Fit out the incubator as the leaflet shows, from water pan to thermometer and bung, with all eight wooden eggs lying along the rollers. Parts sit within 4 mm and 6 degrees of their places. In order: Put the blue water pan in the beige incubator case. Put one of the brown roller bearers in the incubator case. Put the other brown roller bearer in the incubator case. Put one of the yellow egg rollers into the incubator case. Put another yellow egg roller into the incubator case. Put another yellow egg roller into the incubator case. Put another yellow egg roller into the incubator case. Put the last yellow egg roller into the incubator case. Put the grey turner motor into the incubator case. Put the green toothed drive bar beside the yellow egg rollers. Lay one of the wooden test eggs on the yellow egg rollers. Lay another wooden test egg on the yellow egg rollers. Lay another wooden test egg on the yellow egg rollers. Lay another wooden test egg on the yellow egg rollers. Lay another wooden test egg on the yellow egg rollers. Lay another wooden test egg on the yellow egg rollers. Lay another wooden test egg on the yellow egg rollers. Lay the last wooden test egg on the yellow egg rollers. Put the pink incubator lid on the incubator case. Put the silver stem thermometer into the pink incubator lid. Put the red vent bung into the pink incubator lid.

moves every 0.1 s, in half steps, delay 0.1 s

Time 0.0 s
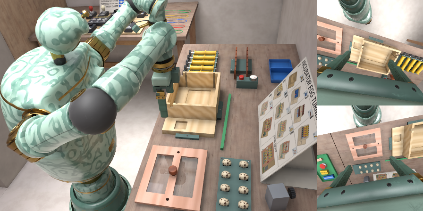C539 R491633420500600501518499598110e457582356 L486639499500600499518501598110e462602565

hold
B500501499
B499504498
B498508496
B498512493
L499500502 B497515491
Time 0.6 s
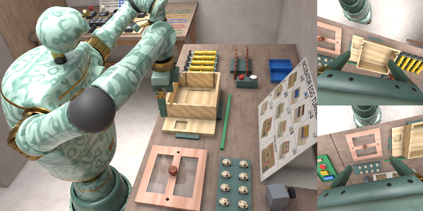C539 R490633422500600501520499598110e456582358 L487638501500600499520500598110e464602567

R500500500 B496519489
B496523486
B495527484
B494530483
B494533481
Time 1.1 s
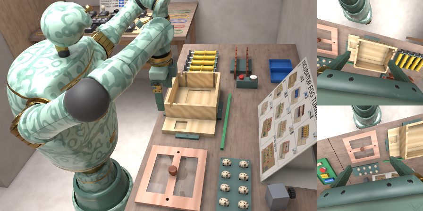C539 R489633431500600501526499597110e451582368 L490639510500600499526500597110e470602577

B493536479
B493539478
B493541476
B492543475
B491546474
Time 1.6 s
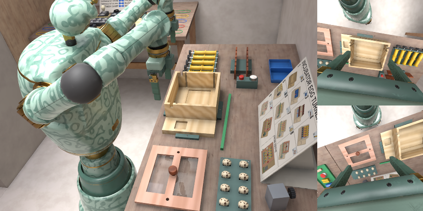C539 R488633445500600501534499594110e444582386 L496639524500600500535500594110e482602592

B492547473
B492547472
B491549472
B491550471
R499498504 B491550471
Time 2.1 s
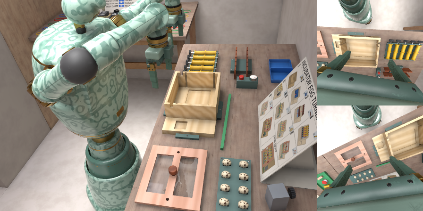C539 R488633461500600501544499590110e438582408 L504639538500600499544501590110e498602608

B491551471
B491550471
B491550471
B491549472
B491548472
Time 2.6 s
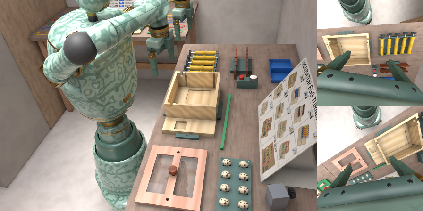C539 R490633478500600501553499585110e435582431 L514639553500600499553500585110e516602624

B492546474
B492545475
B492543475
B493541476
B493538478
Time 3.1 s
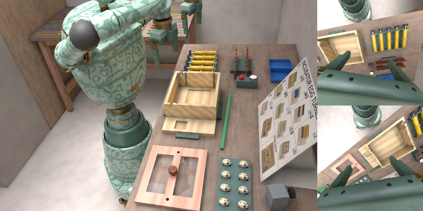C539 R493633494500600500561499579110e434582452 L525639566500600499561501579110e534602635

B493535480
B494532481
B495528483
B495525486
B496522487
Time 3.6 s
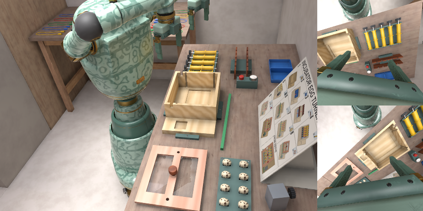C539 R496633504500600500567499574110e434582466 L534639574500600499567501574110e547602643

B497518489
B497515492
B497511494
B499507496
hold
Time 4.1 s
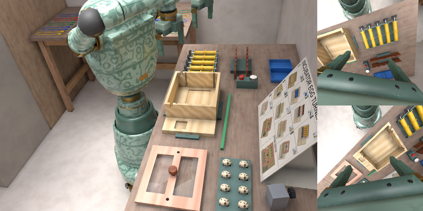C539 R498633508500600500569500573110e435582472 L537639577500600499569501572110e552602645

hold
hold
hold
hold
hold
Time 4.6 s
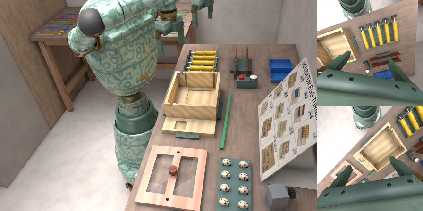C539 R498633508500600500569499573110e435582472 L537639577500600499569501572110e553602645

hold
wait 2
R494504493500516500500 L515510499499512497500
R488508487500534500500 L537522497500528496500
R481512478500550500500 L560536493501544492500
R475516471500566500500 L578546491500558489460
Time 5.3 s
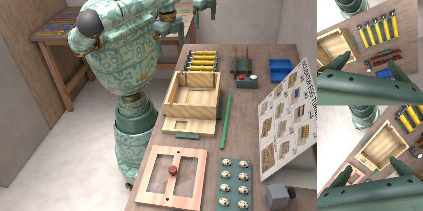C539 R495635505500600500584499554110e432584470 L545643576503600499582498557110e554606646

R473518469500574500500 L585552491502564488460
R473520469500574500500 L586552492503566486460
R472520466500576500500 L589554491504568484464
R472518466499576502500 L589552491506566485500
R473518469499576502500 L589552491508566486500
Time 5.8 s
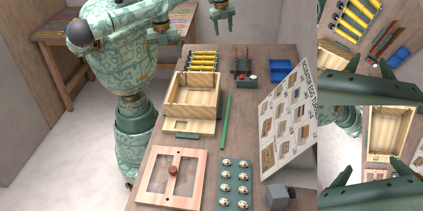C539 R489640497501600500600500492110e423588463 L567656573512599497599488504045e556618645

R473520469500576500470 L591554492508566486500
R472520468500576500500 L592554490508566484500
R472518468500576500500 L590552489511568483500
R472518468500576500500 L587550490513566483500
R473518469499576502500 L587550490513564483500
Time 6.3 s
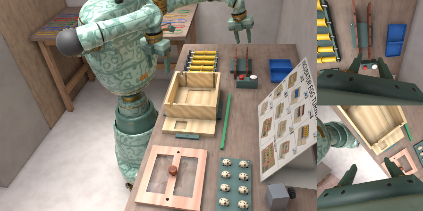C539 R481646487501600501563500422080e414594458 L594673570524597495576478439045e558628641

R473518469499576502500 L590552489515566484500
R473520469500574500500 L590552489515564482500
R472520466500576500500 L590552489518564481500
R472518466499576502500 L587550490518564481500
R472518468499576502500 L583546491517560483500
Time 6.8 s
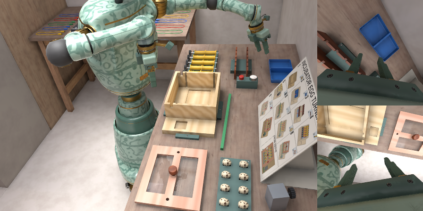C539 R474651478500600501502501400080e405599455 L616686567533594493529483406045e559636631

R472520468498576499500 L578544491519554484500
R473518469498576499500 L566540491516546485500
R473518469500576500500 L555538491514540486500
R473518469499576502500 L541536494511530489500
R472520468499576502500 L527532497507518494500
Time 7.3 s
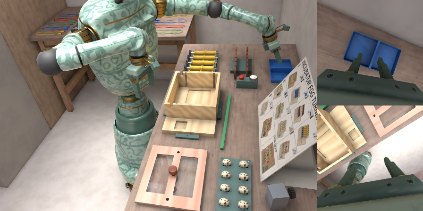C539 R466657468500600501428500430080e395606453 L636699565541591491482499402045e559642618

R472520468500574500500e466516500 L514518497501508496500
R472518468498576499500
R473518469497576501500 L500496500501500498500
R473518469500576500500
R474518467500574500500
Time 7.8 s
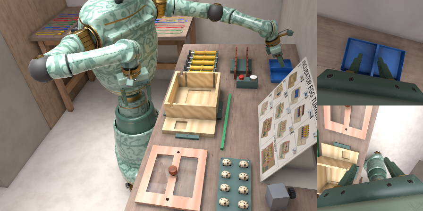C539 R460662460500600500401500489080e386611453 L638702564543590491478500402045e559643616

R472520466499576502500
R473518469499574502500
R473518469500576500500
R472518466498576499500
R472520468498576499500
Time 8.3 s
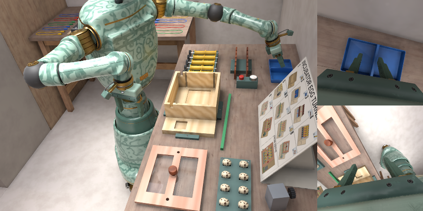C539 R451668449500600500423500564080e379617454 L638702564543590491478500402045e559643616

R473520469500576500500e476510506
R475518469500572500500
R479512477499556502500
R485510484499538502500
R493504491498520499500
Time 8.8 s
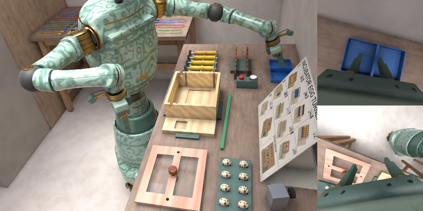C539 R446673442500600500471500596080e375619455 L638702564543590491478500402045e559643616

hold
R499498502500500500500
hold
L498500499
L497510490498502499500
L496522483
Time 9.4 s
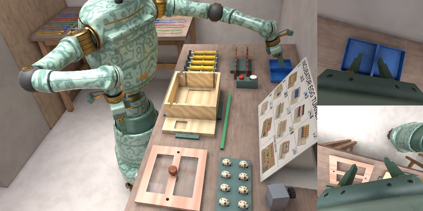C539 R445673442500600500474500597080e374619455 L638703563543590490477500403045e559644615

L495532485
L495540492500502500500
L497538497
L498530499
L499520502
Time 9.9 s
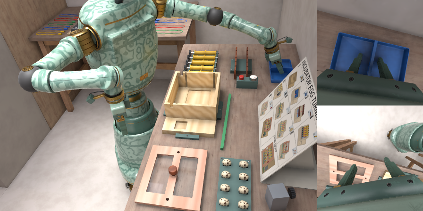C539 R445672442500600500474500597080e374619455 L637710561543589488477499403045e558647612

L499518502502500501460
L499518502502500501460
L500520504504500501468
hold
hold
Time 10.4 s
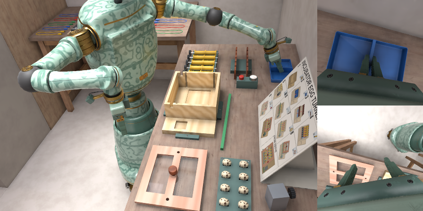C539 R445673442500600500474500597080e374619455 L637710561544589488477498403007e558648612

hold
hold
hold
L499500504e504490501
L499476504
L499436502
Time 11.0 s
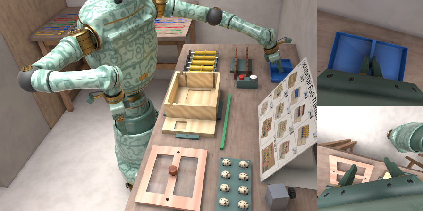C539 R446673441500600500474500597080e374620455 L637709561543590489477499403008e559646613

L494404498
L478400491
L458414482
L434438471
L417462464
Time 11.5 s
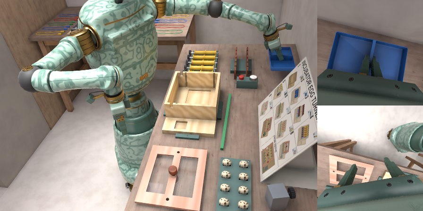C539 R445673442500600500474500597080e374619455 L628686557543590489477500403008e560637621

L408478461e500488517
L404486459e501488509
L402490459
L402492461499500502500
L402490459
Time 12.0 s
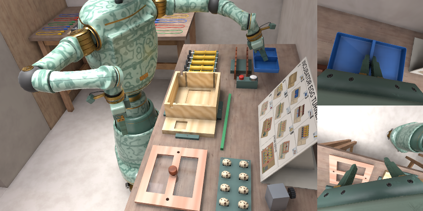C539 R445673441500600500474500597080e374620455 L602683546543590489477500403008e561635623

L404490459500500500500
L404490459
L402490459
L402490459
L402490461
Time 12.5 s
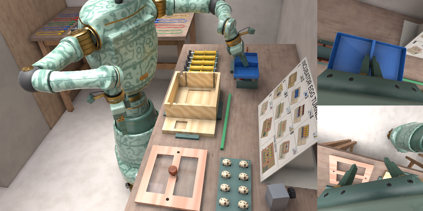C539 R445673441500600500474500597080e374620455 L578680537543590489477500403008e561634613

L400490458
L402490459
L402490461
L403490461
L404490459
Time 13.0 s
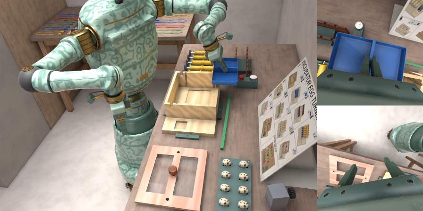C539 R445673441500600500474500597080e374620455 L551678525543590490477500403008e558629594

L404492459
L408502461
L413516465
L433544474498502499500
L455570483
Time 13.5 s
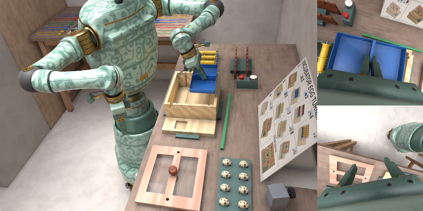C539 R445673441500600500474500597080e374620455 L526680515543590490477501403008e549626574

L477584493
L492588499
L499574502
L501552503
L501528503
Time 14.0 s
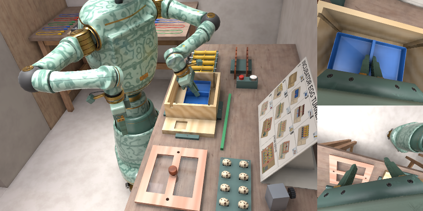C539 R445673441500600500474500597080e374620455 L522703513543590490477500403008e546641572

hold
hold
hold
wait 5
L494504498499500497500
L489510496498502495500
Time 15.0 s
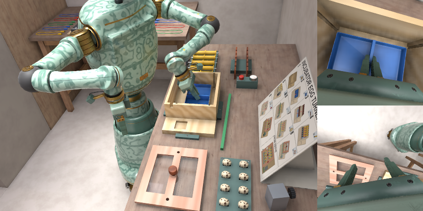C539 R445673441500600500474500597080e374620455 L522704513543590489476500403008e545642572

L493514497497502497500
L497514501
L499514502
L499512502
L499508502e497512503
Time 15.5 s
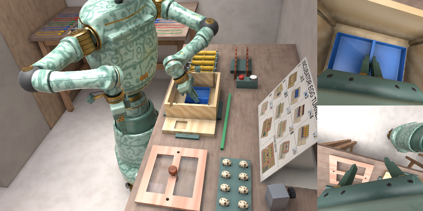C539 R445673441500600500474500597080e374620455 L521708513544589488476499403008e544645572

L500502500e497510501
L499500502500500500500
hold
L500500500500500500523
hold
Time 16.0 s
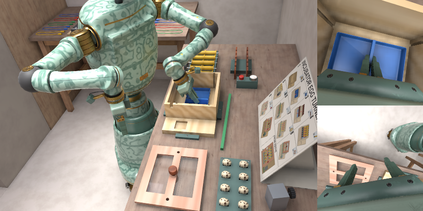C539 R445673441500600500474500597080e374620455 L521709513545588488476499403008e544646572

hold
hold
hold
hold
L499478502
L500452500
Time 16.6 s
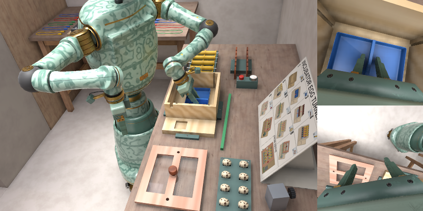C539 R445673441500600500474500597080e374620455 L521705513545589488475499403031e544645572

L500424500
L500404500
L505392504499496502500
L513398516499492504500
L536430539495480509500
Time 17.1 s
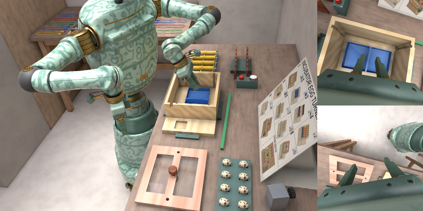C539 R445673441500600500474500597080e374620455 L523680515544589488480497402031e548625573

L559466563488468515503e549480585
L572486576487462517500e552502605
L574498581489462517500
L574502581489460517500
L572502581490460515500
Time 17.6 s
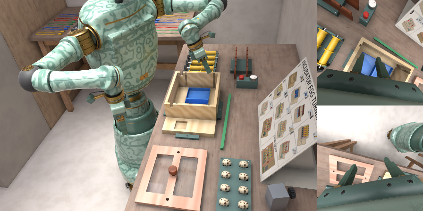C539 R445673441500600500474500597080e374619455 L542677536533594491516484403034e560624601

L574502581492458516500
L574502581492460516500
L574500581492458516500
L572500581494458515500
L573500579497460514500
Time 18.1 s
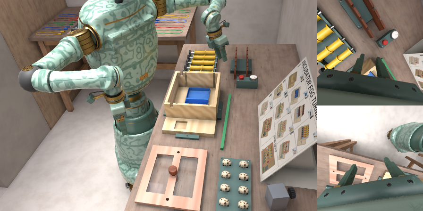C539 R445673442500600500474500597080e374619455 L561678556522597493551483416034e560626631

L572502581497458514500
L572502581497458514500
L572500581497458514500
L573498579499458513500
L573500579499458513500
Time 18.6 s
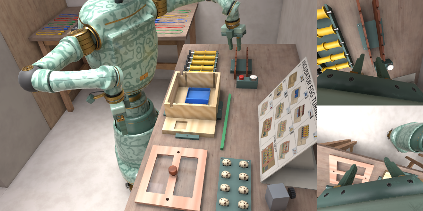C539 R445673442500600500474500597080e374619455 L583678579509600497584491447034e555626648

L572500581500458511500
L567504577502460511500
L555528564503468510500
L542552548502476505500
L524558526502486501500
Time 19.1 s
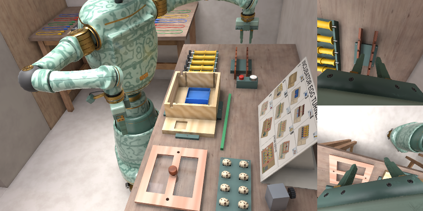C539 R445673442500600500474500597080e374619455 L598684596500600499597500474034e553627653

L506548507
L498526499
L498508499
L498500499500500500500
hold
hold
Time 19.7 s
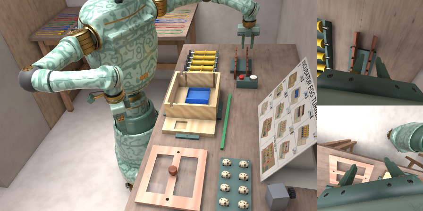C539 R445673442500600500474500597080e374619455 L599691597500600500597500476034e553629652

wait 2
L503516497
L506532496499500497500
L503536497
L501532498
L500520500
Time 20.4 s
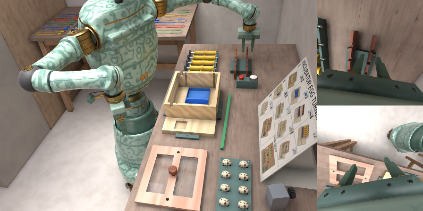C539 R445673442500600500474500597080e374619455 L600698596501600499597499476034e554631651

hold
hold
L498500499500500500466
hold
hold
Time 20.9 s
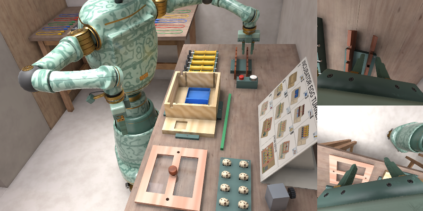C539 R445673442500600500474500597080e374619455 L600699595501600499597499476007e554631651

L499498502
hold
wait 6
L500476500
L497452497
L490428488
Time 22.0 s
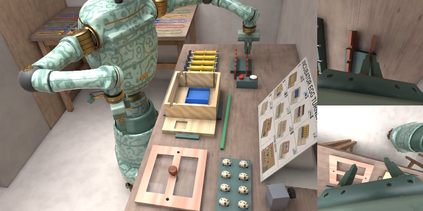C539 R445673442500600500474500597080e374619455 L600696596501600499597499476008e553630651

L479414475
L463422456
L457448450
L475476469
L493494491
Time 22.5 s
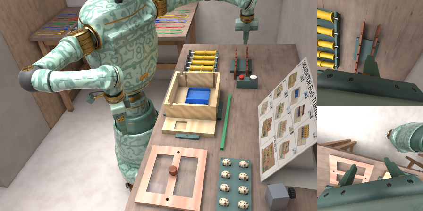C539 R445673441500600500474500597080e374619455 L592678586502600499597498476000e555626649

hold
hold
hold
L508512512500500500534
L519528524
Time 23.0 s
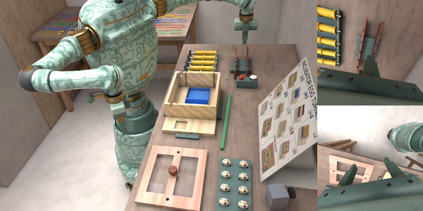C539 R445673441500600500474500597080e374619455 L592678586501600499597499476000e555626649

L524540533
L527544536502500501500
L526540533
L520532527
L511518517
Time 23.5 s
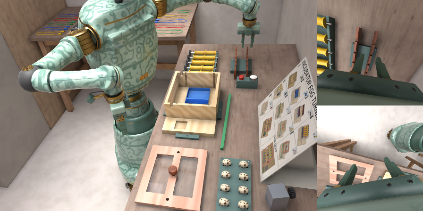C539 R445673441500600500474500597080e374619455 L599689595500600500597500476034e554629651

hold
L499498502500500500500
hold
hold
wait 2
L500516500
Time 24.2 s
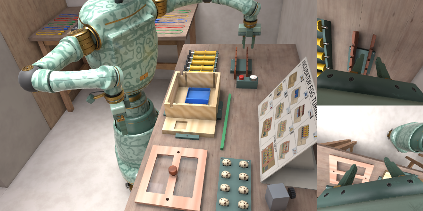C539 R445673442500600500474500597080e374619455 L600691596500600500597500476034e553629651

L499534502498500499500
L499538502
L499532502
L499520502
hold
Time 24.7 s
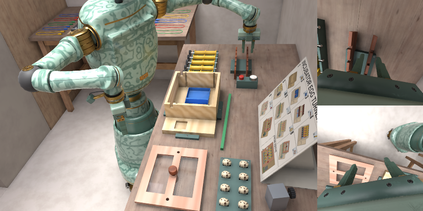C539 R445673442500600500474500597080e374619455 L600699596500600499597500476034e553632651

hold
L500498500500500500466
hold
hold
hold
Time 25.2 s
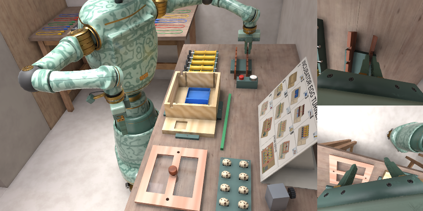C539 R445673442500600500474500597080e374619455 L600699596500600499597500476007e553632651

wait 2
L499478502
L496454499
L488428487
L480412473
L463420452
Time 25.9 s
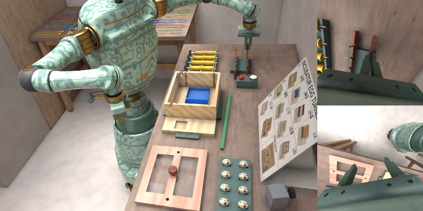C539 R445673442500600500474500597080e374619455 L598685594501600499597499476007e553628652

L446442433
L438460421
L434472419e517486460
L431476416e517484455
L431476416
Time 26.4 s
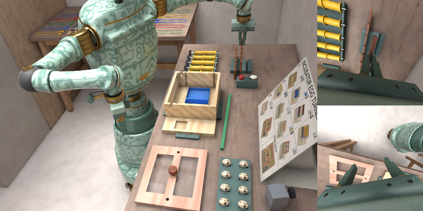C539 R445673442500600500474500597080e374620455 L583674576501600500597499476007e558625642

L432476419
L431476416
L431476416498500499500
L432476419
L432476419
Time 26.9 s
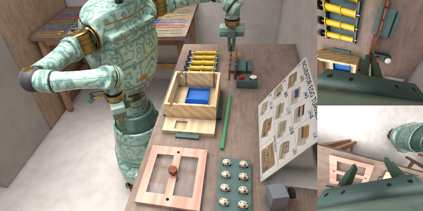C539 R445673441500600500474500597080e374620455 L564668553501600500597499476007e561620623

L431476416
L433478417
L434484419
L440508428
L450532440
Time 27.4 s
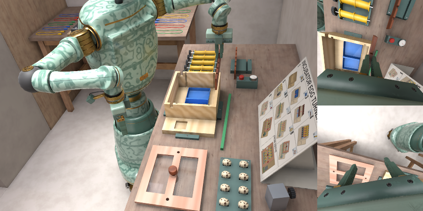C539 R445673441500600500474500597080e374620455 L544664528500600501597500476007e559615599

L470546465
L489546489
L497528501
L499508502
hold
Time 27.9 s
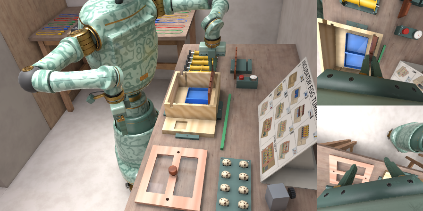C539 R445673442500600500474500597080e374620455 L540673524500600500597500476007e558620594

hold
hold
hold
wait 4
L501504503
L503512503499500502500
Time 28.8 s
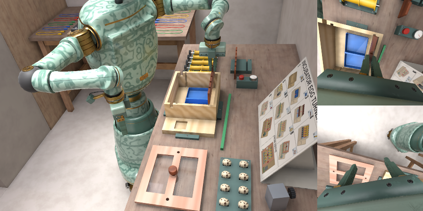C539 R445673441500600500474500597080e374620455 L540674524500600500597500476007e558620594

L503514503
L501512503
L499510502500500500500
L500510500
L498506499
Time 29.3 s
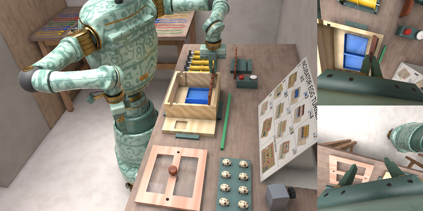C539 R445673441500600500474500597080e374620455 L541677524499600500597501476007e558623594

hold
hold
hold
L499520502
L499540502
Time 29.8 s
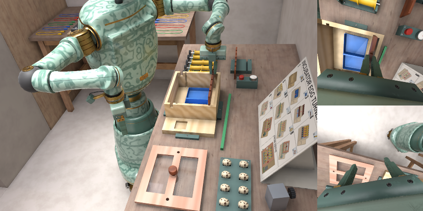C539 R445673441500600500474500597080e374620455 L541679524499600500597501476007e558624594

L499552502498500493500
L498558499497500486500
L500554500496502483500
L499544502496500488500
L499534502498500493500
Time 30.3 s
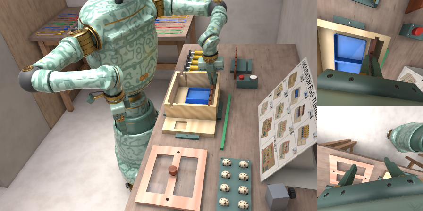C539 R445673442500600500474500597080e374620455 L541694524509600497597491476008e558632594

L499528502
L499516502
hold
hold
L499502502501500498510
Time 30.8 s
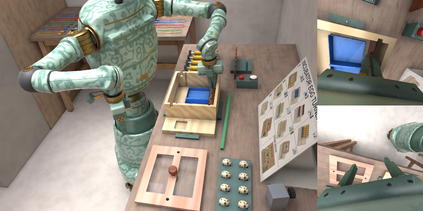C539 R445673441500600500474500597080e374620455 L541697524510599497597490476008e557634594

L499502502501500498505
hold
L500500500
hold
hold
hold
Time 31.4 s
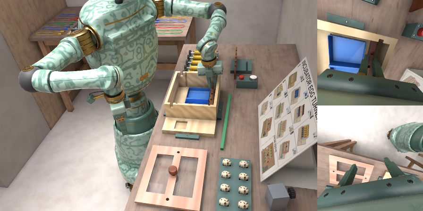C539 R445673441500600500474500597080e374620455 L540698524511599498596489476013e557634593

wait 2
L500478500
L500454500
L503426503
L507412511
L523430541499500502500
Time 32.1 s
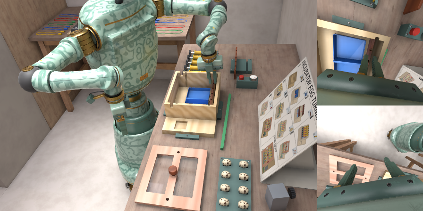C539 R445673441500600500474500597080e374620455 L541683525511599497596489476013e558625595

L542456569500500504521
L551480586502500505500
L553494591503500503500
L553498593503500503500
L553500593502500505500
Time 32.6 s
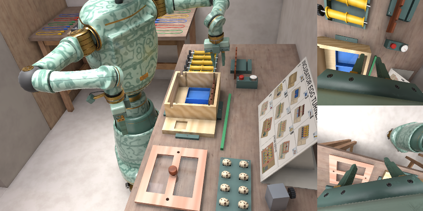C539 R445673442500600500474500597080e374620455 L553677544508600498597492476034e562623619

L556500596
L554500593503500503500
L553500593502500505500
L551500590502500505500
L553500593
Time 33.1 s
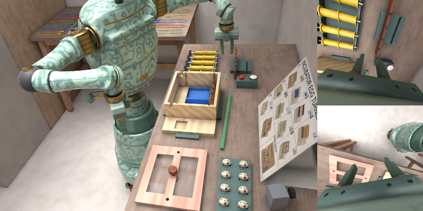C539 R445673441500600500474500597080e374620455 L568677570504600498597496475034e557625644

L553500593503500503500
L551502590503500503500
L552506588503498503500
L543530572501498503500
L529554554501500503500
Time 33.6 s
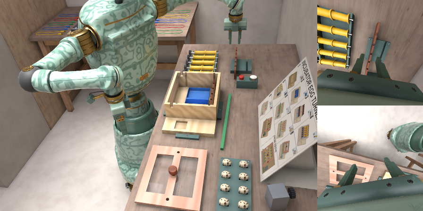C539 R445673442500600500474500597080e374620455 L583679594501600500597499476034e549626659

L515556529
L505546510
L500526500
L498508499
hold
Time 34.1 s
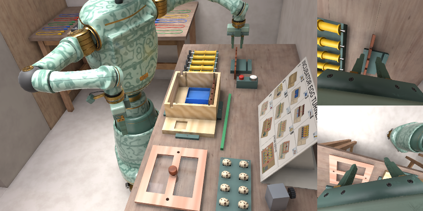C539 R445673441500600500474500597080e374620455 L586691599500600500597500475034e548627660

hold
hold
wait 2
L499516502
L499534504499500497500
L499538504
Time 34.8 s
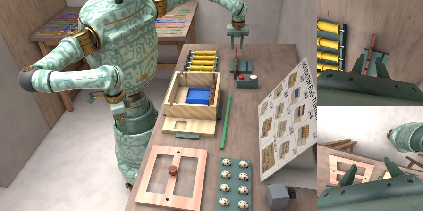C539 R445673442500600500474500597080e374620455 L585694599500600500597500476034e548628661

L497534501
L498520499
hold
hold
L499498502500500500466
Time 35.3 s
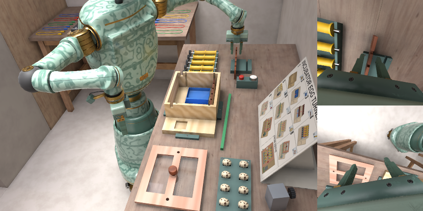C539 R445673442500600500474500597080e374620455 L585699599501600500597499476034e548629660

hold
hold
hold
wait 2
L500480500
L500458500
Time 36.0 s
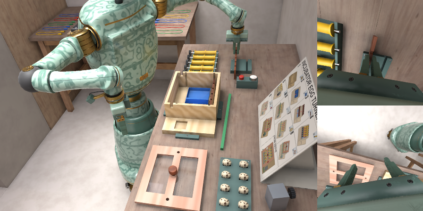C539 R445673442500600500474500597080e374620455 L585698599501600500597499476007e548629661

L500430500
L497410497
L488404487
L475410476499500502500
L454434459
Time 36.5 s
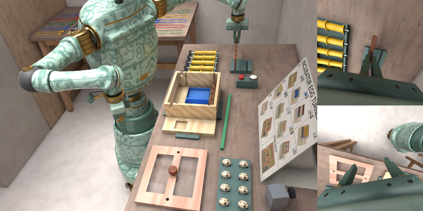C539 R445673442500600500474500597080e374620455 L583675597501600499597499476007e548625661

L434458443
L425480433e521488467
L423494432
L421498432
L421498432
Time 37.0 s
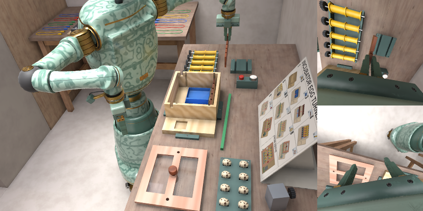C539 R445673441500600500474500597080e374620455 L565670582501600500597499475007e554623652

L419498431
L419500433
L420500433498500499500
L421498432
L421498432
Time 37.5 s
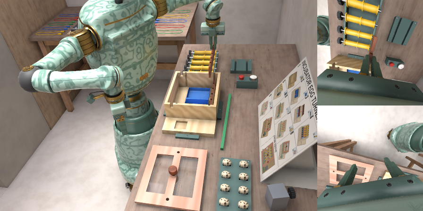C539 R445673442500600500474500597080e374620455 L543670564501600500597499476007e560620631

L422498434
L420498433
L420498433
L424500435
L428500436
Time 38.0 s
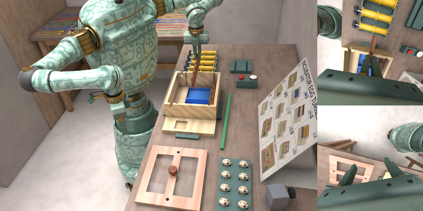C539 R445673441500600500474500597080e374620455 L522670545501600501597499476007e560616603

L438500444
L447504454e480506435
L458512465
L471516476
L485510488
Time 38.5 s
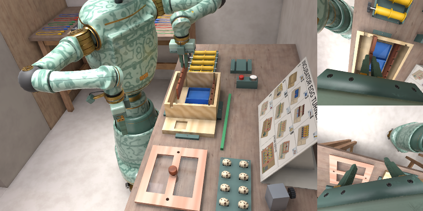C539 R445673441500600500474500597080e374619455 L507672532501600501597500476007e555616586

L495502496
hold
hold
hold
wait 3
L502506507499500502500
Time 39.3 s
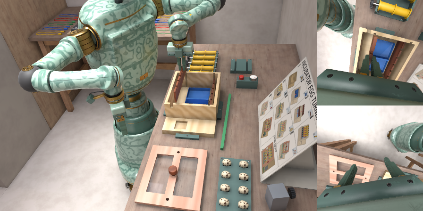C539 R445673441500600500474500597080e374619455 L506673532500600500597500476007e554617585

L505512510501500503500
L505514508
L500514504
L499514502
L499514502
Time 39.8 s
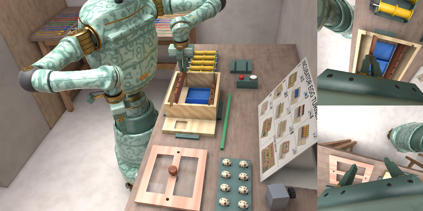C539 R445673441500600500474500597080e374619455 L507677533499600501597501476007e555620587

hold
hold
hold
hold
L500514500
L500530500
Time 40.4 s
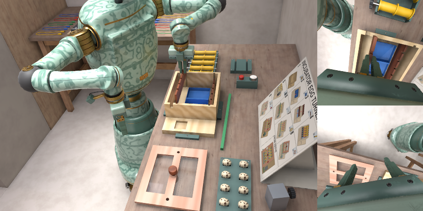C539 R445673441500600500474500597080e374619455 L507679533499600501597501476007e555622587

L499540502
L497548501
L499550502
L499546502
L499536502
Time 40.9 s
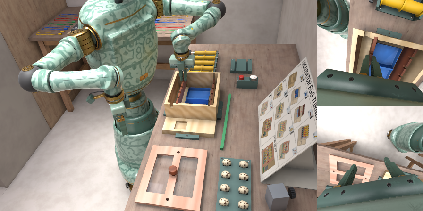C539 R445673441500600500474500597080e374619455 L507692533499600501597501476007e555631587

L499528502e499528504
L499522502
L499518502
L499510502
hold
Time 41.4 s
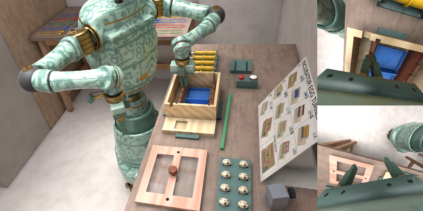C539 R445673441500600500474500597080e374619455 L507697533499600501597501476007e555636587

hold
L499502502500500500510
L499502502500500500505
hold
hold
hold
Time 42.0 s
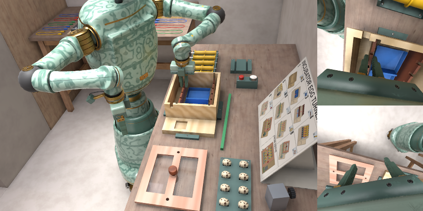C539 R445673441500600500474500597080e374619455 L507698533499600501597501476012e555636587

hold
L499480502
L500458500
L500432500
L500418500
L498428499
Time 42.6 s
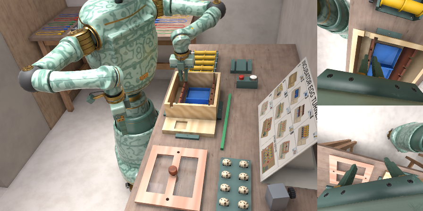C539 R445673441500600500474500597080e374619455 L507682533499600500597501476012e555626587

L498450499
L500474500
hold
hold
hold
hold
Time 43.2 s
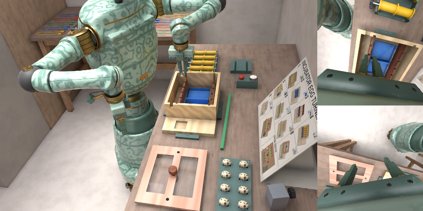C539 R445673441500600500474500597080e374619455 L507678533499600501597501476012e555620587

hold
B500498503
B501494510
B502488520
B502481531
B503475542
B505470550
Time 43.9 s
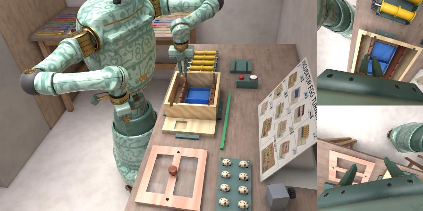C539 R454673437500600500465500594080e382619444 L506678534499600501599501485012e550620592

L500498500 B506464559
B506460566
B507457571
B508456573
B508454576
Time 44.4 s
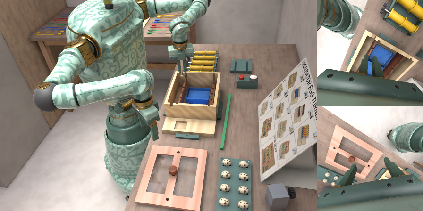C539 R476673429500600500445500583080e408619417 L506678535499600500600501507012e533620603

B508453577
B508453578
B508456574
B508458569
B506461563
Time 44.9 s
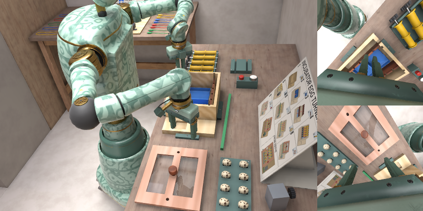C539 R507673427500600500423500564080e445619396 L504678537499600500593501536012e511620609

B505465557
B505471549
B504476540
B502482529
B501488519
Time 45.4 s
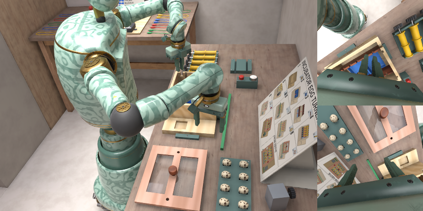C539 R527673430500600500412500548080e469619388 L504678538499600500585501553012e498620610

B501495509
hold
hold
hold
hold
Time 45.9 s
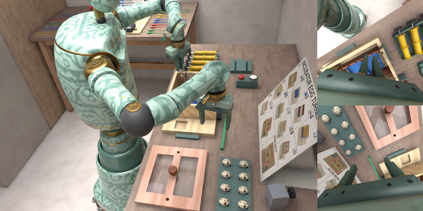C539 R529673431500600500411500546080e471619388 L503678538499600500583501555012e497620610

L506502517500514500500
L517506541500532500500
L527510564500550500500
L533514581500566500530
L538514591500574500500
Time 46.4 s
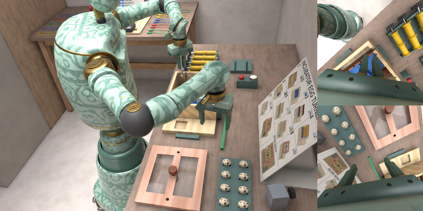C539 R529673431500600500411500546080e471619388 L508679548499600500596501528013e491626621

L539514594500576500500
L538516591500574500500e454542549
L538516591500574500500e457538539
L539516594502576501500e459534536
L540514592500576500500
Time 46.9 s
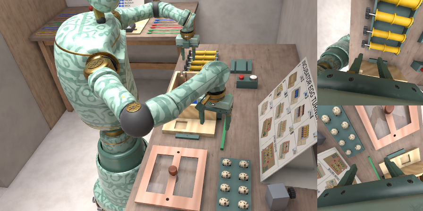C539 R529673431500600500411500546080e471620388 L519684574499600499591501458042e478637634

L541514590500576500500
L540514592500576500500
L540516592500576500500
L540516592501574498500
L537514589501572498500
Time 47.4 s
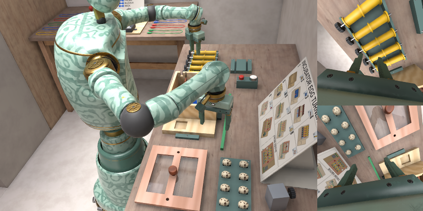C539 R529673431500600500411500546080e471620388 L531688599499600500540500408042e470643639

L535514582500570500500
L533516572500562500500
L529518560500552500500
L522520545501538498500
L515524529501526498500
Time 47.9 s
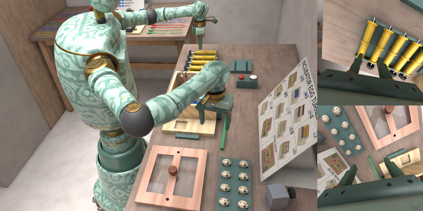C539 R529673431500600500411500546080e471620388 L540693620499600500483500401042e470648637

L508516514501514498500
hold
hold
hold
hold
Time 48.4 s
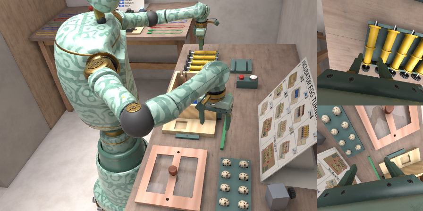C539 R529673431500600500411500546080e471620388 L541696623500600500475500403042e470649637

hold
hold
L504512501498500499500
L507528503497498497500
L506538502
L499540502
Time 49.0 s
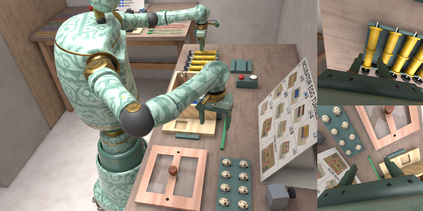C539 R529673431500600500411500546080e471620388 L542702623501600499476499403042e470652636

L498538499
L500530500
L500516500
hold
hold
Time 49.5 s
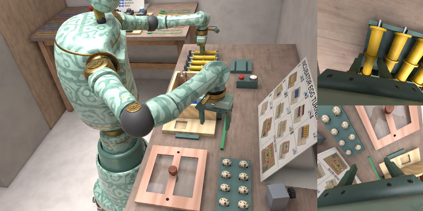C539 R529673431500600500411500546080e471620388 L542708623501600499476499403042e470655635

L499498502500500500460
L499500502500500500460
L498500499500500500468
hold
hold
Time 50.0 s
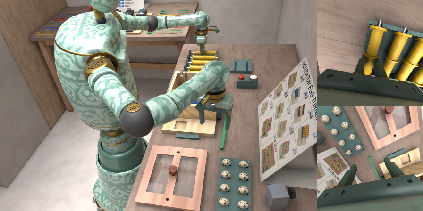C539 R529673431500600500411500546080e471620388 L542708623501600499476499403025e470655635

L500498500
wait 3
L500478500
L501452498
L497424490
L493408478
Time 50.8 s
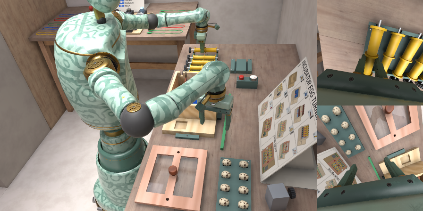C539 R529673431500600500411500546080e471620388 L542698622502600499476499403025e470651636

L489416451
L483436425
L480462407
L477478397
L475486392
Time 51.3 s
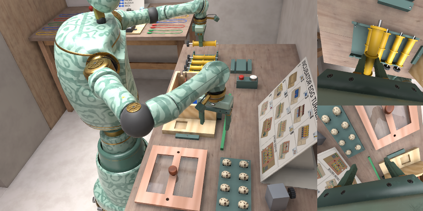C539 R529673431500600500411500546080e471620388 L537683602501600499476500403025e474644636

L473488389
L475488392500500500500
L475488392
L475486392
L475486390
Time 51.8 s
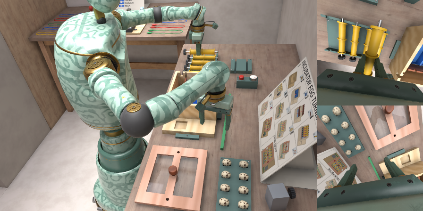C539 R529673431500600500411500546080e471620388 L530679569501600500476500403025e484641627

L477486393
L476488395e544490435
L476490401e538494433
L476492405
L480502418
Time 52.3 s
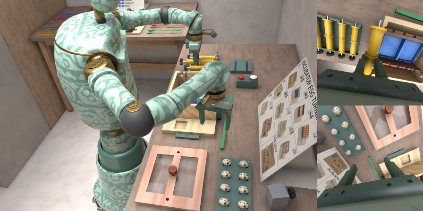C539 R529673431500600500411500546080e471619388 L524677544500600500476500403025e496637609

L483512432
L487526455500502500500
L494534476
L497522492
hold
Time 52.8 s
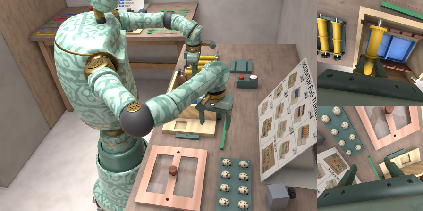C539 R529673431500600500411500546080e471619388 L521683533500600500475500403025e498641601

hold
L500500500
hold
hold
hold
L499512502
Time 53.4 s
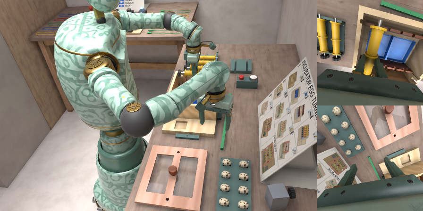C539 R529673431500600500411500546080e471619388 L521683533500600500475500403025e498641601

L499524502499498502500
L499530504497498501500
L500528504
L499524502
L500518500
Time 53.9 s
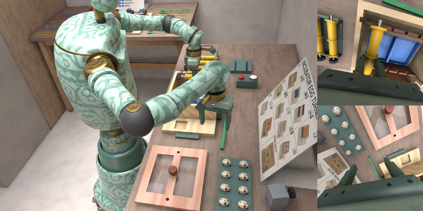C539 R529673431500600500411500546080e471619388 L521690534499600499476499403025e496647601

L498516499
L498516499
L497520501e493524497
L497524501
L500524500
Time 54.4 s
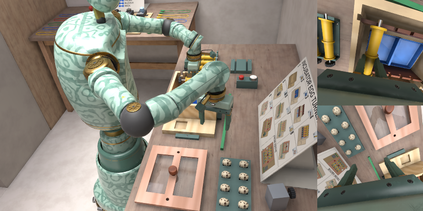C539 R529673431500600500411500546080e471619388 L521696534500600499476499403025e495652601

L500522500500500500510
L498512499500500500506
L498502499
hold
hold
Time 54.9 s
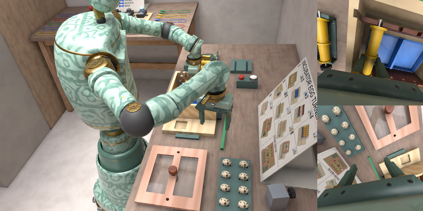C539 R529673431500600500411500546080e471619388 L521699533499600499476499403031e494654600

hold
L500478500
L500452500
L500424504
L503410514
L511436549
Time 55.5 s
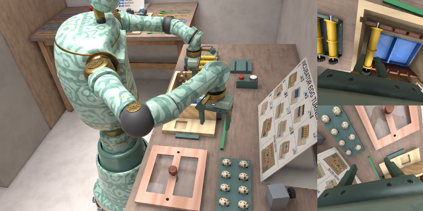C539 R529673431500600500411500546080e471619388 L522683536500600499475499403031e497643602

L519470586499498502511
L522490605e466502573
L522498607e462508567
L520500604502500501500e461506562
L522500605
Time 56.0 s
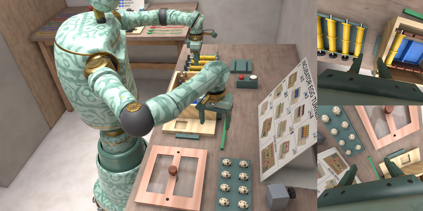C539 R529673431500600500411500546080e471619388 L528681564500600499476499403042e488642621

L522500607
L523500609
L522500607
L522498605503500499500
L522500607
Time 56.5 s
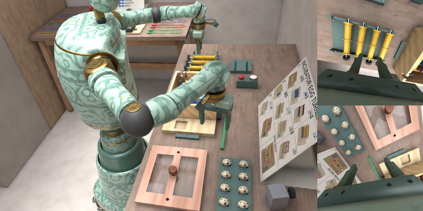C539 R529673431500600500411500546080e471620388 L534681591500600499476499403042e478642633

L520506600
L516528581
L511552556502500501500
L505558527
L500550504e490536492
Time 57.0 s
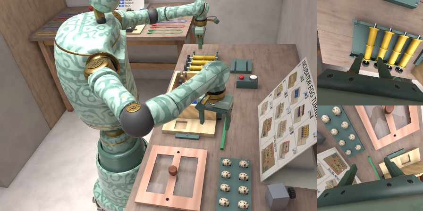C539 R529673431500600500411500546080e471620388 L539690610499600499476499403042e472647636

L499530497
hold
hold
hold
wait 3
L499516502499502497500
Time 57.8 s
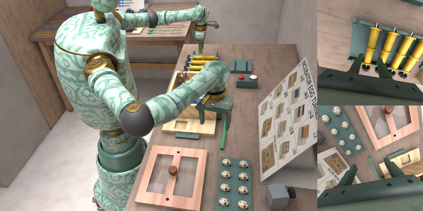C539 R529673431500600500411500546080e471619388 L539694610500600500476500403042e472650635

L499534502
L497544501
L498544499
L498542499
L498534499499500497500
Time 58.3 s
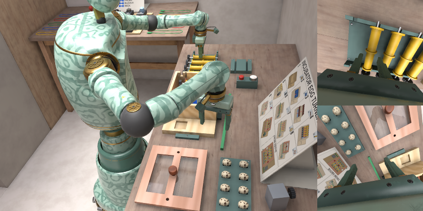C539 R529673431500600500411500546080e471619388 L539704610501600499475499403042e470656634

L498520499
hold
hold
L500498500500500500460
L500498500500500500460
L498498499500500500460
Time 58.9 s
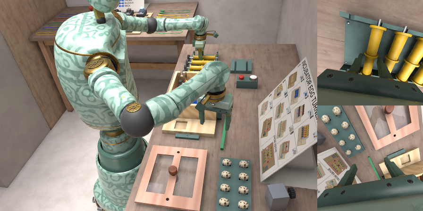C539 R529673431500600500411500546080e471619388 L539708610502600499475499403025e469657634

L498500499500500500490
L500500500500500500490
L500498500500500500490
hold
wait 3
L500480500
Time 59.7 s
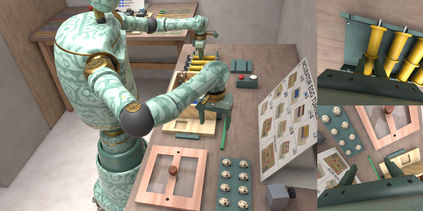C539 R529673431500600500411500546080e471619388 L539707610502600499475499403025e469657634

L499456497
L497428490
L495412479
L492418454
L485436428
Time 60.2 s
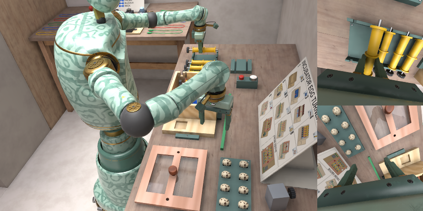C539 R529673431500600500411500546080e471619388 L537688602502600499475500403025e472649636

L479458409
L477478402
L477486397
L477486397
L477486397500500500500
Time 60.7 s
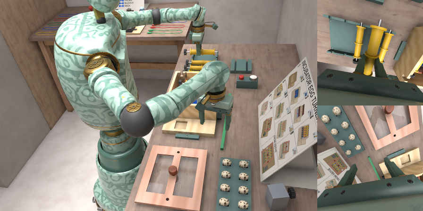C539 R529673431500600500411500546080e471619388 L531682575501600500475500403025e481644629

L477488397
L475488396
L474486398
L476486399
L477486397e540488428
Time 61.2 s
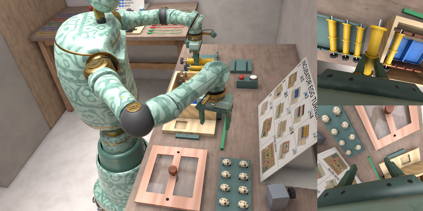C539 R529673431500600500411500546080e471619388 L524679547501600500475500403025e493639614

L476490399e535492424
L477498403e529496423
L479520415500500500500e519512428
L483542432
L488550459
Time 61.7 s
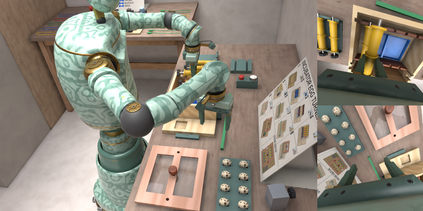C539 R529673431500600500411500546080e471619388 L519685524500600501475501403025e500641594

L495546485
L498526499
hold
hold
hold
hold
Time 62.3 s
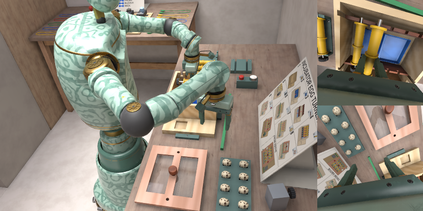C539 R529673431500600500411500546080e471619388 L518689523500600500475500403025e499646592

hold
hold
L501508503498500499500
L503518503
L501520503497500501500
L499518502
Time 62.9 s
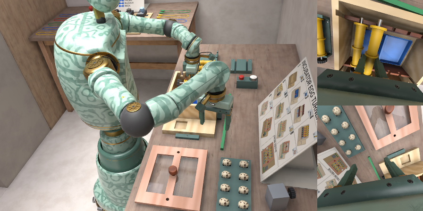C539 R529673431500600500411500546080e471619388 L519692523500600499475499403025e498649593

L500520500
L498524499
L498524499
L498524499501500498510
L498514499501500498506
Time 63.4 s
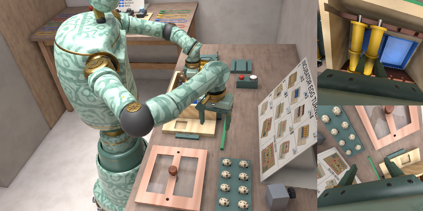C539 R529673431500600500411500546080e471619388 L519699523500600499475499403026e496654592

hold
hold
L499498502
hold
hold
hold
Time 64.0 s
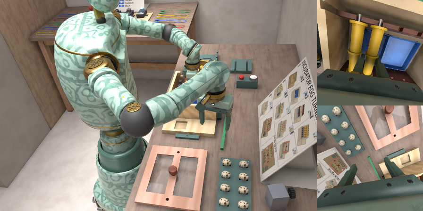C539 R529673431500600500411500546080e471619388 L519700523500600499475499403031e496654593

L500478500
L500452500
L502424505e517450506
L504412517
L511428549
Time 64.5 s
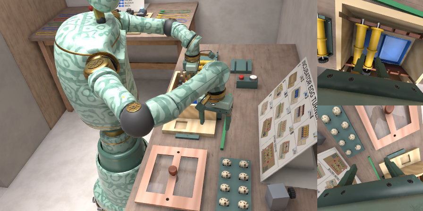C539 R529673431500600500411500546080e471619388 L519685525501600499475499403031e499644594

L517454584499498502511
L521478602
L523490607
L522494607502500501500e464504572
L521496608e462506567
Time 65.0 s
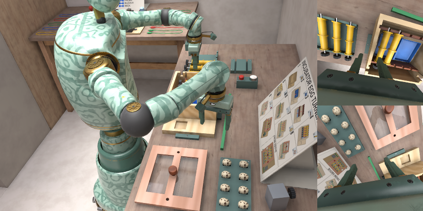C539 R529673431500600500411500546080e471619388 L525678551501600498476498403042e492640615

L521496608e460502562
L521496608502500501500e460500555
L522496607e462500550
L522498605502500501500e465502542
L521502602e466504534
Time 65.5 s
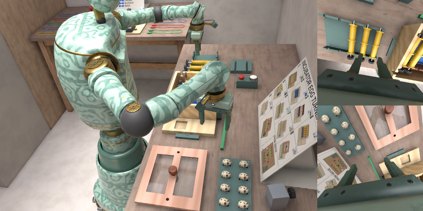C539 R529673431500600500411500546080e471620388 L533677584500600499476499403042e481641630

L519514597502500501500e469512527
L511548566
L505576532
L502574511
L499554502
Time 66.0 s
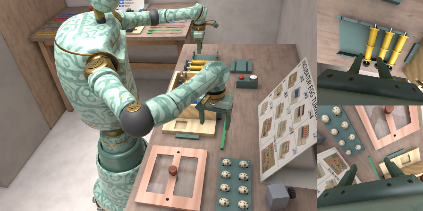C539 R529673431500600500411500546080e471619388 L535691596500600499476499403042e474649634

L498528499
hold
hold
L498500499
hold
hold
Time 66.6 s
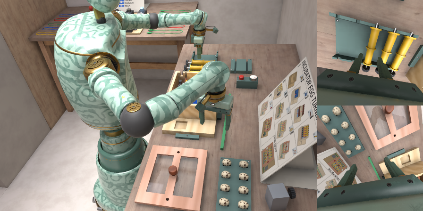C539 R529673431500600500411500546080e471619388 L535694596500600499476500403042e473652633

hold
L500516500
L498532499
L498542499
L498544499
L498542499
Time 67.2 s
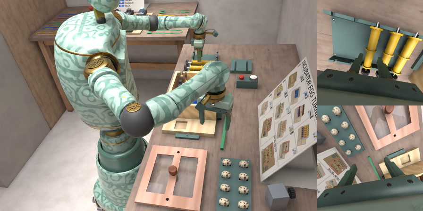C539 R529673431500600500411500546080e471619388 L535703596500600499476499403042e472656632

L497532501
L497518501
hold
hold
L500498500500500500460
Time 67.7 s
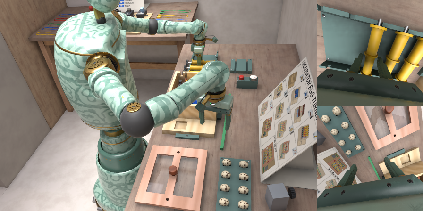C539 R529673431500600500411500546080e471619388 L535708596500600499476499403042e471659631

L500500500500500500460
L500500500500500500462
hold
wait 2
L498480499
L500456496
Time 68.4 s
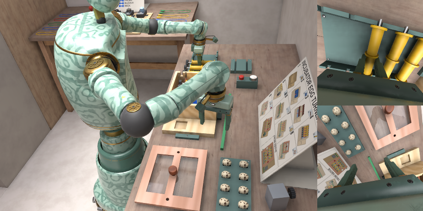C539 R529673431500600500411500546080e471619388 L535705596501600499476500403025e471658631

L496434481
L493420463500500500500
L487430439
L482444418
L480460405
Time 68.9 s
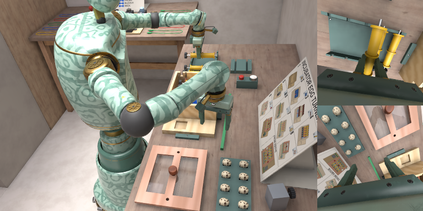C539 R529673431500600500411500546080e471619388 L532689583501600500476500403025e478648630

L479472402
L477476402
L477474402
L477474402
L477474402e540484438
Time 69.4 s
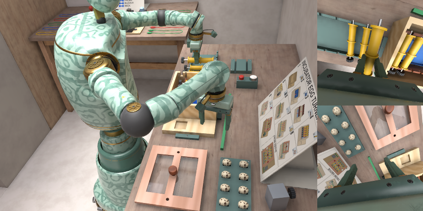C539 R529673431500600500411500546080e471619388 L525681554500600500476500403025e490642618

L477476402499500497500
L477476402
L477474402
L477476402
L478488406
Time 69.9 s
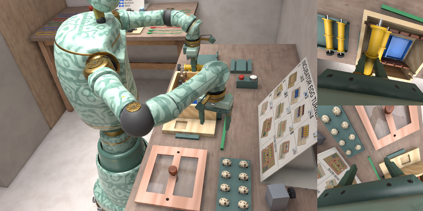C539 R529673431500600500411500546080e471619388 L520675529500600500476500403025e500635597

L480504411
L483536432e504532438
L487562455e494558459
L493564478
L498550495
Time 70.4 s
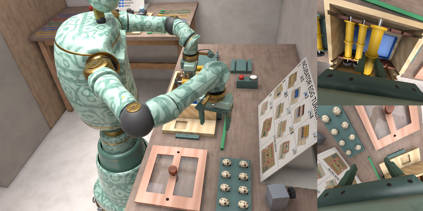C539 R529673431500600500411500546080e471619388 L516687513500600500476500403025e501643583

L499528502500502500500
hold
L499500502
hold
hold
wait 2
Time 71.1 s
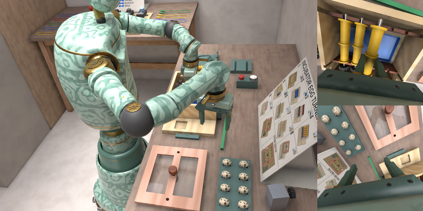C539 R529673431500600500411500546080e471619388 L516689513500600500475500403025e500646583

L499508502499498502500
L499518504499498504500
L499520504
L499518502
L498520499
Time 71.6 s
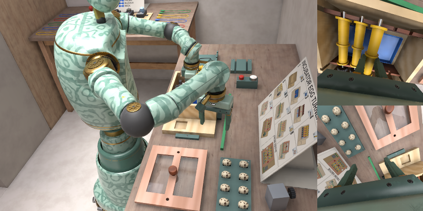C539 R529673431500600500411500546080e471619388 L516694513498600499476499403025e499649583

L496524499
L498524499
L500522500500500500510
L500514500500500500506
hold
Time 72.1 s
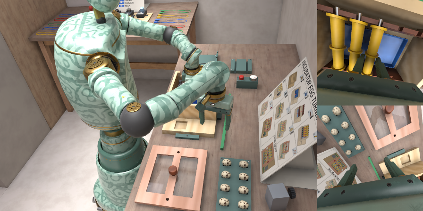C539 R529673431500600500411500546080e471619388 L516700513498600499476499403031e498654583

hold
L497498501
hold
hold
hold
L500478500
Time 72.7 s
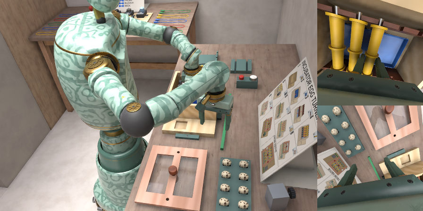C539 R529673431500600500411500546080e471619388 L516700513498600499476499403031e498653583

L500452500
L500424500
L502408507e519436507
L508416535
L515440568500500500511
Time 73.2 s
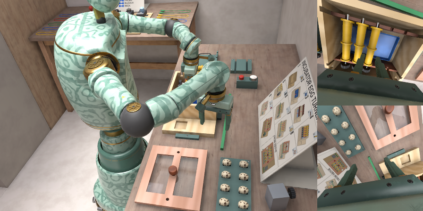C539 R529673431500600500411500546080e471619388 L516682515499600499476499403031e502639587

L519468591
L521490602
L522498607
L522500607e467510582
L523502609e462512578
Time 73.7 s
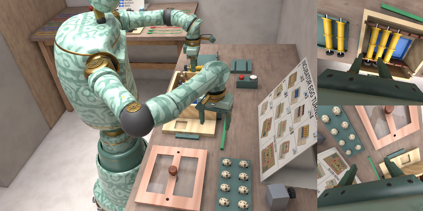C539 R529673431500600500411500546080e471619388 L522676541499600499476499403042e496638609

L523502609e460510571
L521500608e457508567
L520500606
L521508602503500499500
L520520593
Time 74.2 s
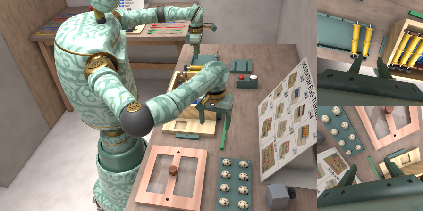C539 R529673431500600500411500546080e471619388 L529676570500600499475499403042e484640627

L511552566
L504578534
L501572513
L499552502
L496530499
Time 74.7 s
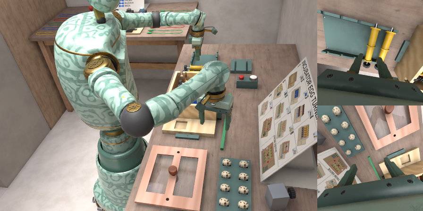C539 R529673431500600500411500546080e471619388 L531692583500600500476500403042e477651630

hold
hold
hold
hold
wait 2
L501516498e498518493
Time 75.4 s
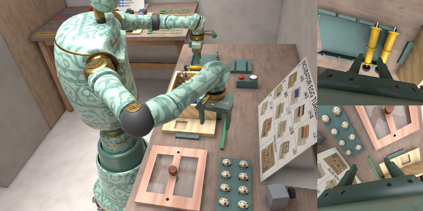C539 R529673431500600500411500546080e471619388 L531695582500600500476500403042e477652630

L503532499
L500542500
L498544499
L498542499
L500534500
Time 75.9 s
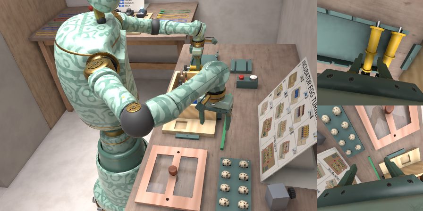C539 R529673431500600500411500546080e471620388 L532705582500600500476500403042e475660627

L500518500
L498506499
hold
L498498499502500501460
L500498500502500501460
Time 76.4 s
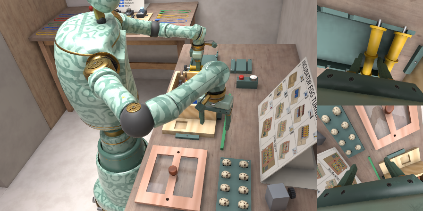C539 R529673431500600500411500546080e471620388 L532708582500600501476501403025e475661627

L498500499500500500474
hold
hold
hold
L501478498
L501454498
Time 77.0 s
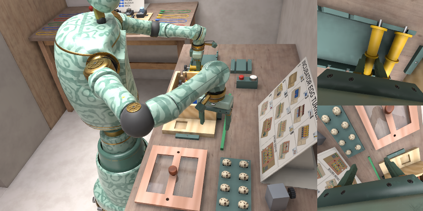C539 R529673431500600500411500546080e471620388 L531707582500600501476501403025e475660627

L501424498
L501404498
L497398486500500500500
L494404470
L488428442
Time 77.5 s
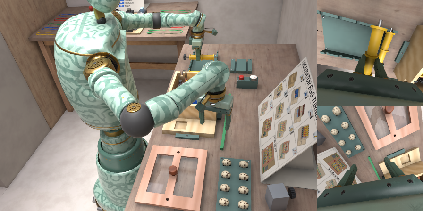C539 R529673431500600500411500546080e471620388 L531683579501600501476501403025e481644629

L481454414
L478478400
L477492397498500499500e539498442
L475498396
L476498395
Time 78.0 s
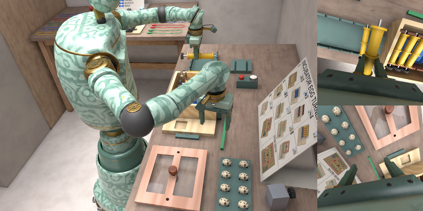C539 R529673431500600500411500546080e471619388 L525677555500600501476501403025e493639615

L476498395
L476498395
L475498396
L476500399
L476502399e516504412
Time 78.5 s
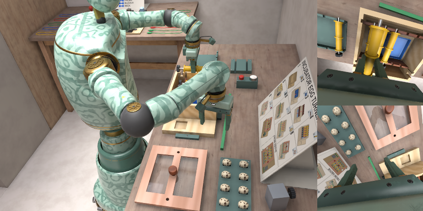C539 R529673431500600500411500546080e471619388 L519677526499600501476501403025e502636592

L477508402
L481528416
L484548434
L489554462
L497546486499502497500
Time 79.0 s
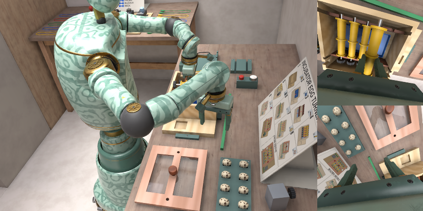C539 R529673431500600500411500546080e471619388 L513684504499600501476501403025e502642573

L499528497
L499508502498500499500
L499500502
hold
hold
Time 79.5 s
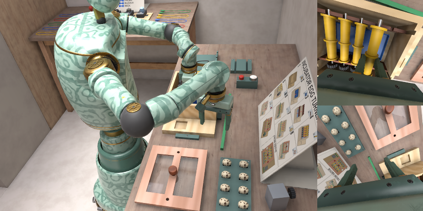C539 R529673431500600500411500546080e471619388 L513689503500600500475500403025e501646573

hold
hold
L499508502499500502500
L501518503499498504500
L501520503
L499518502
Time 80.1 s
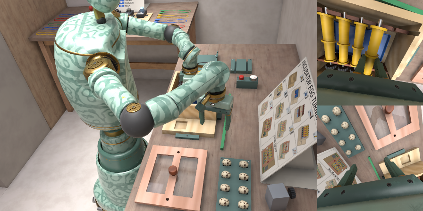C539 R529673431500600500411500546080e471620388 L514693503498600499476499403025e500648574

L498520499
L500522500
L498524499e490526498
L497522501500502500510
L497514501500500500506
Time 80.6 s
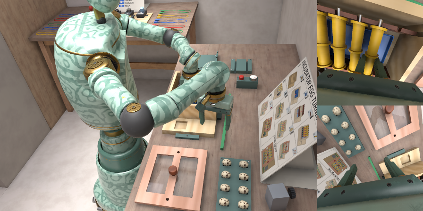C539 R529673431500600500411500546080e471619388 L514699503498600499476499403035e498654573

L500504500
hold
hold
hold
L500478500
L499452502
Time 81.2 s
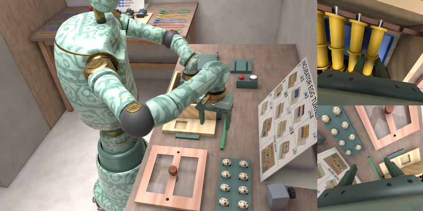C539 R529673431500600500411500546080e471619388 L514698503498600499476499403031e498653573

L502426507
L506414519
L512440554
L519476591500500500511
L522496607e489508592
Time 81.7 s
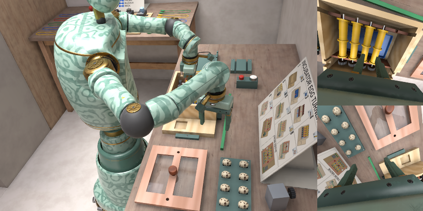C539 R529673431500600500411500546080e471619388 L517682517499600499476498403042e502641585

L523500609
L521500608
L521500608
L523502609503500499500
L522502607
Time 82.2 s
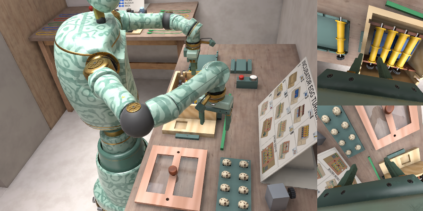C539 R529673431500600500411500546080e471619388 L523682544500600499476499403042e495643610

L521500608e461508569
L520504604e458516561
L516530583502500501500e462526543
L509554555e467538524
L503558527
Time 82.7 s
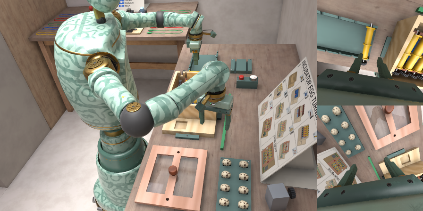C539 R529673431500600500411500546080e471619388 L528689568500600499476499403042e484649624

L499548508
L500528500
L500508500
L498500499
hold
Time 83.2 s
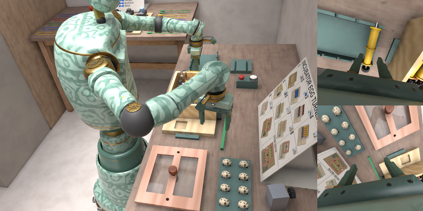C539 R529673431500600500411500546080e471619388 L528695569500600500476500403042e482653623

hold
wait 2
L499514502500502500500
L501530503
L499540502
L499542502
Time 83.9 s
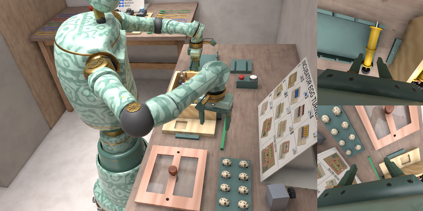C539 R529673431500600500411500546080e471619388 L528700569500600500475500403042e480657623

L500538500501500498500
L498532499
L498516499
hold
hold
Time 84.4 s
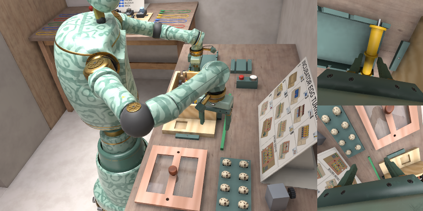C539 R529673431500600500411500546080e471619388 L528708569501600500475500403042e479661622

L497500501500500500460
L497500501500500500460
L500500500500500500462
hold
hold
hold
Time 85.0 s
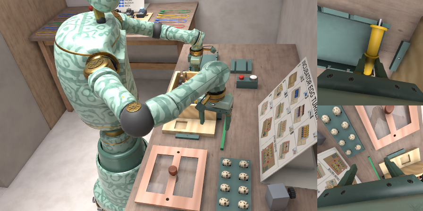C539 R529673431500600500411500546080e471619388 L528708569500600500475500403025e478661622

L498478499
L500454500
L500428500
L501408498
L499402487
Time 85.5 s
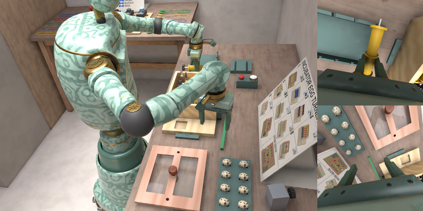C539 R529673431500600500411500546080e471619388 L528691569501600500475500403025e482652624

L494404470
L488426442
L482452418e542466452
L479476404
L478492400
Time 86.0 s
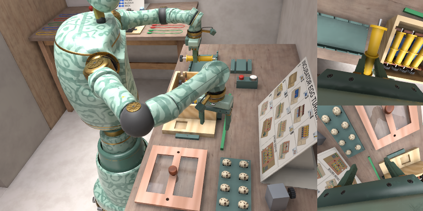C539 R529673431500600500411500546080e471619388 L524677552500600501475501403025e493639615

L476498399
L477498397
L477498397
L476498399499500497500e521500416
L476498401
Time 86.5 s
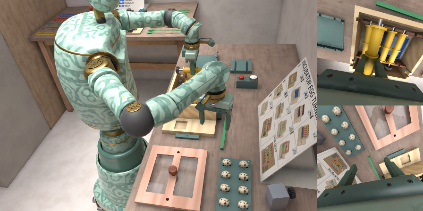C539 R529673431500600500411500546080e471619388 L517677521500600501475501403025e501636592

L476500399
L476502399
L479510404
L481530416
L484550434
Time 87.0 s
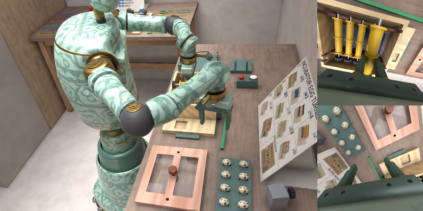C539 R529673431500600500411500546080e471619388 L511682495500600501475501403025e502637568

L490554464e484552468
L496546488
L498526499
L499508502
hold
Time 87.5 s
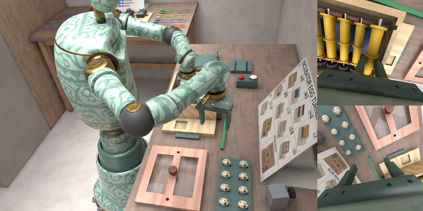C539 R529673431500600500411500546080e471619388 L511690492500600500475500403025e500645563

hold
hold
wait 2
L501508503497500501500
L500516504497498503500
L500518504497498501500
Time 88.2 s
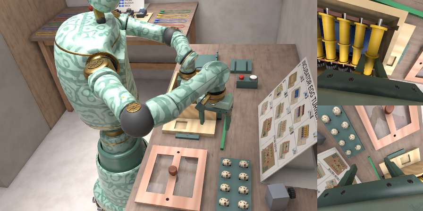C539 R529673431500600500411500546080e471619388 L511692493499600499476498403025e499647564

L499518502
L498520499
L498524499
L498526499
L500522500500500500510
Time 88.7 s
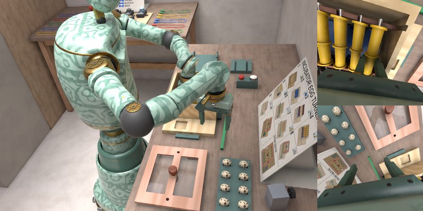C539 R529673431500600500411500546080e471619388 L511699493499600499476498403025e498652564

L497514501500500500506
hold
hold
L500498500
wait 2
R509502486500508496500 L500478500
R521508467500518494500 L500452500
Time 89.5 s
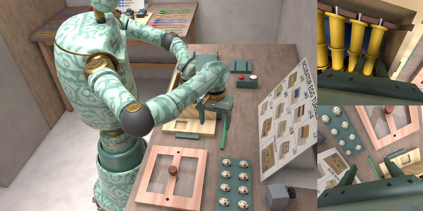C539 R530673431500600500412500547080e471620388 L511699493499600499476498403031e498652564

R536514445502528490500 L500426504500498500500
R546518430504538484500 L501412515500492500500
R551520421505542482500 L502430550500474500500
R554520420505542482500 L504462585500456500500
R554520420505544481500 L505482607501448503500e506474603
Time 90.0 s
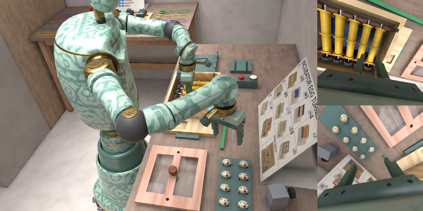C539 R542678413512599501432508573080e467623386 L511681500500600498490498401031e503637576

R554520420507544481500 L503490610501446503500e497480604
R555520416510544480500 L504492608502444501500e490478605
R555520416512544481500 L505494611501444503527e481478602
R553518422511540483500 L503492610501446503500e472478601
R549518427511538483500 L503492610504446501500e466478596
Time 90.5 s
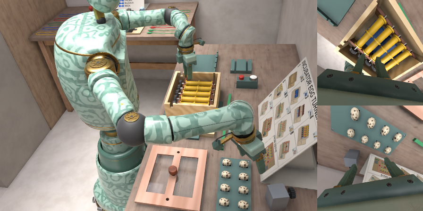C539 R558684388530595502472507596080e469626387 L513678533500600498545498411058e498632605

R544518435511534483500 L503494610504446501500
R537520441509528486500 L503494610501444503500
R526524459508520490500 L503494610501444503500
R517524477505514493500 L504492613502444501500
R509514488 L502492612502444501500
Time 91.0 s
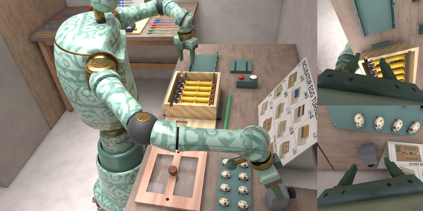C539 R567691375540592502496500600080e475630390 L514676563500600499584499445058e484627630

L501492610502446501500
L502494612502444501500
L502494612502444501500
R500500500 L504492608502446501500
L504492608502446501500
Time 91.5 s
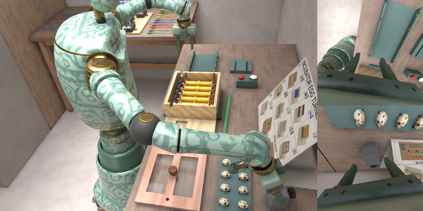C539 R567691375540592501496500600080e476631391 L515674593500600499600500495058e465624645

L502494608504446501500
L501494603504448500500
L501494582503460499500
L501494558500470500500
L500496528
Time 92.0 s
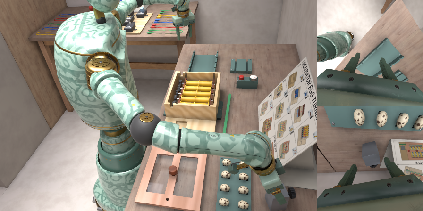C539 R567691375540592501496500600080e476631391 L516673616500600500594500534058e452623651

L499500508502496501500
L499500502
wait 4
R500498500
hold
hold
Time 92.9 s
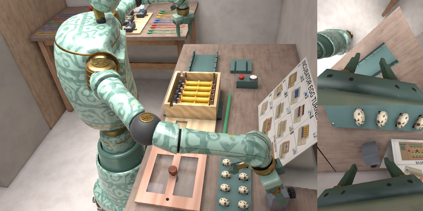C539 R568691375540592501496500600080e476631391 L516673618499600500592500538058e452623651

hold
hold
R497498501
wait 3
R507514505501500498500
R512528509501500496500
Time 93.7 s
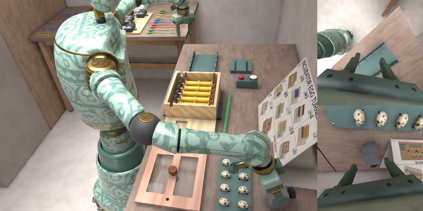C539 R568693376541591502496500600080e476631391 L516673618499600500592500538058e452623651

R508534507
R502532505
R501518503
R500506500
hold
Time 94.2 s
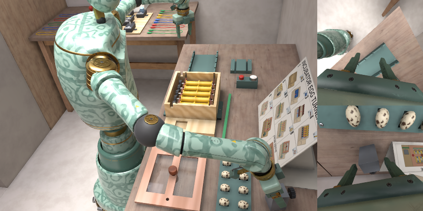C539 R569699376542591502496500600080e478634392 L516673618499600500592500538058e452623651

R500498500500500500460
R500498500500500500460
R498498499500500500460
R498498499500500500460
R500498500500500500490
R500498500500500500490
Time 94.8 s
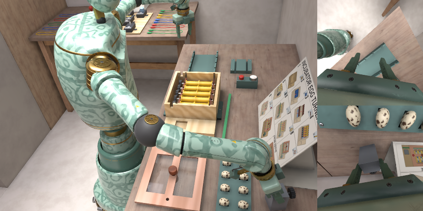C539 R569699376541591502496500600050e478634392 L516673618499600500592500538058e452623651

R499498502500500500490
hold
hold
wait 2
R498478499
R498454499
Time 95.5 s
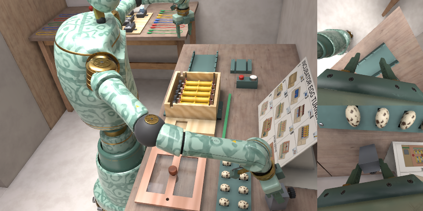C539 R569696376541591502496500600050e477634392 L516673618499600500592501538058e452623651

R498424499
R500402500
R500394500
R497394503498498499500
R483406521492484503500
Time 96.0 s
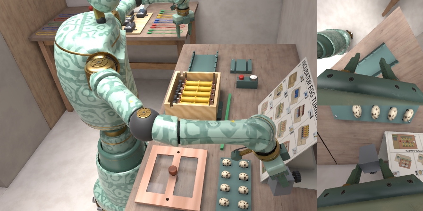C539 R569670377541591501494501600050e475624390 L516673618499600500592500538058e452623651

R468424544488466510500
R454456566484448515500e478474490
R442486581480436518500e479480488
R437498587480430520500
R435500587483428521500
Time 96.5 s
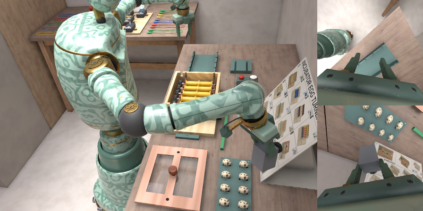C539 R556662394528596503448513585050e469619387 L516673618499600500592501538058e452623651

R436500589488426521500
R434502588490426520500
R435500587493426519500
R435500587495426519500
R436500589497426518500
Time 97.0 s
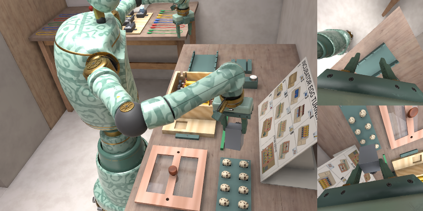C539 R537662420506600505403504524050e469617387 L516673618499600500592500538058e452623651

R436498589502424518500
R434498588506424519500
R435498587508426518500e525484514
R438498585511428517500e528484517
R435498587513426518500e535488520
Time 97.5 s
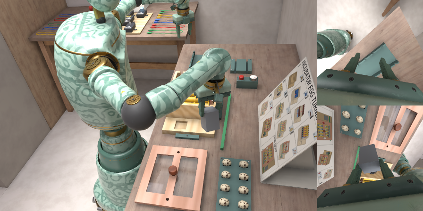C539 R522662442487599508408491461050e474614390 L516673618499600500593500538058e452623651

R435498587515428516500e536492524
R437496587520428516500e539492528
R437496587524428516500
R438502585524432516500
R444524573523442513500
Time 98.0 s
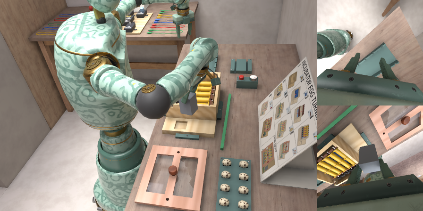C539 R504663467466594509460494409050e485612399 L516673618499600500592500538058e452623651

R457550556520456510500
R475574531512474507500
R490586509
R495574502
R496552500
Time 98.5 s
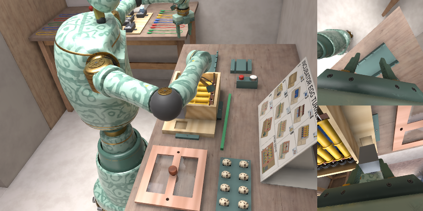C539 R499681473460591510475499403050e491622402 L516673618499600500592500538058e452623651

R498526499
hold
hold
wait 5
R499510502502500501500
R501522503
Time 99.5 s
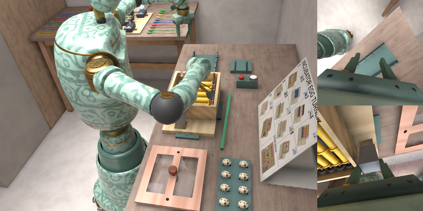C539 R499686473461591510475500403050e491624403 L516673618499600500592500538058e452623651

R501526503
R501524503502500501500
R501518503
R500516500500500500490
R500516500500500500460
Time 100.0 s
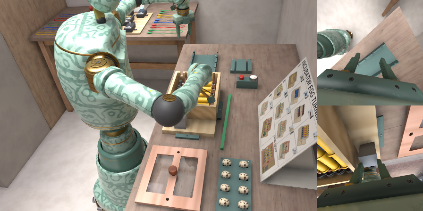C539 R500691474460591511475501403039e492627403 L516673618499600500592500538058e452623651

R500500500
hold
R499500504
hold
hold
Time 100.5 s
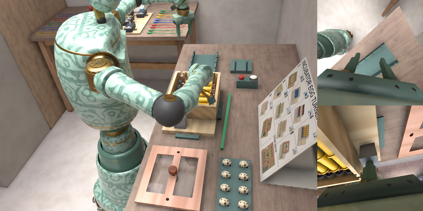C539 R500691474460591511475501403000e492627404 L516673618499600500592500538058e452623651

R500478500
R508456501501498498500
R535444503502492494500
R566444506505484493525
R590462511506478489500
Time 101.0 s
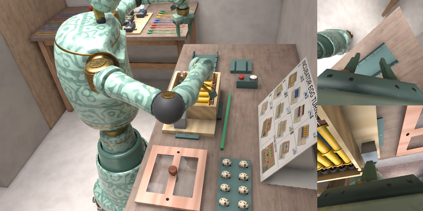C539 R505682474462592511480503402000e494621406 L516673618500600500592500538058e452623651

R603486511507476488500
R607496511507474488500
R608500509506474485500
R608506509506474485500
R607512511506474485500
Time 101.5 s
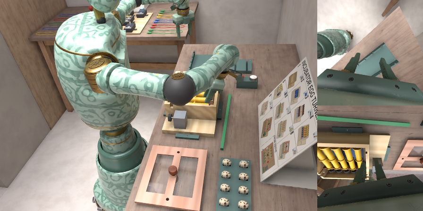C539 R537679478471595509507511401025e504618421 L516673618499600500592500538058e452623651

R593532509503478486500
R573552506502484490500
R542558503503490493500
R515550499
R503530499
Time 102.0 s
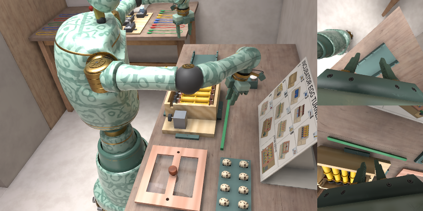C539 R553689479476597508521513403025e509624433 L516673618499600500593500538058e452623651

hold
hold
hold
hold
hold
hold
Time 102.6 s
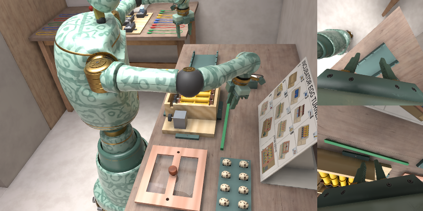C539 R553692479477597508521513403025e509624433 L516673618499600500592500538058e452623651

hold
R498506499503486499500
R497512501505470498500
R495518502510454497500
R492524503514440497500
R492526503517434496500
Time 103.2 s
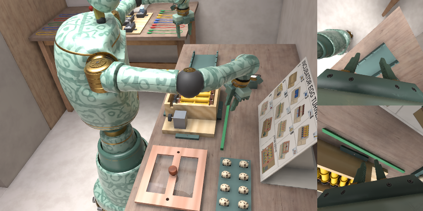C539 R552696480476597507552518417025e509626433 L516673618499600500592500538058e452623651

R490526503517432496500
R490526503517432496500
R492526503517436496500
R495520502512448496500
R496514500508466497500
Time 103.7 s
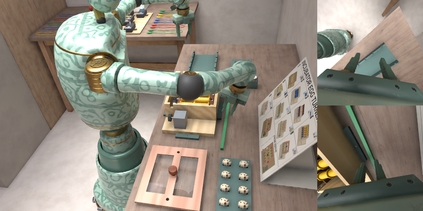C539 R550703481476597507591524467025e509629434 L516673618499600500592500538058e452623651

R497506501505484498500
hold
R498498499500500500500
hold
hold
R500500500
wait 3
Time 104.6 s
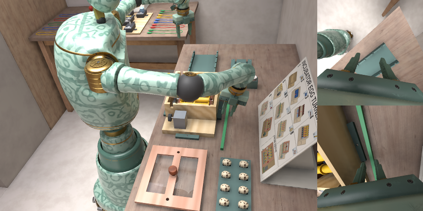C539 R550704481477597507593524472025e509630433 L516673618499600500592500538058e452623651

R500514500
R502528501500498500500
R502532501
R500530500
R501518498
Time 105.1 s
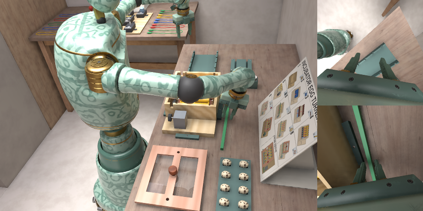C539 R551711481476597507593525472025e509634435 L516673618499600500592500538058e452623651

hold
hold
R497498501500500500475
hold
hold
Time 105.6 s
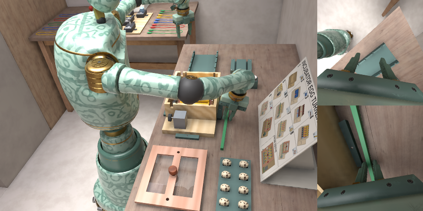C539 R551711481476597507593524473012e509634436 L516673618499600500592500538058e452623651

hold
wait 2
R500482500
R500456500
R498426499
R496406499
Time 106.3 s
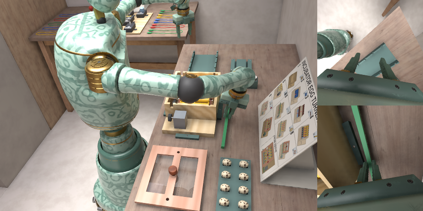C539 R551705481477597507593524473011e509629433 L516673618499600500592501538058e452623651

R486400508500500500500
R470406518
R446430531500500500500
R424458544499498497500
R413480550
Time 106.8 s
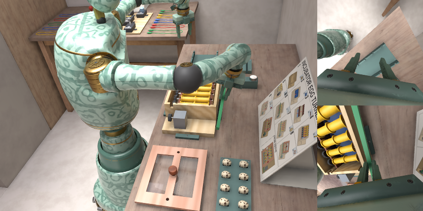C539 R542682486478597506594523473011e507616428 L516673618499600500592501538058e452623651

R410494551501498498500
R407498553501498498500
R407498553
R409500553500498500500
R409500553499498497500
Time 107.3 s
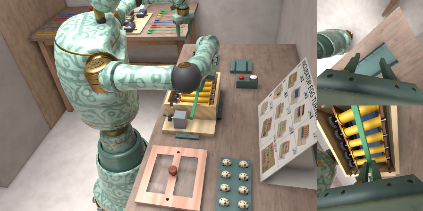C539 R517681500481598505595520474011e507617429 L516673618499600500592501538058e452623651

R418502548
R432506538501498498500
R449512528
R464516521
R481510512
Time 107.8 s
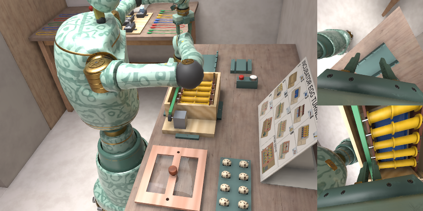C539 R499683511483598504595517475011e510620437 L516673618499600500592500538058e452623651

hold
hold
hold
R498500499
hold
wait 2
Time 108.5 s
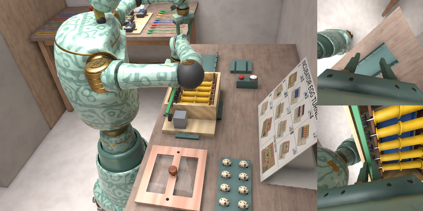C539 R497684512483598505595518476011e510620437 L516673618499600500592500538058e452623651

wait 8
R500502500
R502506501498500499500
R500508500
R500508500
R503508499
R503506499
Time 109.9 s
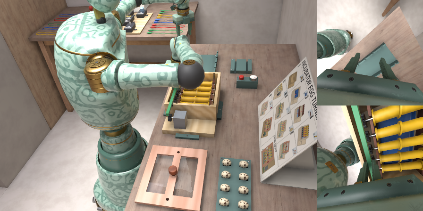C539 R498686512483598504595517476011e510621438 L516673618499600500592500538058e452623651

R503506499498500493500
R503508499496500483500
R500510500494500476500
R500514500494500476500
R498516499497500486500
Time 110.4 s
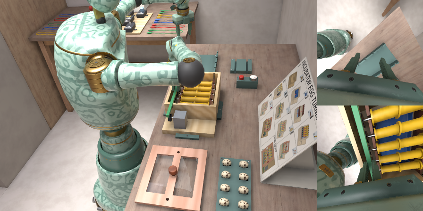C539 R498689512496600500597504475011e511620442 L516673618499600500592500538058e452623651

R498516499
R498510499
hold
hold
R500502500500500500510
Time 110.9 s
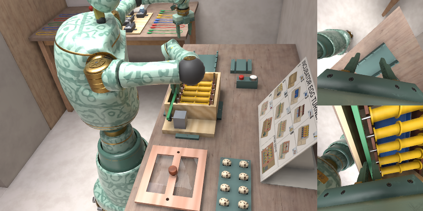C539 R497691512500600500597500475011e511620443 L516673618499600500592500538058e452623651

R500502500500500500505
hold
hold
R498498499
hold
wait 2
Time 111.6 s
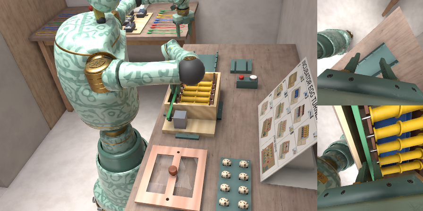C539 R497692512500600500597500475016e511621443 L516673618499600500592500538058e452623651

R500480500
R502458494500502500500
R510442474500512500500
R518438451500522500528
R527458429500532500500
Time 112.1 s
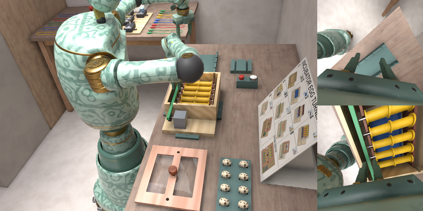C539 R500680506500600500594500467020e509614435 L516673618499600500592500538058e452623651

R534484415500542500500
R537500407498544499500
R538508405498544499500
R538510405500546500500
R538510405500546500500
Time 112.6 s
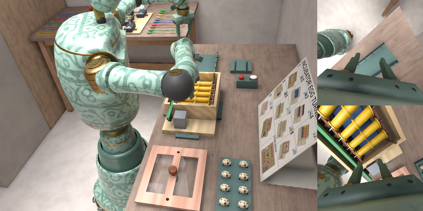C539 R512679479500600501570501428044e497615411 L516673618499600500592500538058e452623651

R540510406498544499500
R539510408497544501500
R537508407497544501500
R538508405498544499500
R540510406499544497500
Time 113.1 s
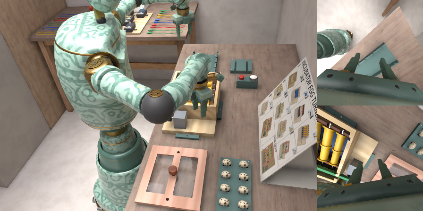C539 R522682453500600501534501406044e482618395 L516673618499600500592500538058e452623651

R539510408498544499500
R539508408498544499500e464502476
R540510406498544499500e472502483
R539514408498544499500e481508488
R535520413498542499500e488508493
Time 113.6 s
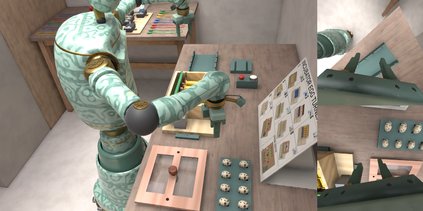C539 R532685430500600501497501400044e473620389 L516673618500600500592500538058e452623651

R530540426498536499500
R523556445498526499500
R512556468498516499500
R507546488
R503526499
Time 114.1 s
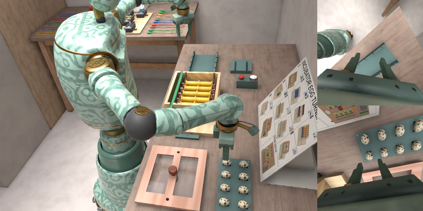C539 R538698417499600500475500403044e473625389 L516673618499600500592500538058e452623651

R500508500501500498500
hold
hold
hold
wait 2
R502518501
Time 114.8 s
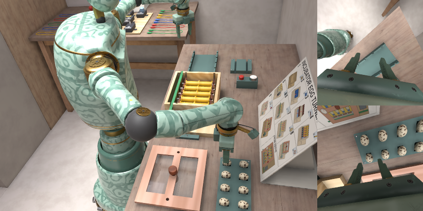C539 R538699417500600500475500403044e473625389 L516673618499600500592500538058e452623651

R506538502500498500500
R506546502
R501540503
R497522501
R498506499
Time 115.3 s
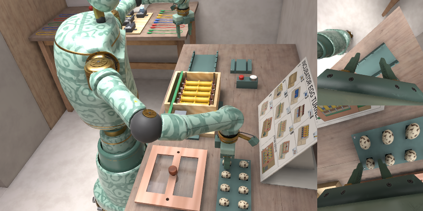C539 R539708418500600500476500403044e476629391 L516673618499600500592500538058e452623651

hold
R500500500500500500460
R500500500500500500460
R498498499500500500467
hold
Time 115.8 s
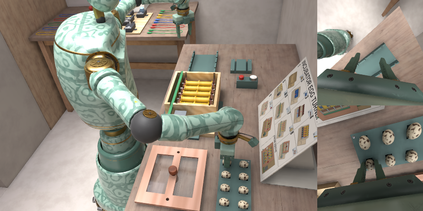C539 R538708417500600500476500403024e476629391 L516673618499600500592500538058e452623651

hold
hold
R500478500
R500452500
R500424500
R500404506
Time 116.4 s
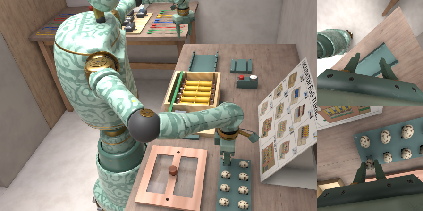C539 R539699417500600500476501403024e474626389 L516673618499600500592500538058e452623651

R497400525499500502500
R496412545
R498440574e526474516
R495470597e539480526
R494486607e547490533
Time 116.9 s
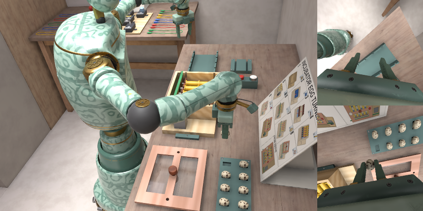C539 R538680433500600500476500403024e478618392 L516673618499600500592501538058e452623651

R493494609e550494538
R493500609e552496543
R493500609
R494500607
R493500609
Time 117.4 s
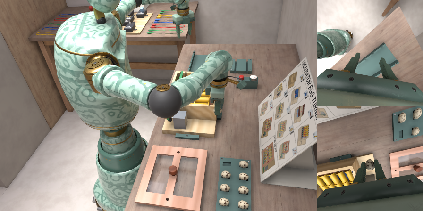C539 R536679466499600500476500403024e493617406 L516673618499600500592500538058e452623651

R493500609501500498500
R493500609
R496498607
R496498607
R494498607
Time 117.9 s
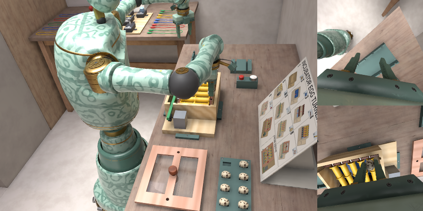C539 R535679494500600499476499403024e507618427 L516673618499600500592500538058e452623651

R494500605
R497502599
R496504590
R495510580
R497520565
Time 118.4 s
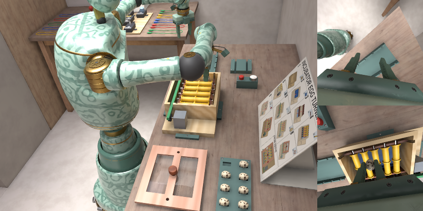C539 R533680520499600499476499403024e513620451 L516673618499600500592500538058e452623651

R499532542
R500538522
R500524506
hold
hold
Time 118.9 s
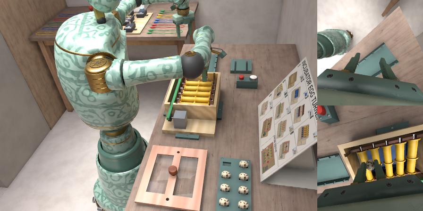C539 R533687526500600500476500403024e513624457 L516673618499600500592500538058e452623651

R500498500
hold
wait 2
R500514500502502501500
R499530502
R499534502
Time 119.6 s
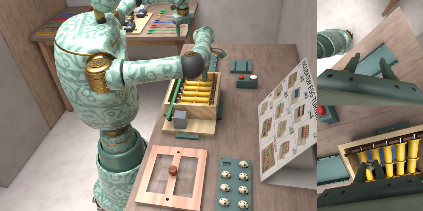C539 R533689527499600501475500403024e513626457 L516673618499600500592500538058e452623651

R497530501500500500510
R498516499500500500507
hold
R500500500
hold
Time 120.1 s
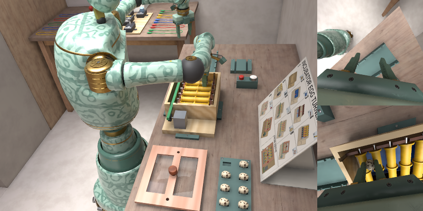C539 R533694527499600501475500403024e513629458 L516673618499600500592500538058e452623651

hold
hold
hold
R499478497
R499456491
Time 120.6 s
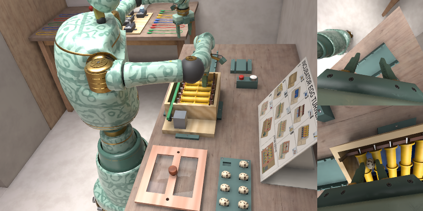C539 R533693527499600501475501403031e513628458 L516673618499600500592501538058e452623651

R499440468
R501434441499500502513
R500456416
R500484399
R500498393500500500500
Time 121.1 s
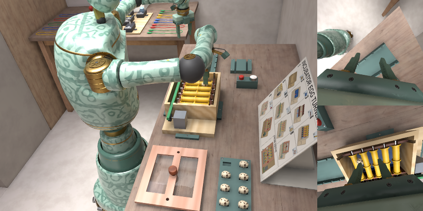C539 R533681509499600501475501403044e511620440 L516673618499600500592501538058e452623651

R501502391
R501504391
R501506391
R499506389
R500504393
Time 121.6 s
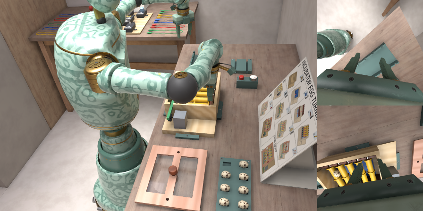C539 R534682476500600501475501403044e500620415 L516673618499600500592501538058e452623651

R500504393
R500504393
R500504393
R502506394
R502506394
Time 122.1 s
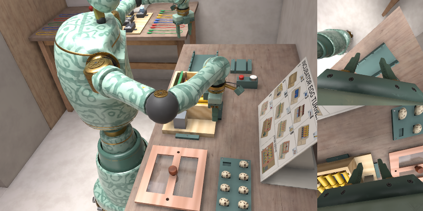C539 R534683449500600501475501403044e484620397 L516673618499600500592500538058e452623651

R502504394498500499500
R500504393
R500504393
R502506394
R502514398
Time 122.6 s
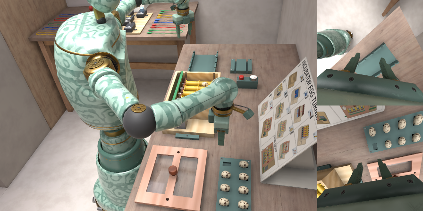C539 R535685420500600501475501403044e470622387 L516673618499600500592500538058e452623651

R499534412
R500552432
R500556460e498508499
R499548485
R498526499
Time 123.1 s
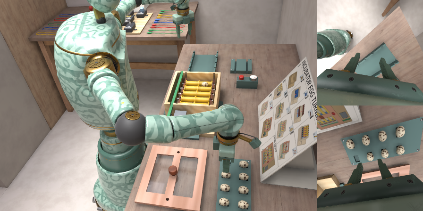C539 R535698404500600501475500403044e467625386 L516673618499600500592500538058e452623651

hold
R500500500
hold
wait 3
R499510502500498500500
R499524502
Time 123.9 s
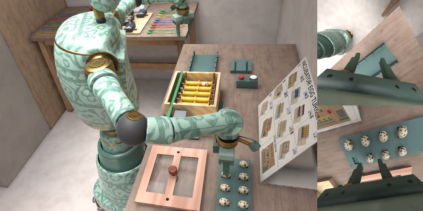C539 R535699404500600500475500403044e468625386 L516673618499600500592500538058e452623651

R500532500
R500534500
R500532500
R500526500
hold
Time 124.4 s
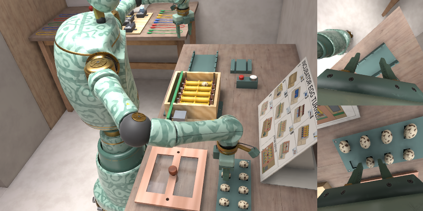C539 R535707404500600500476500403044e470628387 L516673618499600500592500538058e452623651

R497502501
hold
R500500500500500500460
R501500498500500500460
R500498500500500500473
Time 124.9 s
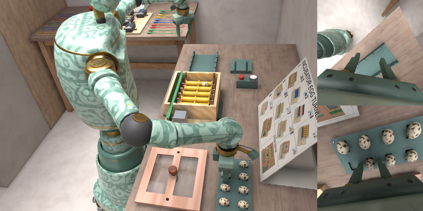C539 R535709404500600500476500403025e470628387 L516673618499600500592500538058e452623651

hold
hold
hold
R500480500
R499458504
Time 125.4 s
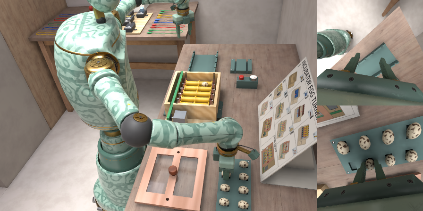C539 R536705404500600500476500403024e469627387 L516673618499600500592500538058e452623651

R498438523
R498428544
R495440569
R495458588
R495472597500500500500e532484517
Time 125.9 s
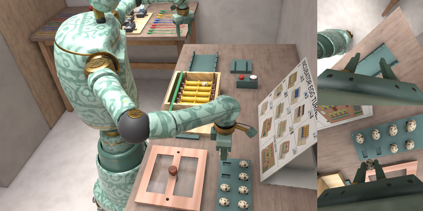C539 R535691419500600500476500403024e470623387 L516673618499600500592500538058e452623651

R494478600
R495480599
R494482600
R494484600
R496482601
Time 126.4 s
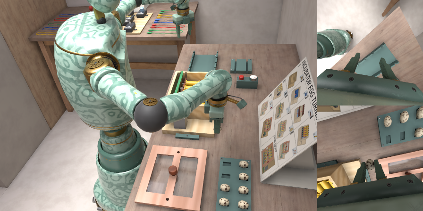C539 R533686449500600500475500403024e483621395 L516673618499600500592500538058e452623651

R497482599
R495482599
R494482600
R494482600
R495482599
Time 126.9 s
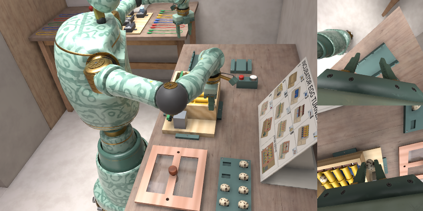C539 R532681474500600500476500403024e498619411 L516673618499600500592500538058e452623651

R495482599e544490570
R495482599e540488575
R497482599e536490580
R495484599
R494492594
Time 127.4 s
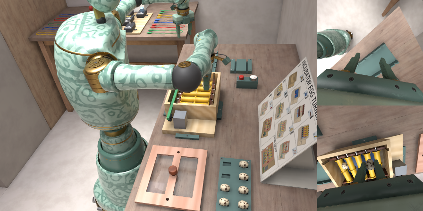C539 R530676505500600500476500403024e509616433 L516673618499600500592500538058e452623651

R497516582
R498540568501502498500
R498548540
R498542512
R500526500
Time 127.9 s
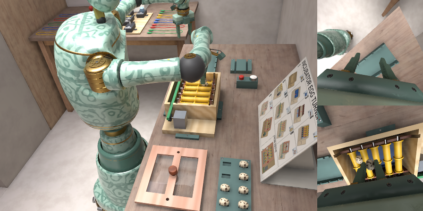C539 R530686517500600500475500403024e512622447 L516673618499600500592500538058e452623651

hold
hold
hold
hold
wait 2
R501514498502498501500
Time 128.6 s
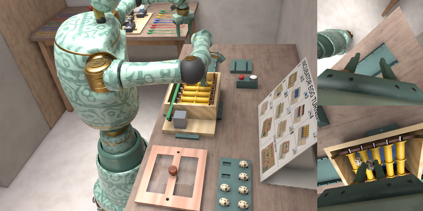C539 R530687517500600500475500403024e512623447 L516673618499600500592500538058e452623651

R501530496
R500536496
R499532497500500500510
R498518499500500500507
hold
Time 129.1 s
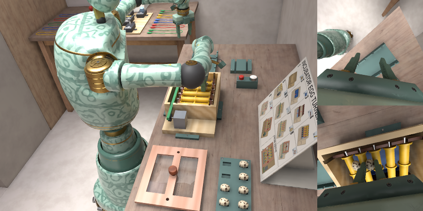C539 R530694516500600500475500403034e512628447 L516673618499600500592500538058e452623651

hold
hold
hold
R500480500
R500458494
R499440474
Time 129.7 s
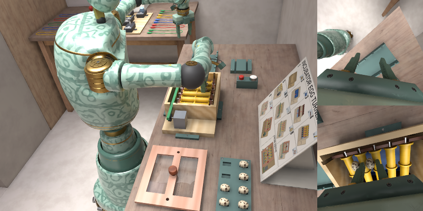C539 R530690516500600501475501403031e512625446 L516673618499600500592501538058e452623651

R498436450500500500513
R499454423
R499478406
R500494399499500502500
R500502397
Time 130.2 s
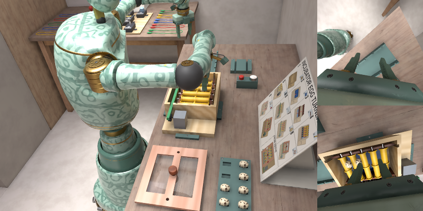C539 R530680498500600501476501403044e506618426 L516673618499600500592501538058e452623651

R499506397
R500504399
R500504397
R500504397
R500504397
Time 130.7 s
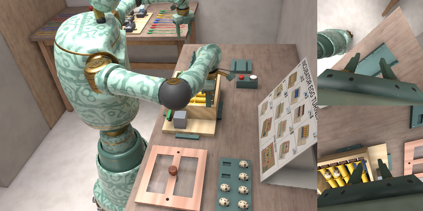C539 R531682467500600501476501403044e493619405 L516673618499600500592500538058e452623651

R500504399
R500504399
R500504397
R500504397
R500504399
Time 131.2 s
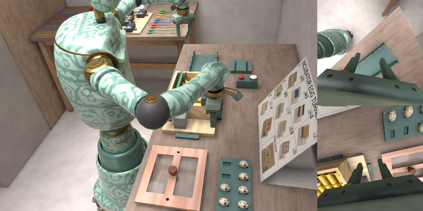C539 R531683441500600501476501403044e477620391 L516673618499600500592500538058e452623651

R500504399
R500504399
R500504399
R500504399
R501508402
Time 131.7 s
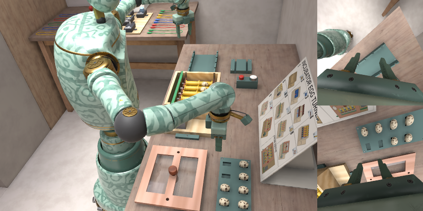C539 R531684413500600501476501403044e464622384 L516673618499600500592500538058e452623651

R501516406
R501534419
R500554438
R500554466
R501544487
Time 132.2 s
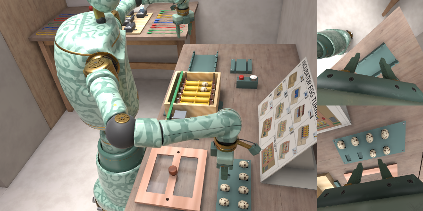C539 R532695391499600501476501403044e461625383 L516673618499600500592500538058e452623651

R499524497
hold
R499500502
hold
hold
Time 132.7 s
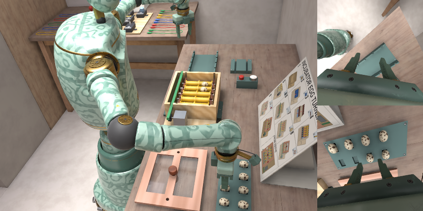C539 R532698391500600500475500403044e462626384 L516673618499600500592500538058e452623651

hold
hold
R500510500
R503524499
R503532499e511500504
R501536498
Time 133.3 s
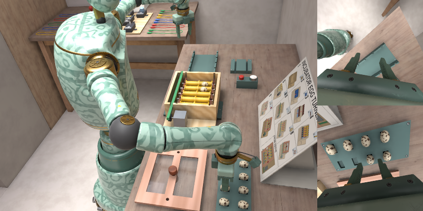C539 R532703391500600500475500403044e463626384 L516673618499600500592500538058e452623651

R500532500
R497524501
R498512499
hold
hold
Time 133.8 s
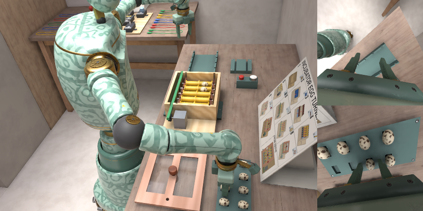C539 R532708391500600500475500403044e465627385 L516673618499600500592500538058e452623651

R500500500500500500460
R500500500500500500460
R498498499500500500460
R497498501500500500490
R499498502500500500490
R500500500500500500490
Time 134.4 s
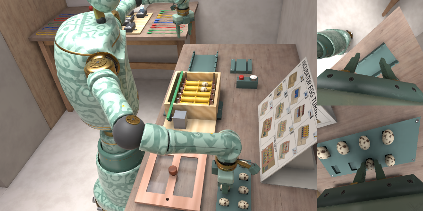C539 R532708391500600500475500403025e465627385 L516673618499600500592500538058e452623651

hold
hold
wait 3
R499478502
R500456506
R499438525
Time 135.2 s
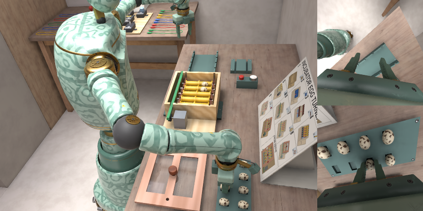C539 R532704391500600500475500403025e464626384 L516673618499600500592500538058e452623651

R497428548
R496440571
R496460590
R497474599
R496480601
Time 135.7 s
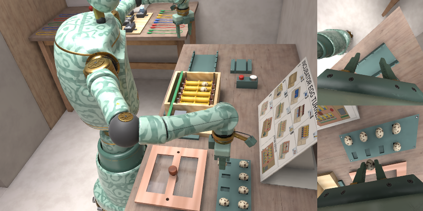C539 R531690412500600500475500403025e465623385 L516673618499600500592500538058e452623651

R495482603e537486516
R495482603
R495480603500500500500
R496482601
R495482603
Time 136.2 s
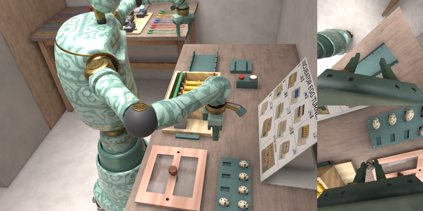C539 R530686437500600499475499403025e477620392 L516673618499600500592500538058e452623651

R495482603
R494482600
R494482600
R496482601
R497482599
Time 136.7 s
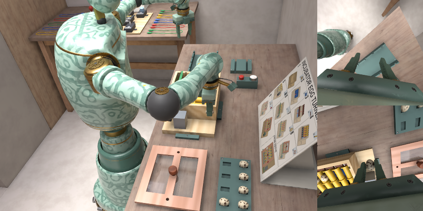C539 R529681466500600500475500403025e494618406 L516673618499600500592500538058e452623651

R497482599e549486568
R496482601
R495484599
R495494597
R497516587
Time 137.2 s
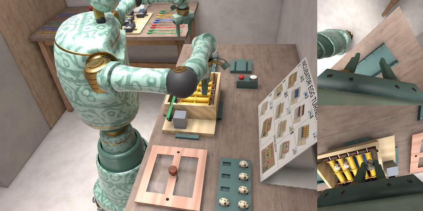C539 R528677496499600500475499403025e507616428 L516673618499600500592500538058e452623651

R497538570
R498548540
R501544515
R499526502
hold
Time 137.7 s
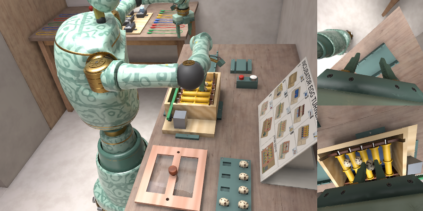C539 R527687507499600500475500403025e510622437 L516673618499600500592500538058e452623651

R501498498501502498500
R501498498
R498500499500500500500
R498500499
hold
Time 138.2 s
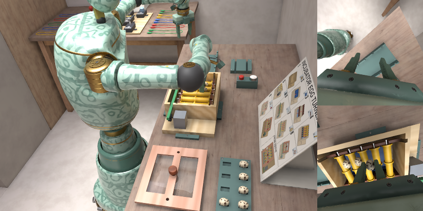C539 R527687506500600500475500403025e510622437 L516673618499600500592500538058e452623651

hold
R501514498
R503530499499498502500
R500534500
R500530500500500500510
R498516499501500498507
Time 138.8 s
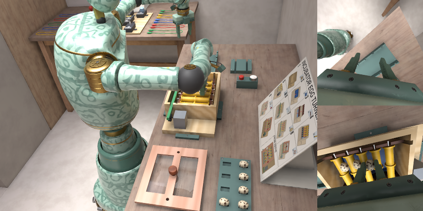C539 R528693506499600500476500403025e510626437 L516673618499600500592501538058e452623651

R498506499
hold
hold
hold
R499480497
R500458494
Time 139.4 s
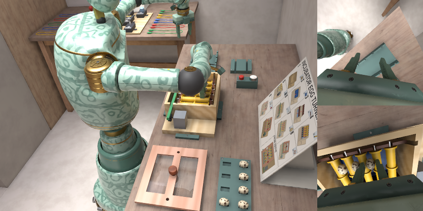C539 R528694506500600500476500403032e510626437 L516673618499600500592500538058e452623651

R500440472
R498434448499500502512
R498454420
R498480403
R500496399
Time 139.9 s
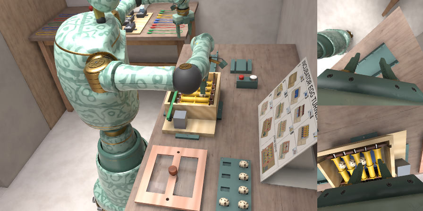C539 R528681492499600500476500403044e504618421 L516673618499600500592500538058e452623651

R499502397
R497504394
R499504395
R501504396
R500504397
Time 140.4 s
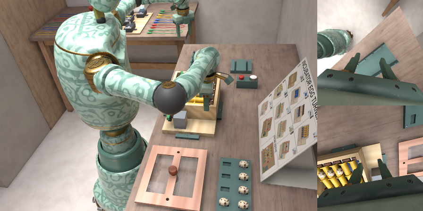C539 R528681461499600501476500403044e489618401 L516673618499600500592500538058e452623651

R499504397
R499504397
R499502395
R499504397
R499504395
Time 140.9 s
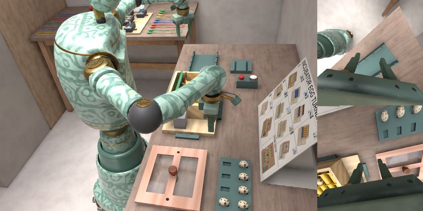C539 R528683432499600501476500403044e471620388 L516673618499600500592500538058e452623651

R501504396
R500504397
R500504397
R501502396
R500504397
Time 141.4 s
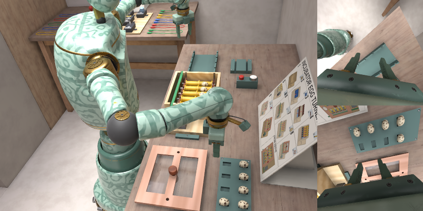C539 R528684403499600501476500403044e459622383 L516673618499600500592500538058e452623651

R500508399
R501514402499502497500
R501534419
R501552436498500499500
R501554464
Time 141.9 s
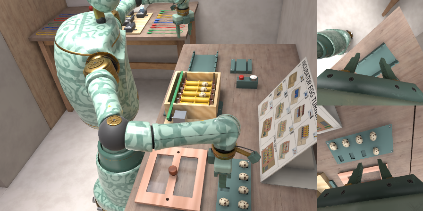C539 R528691379500600501475501403044e457624382 L516673618500600500592500538058e452623651

R501546487
R501526498
hold
R499500502
hold
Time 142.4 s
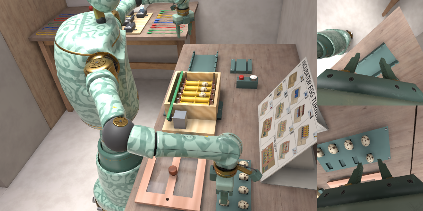C539 R528698377500600500475500403044e458626382 L516673618499600500592500538058e452623651

hold
hold
hold
R500510500
R501524498502500501500e507496503
R501534498
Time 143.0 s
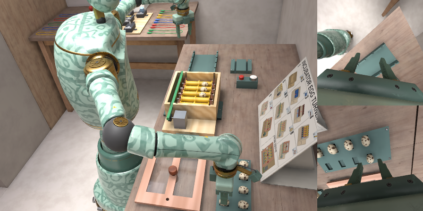C539 R528701377500600501475500403044e459625383 L516673618499600500592500538058e452623651

R502536501
R497534501
R498526499
R500514500
hold
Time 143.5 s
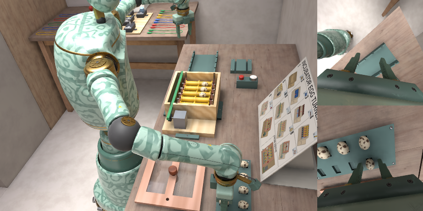C539 R529709377499600501475501403044e462627384 L516673618499600500592500538058e452623651

hold
R498498499500500500460
R498498499500500500460
R500498500500500500461
hold
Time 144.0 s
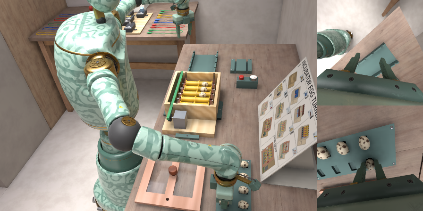C539 R529708377499600501475501403025e462627384 L516673618499600500592500538058e452623651

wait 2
R498478499
R499454502
R498428516
R497414535500500500500
R497426563
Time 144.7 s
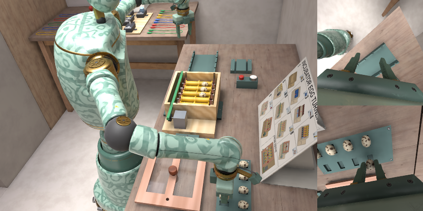C539 R529694381500600501475501403025e457624382 L516673618499600500592500538058e452623651

R496450588
R498472602
R498484608
R497490610
R496492612e534486511
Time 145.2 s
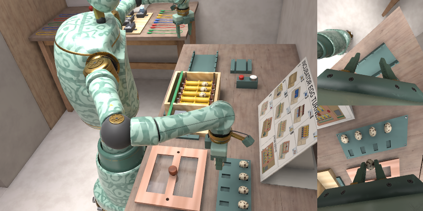C539 R528686405500600500475500403025e460623383 L516673618499600500592500538058e452623651

R494492611
R494490611
R494490611
R497490610
R495492609
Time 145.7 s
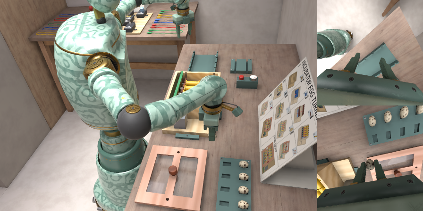C539 R527683438500600500475500403025e474620390 L516673618499600500592500538058e452623651

R495492609
R497490610
R497490610e570488563
R497490610
R496490607501500498500
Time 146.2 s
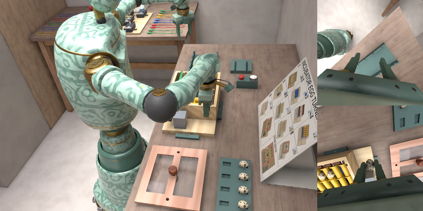C539 R526681468500600500475500403025e492617405 L516673618499600500592500538058e452623651

R495492603
R496496595
R497506582
R497516570
R497528546
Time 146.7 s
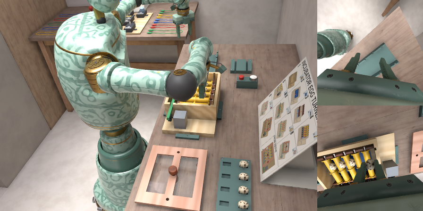C539 R525682493500600500475500403025e505618424 L516673618499600500592500538058e452623651

R500536523
R499524508
hold
hold
hold
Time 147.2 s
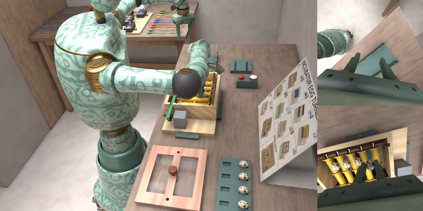C539 R525687496500600500475500403025e507621427 L516673618499600500592500538058e452623651

R500500500
hold
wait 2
R500514500
R503530499499500502500
R503534499
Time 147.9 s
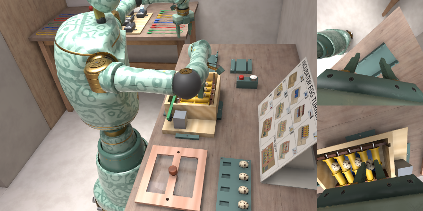C539 R525690496499600500475500403025e507623427 L516673618499600500592500538058e452623651

R500530500500500500510
R497518501500500500506
R498504499
hold
hold
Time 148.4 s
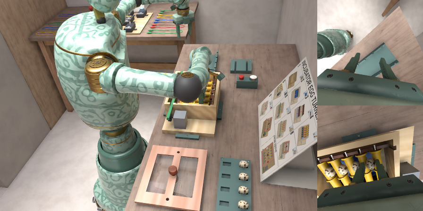C539 R525695496499600500475500403031e507626428 L516673618499600500592500538058e452623651

hold
R500480500
R501456498
R503430486
R509418471
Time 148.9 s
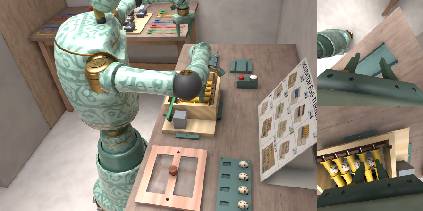C539 R526686495499600500475500403031e506621426 L516673618499600500592501538058e452623651

R519432443
R527460418500500500513
R530484404
R531500401
R533506401
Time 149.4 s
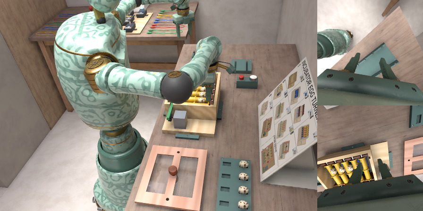C539 R534676470499600501475501403044e497615410 L516673618499600500592500538058e452623651

R531506401
R531506401
R533506401
R534506399
R534504399
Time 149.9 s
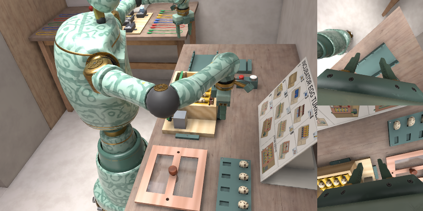C539 R544678442499600501475501403044e487616399 L516673618499600500592500538058e452623651

R531504401
R531508402e485496488
R530518409
R529532417
R522556438499500497500
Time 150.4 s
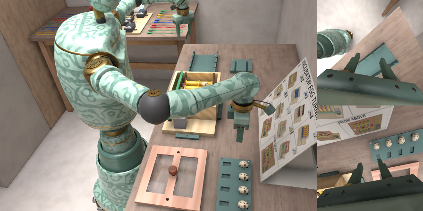C539 R551682419499600501475501403044e484618396 L516673618500600500592500538058e452623651

R514574458
R505568481
R501552496
R499528502
hold
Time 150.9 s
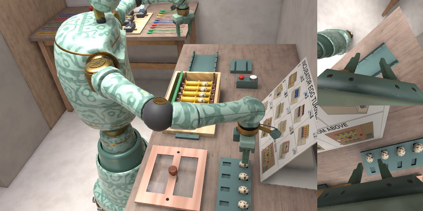C539 R553698414500600500475500403044e485624397 L516673618499600500592500538058e452623651

hold
hold
hold
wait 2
R500512500
R501524503
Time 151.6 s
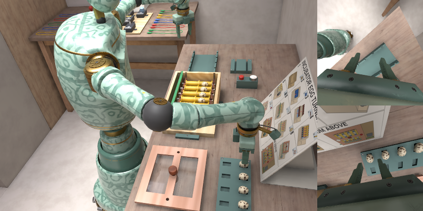C539 R553700414500600500475500403044e485625397 L516673618499600500592500538058e452623651

R499534502
R500538500
R498532499
R498526499
hold
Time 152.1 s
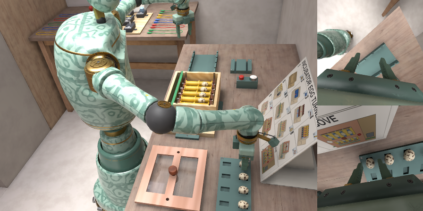C539 R553708414500600500475500403044e486629399 L516673618499600500592500538058e452623651

R499502502
hold
R500500500500500500460
R500500500500500500460
R500498500500500500470
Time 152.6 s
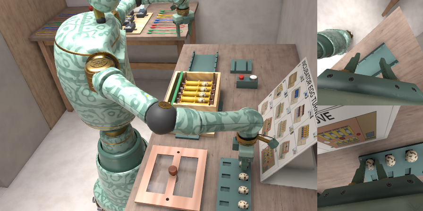C539 R553709414500600500475500403025e487629399 L516673618499600500592500538058e452623651

hold
hold
hold
R498480499
R497456501
R499428504
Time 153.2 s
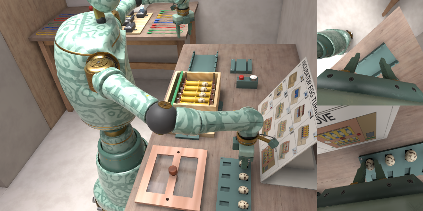C539 R553704414500600500475500403025e486627398 L516673618499600500592500538058e452623651

R496408511
R489410534
R481428561
R475452583
R471474594
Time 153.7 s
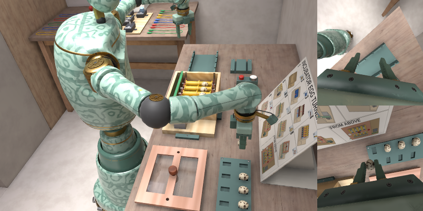C539 R550684424501600500475500403025e484619397 L516673618499600500592500538058e452623651

R469486599
R468490601e524488522
R468490601
R470490602
R470492602
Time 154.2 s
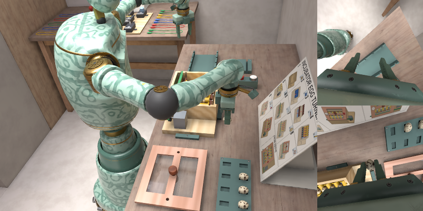C539 R541680454500600500475500403025e491616403 L516673618499600500592501538058e452623651

R468492601
R469492599
R468490601
R469490599
R469490599
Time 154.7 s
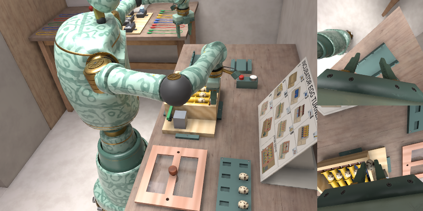C539 R533678482500600500475500403025e501616417 L516673618499600500592500538058e452623651

R471492600
R471492600
R469490599
R468490601
R471494598
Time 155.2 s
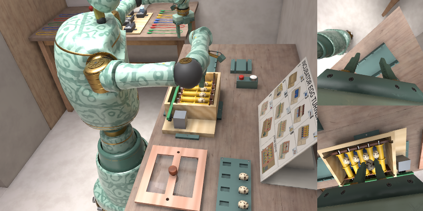C539 R524676510500600500475500403025e510615440 L516673618499600500592500538058e452623651

R473500594
R474522584
R478546569
R487552540
R495546513
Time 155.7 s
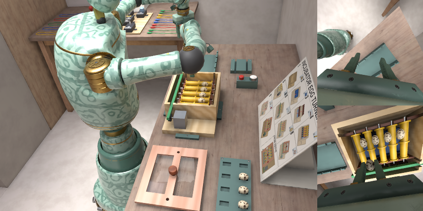C539 R518682530499600500475499403025e513621459 L516673618499600500592500538058e452623651

R500526500
hold
hold
R498500499
hold
hold
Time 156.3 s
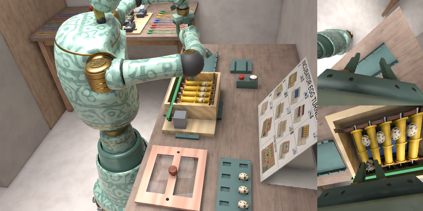C539 R518687531500600500475500403025e513623459 L516673618499600500592500538058e452623651

hold
R499516497
R499530497
R499534497
R498530499501500498510
R498518499501500498506
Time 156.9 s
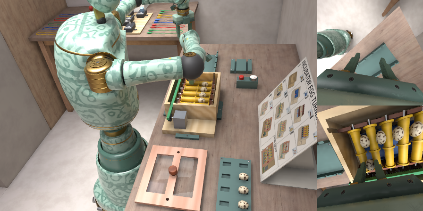C539 R518693530500600500475500403025e513628459 L516673618499600500592500538058e452623651

R498504499
hold
hold
hold
R500480500
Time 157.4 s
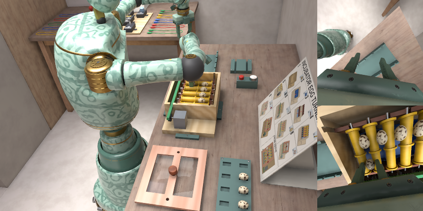C539 R518695530500600500475500403031e513628459 L516673618499600500592500538058e452623651

R499456497
R503432486
R507418471
R513432443
R519458417497500501513
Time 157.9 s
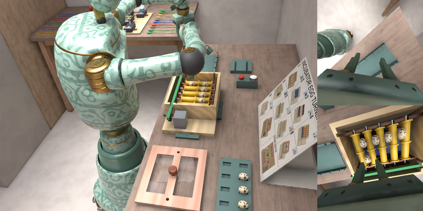C539 R520677521501600501475501403031e512617451 L516673618499600500592500538058e452623651

R522482402
R524498396
R524504398
R524504396500500500500
R524504396
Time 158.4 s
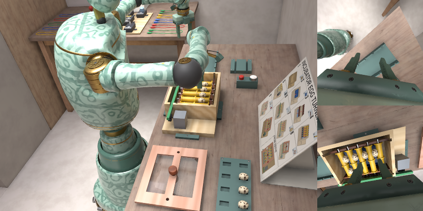C539 R526676496501600500475501403044e506615426 L516673618499600500592501538058e452623651

R524504396
R523504400
R524504398
R524504398
R523504395
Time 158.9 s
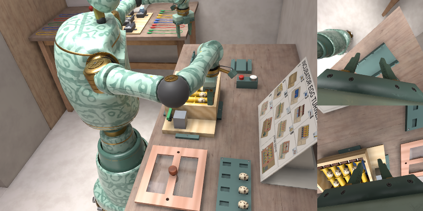C539 R534677467500600501475501403044e494616406 L516673618499600500592500538058e452623651

R523504400
R525504400
R526502399
R524502398e466498472
R523504400e472496479
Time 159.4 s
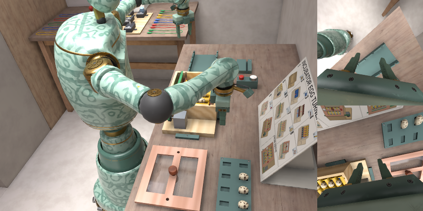C539 R541679436500600501475501403044e482616395 L516673618499600500592500538058e452623651

R524504398
R524504398
R525504400
R523516406
R520532413
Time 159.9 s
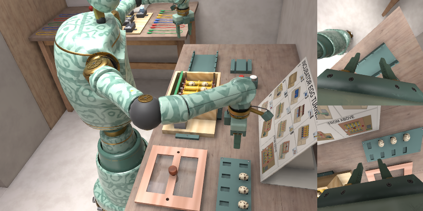C539 R548682408500600501475501403044e477618392 L516673618499600500592500538058e452623651

R516554435
R511572459
R505570481
R502552494500500500500
R501526503
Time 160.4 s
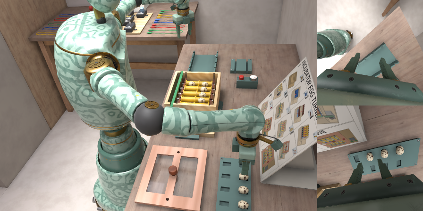C539 R550697400500600501475501403044e480624393 L516673618499600500592500538058e452623651

R499508502
hold
hold
hold
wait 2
R499510502
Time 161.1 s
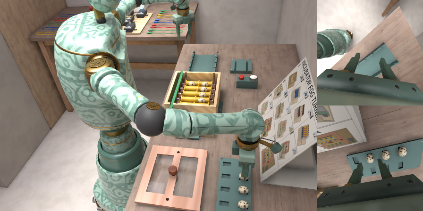C539 R550698400500600501475501403044e480625393 L516673618499600500592500538058e452623651

R499522502
R500530500
R500536500
R500532500
R500526500
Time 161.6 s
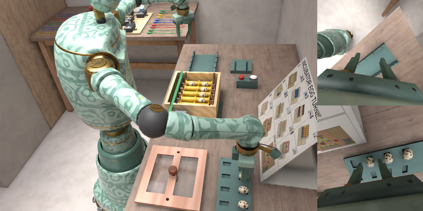C539 R550707401500600501475501403044e482628395 L516673618499600500592500538058e452623651

hold
R498502499
hold
R500500500498500499460
R500500500498500499460
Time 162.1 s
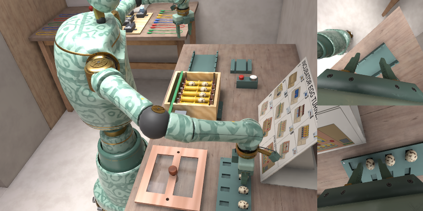C539 R550708401500600500475500403030e482629395 L516673618499600500592500538058e452623651

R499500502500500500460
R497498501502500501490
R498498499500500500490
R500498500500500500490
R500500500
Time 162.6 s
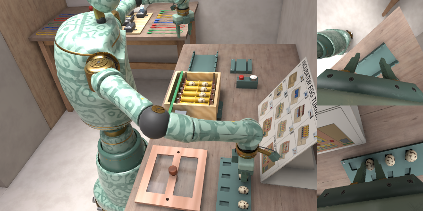C539 R550708401500600500475500403024e482629395 L516673618499600500592500538058e452623651

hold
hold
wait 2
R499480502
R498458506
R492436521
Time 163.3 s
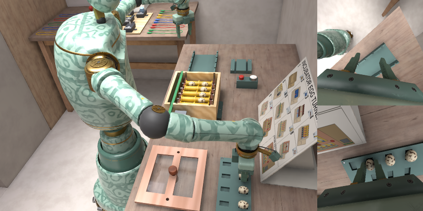C539 R550704401500600500475500403024e481627394 L516673618499600500592500538058e452623651

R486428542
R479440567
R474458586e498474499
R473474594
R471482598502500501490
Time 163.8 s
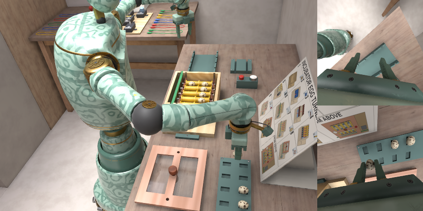C539 R545690417501600500475500403024e479620392 L516673618499600500592500538058e452623651

R471484598502500501490
R471484598502500501490
R471484598
R471484598
R469484598
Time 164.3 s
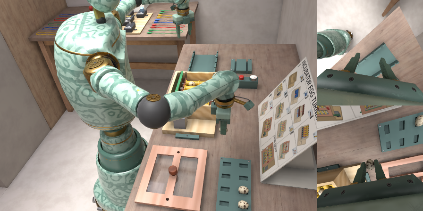C539 R537686447501600500475500403024e485619397 L516673618499600500592500538058e452623651

R470484596
R471484598
R471484598
R472484596e545490556
R470484596e545486562
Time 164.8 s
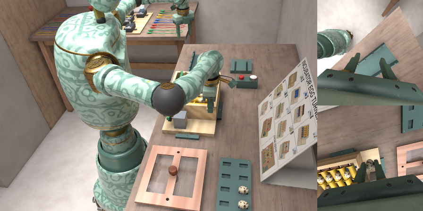C539 R529682471500600500475500403024e497617410 L516673618499600500592500538058e452623651

R471484594500500500500
R472484596
R472484596
R472484596
R472486596
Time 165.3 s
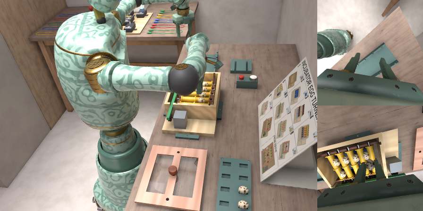C539 R522678498500600500475500403024e507615430 L516673618499600500592500538058e452623651

R472496592
R476518581
R482540564
R488548538
R495544513
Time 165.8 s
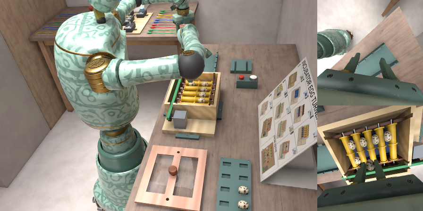C539 R515682520500600500475500403024e512620449 L516673618499600500592500538058e452623651

R500526500
hold
hold
hold
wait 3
R500514500
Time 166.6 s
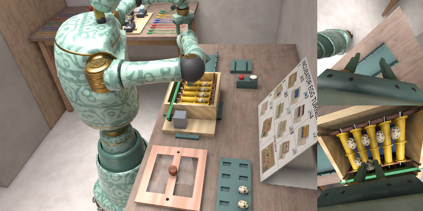C539 R515687520500600500475500403024e512622449 L516673618499600500592500538058e452623651

R501530498
R501534498
R501532498500500500510
R500518500500500500507
hold
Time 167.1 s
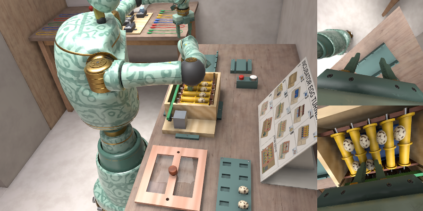C539 R515695520500600500475500403034e512626449 L516673618499600500592500538058e452623651

hold
hold
hold
R499478497
R499454491
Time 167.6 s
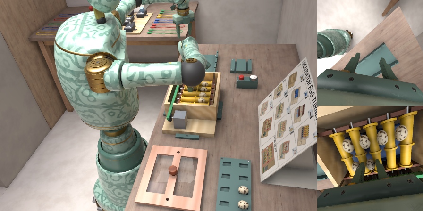C539 R515693520500600500475500403031e512625449 L516673618499600500592501538058e452623651

R505438470
R513434443500500500513
R519458417
R521482399
R523496393
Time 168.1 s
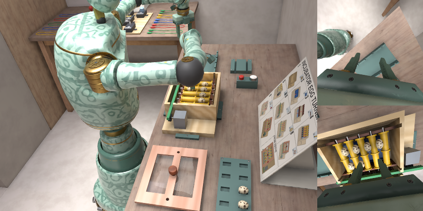C539 R519680503500600501475501403044e508617431 L516673618499600500592501538058e452623651

R523502393
R523506393
R524504391
R523504393
R523504393
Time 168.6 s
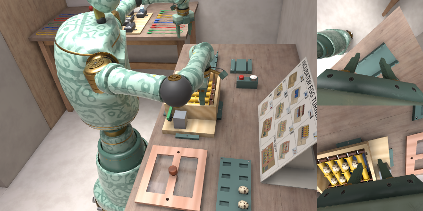C539 R527682470500600501475501403044e495617408 L516673618499600500592500538058e452623651

R523504395
R523504393
R523504393
R523504393
R524504396
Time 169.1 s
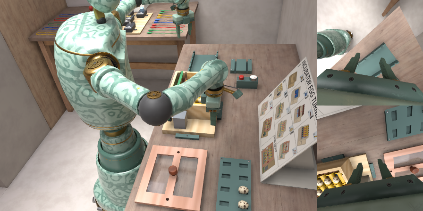C539 R533683444500600501475501403044e481618394 L516673618499600500592500538058e452623651

R525504394
R524502396e467500479
R523504393e477496487
R523504393
R523504395
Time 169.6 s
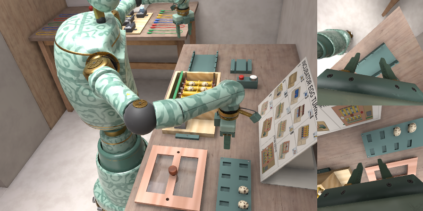C539 R540684414500600501475501403044e473619389 L516673618500600500593500538058e452622651

R524508396
R526512399
R521532412
R515552431
R509556459
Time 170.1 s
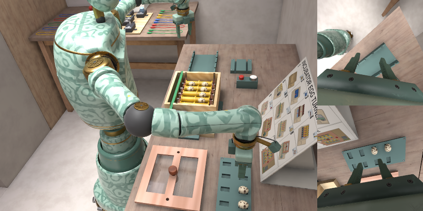C539 R546693388500600501475501403044e475622390 L516673618499600500592500538058e452623651

R506548485
R501528498
R500508500
R500500500500500500500
hold
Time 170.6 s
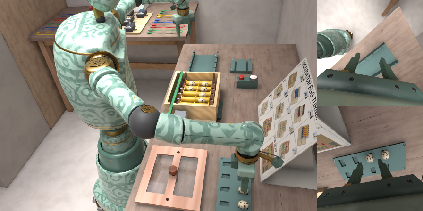C539 R546698387500600500475500403044e476625391 L516673618499600500592500538058e452622651

hold
hold
hold
R500510500
R502524501
R501534503
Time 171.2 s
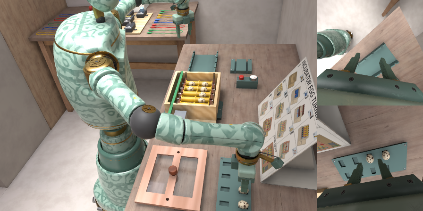C539 R546701387500600500475500403044e477626391 L516673618499600500592500538058e452622651

R502536501
R500532500
R498526499
R498514499
hold
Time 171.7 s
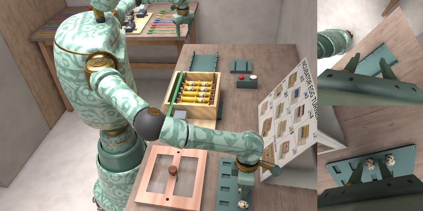C539 R547709387500600500475500403044e479629393 L516673618499600500592500538058e452623651

hold
R500498500501500498460
R500498500501500498460
R497500501500500500460
hold
R500498500
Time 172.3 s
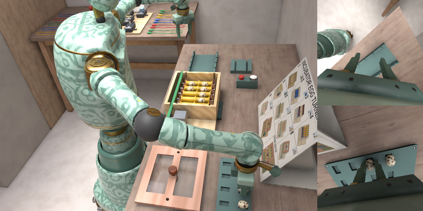C539 R547709387500600501475501403024e478629392 L516673618499600500592500538058e452622651

hold
hold
hold
R499480502
R498458506
R491438524
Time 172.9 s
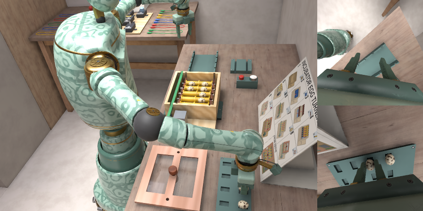C539 R546702389501600500475501403024e477627392 L516673618499600500592500538058e452622651

R485430546
R480442569
R475460589
R472476596e495486496
R472482601e500488500
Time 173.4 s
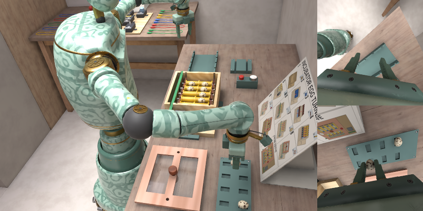C539 R540690410501600500475500403024e472621388 L516673618499600500592501538058e452623651

R472484601e511492506
R471482600
R471484598
R471484600
R471484600
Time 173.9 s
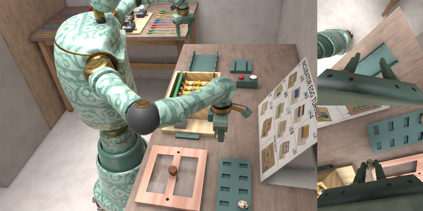C539 R533686438501600500475500403024e477619391 L516673618499600500592500538058e452623651

R472484601
R473484599
R471484598e548486542
R471484598
R473484599
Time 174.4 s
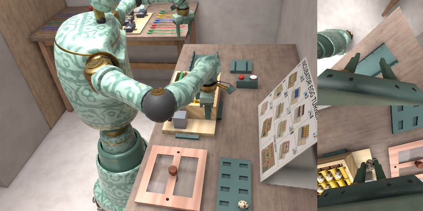C539 R526682462500600500475500403024e489616401 L516673618499600500592500538058e452623651

R472484601
R471484600
R472484596
R472484596
R472486596
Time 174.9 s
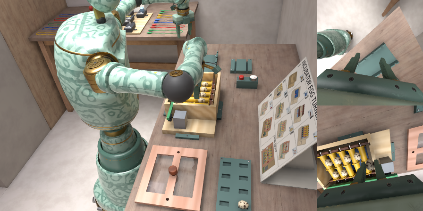C539 R517677493500600500475500403024e503615419 L516673618499600500592500538058e452623651

R475492595
R477516583
R481542568
R490548539
R497544514
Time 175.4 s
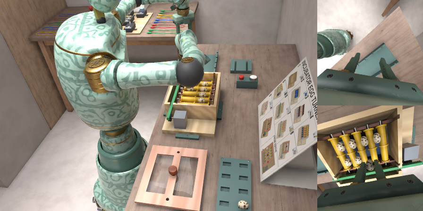C539 R513684510500600500475500403024e510620438 L516673618499600500592500538058e452623651

R497526501
hold
hold
R500500500
hold
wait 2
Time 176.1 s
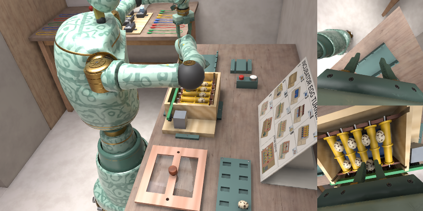C539 R513687510500600501475500403024e511622438 L516673618499600500592500538058e452623651

R501514498
R503530499
R503534499
R501530498500500500510
R498518499500500500507
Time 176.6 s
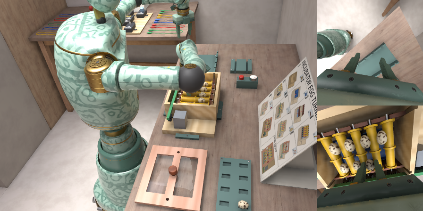C539 R513694510500600500475500403026e511626439 L516673618499600500592500538058e452623651

hold
hold
hold
hold
R500478500
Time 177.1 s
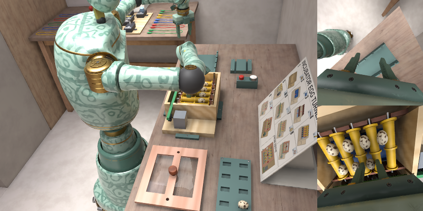C539 R513694510500600500475500403031e511626439 L516673618499600500592500538058e452623651

R499454497
R502428484
R506416466500500500513
R513434437
R519462411
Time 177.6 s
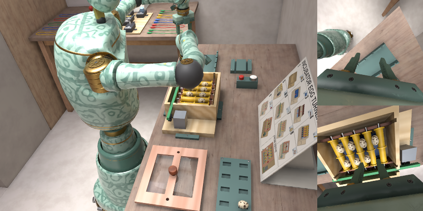C539 R515677500500600501475501403044e508616430 L516673618499600500592500538058e452623651

R522484397
R521498393
R521502393e445490419
R523504393e442492427
R523504395e442502433
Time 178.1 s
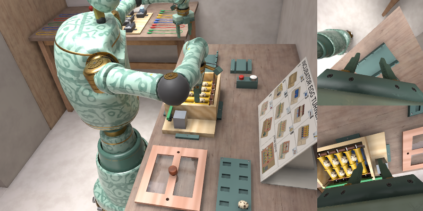C539 R521676474500600501475501403044e493614407 L516673618499600500592500538058e452623651

R522504391
R522504391
R523504393
R523504393
R522504391
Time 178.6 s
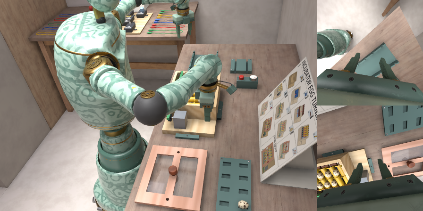C539 R528677441500600501475501403044e477616392 L516673618499600500592500538058e452623651

R522504391
R523504393
R523504395
R523504395
R523504393
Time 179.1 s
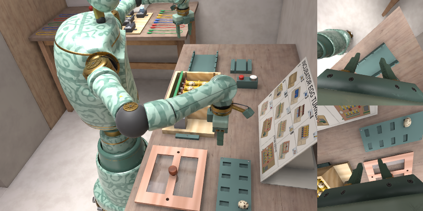C539 R535679412500600501475501403044e467619386 L516673618499600500592500538058e452623651

R524504391
R524504391
R523504393
R521514399e519496507
R520528407
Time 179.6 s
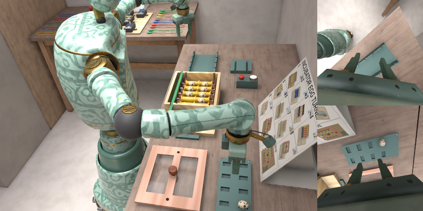C539 R541681383500600501475501403044e468619387 L516673618499600500592500538058e452623651

R517552427
R510574450
R505570474
R503552493
R500530500
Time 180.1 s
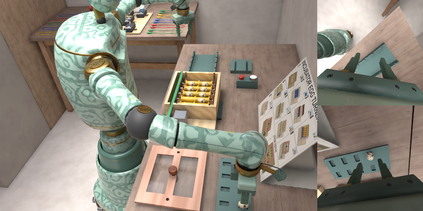C539 R543697374500600501475501403044e474624390 L516673618499600500592500538058e452623651

hold
hold
hold
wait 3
R501512498
R503524499
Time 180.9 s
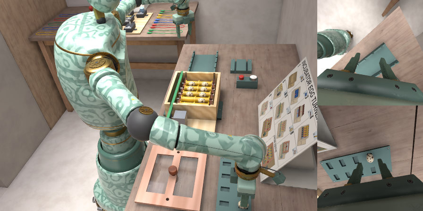C539 R543699374500600500475500403044e475625390 L516673618499600500592500538058e452623651

R502532501
R500536500
R498534499
R500526500
R500514500
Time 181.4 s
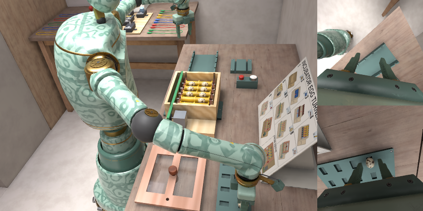C539 R543708374500600500475500403044e477629392 L516673618499600500592500538058e452623651

hold
hold
R498498499500500500460
R500498500500500500460
R500500500500500500475
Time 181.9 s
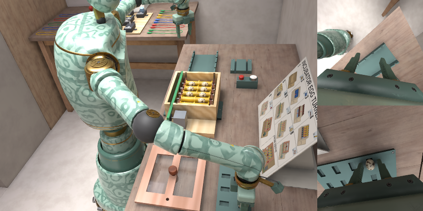C539 R543708374500600500475500403025e477630392 L516673618499600500592500538058e452623651

hold
hold
hold
R498478499
R499452504
R495428518
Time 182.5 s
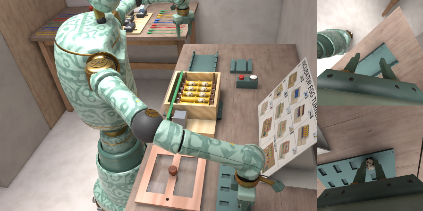C539 R544703374500600500475500403025e476627391 L516673618499600500592501538058e452623651

R489416534
R483430562
R476452585
R473472599
R471486605
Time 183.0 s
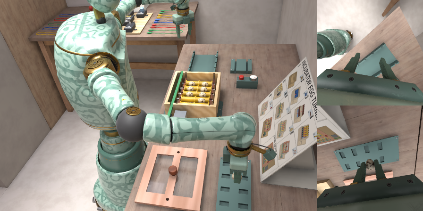C539 R538687395501600500475500403025e467621386 L516673618499600500592501538058e452623651

R472492609e493492497
R472492607e504488501
R472490607
R471492605
R470492606
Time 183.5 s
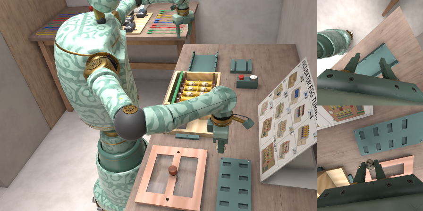C539 R530685424500600500475500403025e468620386 L516673618499600500592501538058e452623651

R470492606
R470492606
R472492607
R472492607
R470490606
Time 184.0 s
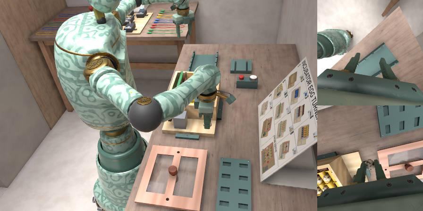C539 R523683450500600500475500403025e480618393 L516673618499600500592500538058e452623651

R471492605e560488551
R470492606
R472490607
R471492605
R473494599
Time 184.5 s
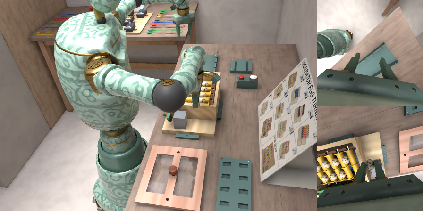C539 R516681479500600500475500403025e497616410 L516673618499600500592500538058e452623651

R476498587
R478506580
R483516566
R487528546
R493534525
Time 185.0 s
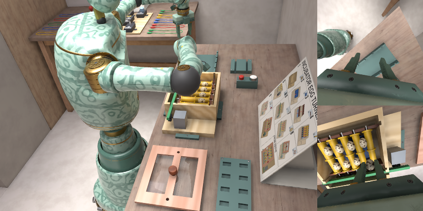C539 R510685500500600500475500403025e507619427 L516673618499600500592500538058e452623651

R496524509
hold
hold
hold
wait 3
R499514497
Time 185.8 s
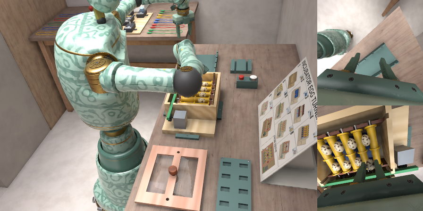C539 R510687500500600500475500403025e507621428 L516673618499600500592500538058e452623651

R501528498
R501532498
R500530500501500498510
R498518499501500498506
R498506499
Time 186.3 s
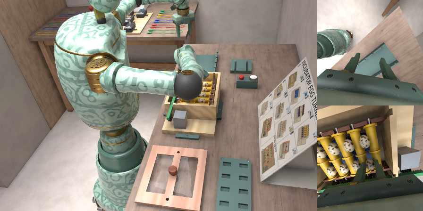C539 R510695500500600500475500403030e508625429 L516673618499600500592500538058e452623651

hold
hold
hold
R500484500
R500468500
R498450499
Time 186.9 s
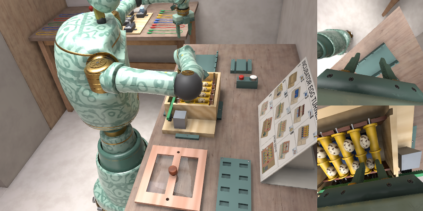C539 R510690500500600501475501403031e507623428 L516673618499600500592500538058e452623651

R498438499
R500448500
R500462500
R500480500
hold
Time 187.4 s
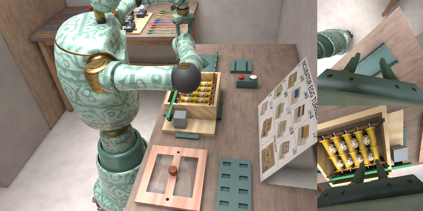C539 R510680500500600501475501403031e507617428 L516673618499600500592500538058e452623651

hold
hold
B500501497
B500505488
B500511476
B500517464
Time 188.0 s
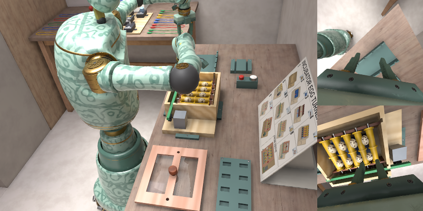C539 R510680498500600501472501404031e503617427 L520673616499600500594500534058e457623652

B501521452
B501525443
B501529435
B502531430
B502533427
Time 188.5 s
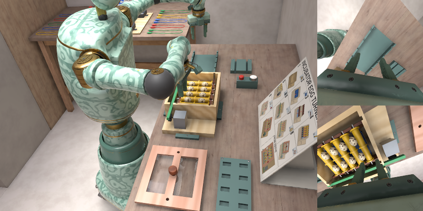C539 R503679491501600501448501414031e481617423 L542673603500600500600500510058e487623653

B501533425
B502532427
B502530433
B501527438
B501524445
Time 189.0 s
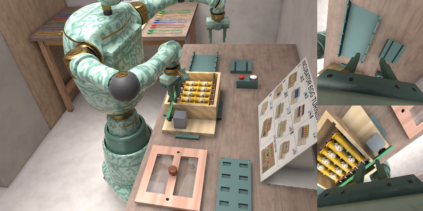C539 R495680486501600500429501429031e455617425 L560673584499600500599501486058e522623645

B500520457
B500515468
B500509480
hold
hold
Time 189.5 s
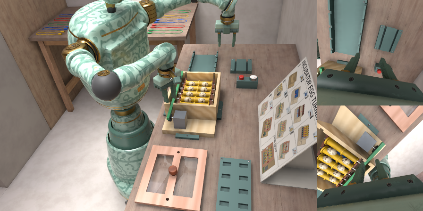C539 R491680484501600500422501437031e445617428 L566673575500600501597501475058e534623640

hold
hold
R499500497
R499502480500494500500
R497506458500488500531
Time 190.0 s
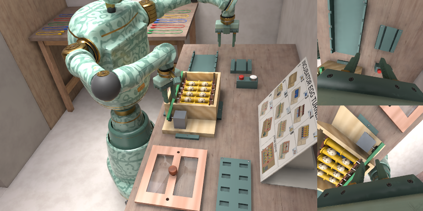C539 R491680482501600500424501435031e443617427 L566673576500600500597500475058e534623640

R496510432500482500500
R496514409500478500500
R496516398500474500500
R494518397500474500500
R494516397498474499500
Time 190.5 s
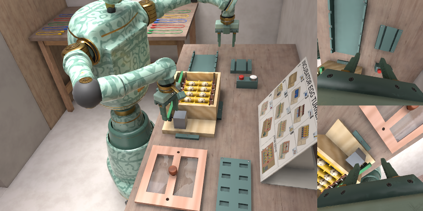C539 R490684458500600501439501421062e428617421 L566673575500600500597500475058e534623640

R494516397498474499500
R496516398497474501500
R496516398497474501500
R496516398500474500500
R496516402500474500500
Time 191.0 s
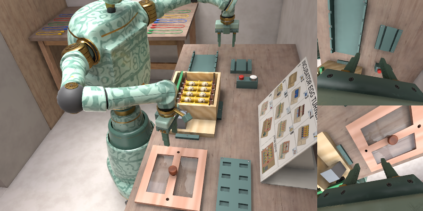C539 R489689427500600501463501407062e419618418 L566673576500600500597500475058e534623640

R497516413498478499500
R497518430498482499500
R498524448498486499500
R498526467498490499500
R499514485
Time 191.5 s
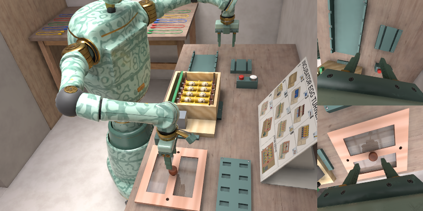C539 R488695411500600500476500403062e418621418 L566673575500600500597500475058e534623640

R500504496
hold
hold
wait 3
R501512498
R501526496
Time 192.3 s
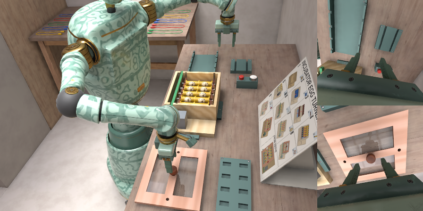C539 R488697411500600500476500403062e419622418 L566673576500600500597500475058e534623640

R501536496
R501540498
R500536500
R498528499
R498514499
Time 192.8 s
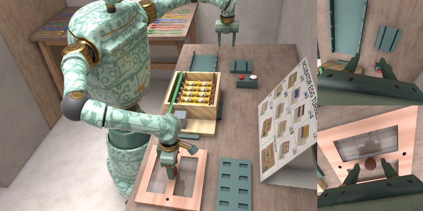C539 R488706410500600500476500403062e421627418 L566673575500600500597500475058e534623640

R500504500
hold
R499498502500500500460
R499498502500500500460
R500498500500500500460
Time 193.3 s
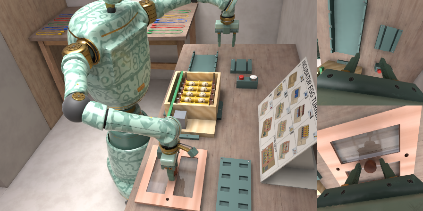C539 R489707410500600500476500403031e421627418 L566673575500600500597500475058e534623640

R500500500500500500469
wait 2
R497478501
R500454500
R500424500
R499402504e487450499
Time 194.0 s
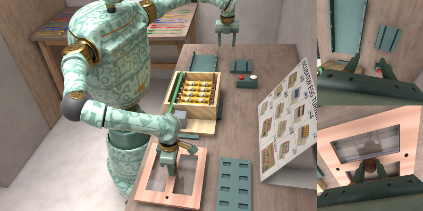C539 R489698410500600500476500403032e419623418 L566673575500600501597501475058e534623640

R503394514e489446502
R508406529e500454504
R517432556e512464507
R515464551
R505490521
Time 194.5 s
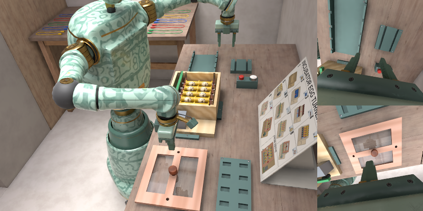C539 R491677419500600500477500403000e419612419 L566673576500600501597501475058e534623640

hold
R498500499500500500540
R497506497500500500540
R495520490500500500540
R492536482500500500523
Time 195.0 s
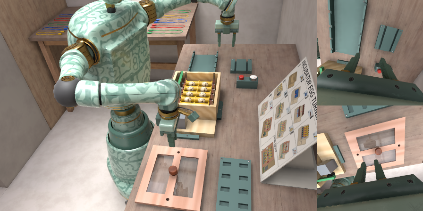C539 R491679419500600500476500403049e419613419 L566673576500600500597500475058e534623640

R490546475
R489550472
R491550473
R492544476
R493536480
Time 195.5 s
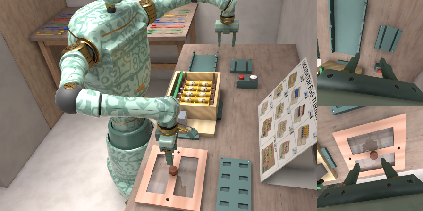C539 R489691412500600500476500403062e419620418 L566673576500600500597500475058e534623640

R493522489
R497508497
hold
hold
hold
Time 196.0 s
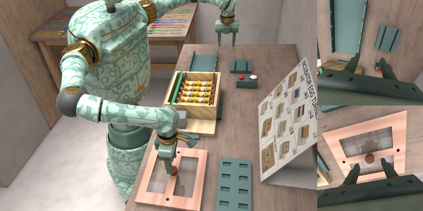C539 R488696410500600500476500403062e419621418 L566673575500600500597500475058e534623640

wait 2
R500512500
R502528501503502499500
R502536501
R500538500500500500500
R500536500
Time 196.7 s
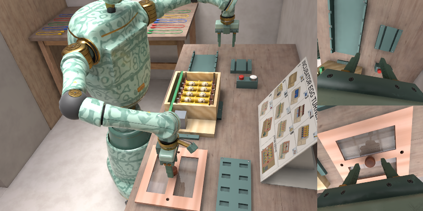C539 R488704410500600501476501403062e420625418 L566673575500600500597500475058e534623640

R500530500
R500516500
hold
hold
R499498502500500500460
R499498502500500500460
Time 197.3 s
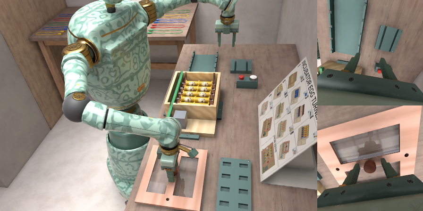C539 R489707410500600500476501403054e421627418 L566673576500600500597500475058e534623640

R500498500500500500460
R500498500500500500469
hold
hold
R500478500
R500454500
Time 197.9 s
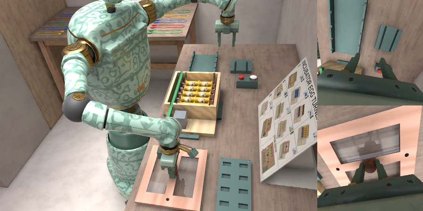C539 R489706410500600500476500403031e421626418 L566673575500600501597501475058e534623640

R497424501
R499402504
R503394514
R508402529500500500500
R517428558
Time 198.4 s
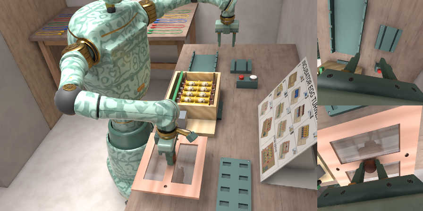C539 R489682413500600500476500403031e418615418 L566673575500600500597500475058e534623640

R526452585
R528476596e533478510
R530490601
R529498603
R529498603
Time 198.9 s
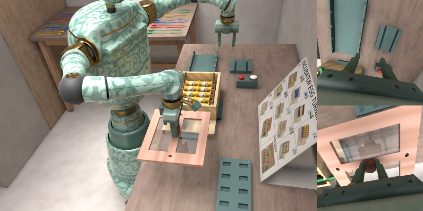C539 R497675439500600500475500403031e427611421 L566673575500600501597501475058e534623640

R527498602
R527498602
R529498603
R531498604500500500500
R528498601
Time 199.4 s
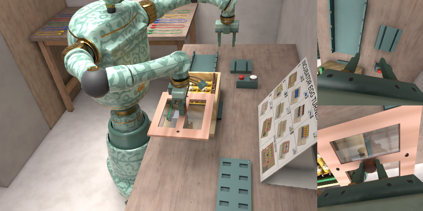C539 R505676467500600500475500403031e445611429 L566673575500600501597500475058e534623640

R529496603
R529496603
R530498601
R529498599
R528498596
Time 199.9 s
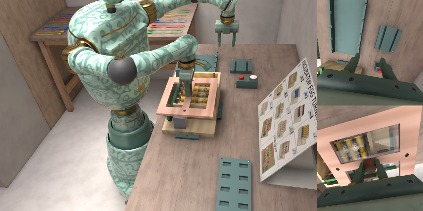C539 R514675495499600500475500403031e463611444 L566673575500600501597500475058e534623640

R524500584
R521504570
R516510553
R511514538
R506508519
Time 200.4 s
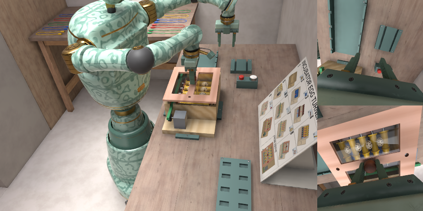C539 R518678512499600500475500403031e473614458 L566673576500600501597500475058e534623640

hold
hold
hold
hold
hold
hold
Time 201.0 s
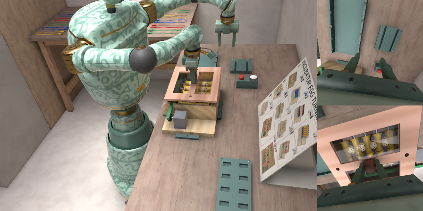C539 R519678514500600500475500403031e473614458 L566673576500600500597500475058e534623640

hold
R497506501
R495514502502502501500
R495514502
R498512499
R500512500
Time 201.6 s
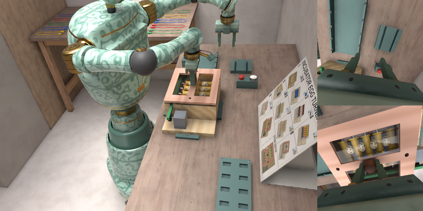C539 R519682514499600501475501403031e473617458 L566673576500600500597500475058e534623640

R499510502
R497504501
R498500499
hold
hold
R498502499500500500519
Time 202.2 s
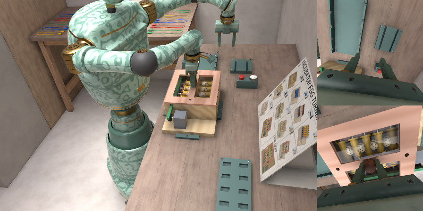C539 R519683514499600501475501403033e473617458 L566673576500600500597500475058e534623640

hold
hold
hold
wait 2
R500478500 L510506485
R497456497 L523514468
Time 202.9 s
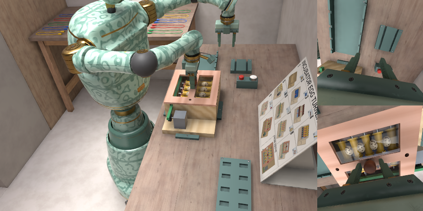C539 R519680514500600501475501403050e473617458 L568674573500600500597501475058e535624639

R483448472 L537522448
R467452445 L548528430
R455470421 L554532420
R447490409 L555532418
R444498406 L554532420499500497500
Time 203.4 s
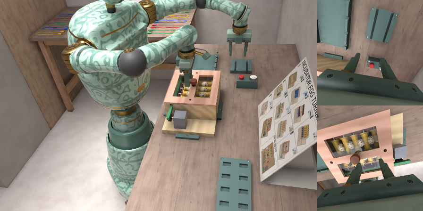C539 R508672495500600501475501403050e462610443 L582682554498600501597502475058e544627618

R446500407 L552532426
R444500406 L546532434
R444502406 L538530446
R444500406 L528530459
R444500406 L518528475500500496500
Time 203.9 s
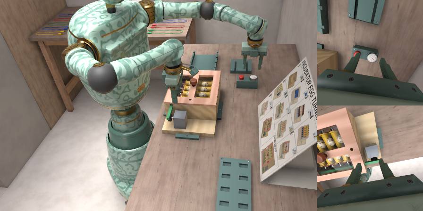C539 R495673472500600501475501403050e439609426 L592690539499600500597501475058e547633595

R444500406 L509518488
R444500406
R444500406
R446500407
R444500404
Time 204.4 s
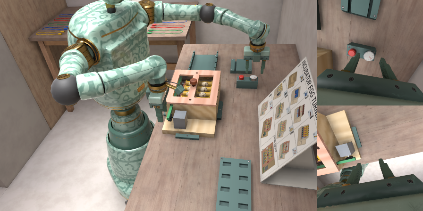C539 R480673446500600501475501403050e413611418 L593693538500600500597500475058e547634593

R444500404497500501500
R444502404
R449500410
R459500429
R470500450
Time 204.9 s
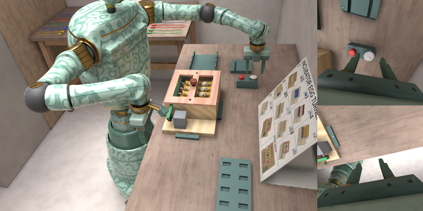C539 R466673420500600501475501403050e394614418 L593693537500600500597500476058e547634593

R484500475
R495500492
hold
hold
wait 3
L495514496
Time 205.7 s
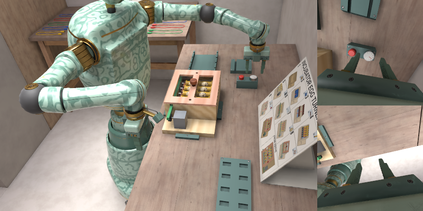C539 R465673418500600500475500403050e392615418 L593693537500600500597500476058e547634593

L492530493497500501500
L496536494
L497534497
L498520499
hold
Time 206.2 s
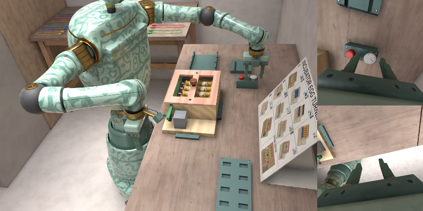C539 R465673418500600500475500403050e392615418 L592701536500600499597500476058e546638592

hold
L499498502500500500460
L499498502500500500460
L499498502500500500460
L500498500500500500490
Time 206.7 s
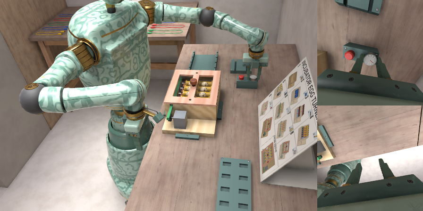C539 R465673418500600500475500403050e392615418 L592701536500600499597500476035e546638592

L500498500500500500490
L498498499500500500490
hold
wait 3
L499480502
L500456500
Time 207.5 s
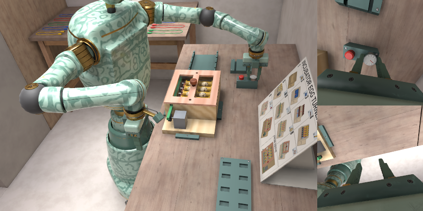C539 R465673418500600500475500403050e392615418 L592700536500600499597500476035e546637592

L500430500e504460506
L498412499e504450506
L491402501500500500500
L480402501
L454420502
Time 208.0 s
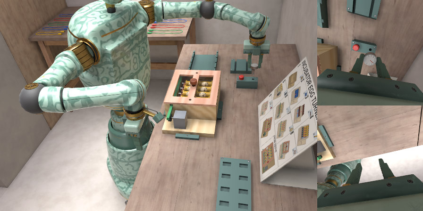C539 R465673418500600500475500403050e392615418 L590676536501600499597499475035e547625595

L426444502
L409470504
L401490503
L396498503
L396498503
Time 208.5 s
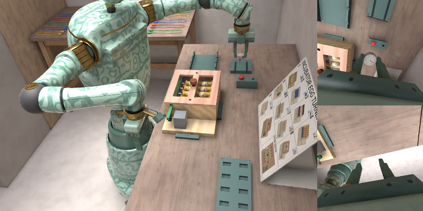C539 R465673418500600500475500403050e392615418 L566668537501600499597499475035e546619607

L396498503
L394500503
L396500503
L399500502
L411502503
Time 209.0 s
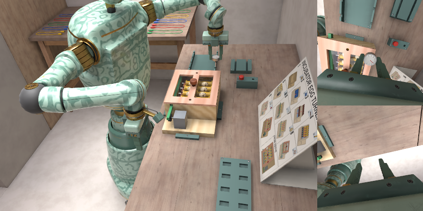C539 R465673418500600500475500403050e392615418 L538668538501600500597499475035e546616610

L425506501
L442512501
L459516501
L478512502
L493504502500500500500
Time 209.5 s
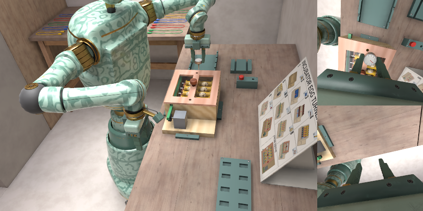C539 R465673418500600500475500403050e392615418 L525671539500600500597500475035e546615608

hold
hold
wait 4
L495506502498500499500
L492514503
L495516502
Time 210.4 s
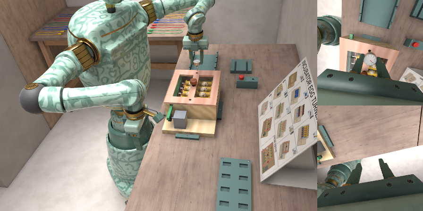C539 R465673418500600500475500403050e392615418 L523673539500600499597500475035e546616608

L497514501
L497514501
L499514502
hold
L500502500
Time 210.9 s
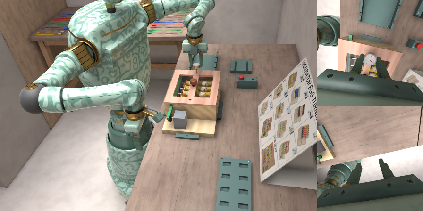C539 R465673418500600500475500403050e392615418 L523676539500600499597500475035e546619608

hold
hold
L500512500
L500524500
L499528502
L499526502
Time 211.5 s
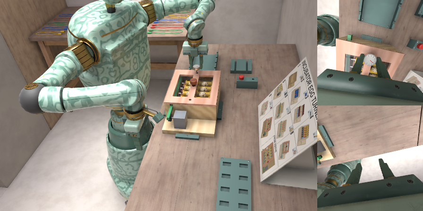C539 R465673418500600500475500403050e392615418 L523680539500600500597500476035e546622608

L497522501
L497518501
L497510501
hold
hold
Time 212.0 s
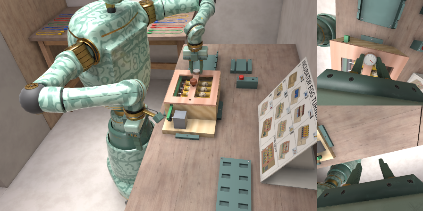C539 R465673418500600500475500403050e392615418 L523684539500600499597500476035e547624608

L500502500500500500515
hold
hold
hold
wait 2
L502476501
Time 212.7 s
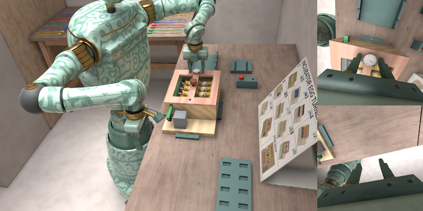C539 R465673418500600500475500403050e392615418 L523685539500600499597500476050e547624608

L513456501
L544460502
L578474502500500500496
L600494502
L606510502502500501500
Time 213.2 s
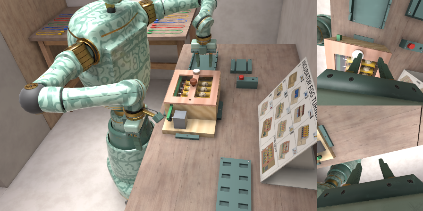C539 R465673418500600500475500403050e392615418 L539677539500600499597500475046e546621612

L608516502
L606518502501500498500
L606518502
L604518503501500498500
L587526501
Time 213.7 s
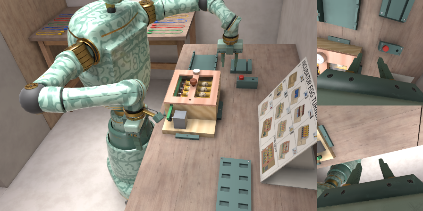C539 R465673418500600500475500403050e392615418 L571682539499600500597501476046e546626608

L566534500
L540542500
L519542501
L506528500
L500508500501500498500
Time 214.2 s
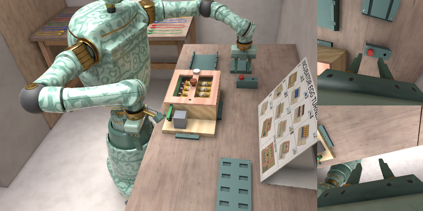C539 R465673418500600500475500403050e392615418 L579691539499600500597500476046e547632604

hold
hold
hold
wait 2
L499518504
L498538506498500499500
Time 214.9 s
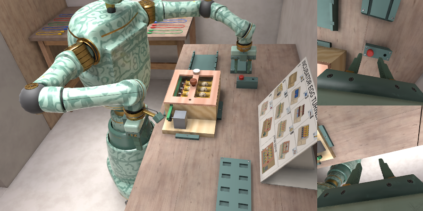C539 R465673418500600500475500403050e392615418 L579692539500600500597500476046e547633604

L500546504
L499540502
L498522499
hold
hold
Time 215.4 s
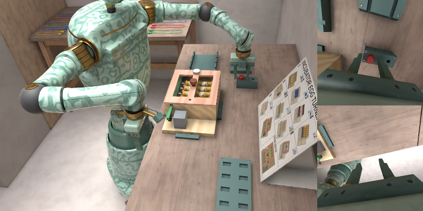C539 R465673418500600500475500403050e392615418 L579701540500600499597500476046e546637604

L499498502500500500460
L499500502500500500460
L499500502500500500471
hold
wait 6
L499482502
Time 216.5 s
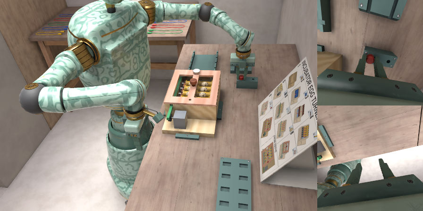C539 R465673418500600500475500403050e392615418 L579701540500600499597500476023e546637604

L499458502
L496430499
L492410493
L475412480
L456424464
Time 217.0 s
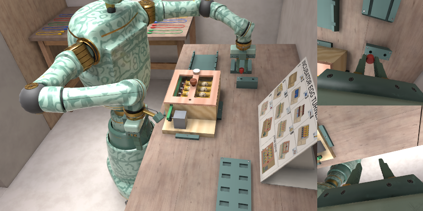C539 R465673418500600500475500403050e392615418 L576682538500600499597499476023e547628605

L437452451500500500500
L424478441
L419492437
L419496437
L418498439
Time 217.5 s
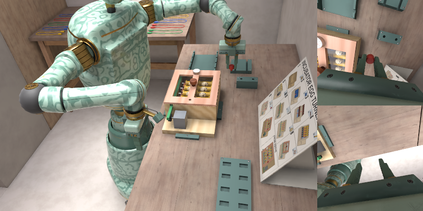C539 R465673418500600500475500403050e392615418 L558676524501600500597499476023e547622595

L417498436
L417498436
L417500436
L420500440
L420498440
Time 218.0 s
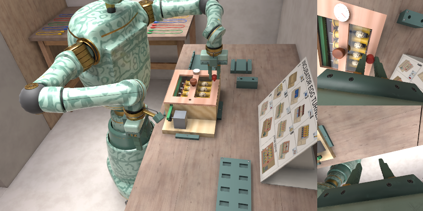C539 R465673418500600500475500403050e392615418 L536676507500600500597500476023e545620577

L420498440
L425498444
L432502448
L444504457
L456510468
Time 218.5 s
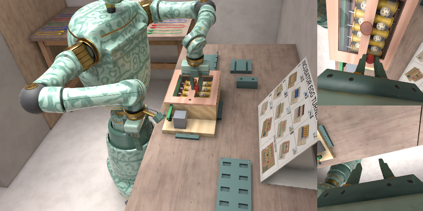C539 R465673418500600500475500403050e392615418 L515676492500600501597500476023e537618559

L470516478
L483512489
hold
hold
hold
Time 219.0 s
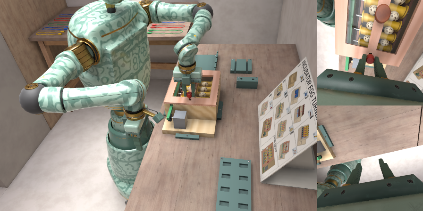C539 R465673418500600500475500403050e392615418 L510679488500600500597500476023e535619555

hold
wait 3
L501506503
L503514503
L501516503500502500500
L500514500
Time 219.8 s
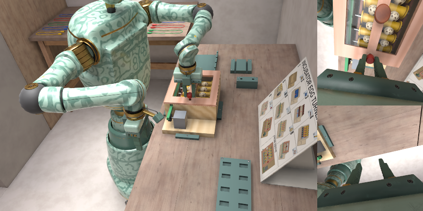C539 R465673418500600500475500403050e392615418 L510681488500600500597500476023e536621556

L500516500
L499518502
hold
hold
L498502499498500499517
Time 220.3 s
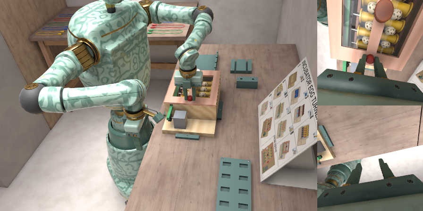C539 R465673418500600500475500403050e392615418 L510684488500600500597500475023e536623556

hold
hold
L499498502
hold
hold
hold
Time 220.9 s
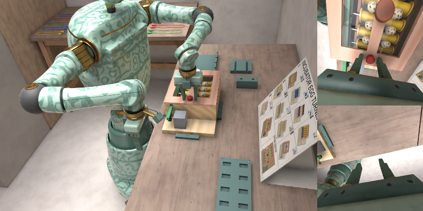C539 R465673418500600500475500403050e392615418 L510685488500600499597500475040e536623556

L500480500
L500456500
L503430503
L504414512502500501540
L514418535
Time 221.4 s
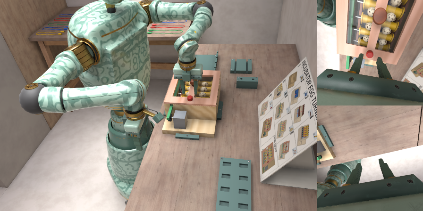C539 R465673418500600500475500403050e392615418 L511668490500600500597500475075e536613557

L528436562
L536460580
L540478592
L541486595
L541488595
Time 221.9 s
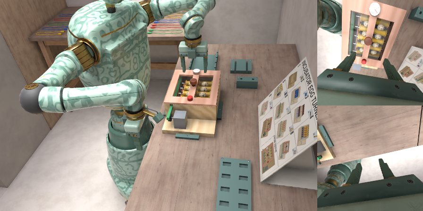C539 R465673418500600500475500403050e392615418 L520660510500600499597500475080e543606580

L541488595
L542488597
L542488597e502508601
L540488597e497514599
L539488594
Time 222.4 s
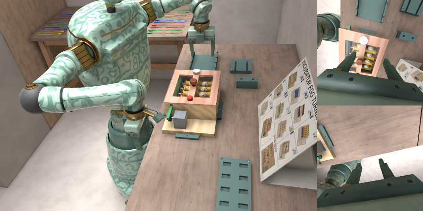C539 R465673418500600500475500403050e392615418 L533656539500600499597499475080e545608608

L539490588
L531492570502498501500
L521494551
L511496528502500501500
hold
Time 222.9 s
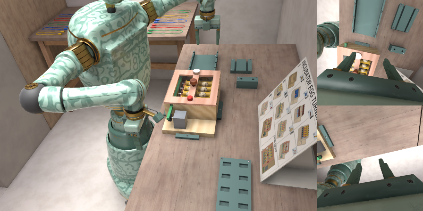C539 R465673418500600500475500403050e392615418 L539654553500600499597500475080e541610624

hold
hold
hold
hold
hold
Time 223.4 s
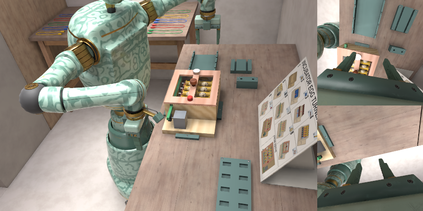C539 R465673418500600500475500403050e392615418 L539654552500600500597500475080e541610624

hold
hold
hold
hold
hold
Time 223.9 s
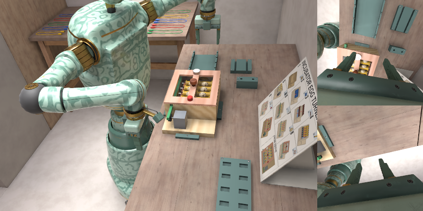C539 R465673418500600500475500403050e392615418 L539654552500600500597500475080e541610624

done
